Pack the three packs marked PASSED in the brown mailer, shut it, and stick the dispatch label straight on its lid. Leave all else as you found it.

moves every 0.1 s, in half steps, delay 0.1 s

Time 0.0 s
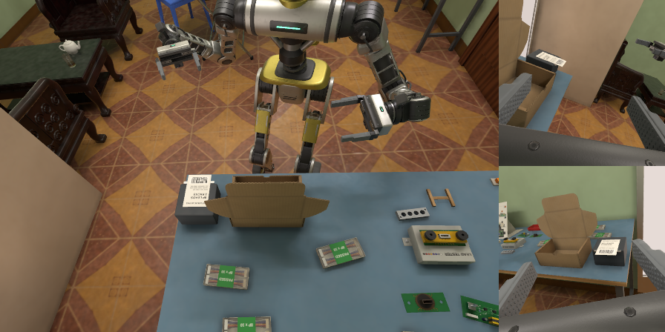C557 R438635430533507406406498467110e463676518 L554644376400507493492488599110e624676440

hold
R486506489504498503500 L508496494499500494500
R462514472510494506500 L520490486499498485500
R448530452516488510500 L535486476500498478500
R448544434520484514500 L547482468501498470500
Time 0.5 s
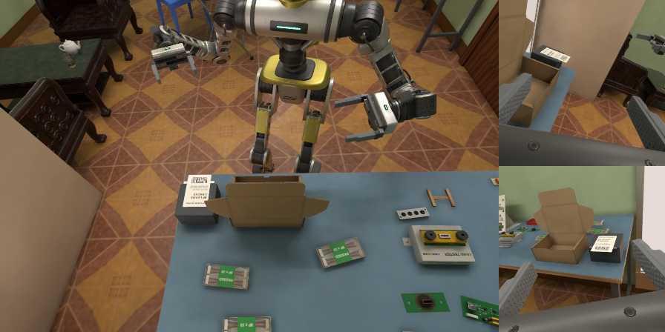C557 R431639425538515408408496461110e451674516 L558642373402517492490489599110e629672436

R457552430522482518500 L556476459500498469500
R466552436525480519500 L557474458499498467500
R465540457528480520500 L559474462499496467500
R458522478528482520500 L557474465499496467500
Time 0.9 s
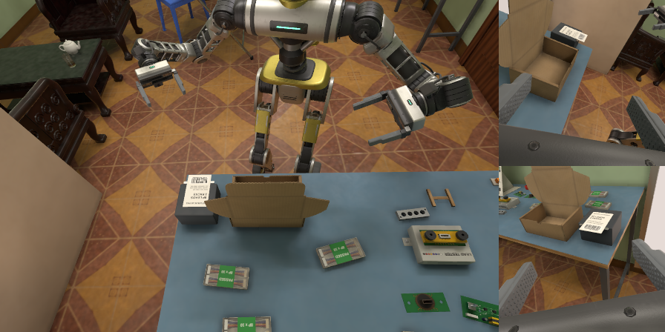C557 R423648412547533418414493449110e435668510 L569637365408538490487492599110e638661427

R447500501529486517500 L556472468499496467500
R435480521532488515500 L553472472499496467500
R426470532533490517500 L552474474500496469500
R424468531533492517500 L550476475502496468500
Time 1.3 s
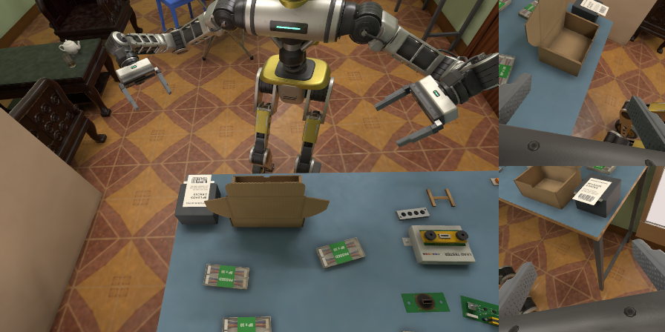C557 R408646415549559436422496437110e415647505 L583631357422561487482497598110e648640418

R438480515528494515500 L543480479501496470500
R460498495522494514500 L534484483500496478500
R479508490514494511500 L522490489499498485500
hold
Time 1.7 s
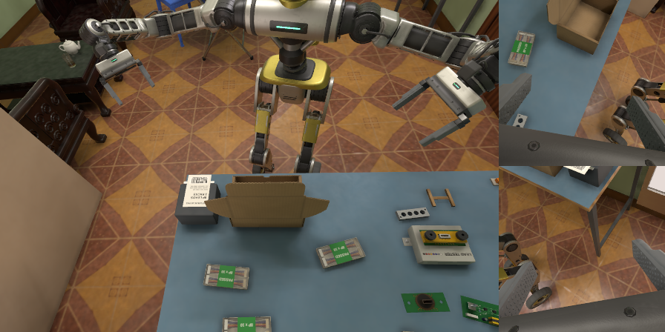C557 R399644416545574450426500433110e408631501 L590627354434574486479500598110e651625417

hold
hold
hold
hold
R500508500e500504500 L500508500e500506500
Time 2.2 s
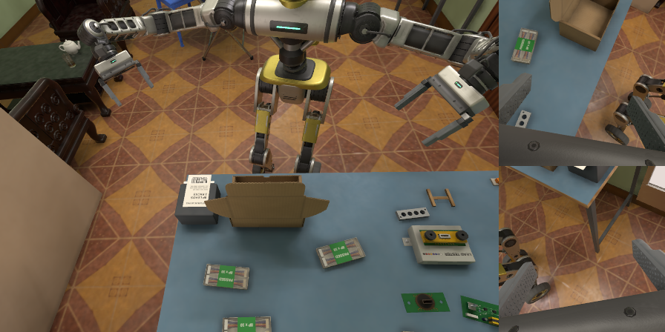C557 R399644416545574450426500433110e408630501 L590627354435574486479500598110e651625417

R500520500e500516500 L500520500e500518500
R500532500e500530500 L500532500e500532500
R500544500e500540500 L500544500e499544498
R500550500e500546500 L500550500e499550498
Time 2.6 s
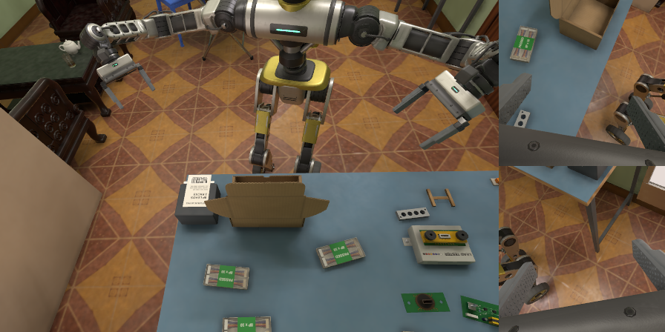C557 R399650416545574450426500433110e408636502 L590632354435574486479500598110e651632417

R500548500e500546500 L500548500e500548500
R500544500e499544498 L500544500e500544500
R500542500e499542498 L500542500e500542500
R500542500e499542498 L500542500e500540500
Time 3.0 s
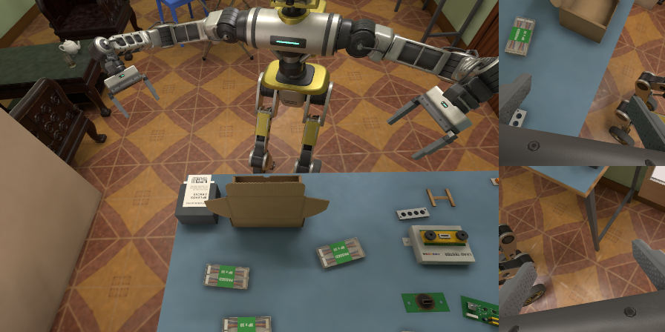C557 R399659416545574450426500433110e408644502 L590642354435574486479500598110e651640417

R500542500e499542498 L500542500e500540500
R500540500e499540498 L500540500e500540500
R500538500e499538498 L500538500e499538498
R500538500e499538498 L500538500e500538500
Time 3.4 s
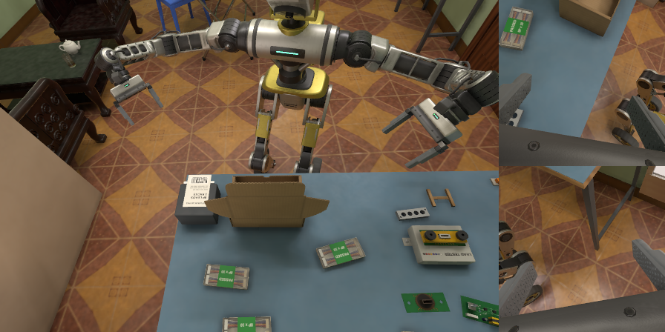C557 R399670416545574450426500433110e408655502 L590652354435574486479500598110e651651417

R500538500e500538500 L500538500e500538500
R500536500e500536500 L500538500e500538500
R500536500e499536498 L500536500e500536500
R500534500e499536498 L500534500e500534500
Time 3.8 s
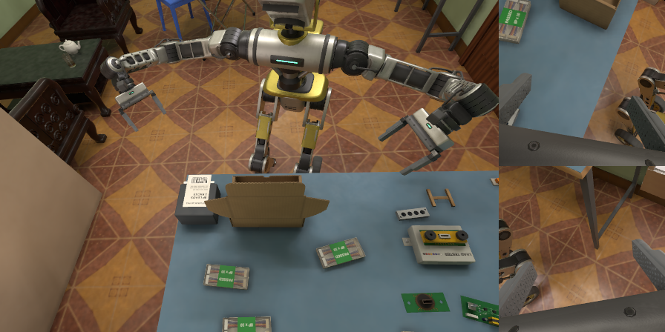C557 R399677416545574450426500433110e408662502 L590659354435574486479500598110e651657417

R500528500e497532499 L500526500e502526499
R500516500e497520499 L500516500
R500504500e498508496
hold
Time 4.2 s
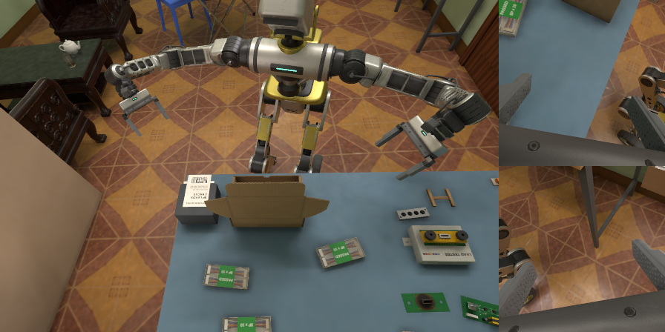C557 R399683416545574450426500433110e408668501 L590665354435574486479500598110e651663417

hold
hold
hold
B504500498
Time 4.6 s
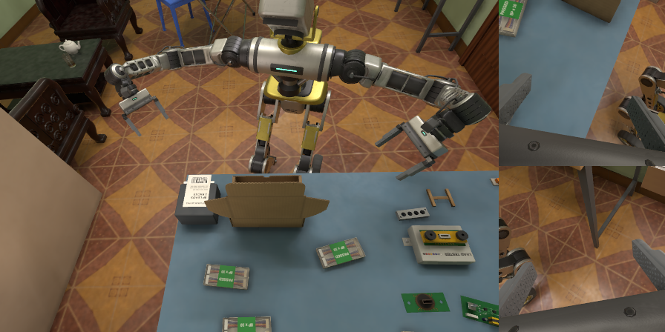C557 R399682416545574450426500433110e408668501 L590665354435574486479500598110e651663417

B515500493
B530500486
R499502498502500499500 L499502498 B543499479
L499502498 B552499475
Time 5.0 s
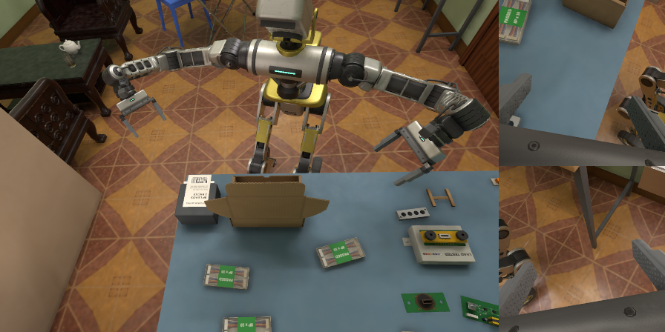C557 R396682413544574449424499435110e407668498 L586665347434574487481501598110e648663409

R498502501 B557499473
B556499473
B549498476
B538499481
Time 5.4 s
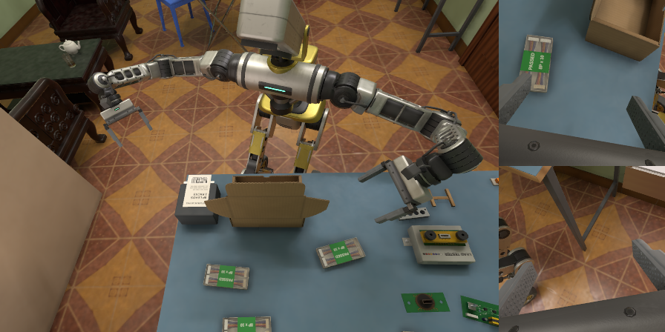C557 R381683401539574446419500442110e399668483 L565665317433574493490500600110e631663371

R502500499 L501498502500500500500 B523500488
R502498499 B509500497
B502500508
B504500521
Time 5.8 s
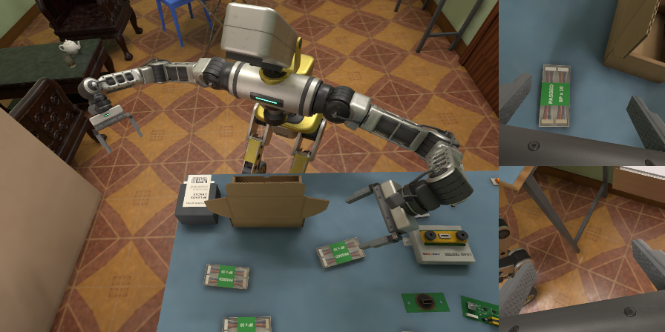C557 R376683396538574445417500444110e397668480 L557665308433574495493500600110e626663363

B509500535
R501502497 L502502499 B514500547
R501502497 B517501557
R501500497 B520501565
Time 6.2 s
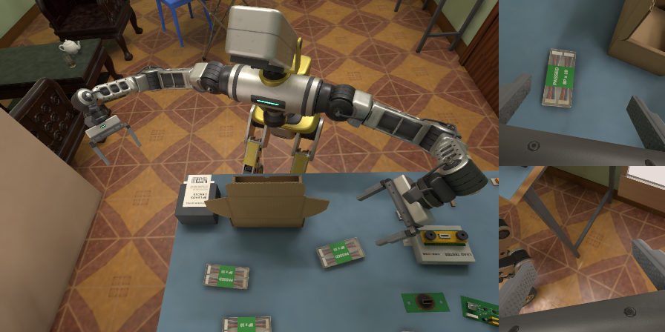C557 R379683380543574448423500436110e392668465 L568665310434574489483500599110e632663370

B521501571
R501500497 L501500502 B522501574
R502500499 B522502574
B521502571
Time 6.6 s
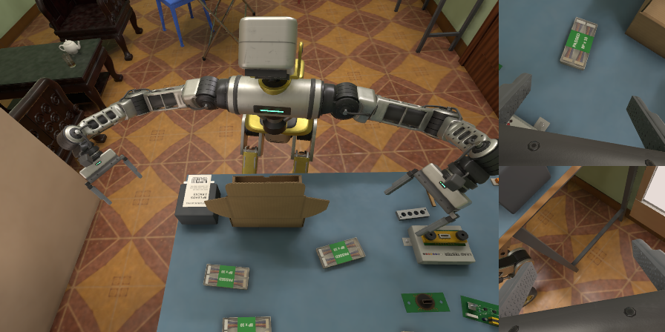C557 R394683339554574460440500420110e385667420 L594665316439574473460500592110e641664392

B519501565
L500500500 B516501557
R498500501 B514501548
L500500500 B510500536
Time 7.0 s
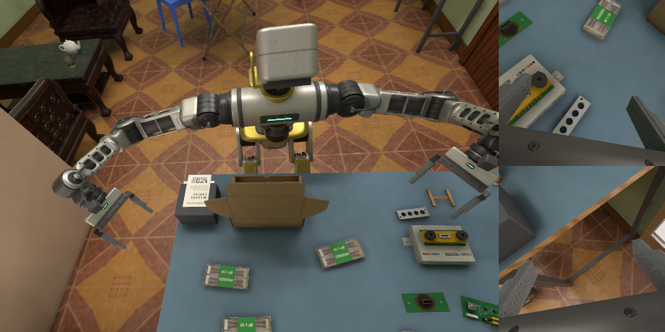C557 R412683309560574471457500410110e388668389 L612665325445574462444500583110e645664407

R498500501 L499500498 B506500523
L497498499
R497500504 L499500498
hold
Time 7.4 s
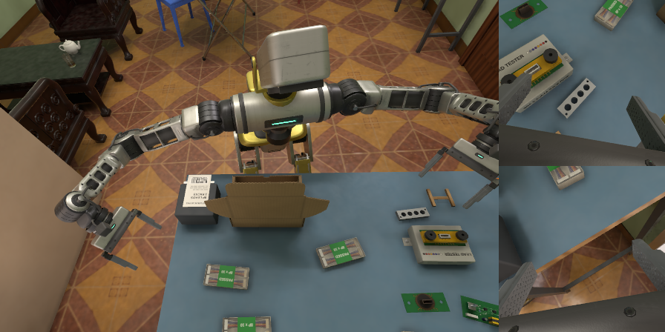C557 R418683301562574475462500408110e389668383 L618665328447574459439500579110e645663411

hold
L500500500
hold
hold
R527510491496492500468
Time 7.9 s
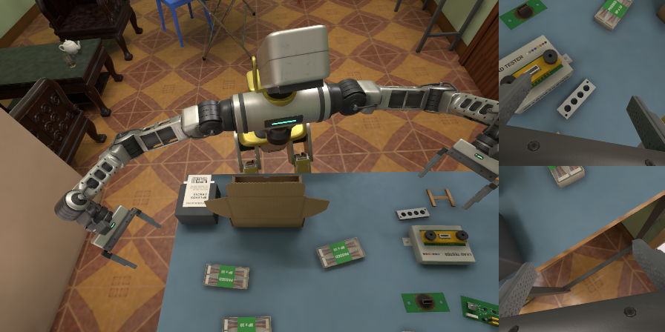C557 R418683302562574475462500408110e389668383 L617665328447574459439500579110e645663411

R556522483490484498500
R576532483485476496500
R582532486482472495500
R564522491487476497500e496460487
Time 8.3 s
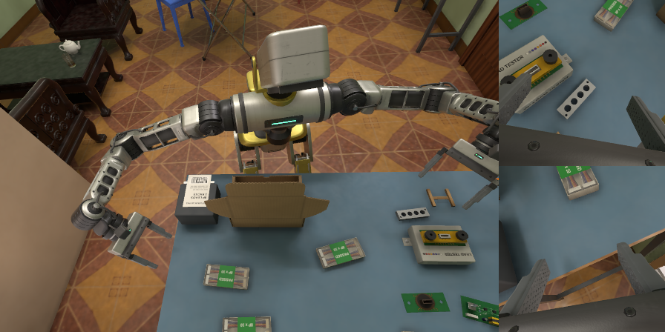C557 R432689299567571478477491403078e389666381 L617665328447574459439500579110e645663411

R537510493495484498500e497458484
R523502493496486497500e503494483
R525500492496486497500
R525498492497484499500
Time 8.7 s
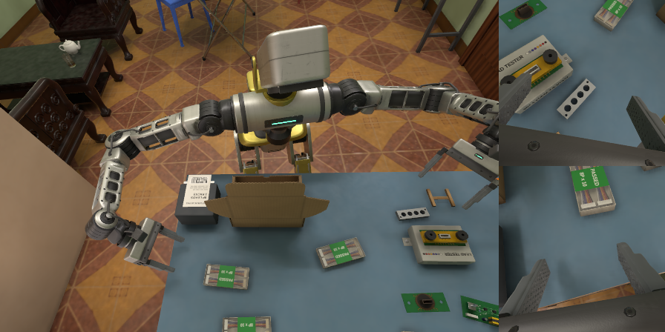C557 R439690297570569483488489401078e389662378 L617665328447574459439500579110e645663411

R519486488503480501500
R513474485506476504500
R511464481510474506500
R508454476514474506500
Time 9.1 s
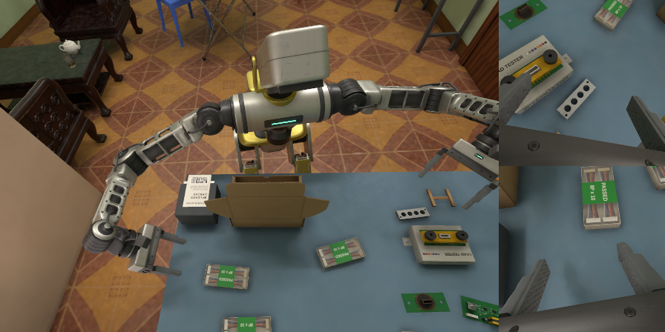C557 R442686295571570497504491400078e394670367 L617665328447574459439500579110e645663411

R508450471515476508500
R510456471512480507500e551472422
R511464472510486506500e533450444
R511468472510488506500e523432457
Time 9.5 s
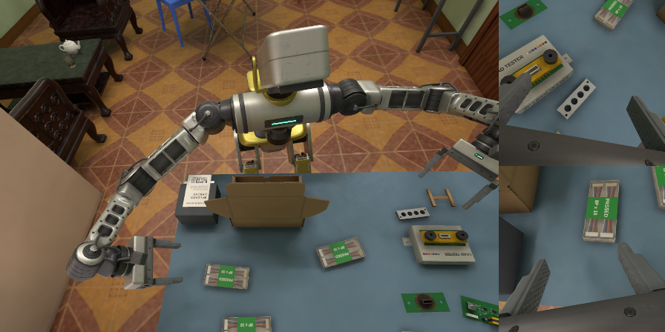C557 R445676288566573517522504402078e407666344 L617665328447574459439500579110e645663411

R515470468508490507500e525420461
R535474449507494510500e549424449
R556480432505500511500e579434439
R573496426499506512500e584456443
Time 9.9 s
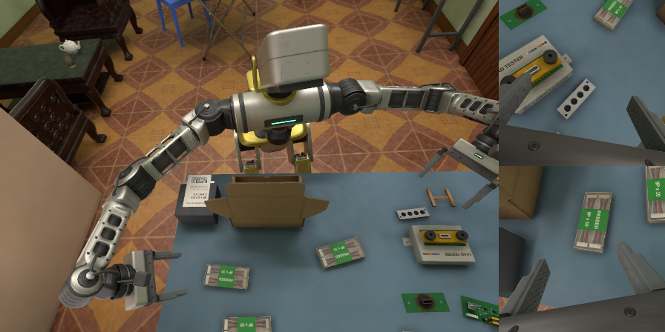C557 R450671279561576525526511404078e413653336 L617665328447574459439500579110e645663411

R578510428494512510500
R582522431491516509500
R585530433490518507500
R584534436487518506500
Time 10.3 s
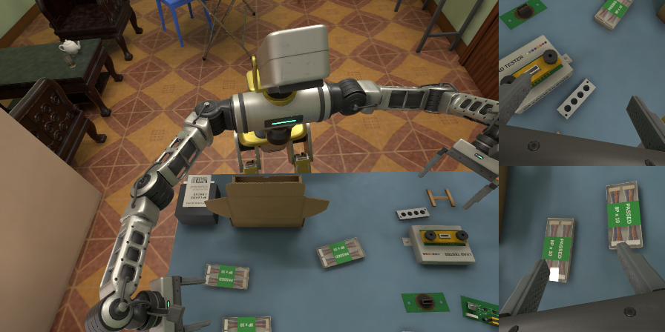C557 R469674262557581515515508401078e434646324 L617665328447574459439500579110e645663411

R580538441487518506500
R568538453489516505500
R550532466492514502500
R524520481
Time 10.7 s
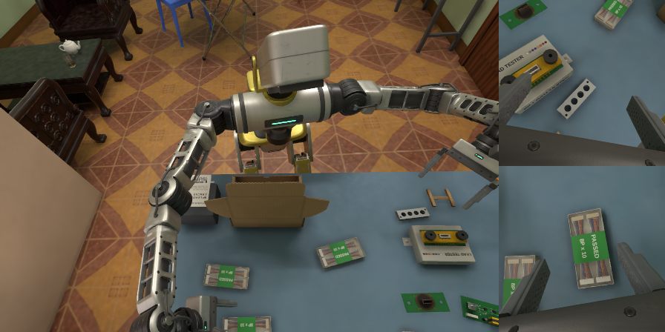C557 R483681253554584504505501400078e443647321 L617665328447574459439500579110e645663411

hold
hold
R501504502
R511524504
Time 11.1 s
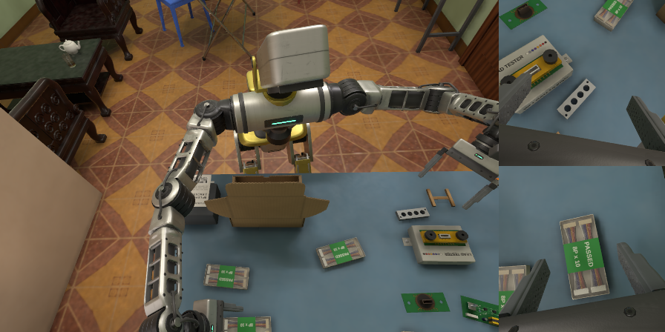C557 R484682251555584501502500400078e444648321 L617665328447574459439500579110e645663411

R519546506500502500500
R521554505
R518550505
R517544503
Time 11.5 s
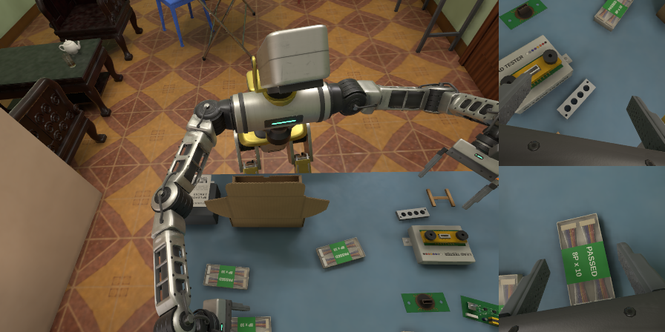C557 R489693252555584501502500400078e442655321 L617665328447574459439500579110e645663411

R517538503
R512522501
hold
hold
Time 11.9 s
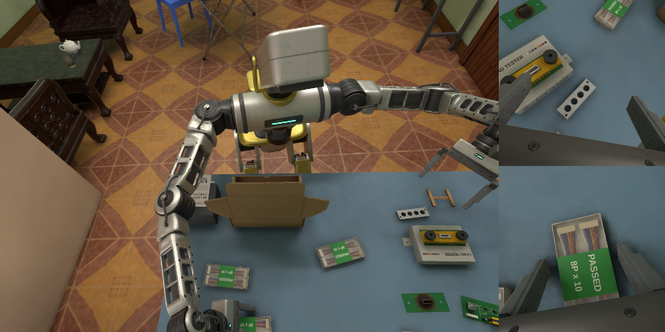C557 R491698252555584501502500400078e442658321 L617665328447574459439500579110e645663411

hold
R500500500500500500473
hold
hold
hold
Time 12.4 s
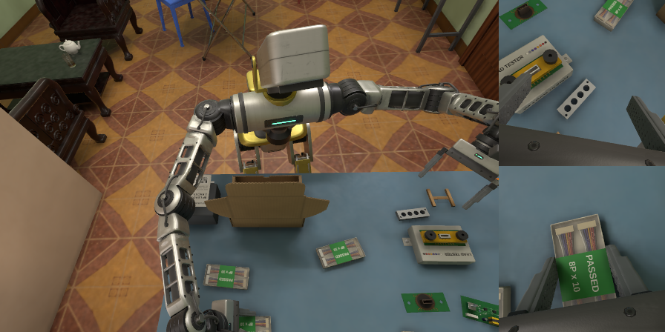C557 R491698252555584501502500400054e442658321 L617665328447574459439500579110e645663411

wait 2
R500486500
R498464501
R483450511501500502500
R454452529505500506500
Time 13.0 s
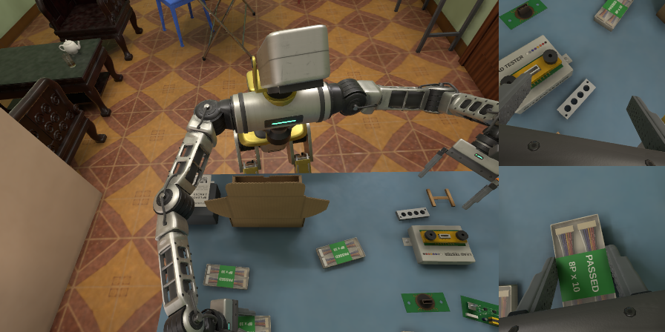C557 R491693253555584501502500400054e442656321 L617665328447574459439500579110e645663411

R431458545508498507500
R420464559510498506500
R417466568512498507500
R416468573511496508500
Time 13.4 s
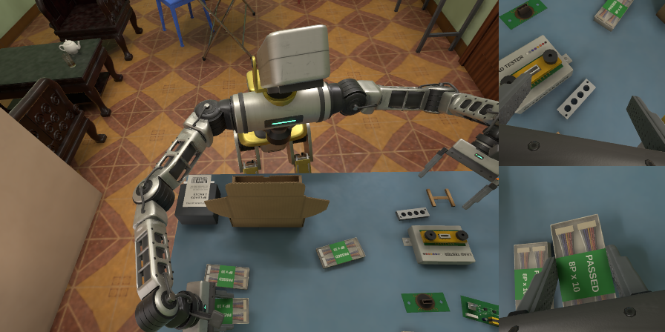C557 R473684265549587507502507400054e425652328 L617665328447574459439500579110e645663411

R419470576511496508500
R424470580511496508500
R431468585509494509500
R438468591509494509500
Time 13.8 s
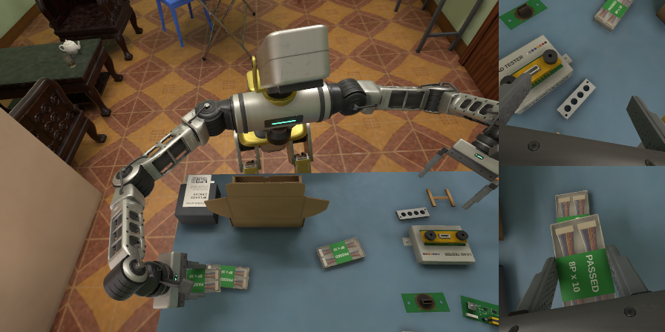C557 R459678280544589513504513401054e413651336 L617665328447574459439500579110e645663411

R446468594508494507500
R455468598507492505500
R465466604505490506500
R476466605505490506500
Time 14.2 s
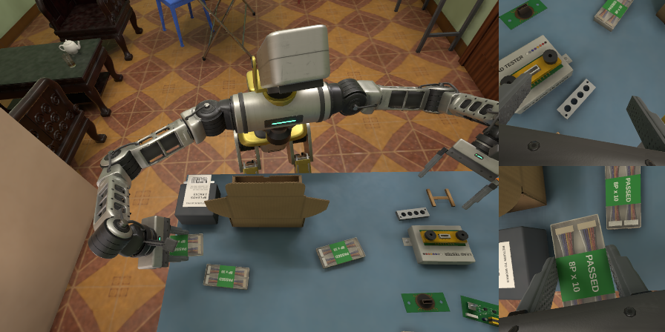C557 R448671301538590520508518402054e401650350 L617665328447574459439500579110e645663411

R488468606504492504500
R501470606504492503500
R516472606500494500500
R537478602497494499500
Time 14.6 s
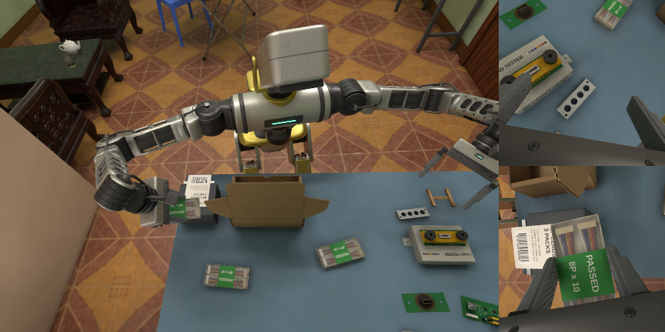C557 R447664327534591523513519403054e392649366 L617665328447574459439500579110e645663411

R558486590496496496500
R578496573494500492500
R595506553493506490500
R607516532492508488500e512490474
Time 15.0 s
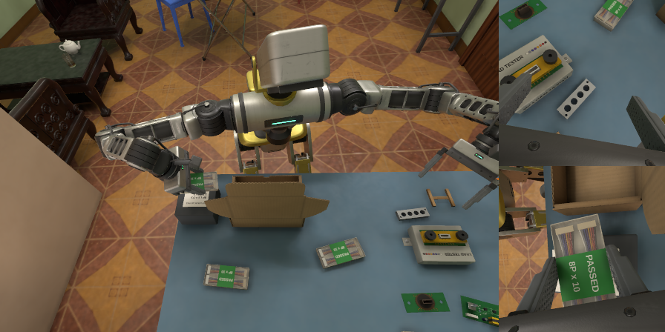C557 R462663343537591518513514402054e391648370 L617665328447574459439500579110e645663411

R614522513492510484500
R614526502490512485500
R613530493490514485500
R614530491489514483500
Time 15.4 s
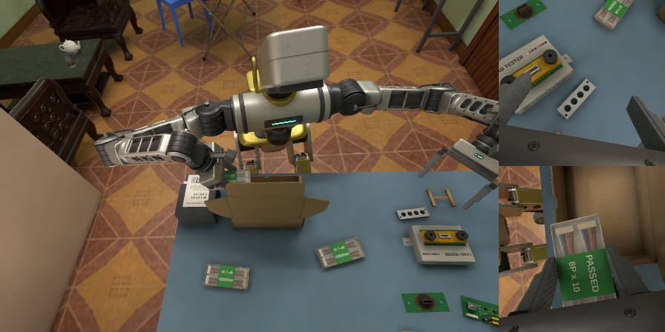C557 R486669344546588508505506400054e396646358 L617665328447574459439500579110e645663411

R602526494490514485500
R583518506494512487500
R556510510496508491500
R527504505
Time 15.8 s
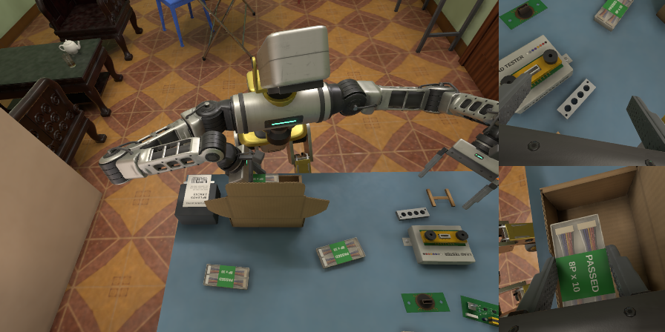C557 R503673345553585499498501400054e403646347 L617665328447574459439500579110e645663411

hold
R502498499
hold
R505508491
R514524478
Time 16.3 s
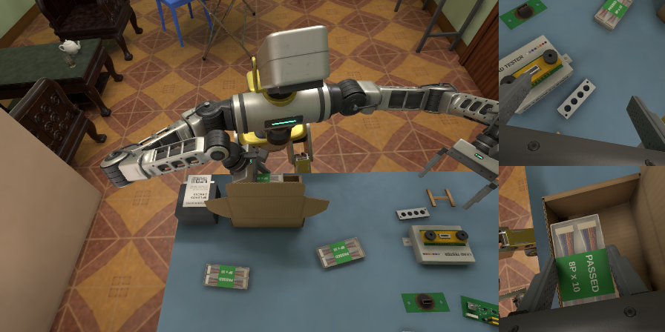C557 R505674345554584498497500400054e405646345 L617665328447574459439500579110e645663411

R517540471
R514550475e506520490
R510558484e503518496
R505564493
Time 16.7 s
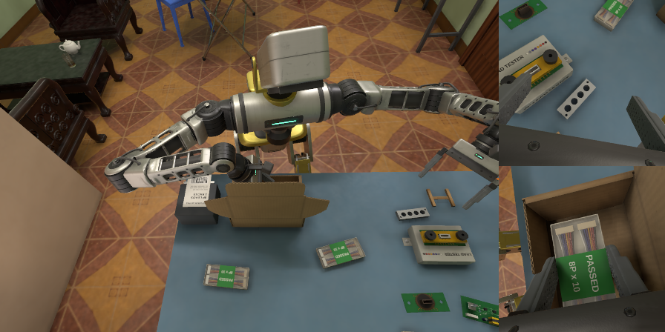C557 R508681340554584499497500400054e407650342 L617665328447574459439500579110e645663411

R504558498
R502546499
R500534500
R500524500
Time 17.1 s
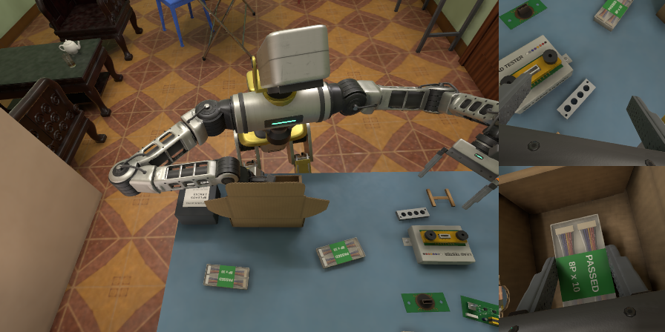C557 R509694339554584498497500400054e407655342 L617665328447574459439500579110e645663411

R500514500
hold
hold
hold
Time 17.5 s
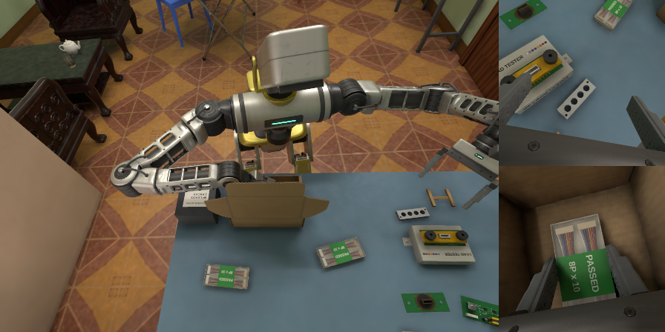C557 R509697339554584498497500400054e407657343 L617665328447574459439500579110e645663411

R500500500500500500524
hold
hold
hold
R498486501
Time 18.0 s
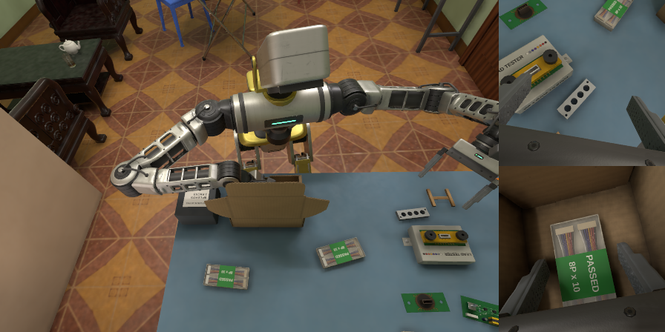C557 R509697339554584498497500400078e407657343 L617665328447574459439500579110e645663411

R496462502
R492436502
R487416504
R468414511504500503500
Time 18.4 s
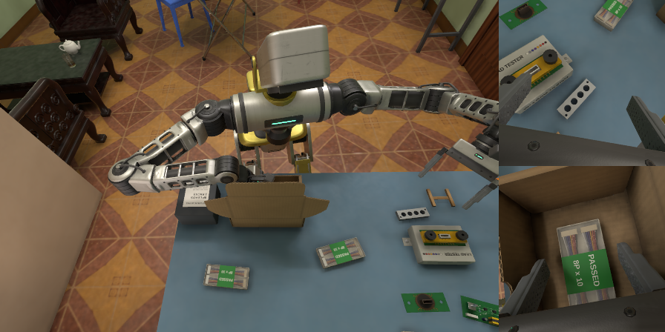C557 R507687339554584498497500400078e406651343 L617665328447574459439500579110e645663411

R441430520508502507500
R418450523512504512500
R401464520514504515500
R393472515515504517500
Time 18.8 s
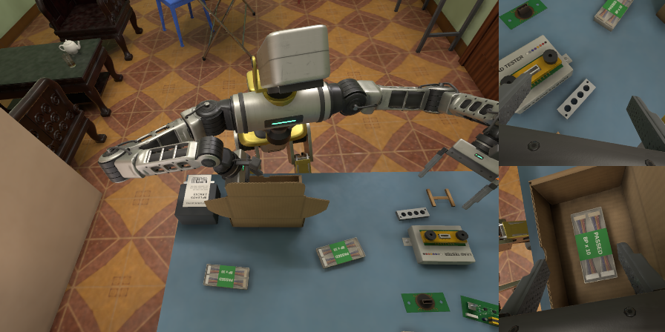C557 R493673343549587503495506400078e397647356 L617665328447574459439500579110e645663411

R390476507515504517500
R392478493512502516500
R395480478509500513500
R406486455504498507500
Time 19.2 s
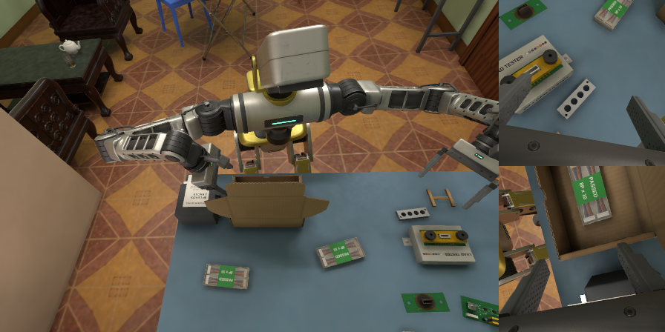C557 R473668344540591509491514401078e391648368 L617665328447574459439500579110e645663411

R426492427496498502500
R450498404489496496500
R476506392485494492500
R495514386483494488500e515500462
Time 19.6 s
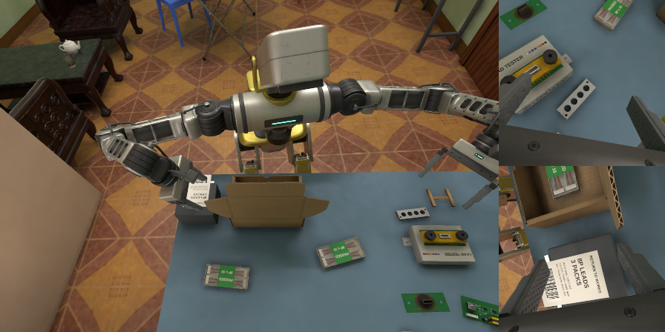C557 R456665328540591507494510401078e391649369 L617665328447574459439500579110e645663411

R509518386483496488500e520496454
R520522387483498488500
R528528390485500487500
R536540397490504489500
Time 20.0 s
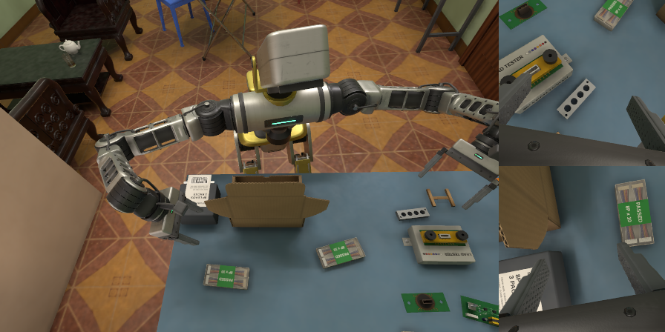C557 R459668304549587498498499400078e395649359 L617665328447574459439500579110e645663411

R543550407497508490500
R544556427502510495500
R539558452505512497500
R528546475504510500500
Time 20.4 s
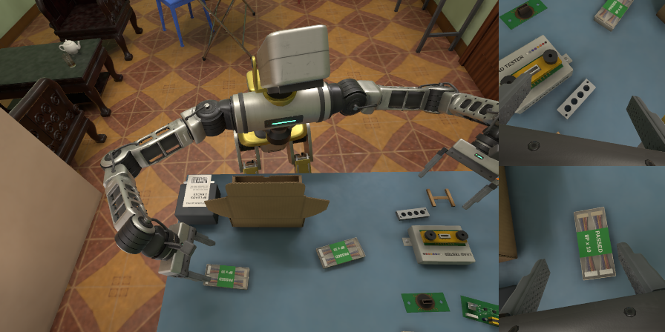C557 R466677288554584495494498400078e401652350 L617665328447574459439500579110e645663411

hold
hold
R500502500
hold
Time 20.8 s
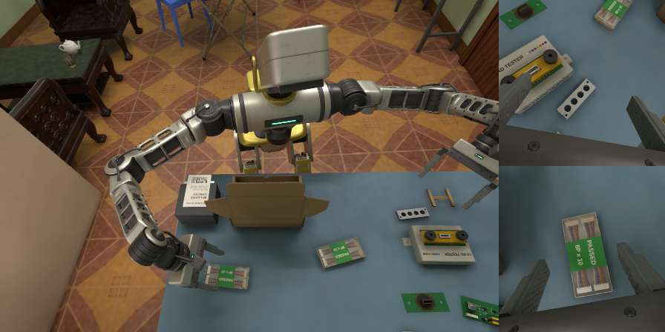C557 R470682284554584494489500401078e403653347 L617665328447574459439500579110e645663411

hold
R511524499
R521548498
R524554499
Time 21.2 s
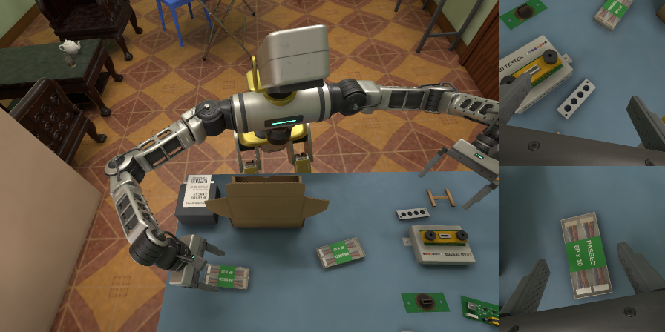C557 R470684284554584494489500401078e403654347 L617665328447574459439500579110e645663411

R520548499
R520542499
R517538498
R511522499
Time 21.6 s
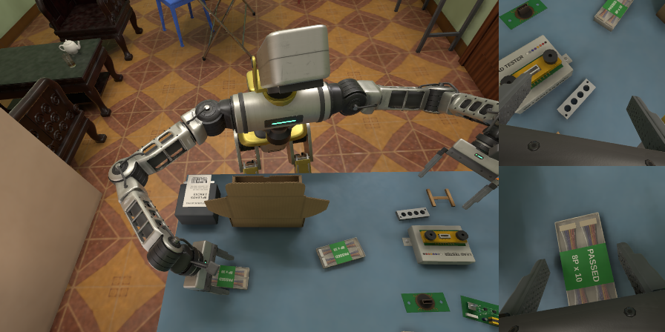C557 R475695284554584494489500401078e404658346 L617665328447574459439500579110e645663411

hold
R500500500
hold
R497500499500500500473
hold
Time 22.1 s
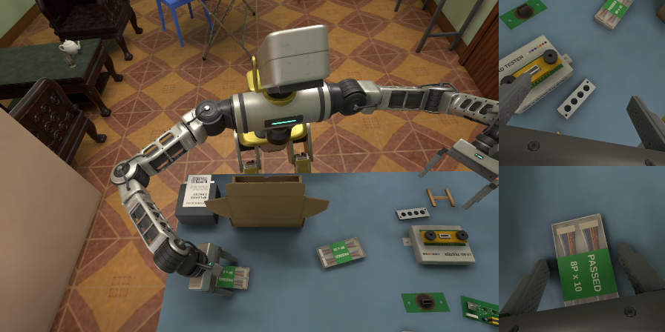C557 R477698284554584494489500401078e405659345 L617665328447574459439500579110e645663411

R500500500
hold
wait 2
R500496500
R500478500e501488497
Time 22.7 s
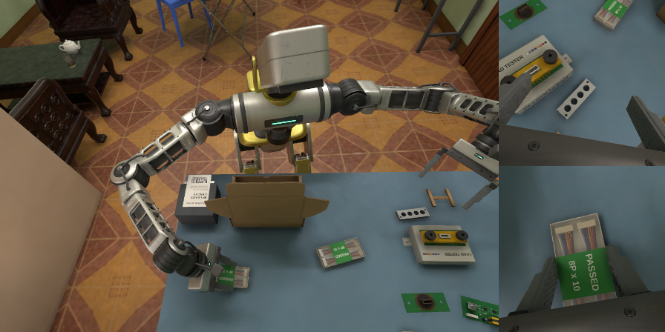C557 R476698284554584494489500401054e405659345 L617665328447574459439500579110e645663411

R496458502e499478498
R479446512505500502500
R459442525509498505500
R438444537512498507500
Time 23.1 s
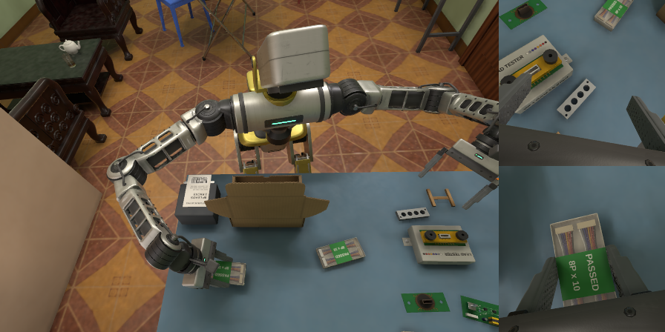C557 R474689286553585496489502401054e404655346 L617665328447574459439500579110e645663411

R424450549515496508500
R419458558516496510500
R419460562517496512500
R424462568514494511500
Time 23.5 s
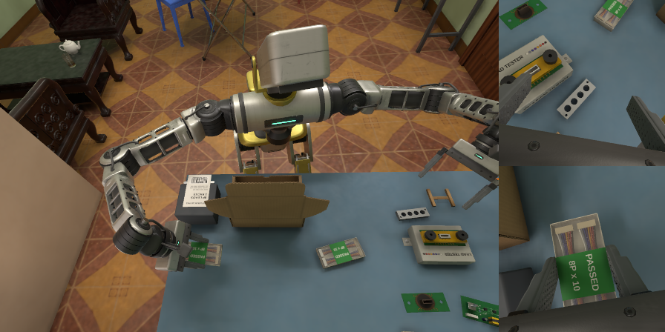C557 R455677299546588508491513401054e397651355 L617665328447574459439500579110e645663411

R432462576514492511500
R449460586512492510500
R469460591509492509500
R495460594504492507500
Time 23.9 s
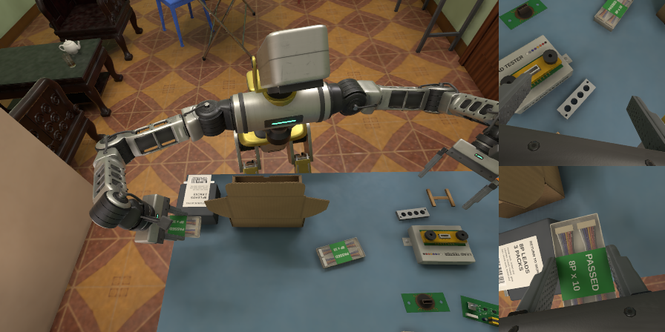C557 R445670314540590516495520402054e393649363 L617665328447574459439500579110e645663411

R519464593498492505500
R545474587494492501500
R567482576492492497500
R584492561491496495500
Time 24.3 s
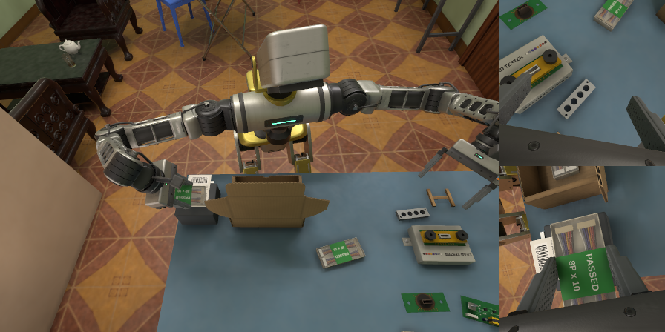C557 R451663333537592516500517401054e390648372 L617665328447574459439500579110e645663411

R595502547492498493500
R601512533490500489500
R606520521489502487500e515490462
R608526511490504485500e522486454
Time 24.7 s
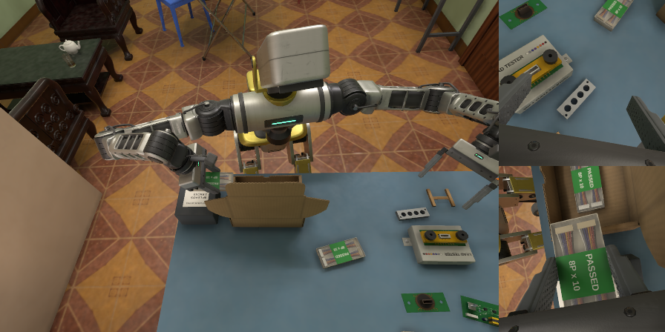C557 R471664342541591509502510400054e391647368 L617665328447574459439500579110e645663411

R606528503490504485500
R606532501490506485500
R602532503493506486500
R587522509494504487500
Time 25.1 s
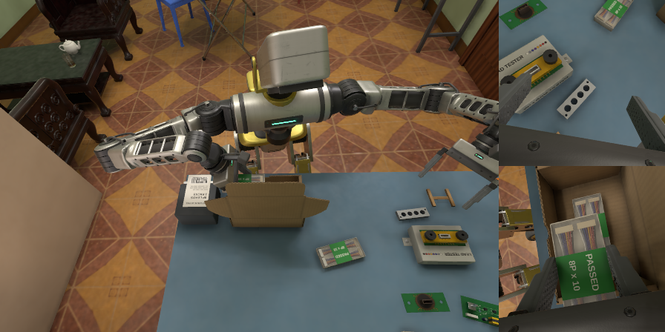C557 R496672343551586501498502400054e400645352 L617665328447574459439500579110e645663411

R565514515496502491500
R537506511
R513502505500500496500
hold
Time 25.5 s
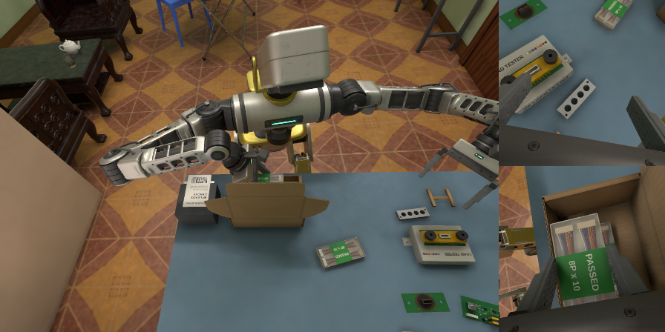C557 R505673345554584498497500400054e405644345 L617665328447574459439500579110e645663411

hold
R510518484
R517538467
R516556470
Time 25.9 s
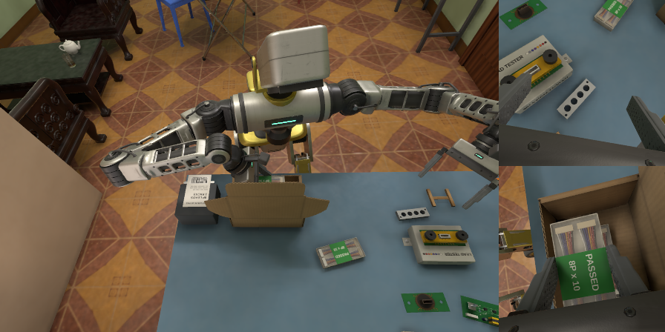C557 R506676343555584499497500400054e405645345 L617665328447574459439500579110e645663411

R513564480
R507560492
R504550498
R500538500e499508503
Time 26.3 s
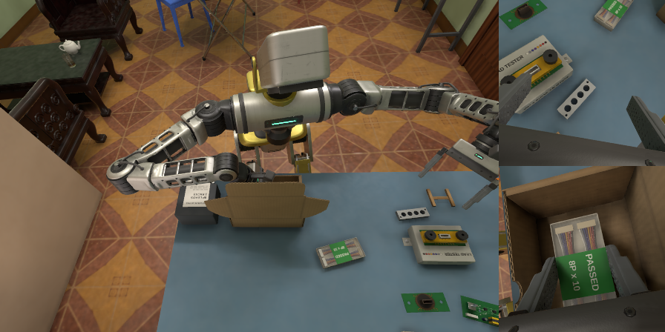C557 R508690339555584499497500400054e407653343 L617665328447574459439500579110e645663411

R500524500e501502502
R500510500
R500504500
hold
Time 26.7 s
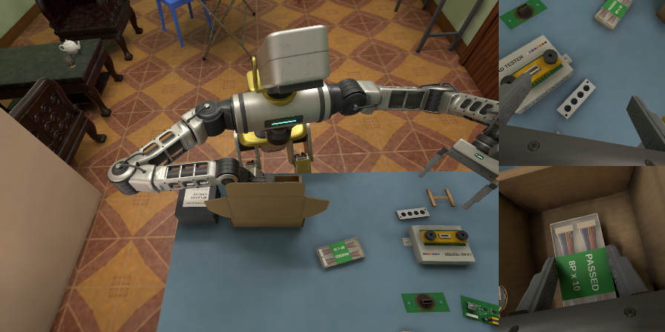C557 R509694339555584499497500400054e406653343 L617665328447574459439500579110e645663411

hold
R500500500500500500524 L473514491500506500468
R500496500 L445530483499510503500
R496474502 L425544479496512504500
R495452503 L421548479494514505500
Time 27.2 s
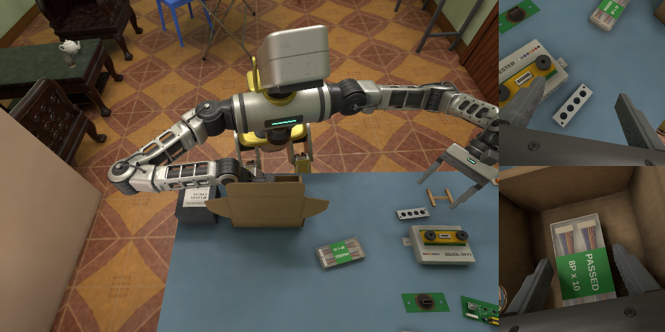C557 R508693339555584499497500400078e406652343 L610669325444574462443500582078e645662411

R493450504 L434534479496512504500e503480487
R491458504 L455516482e501498479
R491464504 L464506482497504499500e497528466
R493464504 L464508482499504498500
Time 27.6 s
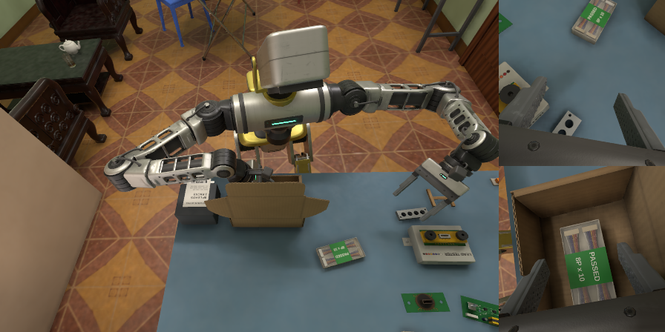C557 R507683340555584498497500400078e405648344 L597676321440571464449501586078e645662406

R493464504500502500500 L466508481499504498500
R482452504500506500500 L456504475501506497500
R465428506500512496500 L436498460501510493500
R448414503501516493500 L421494448503514487500
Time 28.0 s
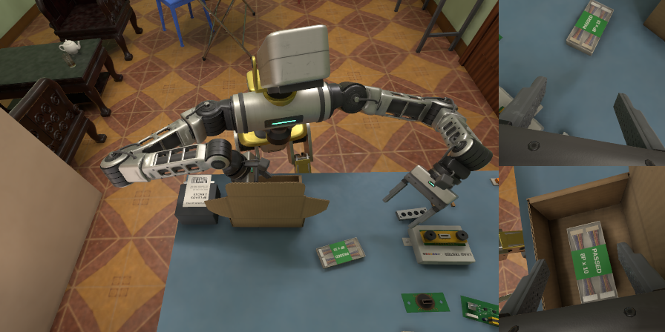C557 R504675341555584497495500400078e404645346 L589677318440572466452502588078e643669398

R438410501503520492500 L414494444505516484500
R435410499501522493500 L411498446506520486500
R434412497498522492500 L409508451507522488500
R435412494497520490500 L420522459507520488500
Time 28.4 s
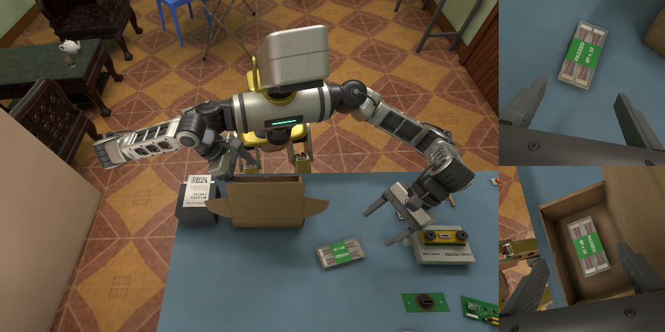C557 R492655341558580489480501402078e396642359 L571676306444579476464503593078e632674370

R436410492496518491500 L437532471506516490500
R440416492496518493500 L461530484504510496500
R450432493497516495500 L483516493
R466452494497512495500
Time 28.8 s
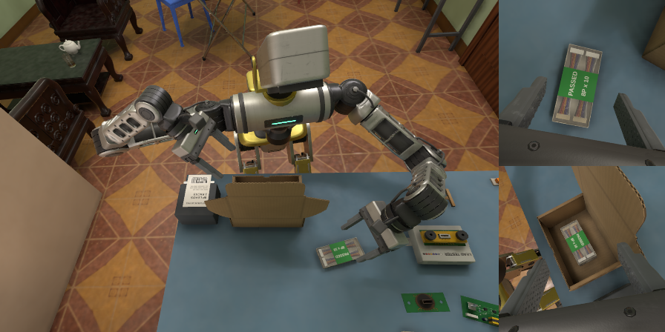C557 R478636340561576478467500406078e392642367 L557682300448584487476500597078e621674357

R485478496
hold
hold
hold
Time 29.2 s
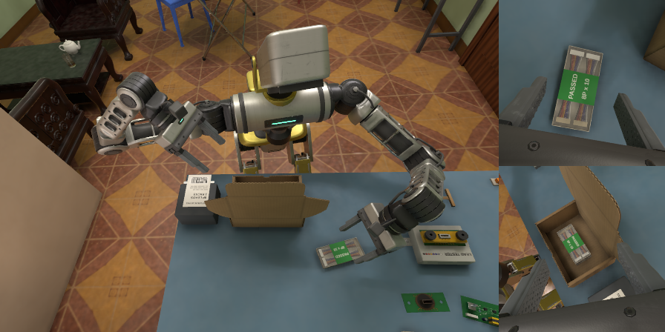C557 R473630339562574474462500408078e392641368 L556683299447584487476500597078e621674356

hold
L490524498
L479548495
R500500500 L474554493
L479548493
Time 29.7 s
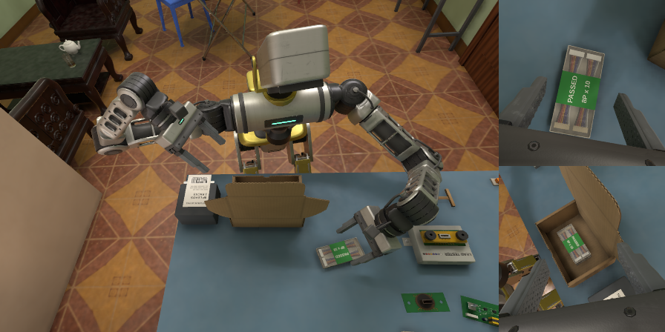C557 R473630339562574474462500408078e392641368 L554688299447584487476500597078e620677357

L482542495
L483536497
L490522498
hold
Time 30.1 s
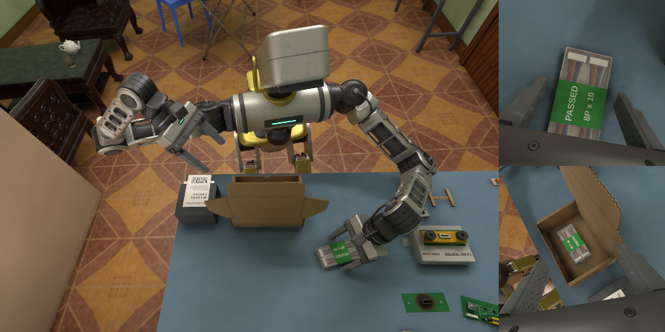C557 R473630339562574474462500408078e392641368 L550698298447584487476500597078e618681357

L500500500
L500500500
L500500500500502500473
hold
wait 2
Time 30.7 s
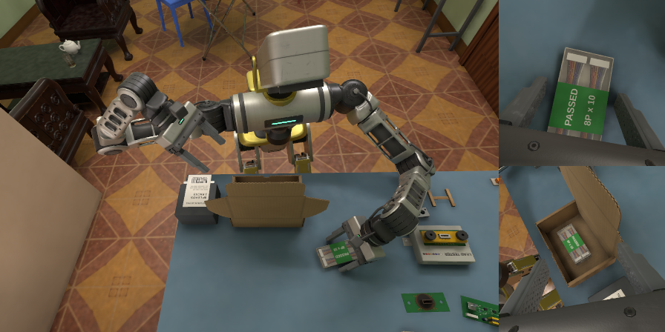C557 R473630339562574474462500408078e392641368 L550698298447584487477500597078e618681357

hold
hold
hold
hold
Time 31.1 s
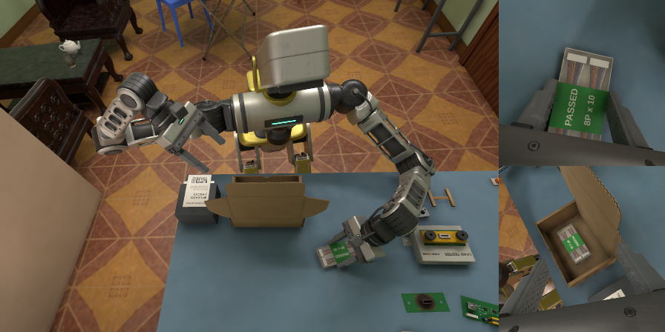C557 R473630339562574474462500408078e392641368 L550698298447584487477500597054e618681357

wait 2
L500496500
L500478500
L502456504
L513442518501502497500
L528438538500506496500
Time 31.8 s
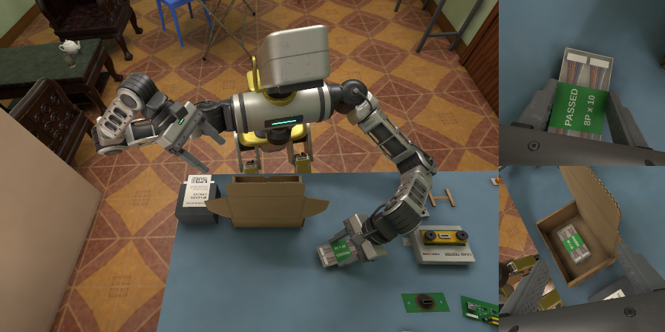C557 R473630339562574474462500408078e392641368 L550693298447584487477500597054e618679356

L537444562502512495500
L538452582502514495500
L528458593502516495500
L511464599503516496500e537474535
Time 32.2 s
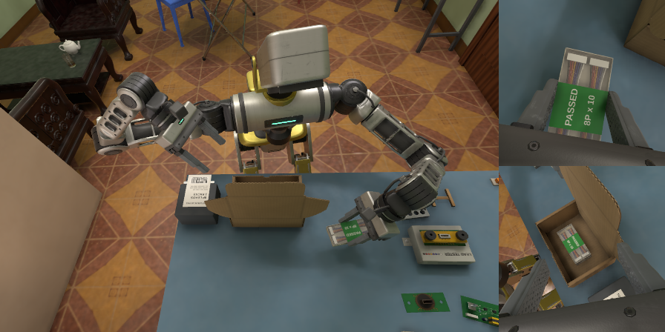C557 R473630339562574474462500408078e392641368 L557681310450586491484501599054e625674360

L482470596502514499500e528474524
Re498498505 L454474587501514502500
L428484571499512503500
L408492554500508504500
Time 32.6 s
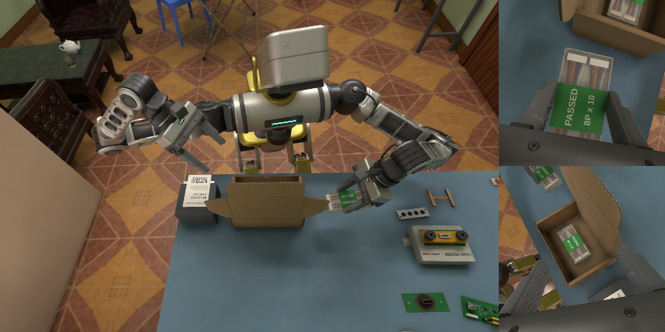C557 R473630339562574474462500408078e392641369 L554674330450587497494501600054e630669365

L397498535500506504500
L395500523500504504500
L394502516
L393504513500502504500
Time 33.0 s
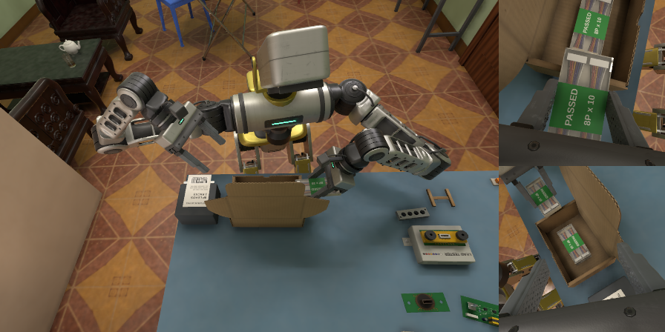C557 R473630339562574474462500408078e392641369 L530673340448585499499501600054e615668349

L394504510500504504500
L398502510502504504500
L413498514501504502500
L435496517499504503500
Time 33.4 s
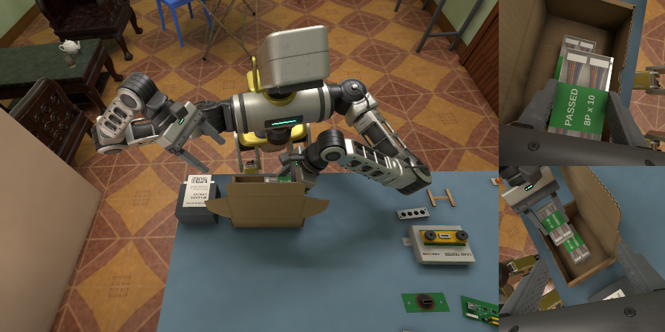C557 R473630339562574474462500408078e392641369 L508674343446584501502500600054e596666339

L465496511
hold
hold
hold
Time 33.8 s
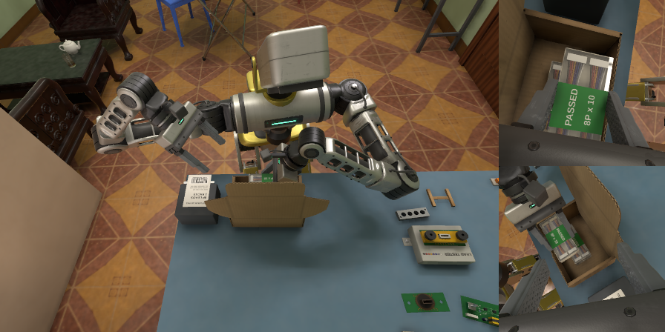C557 R473630339562574474462500408078e392641369 L501674345446584501503500600054e592665337

L493518486
L486534471
L484548472
L487554482
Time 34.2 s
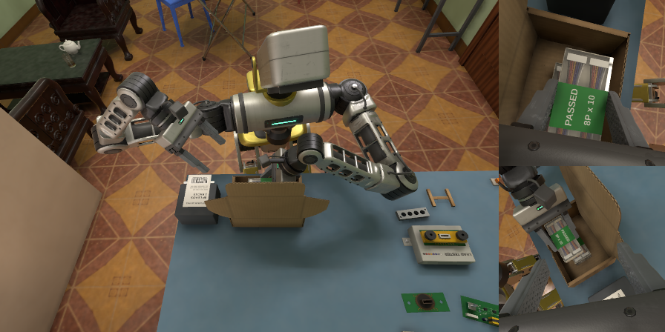C557 R473630339562574474462500408078e392641369 L499678341446584502503500600054e592669338

L492548488
L497538495
L500528500
L498520501
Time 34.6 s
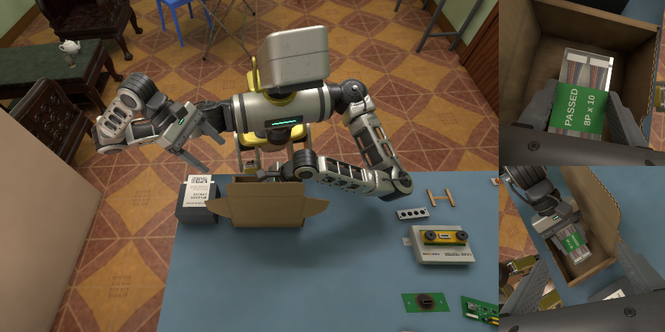C557 R473630339562574474462500408078e392641369 L498688339446584502503500600054e593674340

L500510500
hold
hold
hold
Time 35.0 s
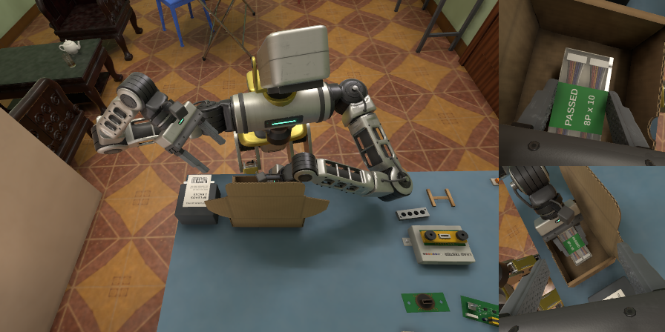C557 R473630339562574474462500408078e392641369 L498690339445584502503500600054e593675340

L500500500500500500524
hold
hold
hold
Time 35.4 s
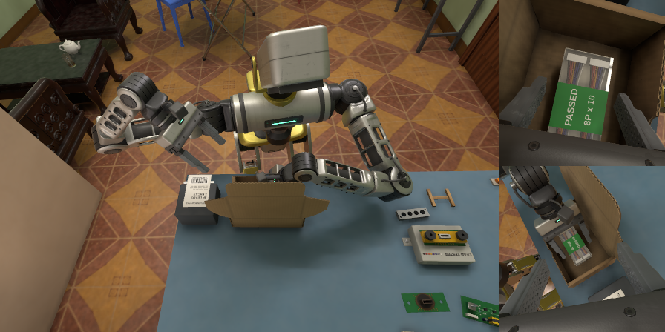C557 R473630339562574474462500408078e392641369 L498690339445584501503500600078e593675340

L503486501
L505464502
L510440511
L515422522
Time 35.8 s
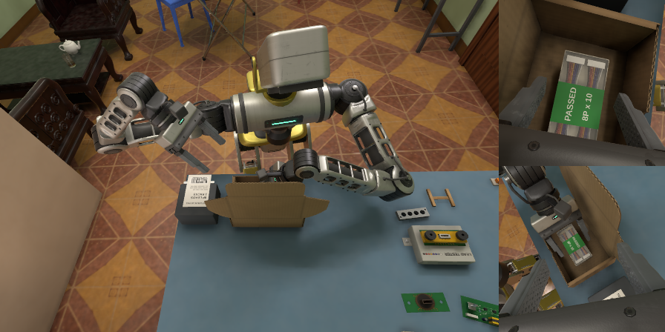C557 R473630339562574474462500408078e392641369 L499685339445584501503500600078e593673339

L514422533
L506436539
L502460530
L500484513
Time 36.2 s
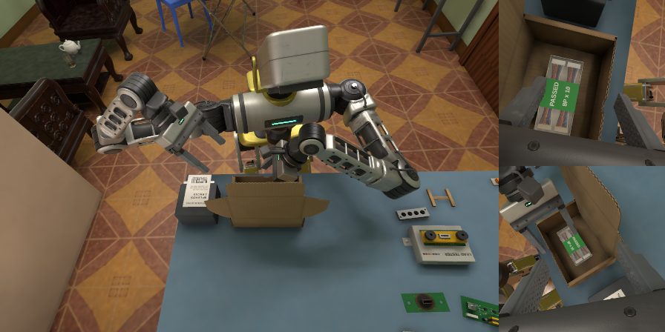C557 R473630339562574474462500408078e392641369 L501670347445584501503501600078e592663337

hold
hold
L500500500 B499500499
B492500497
B480500492
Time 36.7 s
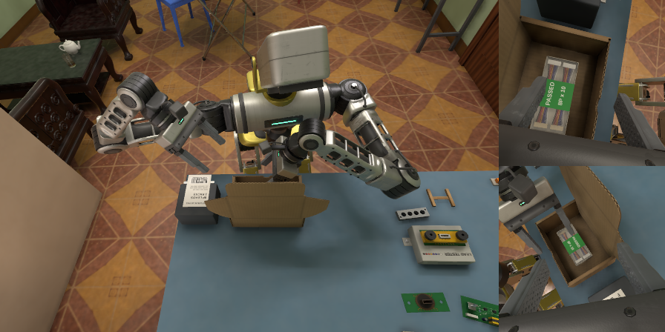C557 R473630340562574474461500408078e392641369 L501669348445584502503500600078e591661336

R500498504500500500500 B466500485
B454501480
B445501477
L499500503 B440502475
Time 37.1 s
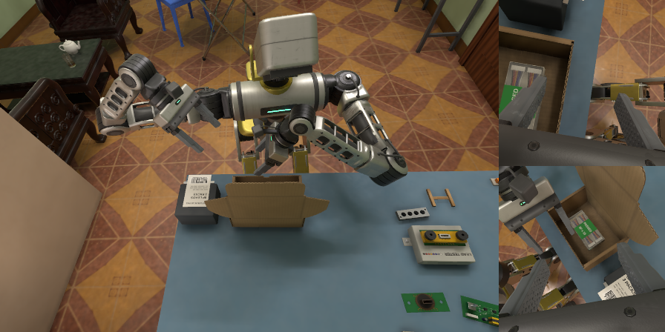C557 R467630361560574471456500410078e387641396 L495669368446584505509500600078e584661351

R498500501 B439502474
B442501475
B449501477
B459501482
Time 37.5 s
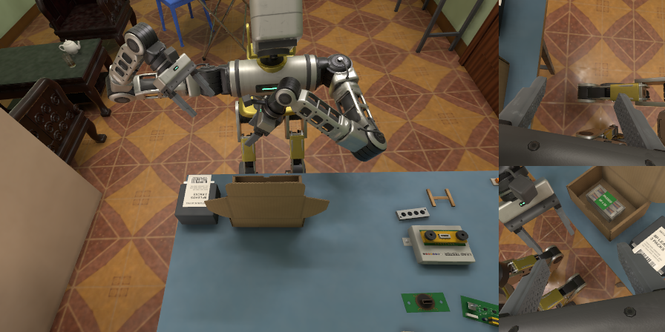C557 R461630388558574467450500413078e385641423 L490669392446584508516500599078e579661367

B471501487
B484500493
L501500497
hold
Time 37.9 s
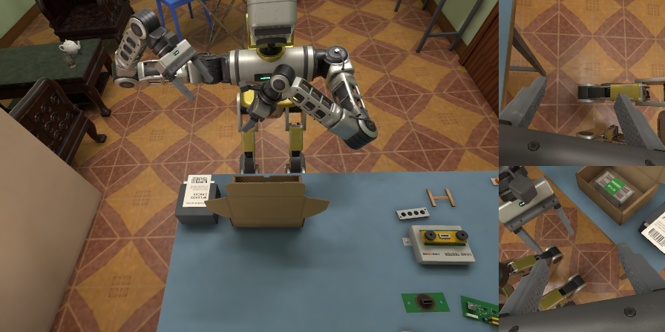C557 R459630401557574465447500415078e384641443 L488669404446584510519500598078e575661378

hold
hold
hold
hold
R498506470503494505460 L516498474500498500460
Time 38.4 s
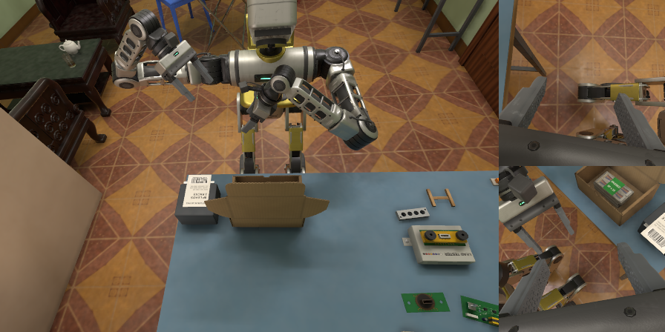C557 R459630400557574465447500415078e384641442 L488669404446584510519500598078e575661378

R496512437506486513460 L533494444503498501460
R496514411510480520460 L546492422505498502460
R493512401511478523479 L551488413505498502479
R498520396508474521500 L555484413507500501500
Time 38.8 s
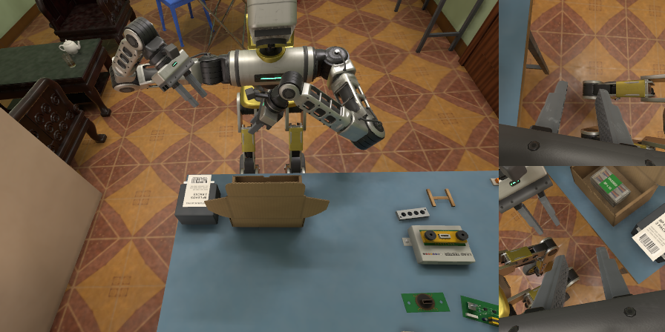C557 R458632388553580473456500410033e387639432 L494668393446583511518499598033e583663379

R502530396502472517500e541488429 L561484416510502497500
R503540398497472513500 L569482423511504495500
R504544400497474508500 L577482431512506492500e530474507
R502550401497478504500 L584482434513506489500e541452511
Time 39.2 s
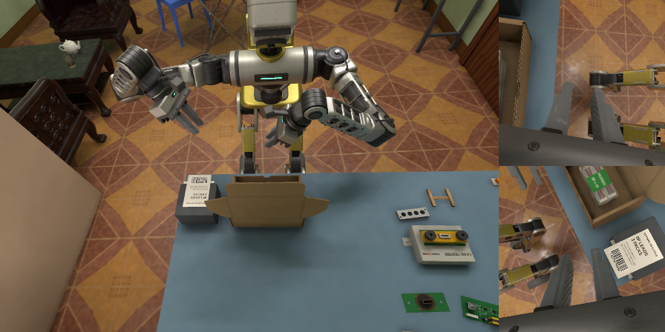C557 R458639364546588488478498403022e398636411 L510663373448583519520490598021e593661382

R501550402498480501500 L586482440510506488500e545434514
R498550401497484499500 L589482441507506488500
R496552402499488498500 L588486439505504488500
R494552402501490497500 L583492432503500492500e528428520
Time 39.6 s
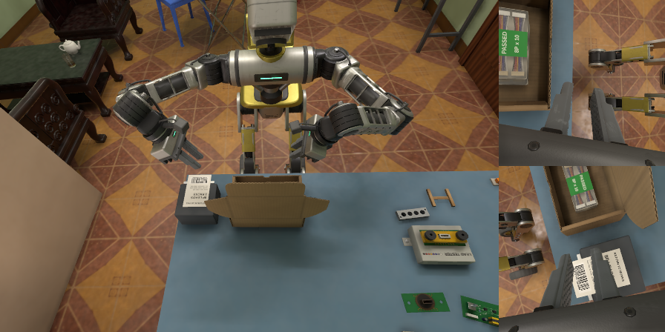C557 R458648345547588494491498400022e405638403 L526660361455585527523482596021e599652384

R498550405503492496500 L576496424497494495500e526424521
R504546422501494497500 L571496414491488500500e503462505
R512540443501496497500 L556508406487486504500e488494493
R507522470 L540512400482482509500e485498492
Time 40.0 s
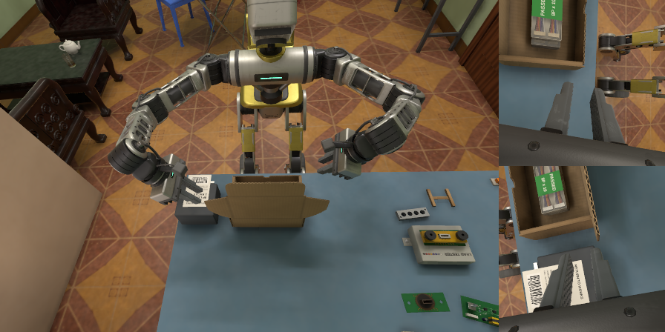C557 R458661324550587499498500400022e422640390 L545659342456587523517483597021e601640386

R502506490 L527516400478480511500
L509520415480482510500
R499500498 L493524436487484509500
L489516465492490506500
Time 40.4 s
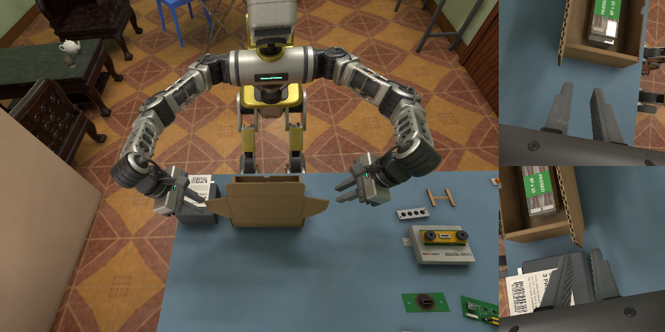C557 R459662322550587500498501400022e424640389 L549662322447585505505497600021e597641384

hold
hold
hold
hold
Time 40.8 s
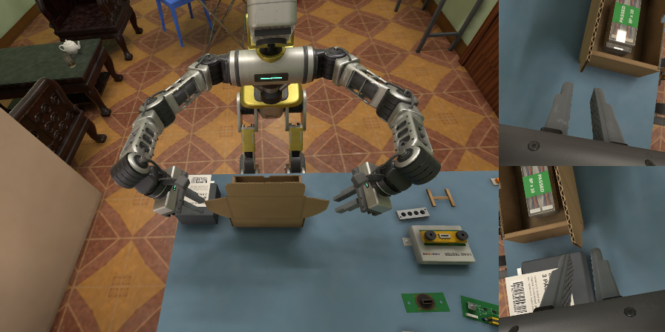C557 R459662322550587499498500400022e424640389 L548663320445584501502500600021e597642384

hold
hold
R499498498
hold
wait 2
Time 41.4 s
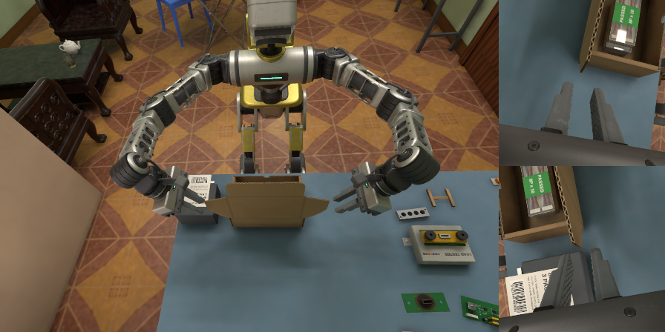C557 R459662321550587499498500400022e424639389 L548663320445584501502500600021e597642384

R518508500500502500500 L475506494500502500500
R535514498500504500500 L454512492500504500500
R533522499 L454520493
R524524499 L470524497
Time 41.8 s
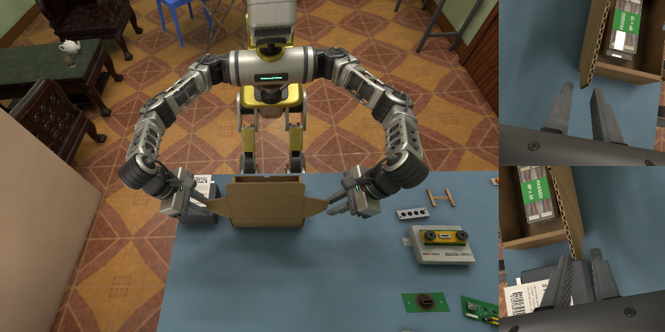C557 R464664321550587499496500400022e424641389 L542665319446584502504500600021e594642383

R512516501 L484518499
hold
hold
hold
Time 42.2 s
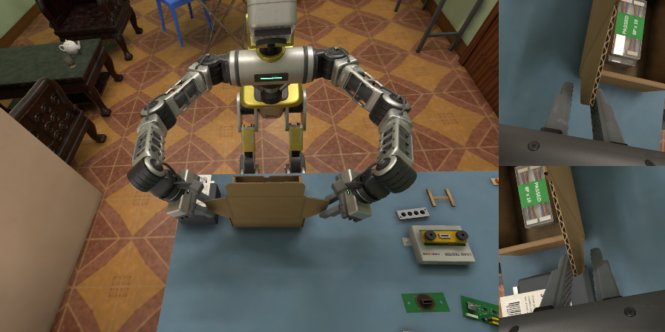C557 R466667321550587498496500400022e423643389 L539668319446584502504500600021e593644382

hold
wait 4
R502500499500500500495 L499500498500500500495
hold
R500500500500500500495 L500500500500500500495
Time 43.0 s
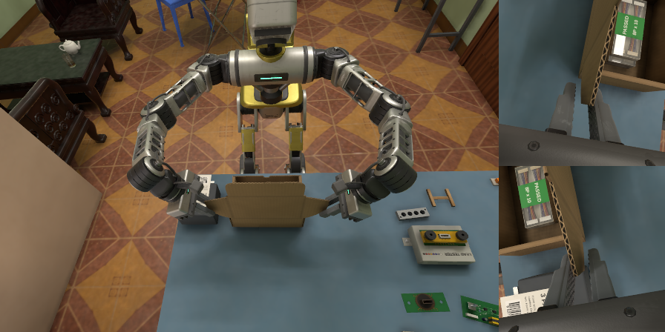C557 R466667321550587498496500400017e424643389 L539668318445584502504500600016e592644382

hold
R500500500500500500497 L500500500500500500497
L500500500
R500500500500500500497 L500500500500500500497
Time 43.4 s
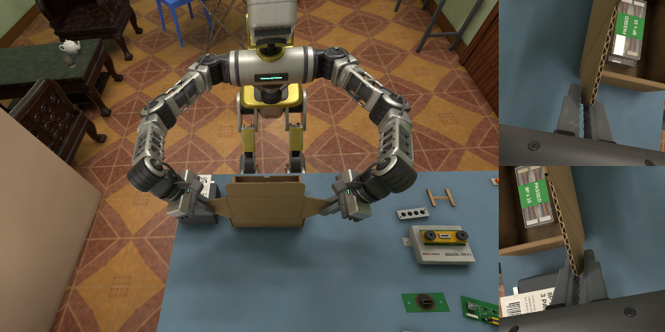C557 R466667321550587498496500400007e424643389 L539668318445584502504500600006e592644382

hold
hold
hold
R500500500500500500497
hold
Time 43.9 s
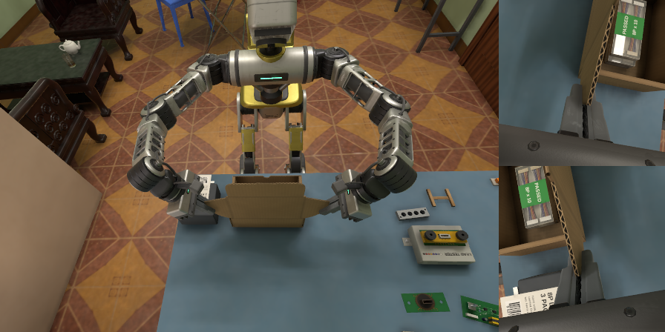C557 R466667321550587499496500400002e424643389 L539668318445584502504500600002e592644382

hold
R500500500500500500505
R501500502500506500500 L501500502500494500500
R501500506500516500500 L499500507500484500500
R501500511498526501500 L499500512500476500500
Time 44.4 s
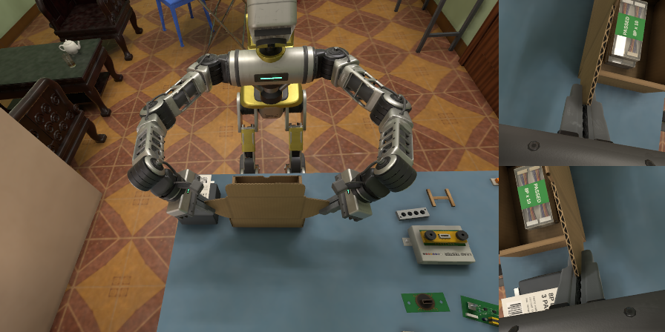C557 R466667322550587497493501400002e423643389 L539668319445584500500500600002e593644382

R503500514500532500500 L498500514500468500500
R503500514500536500500 L496500515500464500500
R505500515500536500500 L496500515500464500500
R505500515500536500500 L495500516500462500500
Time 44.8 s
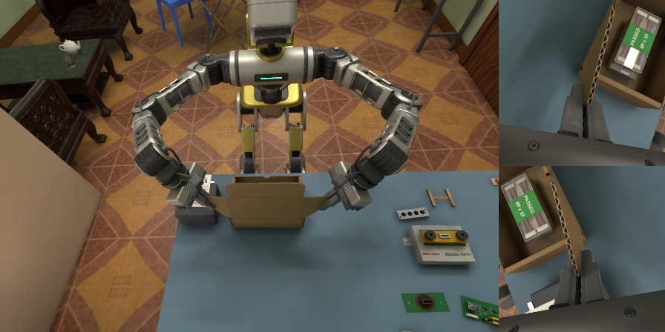C557 R466667324547587484469500405002e414645394 L539668322447584487476500597002e603646386

R507500514500538500500 L495500516500462500500
R509500513502538499500 L492500515502464499500
R509500513502538499500 L491498513502464499500
R511500513500536500500 L491500513502462499500
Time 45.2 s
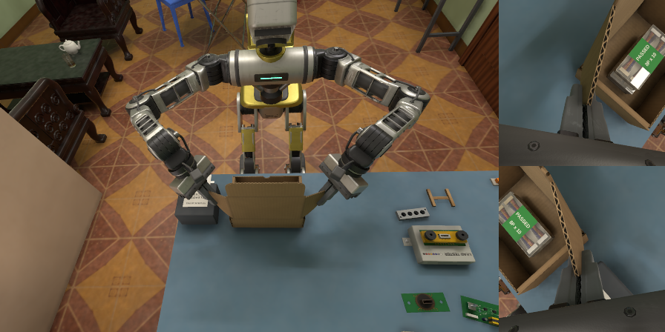C557 R468667328540586470440500420002e407645400 L537668325454584471447500585002e610645391

R511500513500536500500 L491500513500462500500
R512500512502536499500 L488500512500462500500
R512500510502538499500 L487498511502464499500
R513500509503538501500 L487498509502464499500
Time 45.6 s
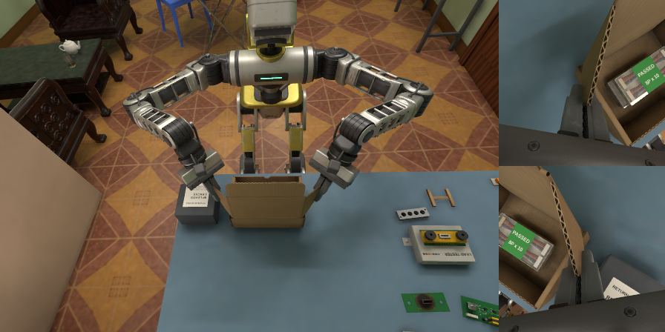C557 R471667330531586460421500439002e406643401 L535668328464584459426500567002e611643392

R513500509501536502500 L487500509500462500500
R513500509500536500500 L487500509500462500500
R514500506500536500500 L486500507500464500500
R516500505500536500500e521478488 L486500507500464500500e474478488
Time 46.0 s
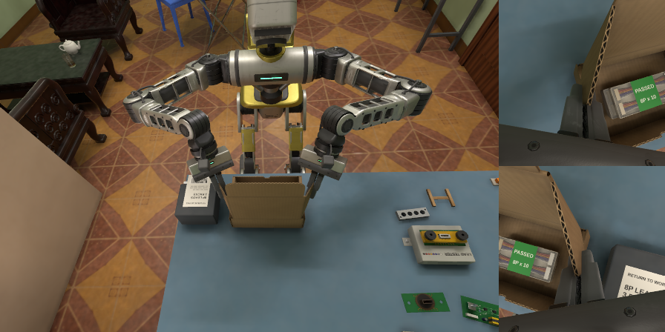C557 R473667332520586454408500460002e407642400 L532668330475584451411500546002e608640390

R516500505500536500500 L485500505502464499500e469476486
R515500504500538500500 L485498505502464499500
R517500503502538499500 L484500503501462502500
R516500501500536500500 L484500503500462500500
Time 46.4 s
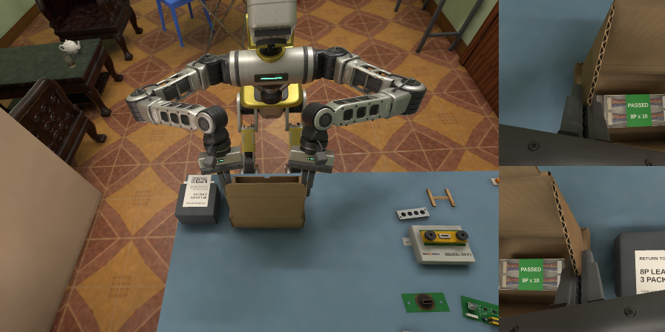C557 R477667333504587450400500491002e414637396 L529668331491584446401500516002e600635387

R516500501500536500500 L483500502500464500500
R513504505491530500500 L487504504492472502500
R507512510478516500500 L494510510477484503500
R501516515467504501500 L498516514467496501500
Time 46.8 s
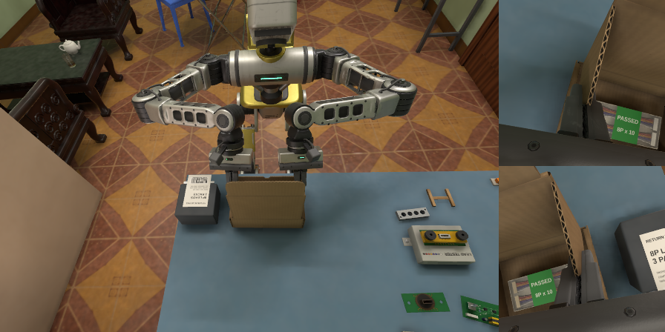C557 R480667333494584446401500512002e419635393 L526669332502581441400500496002e594633384

R497518517465496502500 L501518515464504500500
R496520515466494503500 L503520514464506500500
R498522514466494503500 L504522512466506499500
R497524513466496503500 L504522512466506499500
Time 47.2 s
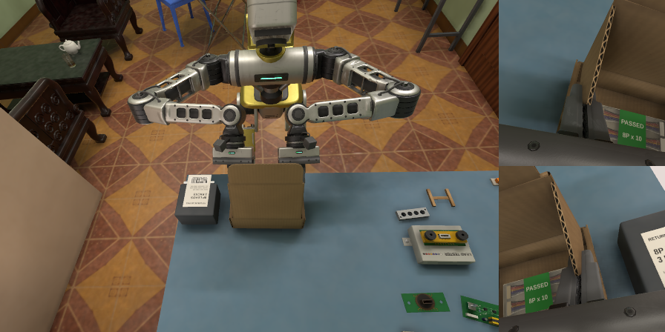C557 R479671337495566425400502509002e413639396 L527673335500562421400498499002e598636385

R499524512466496503500 L503522510466504499500
R498522510468498502500 L502520508469502500500e496520496
R499518507474500502500 L501516506473500500500e493512495
R500512504485500501500 L500510504482500500500e496512496
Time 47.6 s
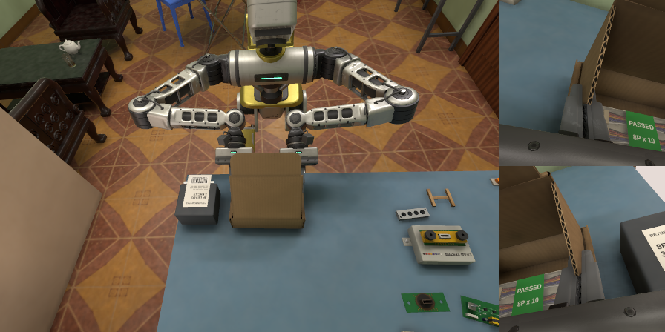C557 R479676339496545411400502506002e410645397 L527677337498540408400499502002e599641385

R501506502494500501500
hold
hold
R500502500500500500540
R500500500500500500540
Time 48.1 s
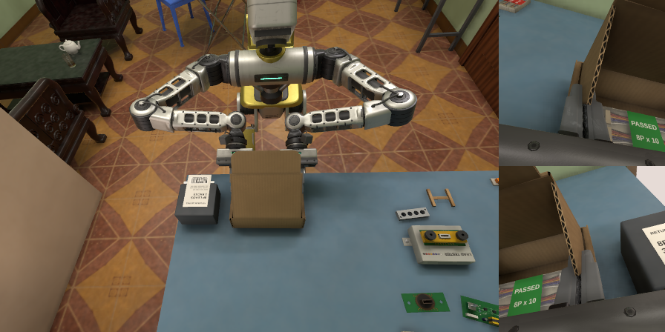C557 R479677339495540408400502506002e410647397 L527678337498535406400499502002e599643385

R500500500500500500540
R500498500500502500517
hold
hold
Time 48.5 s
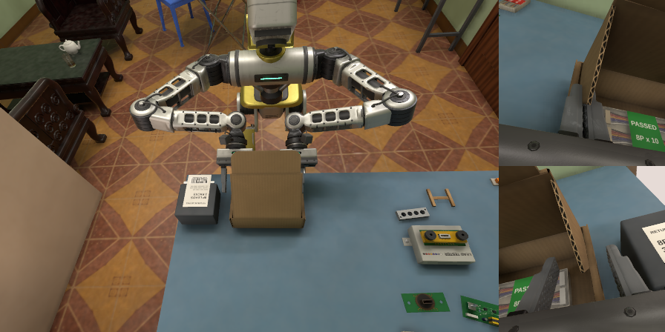C557 R479677339495540409400502506055e410647397 L527678337498536407400499502002e599643385

R499498503
R500488522e495486503
R501474542500498500500e492478506
R500460549505492502500
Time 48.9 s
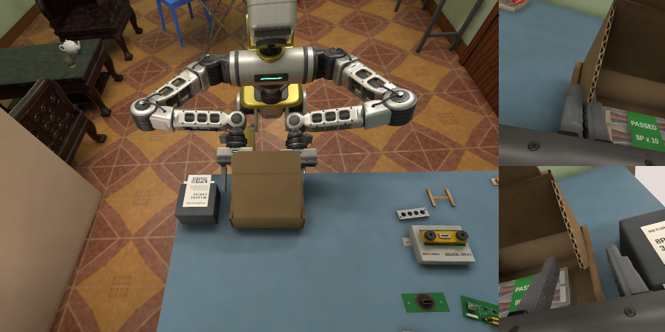C557 R479676341495540409400502506055e410646397 L527678337498536407400499502002e599643385

R497450544510484502500
R506442535513476503500
R516440528517470503500
R525440523517468503500
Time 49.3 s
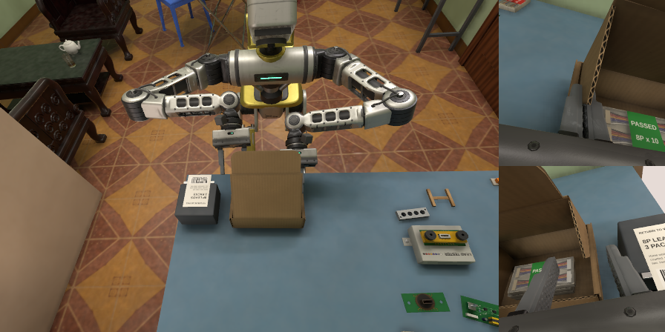C557 R480664352507547412400500492055e403638404 L527678337498536407400499502002e599643385

R526440521517468503500
R523438520517466503500e486468529
R516436519517466503500
R504434512515466504500
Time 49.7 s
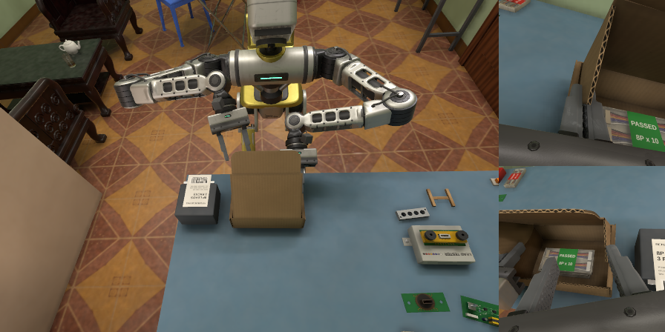C557 R485652356524557421404500471055e401633409 L527678337498536407400499502002e599643385

R496434502514466502500
R494444487512466501500
R497458475508464503500
R505474464507464501500
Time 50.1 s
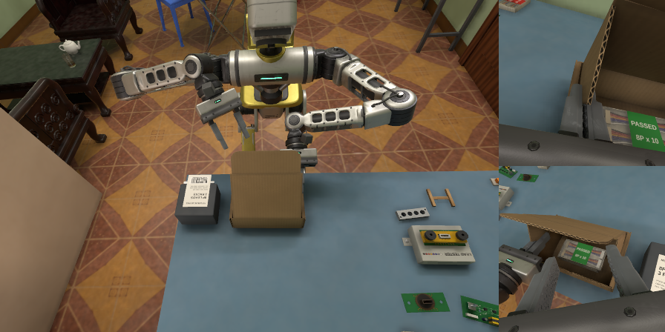C557 R485638356541565436415503448055e399631413 L527678337498536407400499502002e599643385

R515486459505464502500
R523496457505462502500
R530500456505462502500
R532504455504464503500
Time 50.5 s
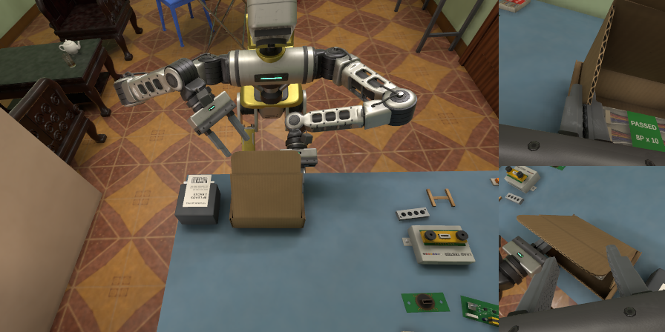C557 R488634346558569456435506424055e406633404 L527678337498536407400499502002e599643385

R534508456504464503500
R535512458505464502500
R536516460504466500500
R535530467503466501500
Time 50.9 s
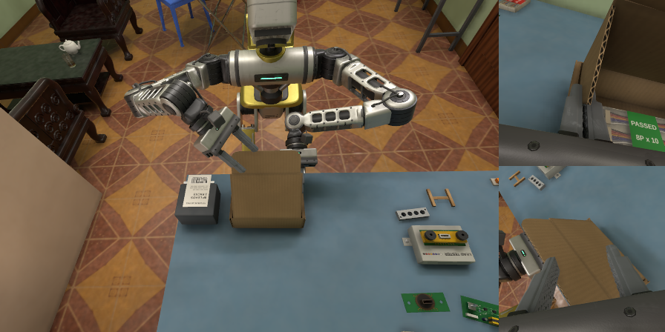C557 R495636338566571474455508411055e415634396 L527678337498536407400499502002e599643385

R531544480504470503500
R520552514501482502500
R509556545500494500500
R499566543e452532521
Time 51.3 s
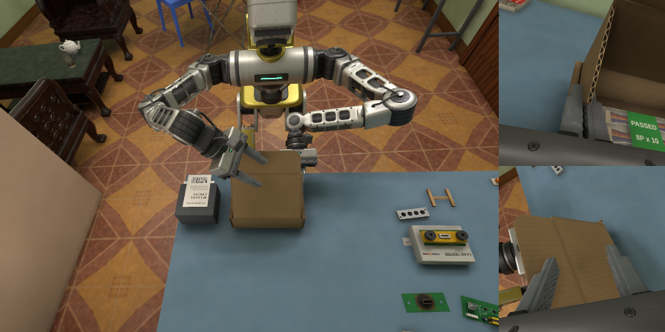C557 R501644335569572490475510404055e423638390 L527678337498536407400499502002e599643385

R500580522
R499580494 L499496498
R498568479
R498544479
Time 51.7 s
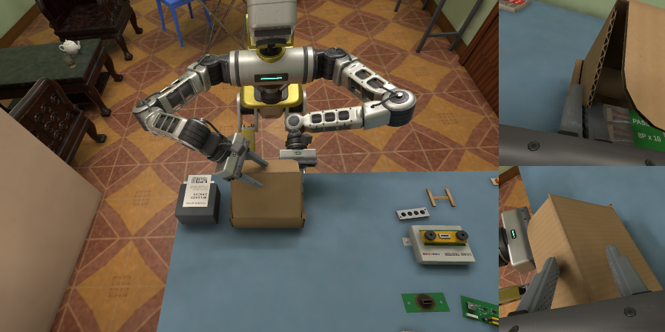C557 R502657340570571490475511404055e416645393 L527679337498535406400499502002e598643384

hold
hold
hold
L500498500498500501518
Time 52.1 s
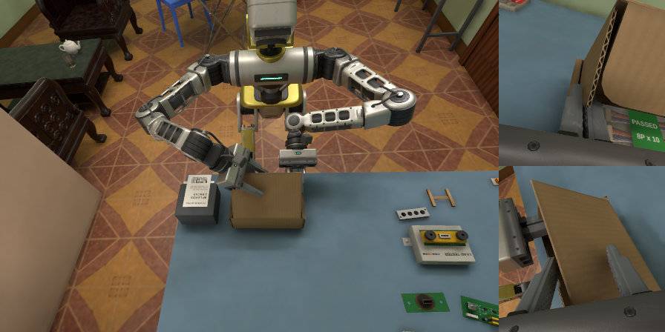C557 R501662338570571491475511404055e416647392 L527678337498536407400499502002e598643384

hold
hold
hold
L500502504
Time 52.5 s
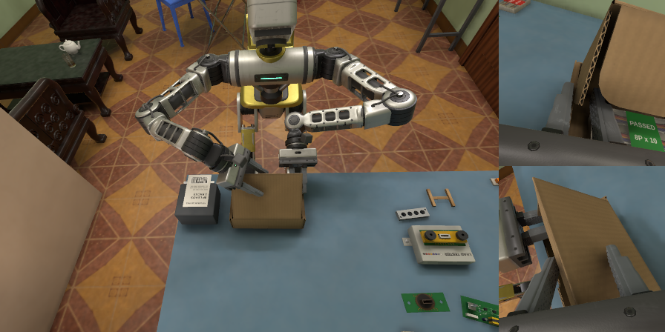C557 R501663338569571490475511404055e416647392 L527678337498535406400499502020e598643385

L501492524
L501482542502502499500
L503482543505508497500
L504490536508516494500
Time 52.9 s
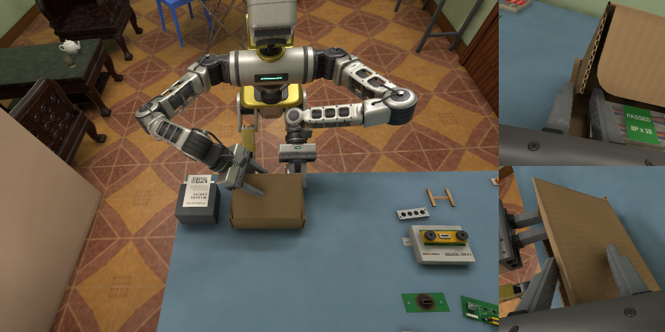C557 R501663338569571490475511404055e416647392 L527676342497536407400499502020e599642385

L503494528513524491500
R499504498496500502500 L499496521515528490500e542478531
R500510504489500501500 L503494516518530491500
R499516512481502503500 L511490513518532491500
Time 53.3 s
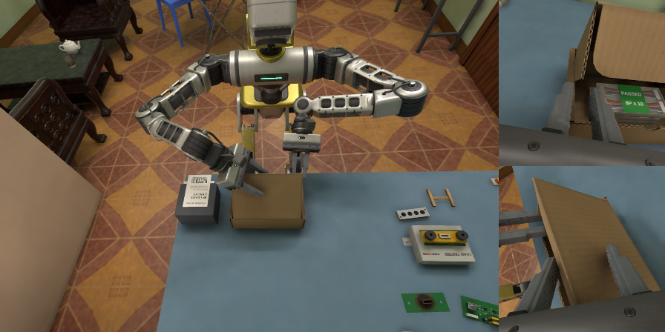C557 R501663338569571490475510404055e416647392 L528674348485544411402504519020e607638390

R499524516472502503500 L521484507515532490500
R500528518466502503500 L528480502513532491500
R500532518465502502500 L535480498514532493500
R499532516465500502500 L538480495513534494500
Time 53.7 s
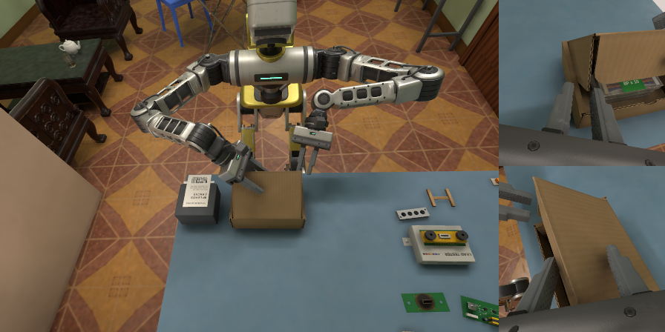C557 R502666341568569476475491404055e410650397 L532671350469556423409507542020e620636402

R498534514465500502500 L537480493511534495500
R499534512468500502500 L532486493512534496500
R500530509472502503500 L525492492512536496500
R498524505479502502500 L521496492509536496500
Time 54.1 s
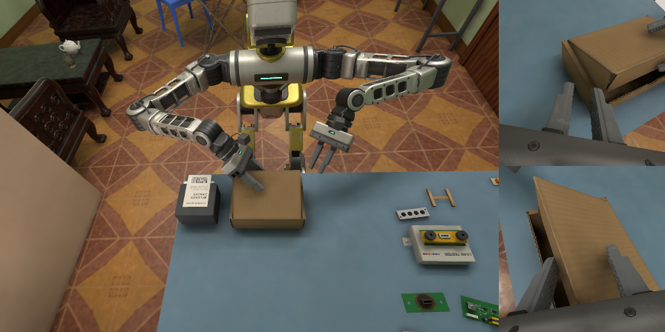C557 R502673345567560457475463410056e403654404 L540666349451564440425505566020e631638415

R499514503489500501500 L518498496509534496500e504500509
L517498498509534496500
L513496500509530496500
L510498502507522496500
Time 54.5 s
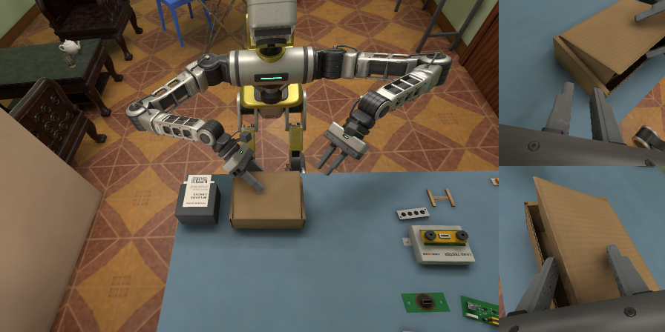C557 R502675345567556452475456414056e402656405 L544665348442568456442502581020e632638416

L505498502504512498500
hold
hold
hold
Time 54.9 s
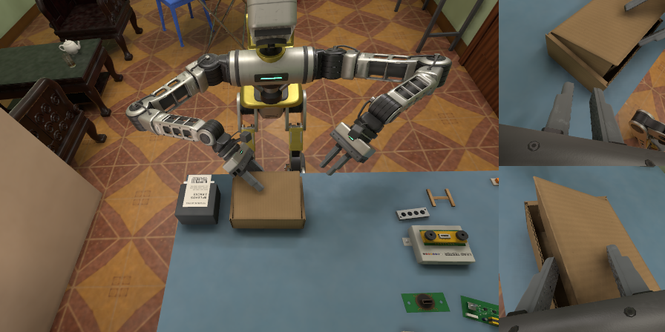C557 R502675345567557452475456414056e402656405 L545665348438571465451500587020e631639416

hold
L500502500
hold
L499502498
L499502498
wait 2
R500504504511500499510
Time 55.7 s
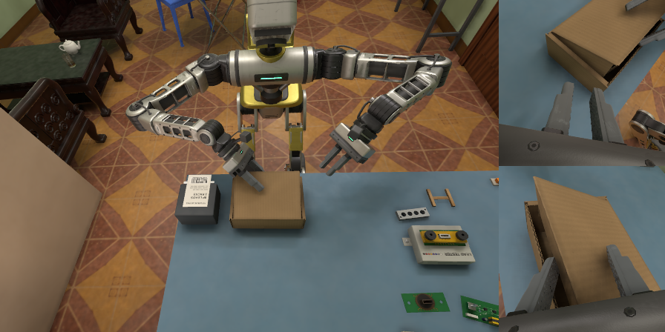C557 R502675345567557452475456414056e402656405 L545665348438571465451500587020e631639415

R500506509520500499500
R501506511527500500500
R502508513533502499500
R502508517535502498500
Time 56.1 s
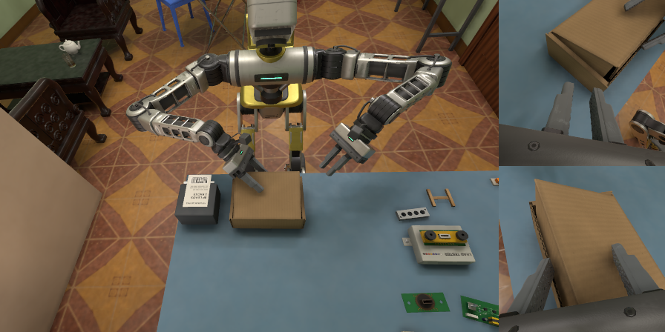C557 R502676347568561459475466409067e403655403 L545665348438571465451500587020e631639415

R502508517535500498500
R500510513533500499500
R502514513530500501500
R502518517521500501500
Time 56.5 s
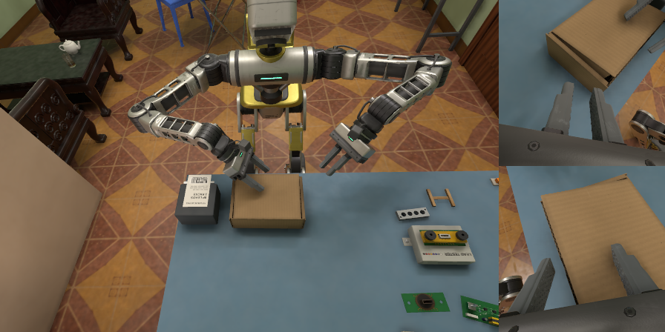C557 R502678350568569476475492404066e405655401 L545665348438571465451500587020e631639415

R503520521513500500500
R503514514
hold
R502504504
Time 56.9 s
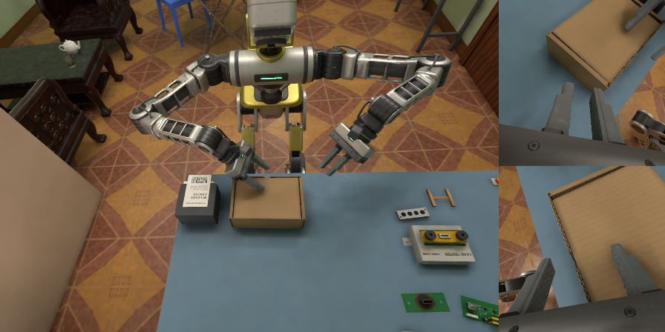C557 R503680353568571482475499403066e405656401 L545665348438571465451500587020e631639415

hold
R499500503
R492482502500500504500
R480464501495500509500e495470503
R458468501486502518500e485466514
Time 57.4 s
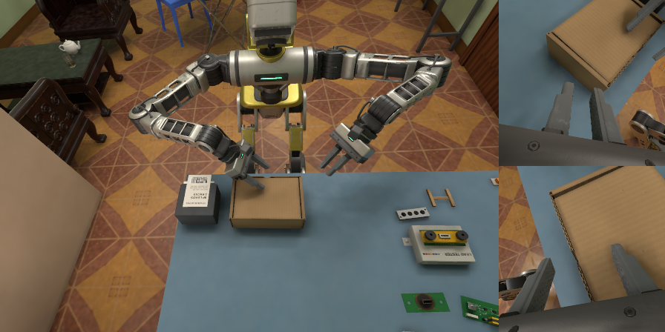C557 R502679353567572482475499403066e405655401 L545665348438571465451500587020e631639415

R435488503482502527500e475472526
R424500504479502530500e471478532
R422504505478502533500e470480535
R419506507478504533500e470482539
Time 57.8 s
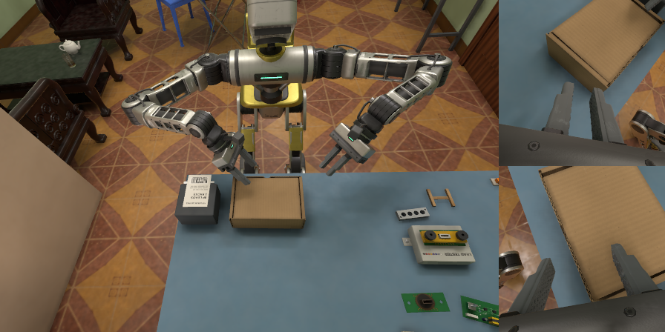C557 R488676354551580470476480405066e399647408 L545666348438571465451500587020e631639415

R415504508480504532500
R416502510480504532500
R419498513480502532500
R428494513480502532500
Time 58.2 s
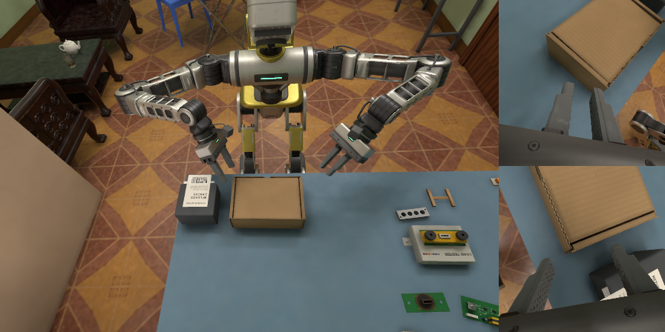C557 R472676356532585457479462410066e393646416 L545665348438571465451500587020e631639415

R436492511480504532500
R442490509478504533500
R445492507480504532500
R454498502484504526500
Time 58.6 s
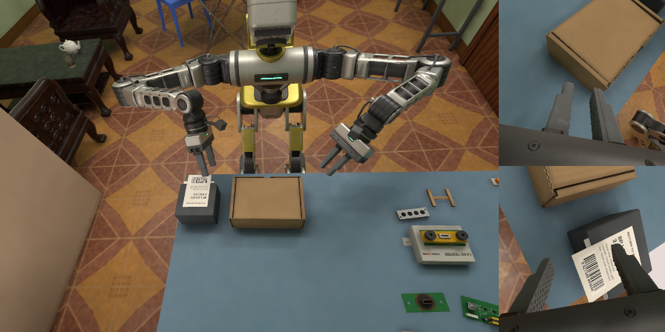C557 R457674359511582444489445417066e389645423 L545665348438571465451500587020e631639415

R467504496487502520500
R482504495492502511500
hold
hold
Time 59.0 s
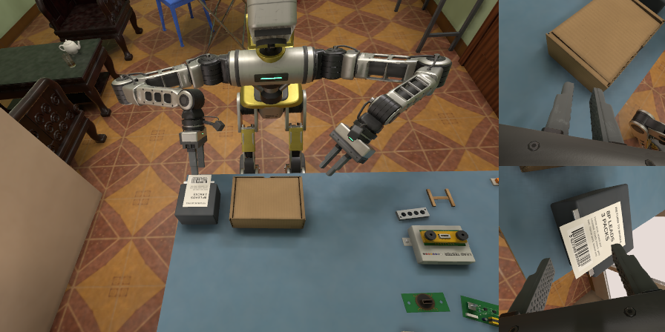C557 R450674359498577436496436423066e388646426 L545665348438571465451500587020e631639415

R498516496501498502464
R498532492
R496532488
R497522486
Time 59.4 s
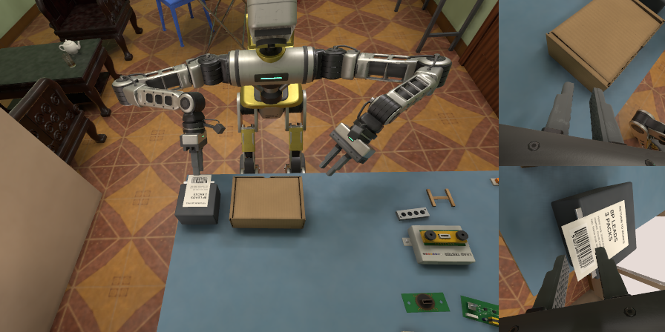C557 R449678358497577436497436423030e388647426 L545665348438571465451500587020e631639415

R499506485
R502490486
R501480488
R500478491e501486497
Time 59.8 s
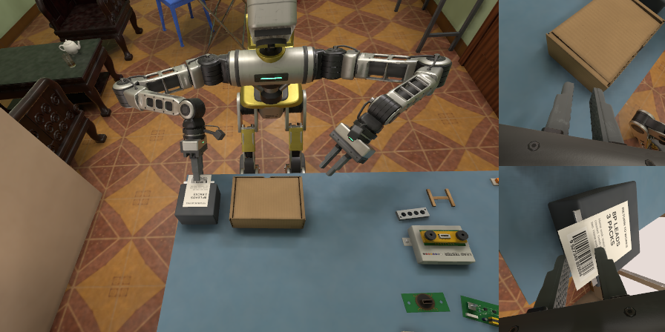C557 R449680355497577436497436423030e388648425 L545665348438571465451500587020e631639415

R500486496
hold
R500500500
hold
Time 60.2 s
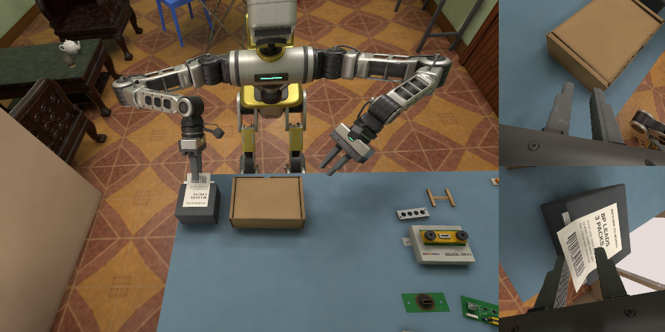C557 R449677354497577436497436423030e389646424 L545665348438571465451500587020e631639415

R500500500499500498470
hold
R500500496500500500500
hold
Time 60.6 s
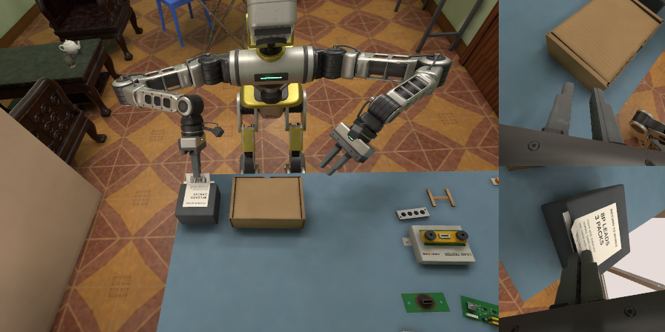C557 R449676354498576435497435424000e388646425 L545665348438570465451500587020e631639415

hold
hold
R499502498
R500486496
R500468491 L500500500
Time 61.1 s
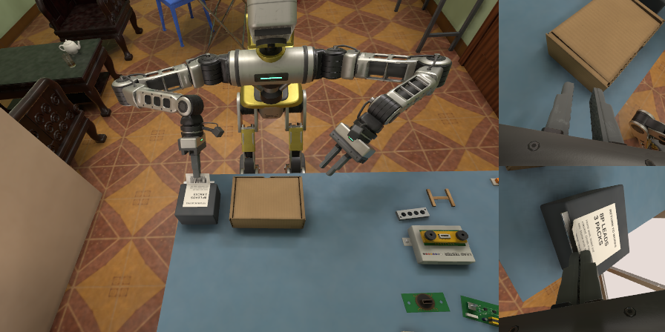C557 R449676354498577436497436423000e389646425 L545665348438571465451500587020e631639415

R499454489
R499456489
R501448493
R504444496
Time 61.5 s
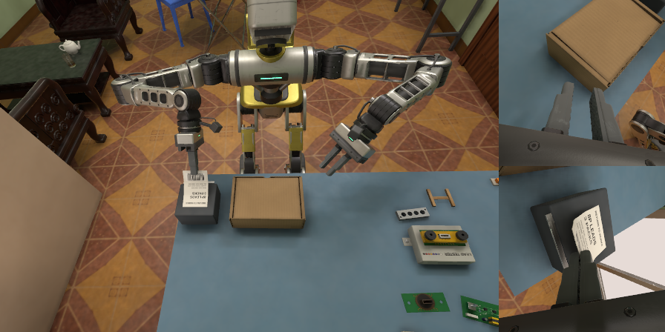C557 R449668352498577436497436423000e390643423 L545665348438571465451500587020e631639415

R527448491
R553458485
R579476479e553464436
R592492475
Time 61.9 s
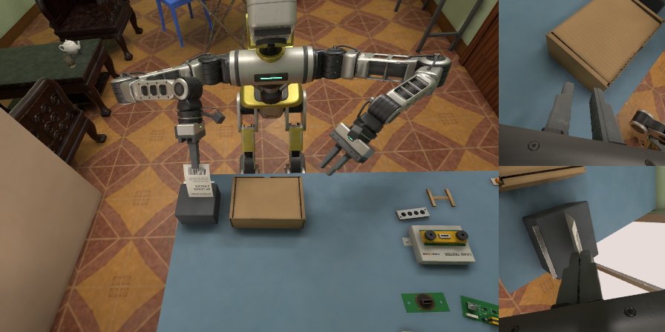C557 R455657350498577436497436423000e395638415 L545665348438571465451500587020e631639416

R596502473
R596504473
R597502475
R597502475
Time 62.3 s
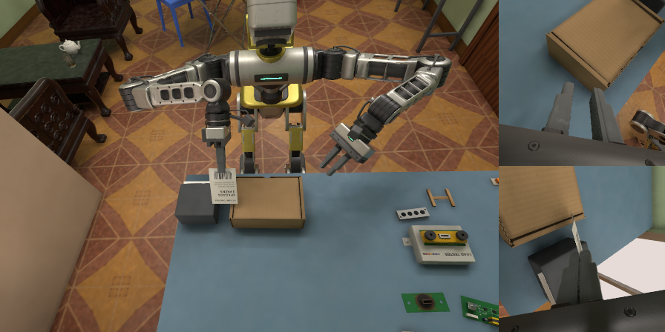C557 R478656343497577436497436423000e415631397 L545665348438571465451500587020e631639415

R594502474499502498500
R590502474
R574502479
R553500485498500501500
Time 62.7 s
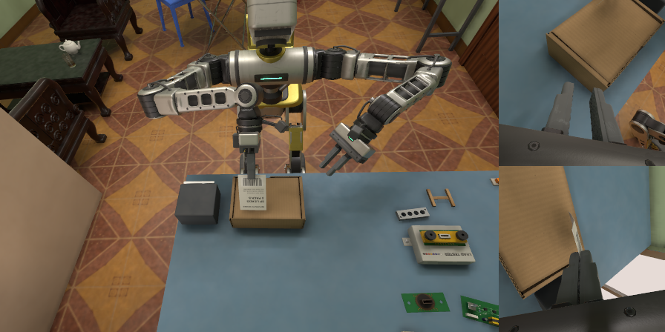C557 R498657338497577436496436423000e432628389 L545665348438571465451500587020e631639415

R528500493
hold
R500500500
hold
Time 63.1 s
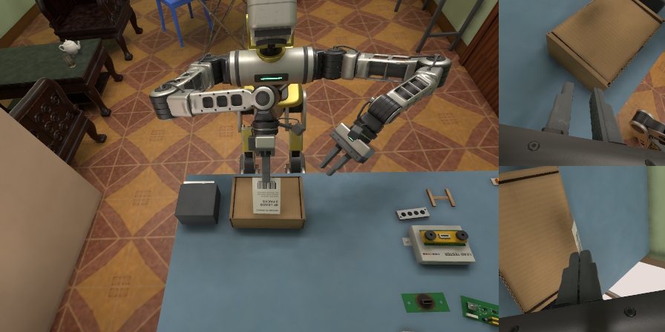C557 R503657336496577436496436424000e436628388 L545665348438571465451500587020e631639415

R500502500
R500514500
R500524500
R499526507
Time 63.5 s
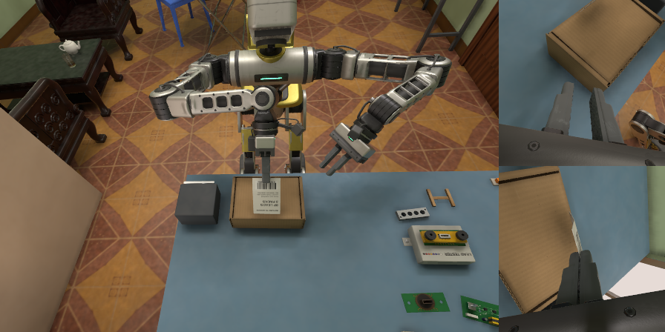C557 R503658336497576436496436424000e436629387 L545665348438571465451500587020e631639415

R501524515
R502522521
R500522522
R499522521
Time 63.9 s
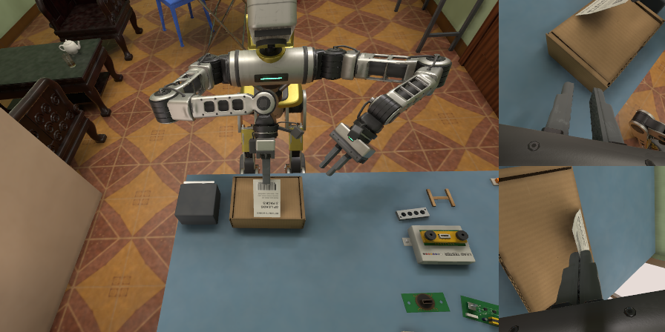C557 R503664340497576436496435424000e434631387 L545665348438571465451500587020e631639415

R500524518
R502526517
R501526515
R501526511
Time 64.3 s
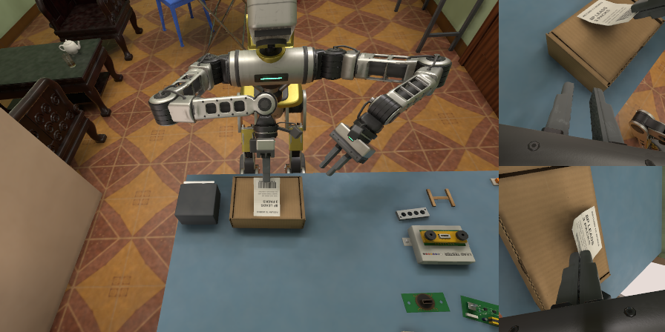C557 R503669344497576436496435424000e434633387 L545665348438571465451500587020e631639415

R500528509
R501530506e499506498
R500528504
R501516502
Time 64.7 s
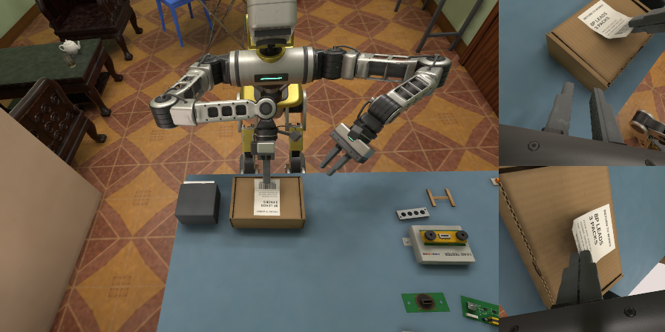C557 R503675345497576436496436424000e433635386 L545665348438571465451500587020e631639415

hold
hold
hold
R500500500500500500514
hold
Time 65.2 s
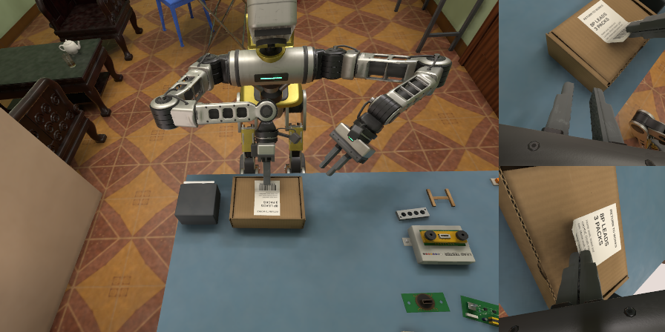C557 R504677345497576436496436424000e433636386 L545665348438571465451500587020e631639415

hold
hold
hold
hold
R500494504
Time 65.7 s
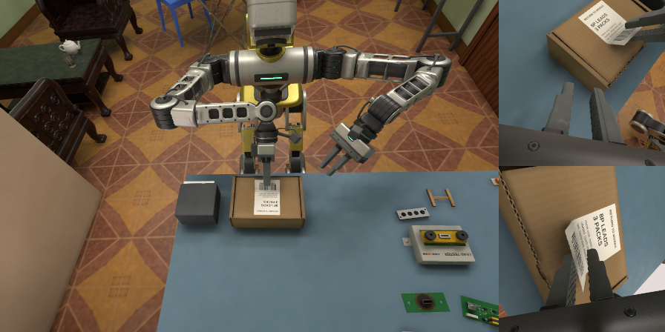C557 R504677345497576436496435424014e433636386 L545665348438571465451500587020e631639415

R500482513
R500474518
R500474518
R500488504
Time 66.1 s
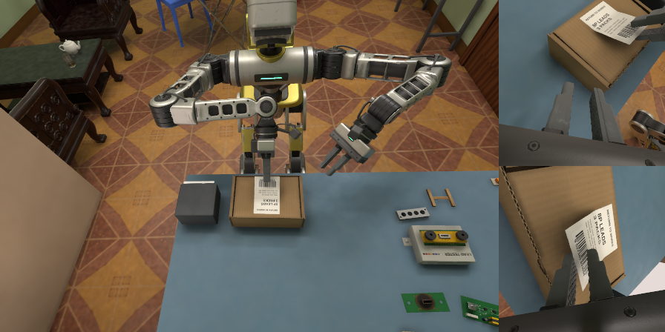C557 R504673348497576435496435424014e433634386 L545665348438571465451500587020e631639415

R500508482
R500526473
R499532476
R499530485
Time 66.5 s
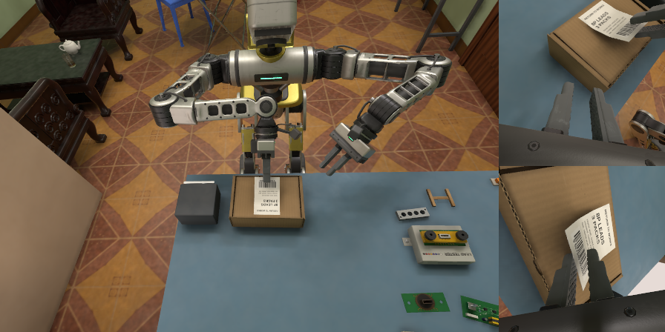C557 R504674346497576436496436424014e433635386 L545665348438571465451500587020e631639415

R500528491
R500522496
hold
R500500496
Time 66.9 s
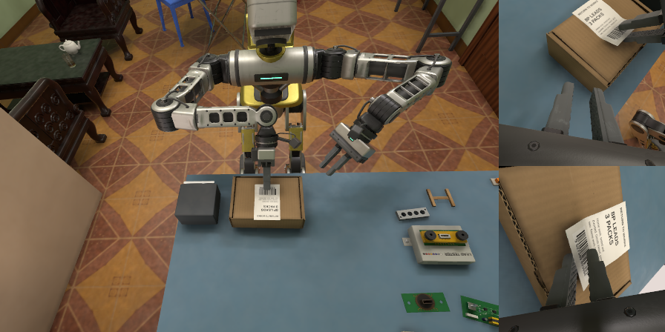C557 R503679343497576435496435424014e433638386 L545665348438571465451500587020e631639415

R499486489
R497482472
R498492452
R498506452
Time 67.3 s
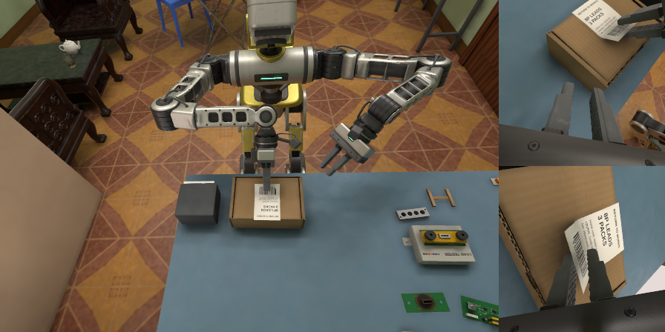C557 R503677339497576436496436424014e434637386 L545665348438571465451500587020e631639415

R499516471
R500516491
hold
R500500496
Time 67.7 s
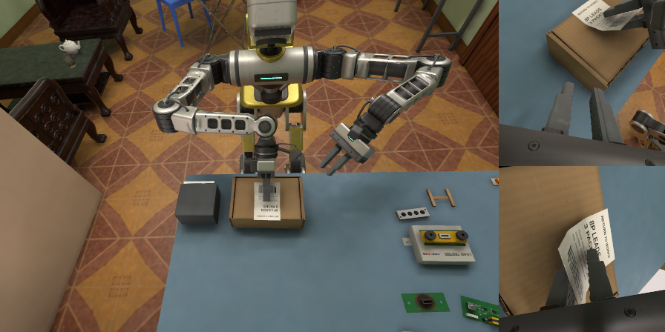C557 R503679334497576435496435424014e434638385 L545665348438571465451500587020e631639415

R500488491
R498486474
R498492452
R498504450
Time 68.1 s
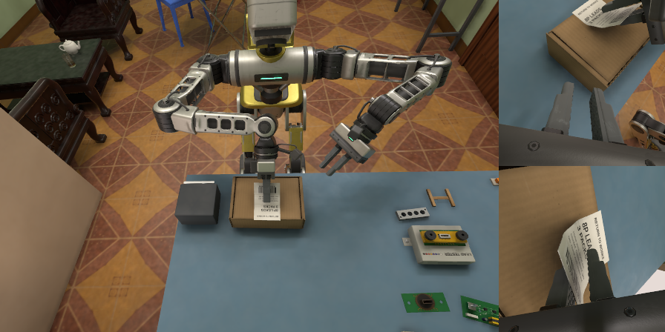C557 R503677330497576436496436424014e436638385 L545665348438571465451500587020e631639415

R499518471
R499520489
hold
R499502498
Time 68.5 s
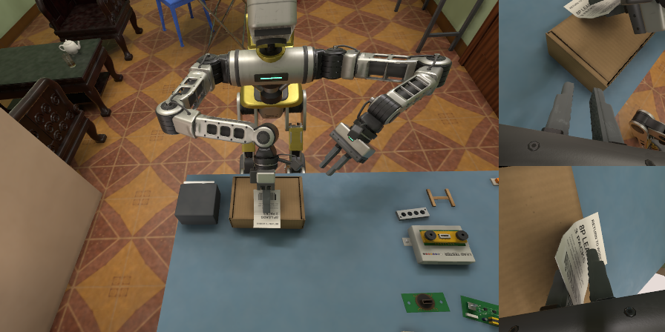C557 R503679325497576436496435424014e436639384 L545665348438571465451500587020e631639415

R499490498
R500476500
R502462508
R501466511
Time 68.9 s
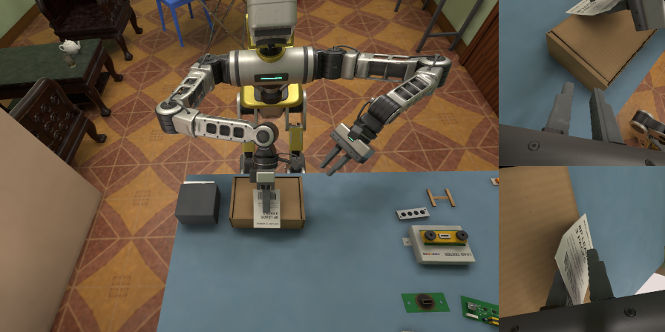C557 R502677324497576436496436424014e437638384 L545666348438571465451500587020e631639415

hold
R500496500
R500500500
hold
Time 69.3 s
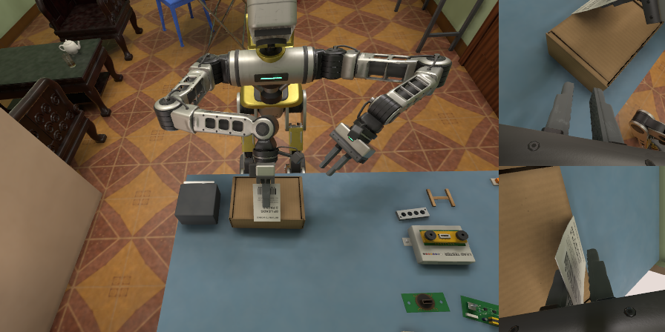C557 R503672326497576436496435424014e437636385 L545665348438571465451500587020e631639415

hold
hold
R490486521500500500536 L500500500500500500540
R479472539 L500500500500500500540
R470460557 L500500500500500500540
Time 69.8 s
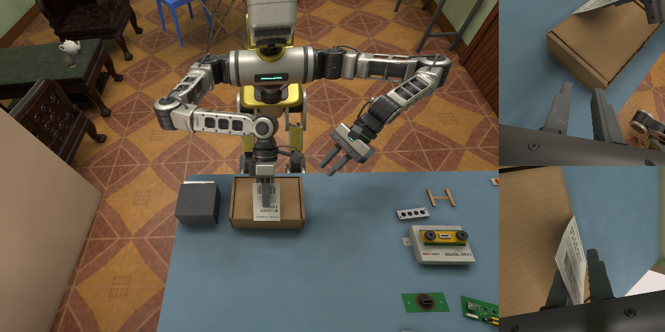C557 R502671327497576436496436424022e435635385 L545665348438571465451500587038e631639415

R466456566 L500500500500500500520
R463454570
R464456567
R469464555
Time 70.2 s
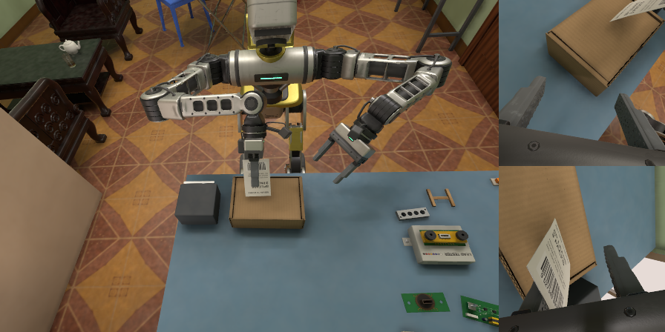C557 R494661343497576435496435424050e424629392 L545665348438571465451500587080e631639415

R478472542
R489484523
hold
hold
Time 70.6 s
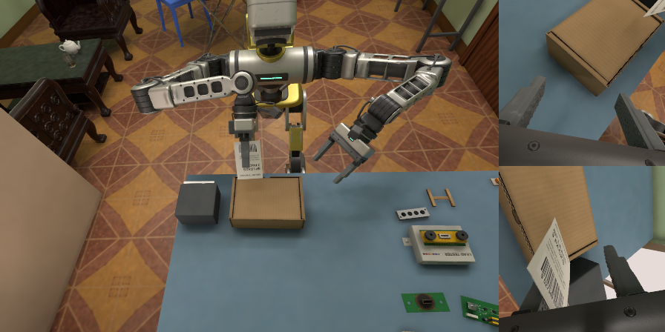C557 R490656351497576435496435424050e421627394 L545665348438571465451500587080e631639416

hold
hold
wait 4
R500500500500500500497 L489500492500508500497
R500500500500500500496 L476502483501516497496
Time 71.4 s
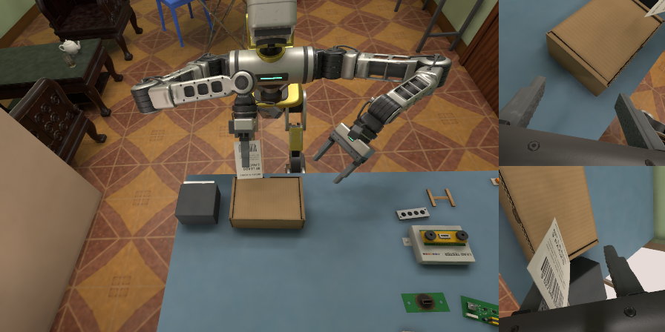C557 R490656350497576436496435424050e422627394 L545665348438571465451500587080e631639415

R499500498500500500497 L464504473501522497497
L460504468500526500500
R500500500500500500497 L456502466500528500497
L455504467499528498500
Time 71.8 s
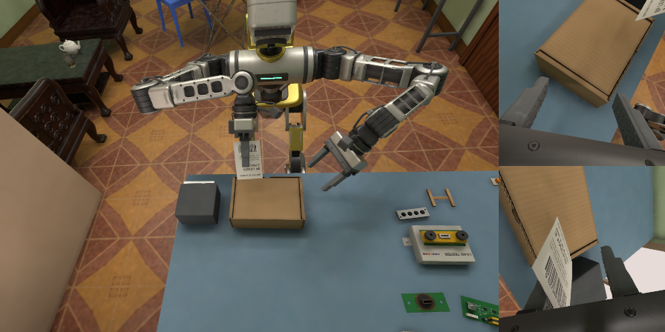C557 R490656350497576436496435424041e422627394 L537666342434571477467500594071e625639406

R498500501502500499497 L454504465499528498497
R503502496 L455504464499528498500
R515514477501500502497 L455504464499528498497
R530528456500502504500 L456504466502528499500
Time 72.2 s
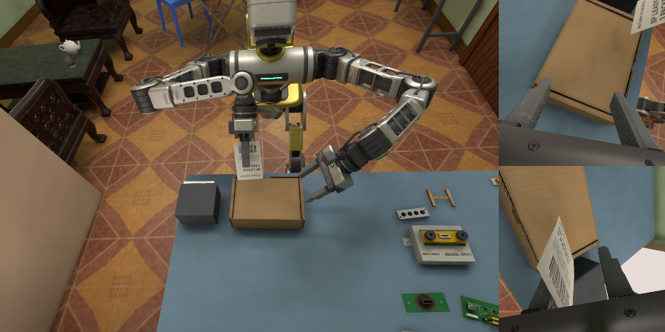C557 R491657348496577436496436423035e423628393 L526667333431572494491501600065e609640391

R542540437500504504497 L459504467502528499497
R548544430500504504500 L462504468499526498500
R542540437500504504497 L469502473499520498497
R532530451497504504500 L478502482500514500500
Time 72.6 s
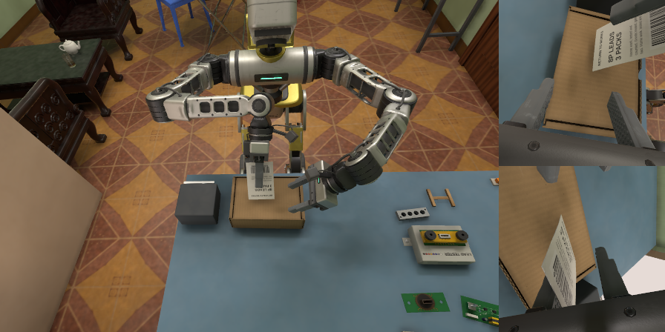C557 R499665336492577437496436423029e432630388 L518667327432573506509500600059e597641384

R518516473499502503497 L489502492500506500497
R507506492 L498500496
R500500500500500500497 L502498499498500501497
hold
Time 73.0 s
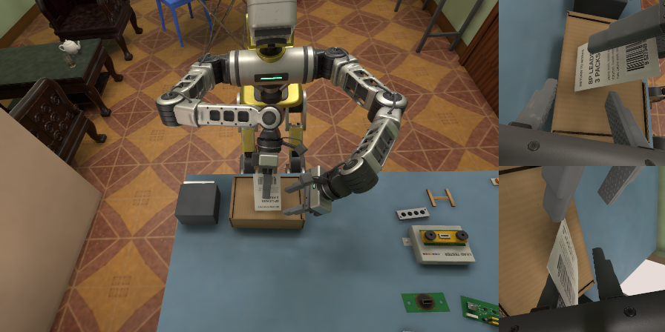C557 R503668331490577437496436423023e439632385 L516668326432573510514500599053e590641381

R500500500499500498497 L500500500500500500497
hold
R500500500500500500497 L499500498500500500497
hold
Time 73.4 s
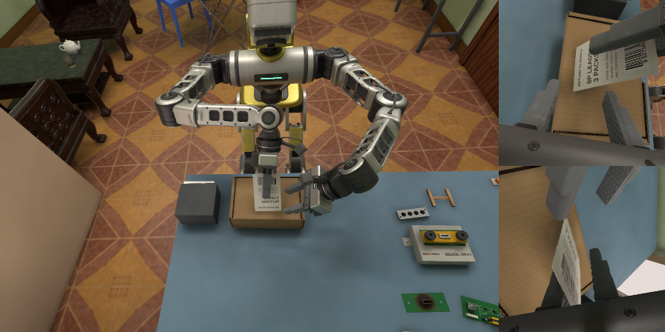C557 R503668331490577437496436423017e439632385 L516668326432573510514500599047e590641381

R500500500500500500497 L500500500500500500497
hold
R500500500500500500497 L500500500500498500497
hold
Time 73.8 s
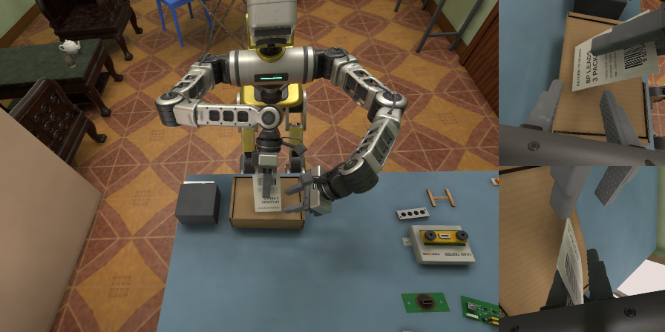C557 R503668331490577437496436423011e439632385 L516668326432573510514500599041e590641381

R500500500500500500497 L500500500500500500497
hold
R500500500500500500497 L500500500500500500497
hold
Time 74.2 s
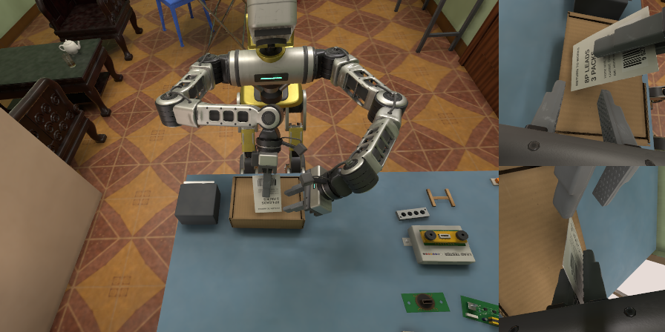C557 R503668331490577437496436423000e439632385 L516668326432573509513500599035e590641381

L500500500500500500497
hold
L500500500500500500497
hold
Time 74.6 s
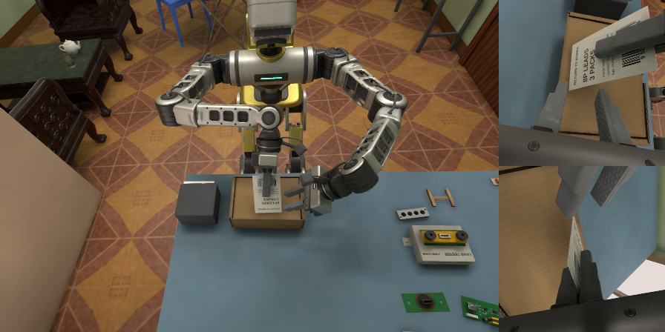C557 R503668331490577437496436423000e439632385 L516668326432573509513500599029e590641381

L500500500500500500497
hold
L500500500500500500497
hold
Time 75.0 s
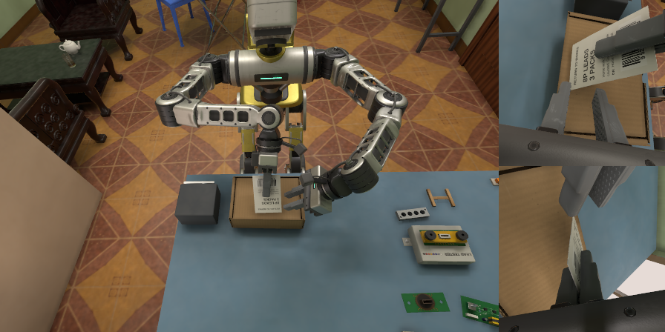C557 R503668331490577437496436423000e439632385 L516668326432573509513500599023e590641381

L500500500500500500497
hold
L500500500500500500497
hold
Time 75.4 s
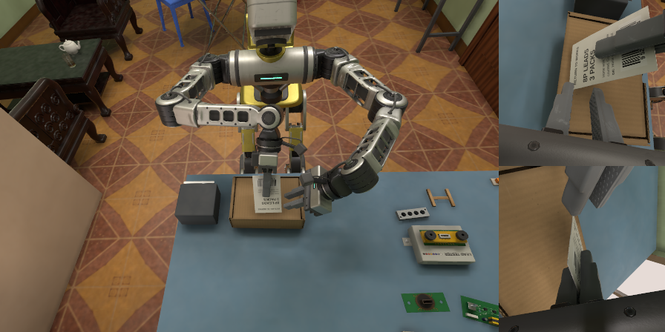C557 R503668331490577437496436423000e439632385 L516668326432573509513500599017e590641381

L500500500500500500497
hold
L500500500500500500497
hold
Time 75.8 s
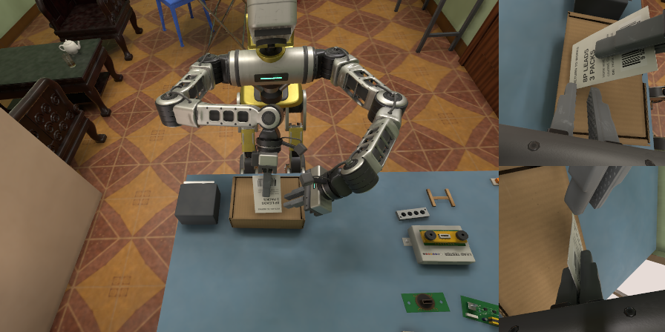C557 R503668331490577437496436423000e439632385 L516668326432573509513500599011e590641381

L500500500500500500497
hold
L500500500500500500497
hold
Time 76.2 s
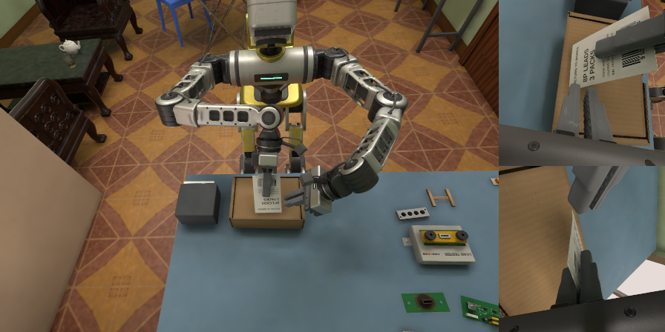C557 R503668331490577437496436423000e439632385 L516668326432573509513500599000e590641381

R498502501499500503500
R496512500499504507500 L498502501
R496520500499506507500 L494504501
R498522505500504504500 L488506499
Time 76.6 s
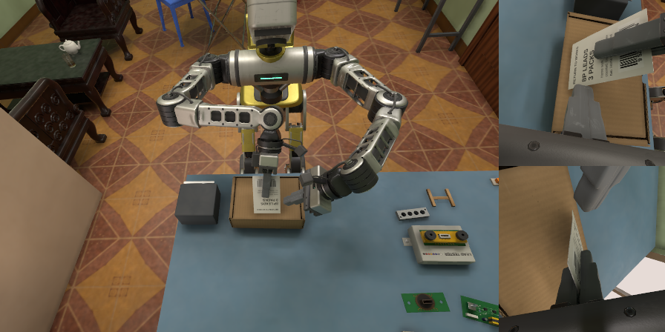C557 R502670331486576436496435424000e440633385 L516668326432573509513500599000e590641381

R500520509501502502500 L480508501
R501518511 L472514503
R501516511 L467520501
R500516509e498498501 L462526501
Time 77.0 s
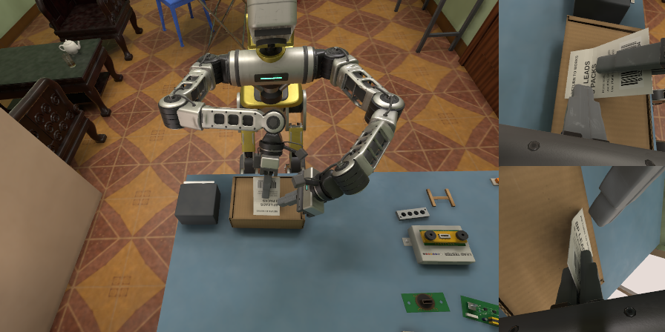C557 R502674333485576437496436424000e440634384 L510671326432573509514500599000e587642380

R499518507 L465530502
R500518504 L474530502
R501516502 L485528501
R501508502 L491526500
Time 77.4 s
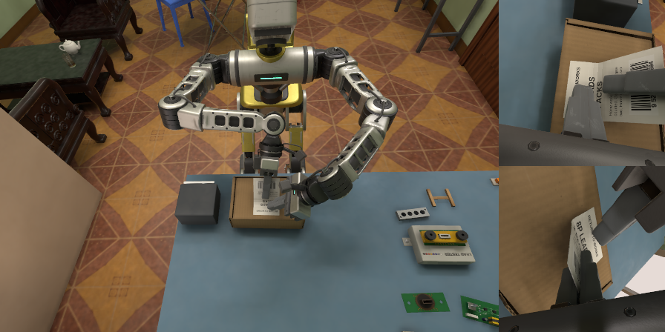C557 R502677334485576437496436424000e440635384 L505677326432573509513500599000e584644379

L496520500
L498514501
L500512500
hold
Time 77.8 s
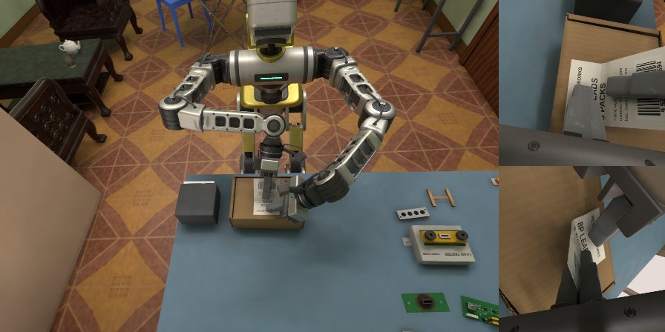C557 R502678334485576437496436423000e440635384 L504679326432572509513500599000e584647379

hold
L500512500501500497500
Le498492501
R500496500
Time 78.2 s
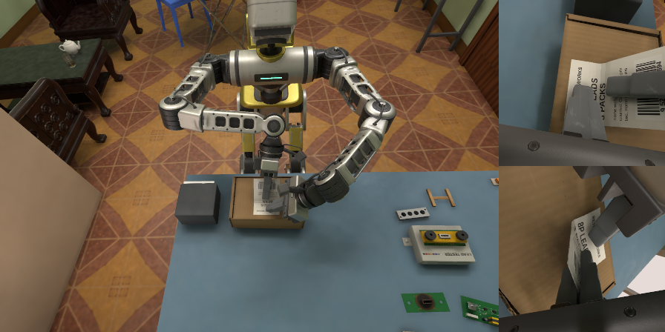C557 R502678334485576437496436423000e440635384 L504680326432573509513500599000e584647379

hold
hold
R500494500500500500516
R500492500
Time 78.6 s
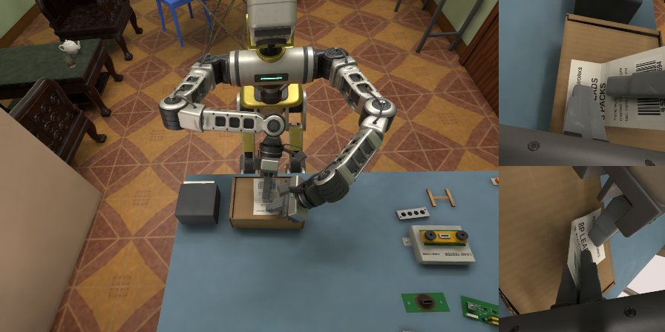C557 R502678334485576437496436423000e440635384 L504679326432572509513500599000e584645379

R502492508
R502496517
R501498524
R499498530
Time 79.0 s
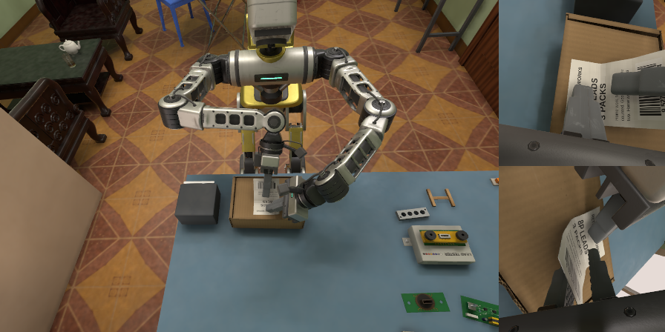C557 R502676338485576437496436423016e440634385 L504680326432573509513500599000e584645379

R501498533499500498500
R502498532500498496500
R502498532501494493500
R503496534500492491500
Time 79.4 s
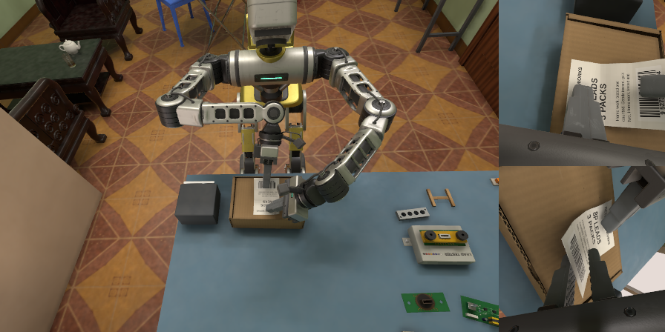C557 R503676344487576436496436424016e438634385 L504680326432573509513500599000e584645379

R505496533500492491500
R505496529500492491500
R502498517
R500500504501498497500
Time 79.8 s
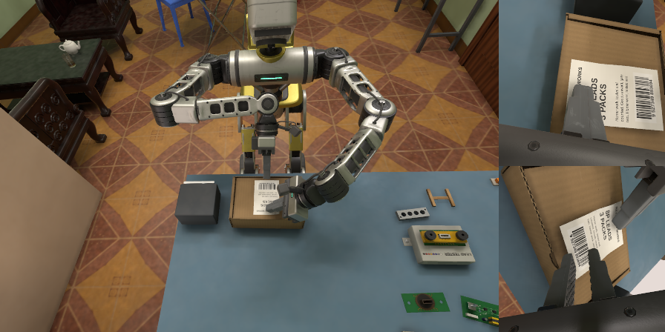C557 R504674351496576435496435424016e434634386 L504680326432573509513500599000e584645379

R502502499
hold
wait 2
R499502498
R499504498
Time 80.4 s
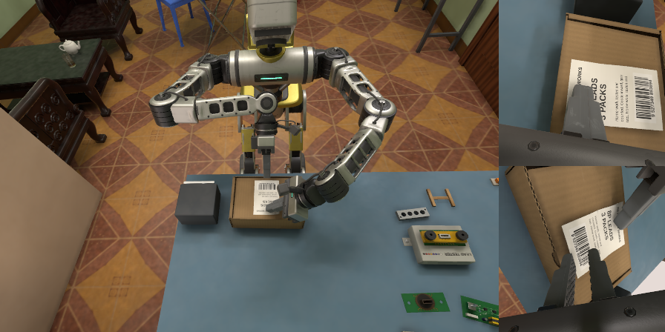C557 R504675351497577436496436424016e433634387 L504680326432573509513500599000e584645379

hold
hold
hold
R498498483
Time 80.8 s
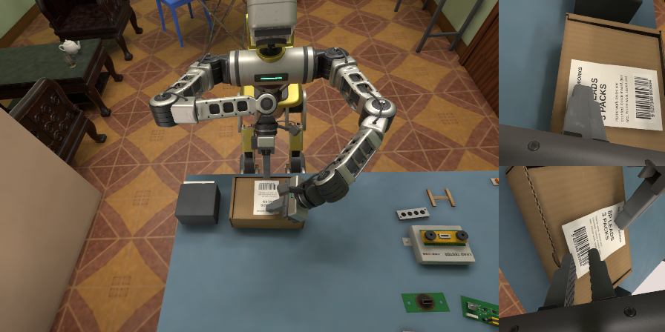C557 R504675351497577436496436424016e433634386 L504680326432573509513500599000e584645379

R494496465
R491500451
R491504442
R492512444
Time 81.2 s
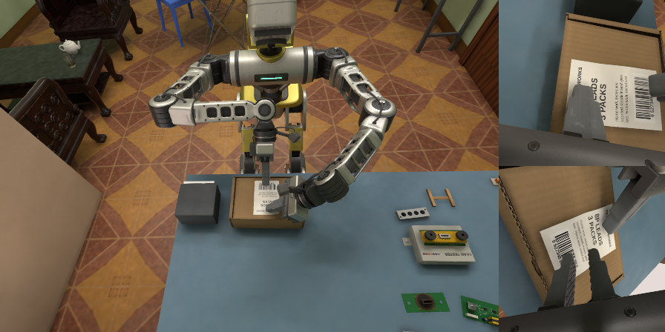C557 R502675341497577436496436423016e433635386 L504680326432573509513500599000e584645379

R494518452
R498524470
R500524487
R500516496
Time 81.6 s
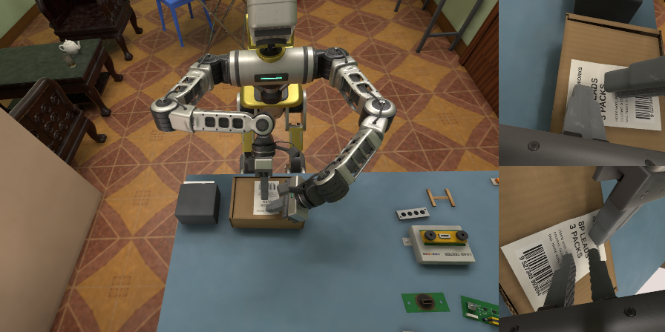C557 R501678335497577436496436424016e433638386 L504680326432573509513500599000e584645379

R500512496
R501498502
R503490510
R508488530
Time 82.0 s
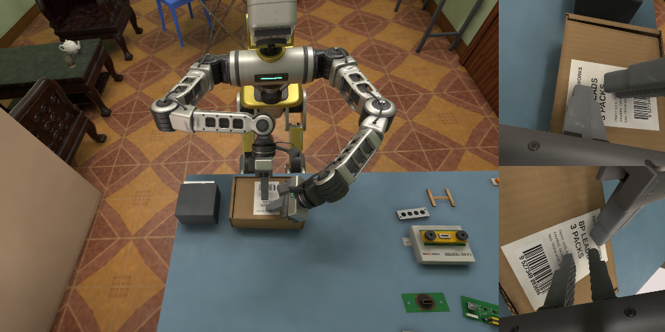C557 R502678335497577436496436423016e433638386 L504680326432573509513500599000e584645379

R510496542
R507510532
R503522516
L503510501
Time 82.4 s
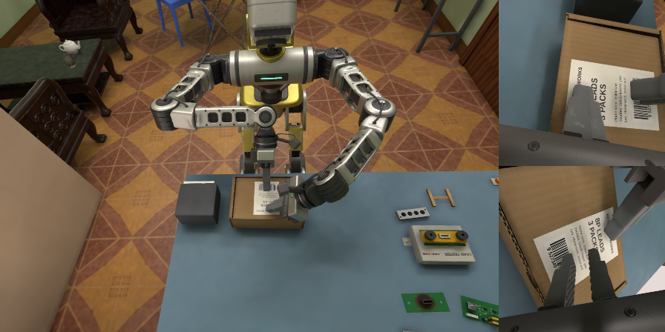C557 R503679342497576436496435424016e433637386 L504680326432573509513500599000e584645379

L503506501501502497500
R501496502 L509496500
R500482504 L516484501501500497500
R496464511 L527468500
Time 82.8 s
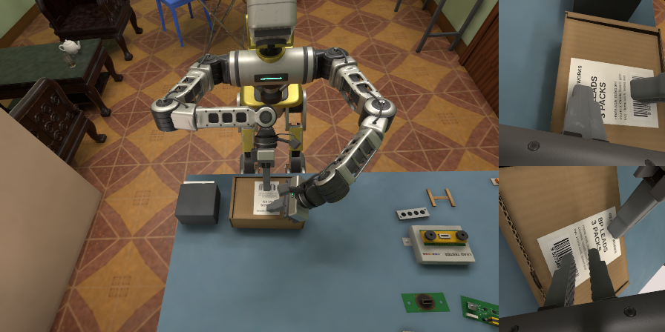C557 R503678343497577436496436424016e433637386 L505678326433573510514500599000e584644379

R494456514 L530462501
R495472512 L522476500
L507492501
hold
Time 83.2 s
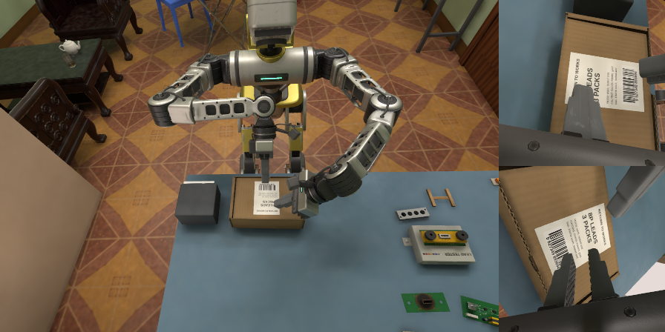C557 R502672345497577436496436424016e432634387 L510673326433574509514500599000e587642380

hold
R489486510500500500534 L523484506500492500540
R478470524 L552466515500484500540
R470456535 L573452522500478500540
R464450540 L581446525500474500533
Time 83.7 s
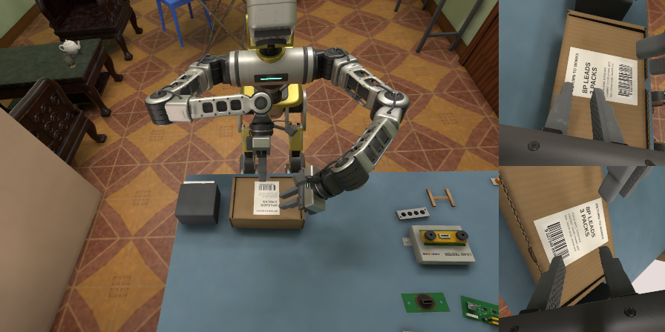C557 R499667348497577436496436424050e428631389 L517668328432574504506500600046e598639385

R460448542 L587444526500472500500
R464450540 L585444527500472500500
R471460532 L571454523500476500500
R477470525 L553466516500484500500
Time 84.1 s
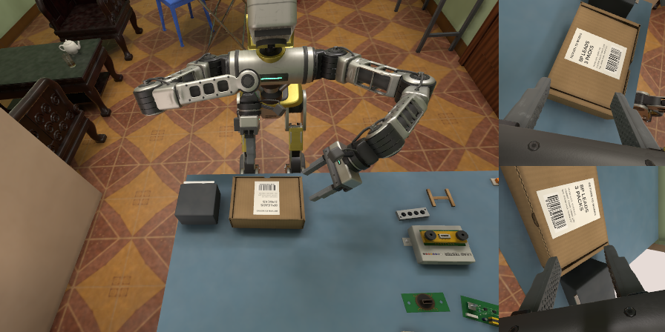C557 R492657356497576436496436424050e423627393 L533658333433573491487500599070e612635394

R487484513 L529482508500492500500
hold
hold
hold
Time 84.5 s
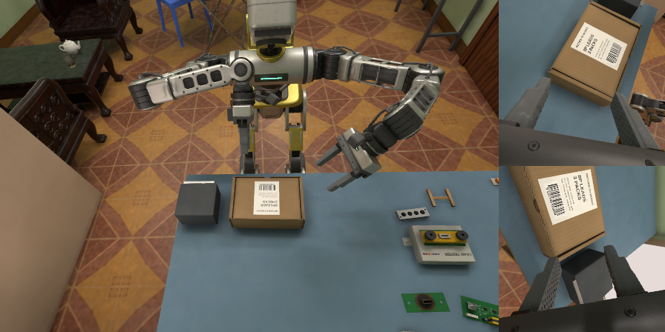C557 R489653360497577436496436424050e420626396 L541653336434573485479501598070e617634399

hold
L500500500
hold
hold
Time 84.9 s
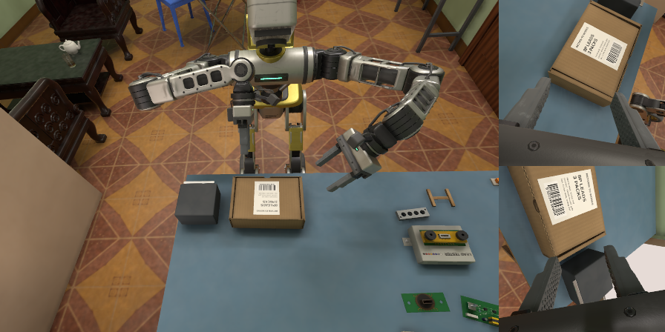C557 R489653360497577436496436424050e420626396 L541653335434573486479500598070e617634399

hold
hold
hold
hold
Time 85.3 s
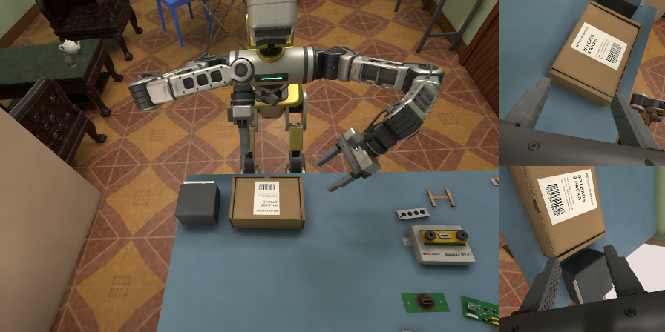C557 R489653360497577436496436424050e420626396 L541653335434573486479500598070e617634399

done
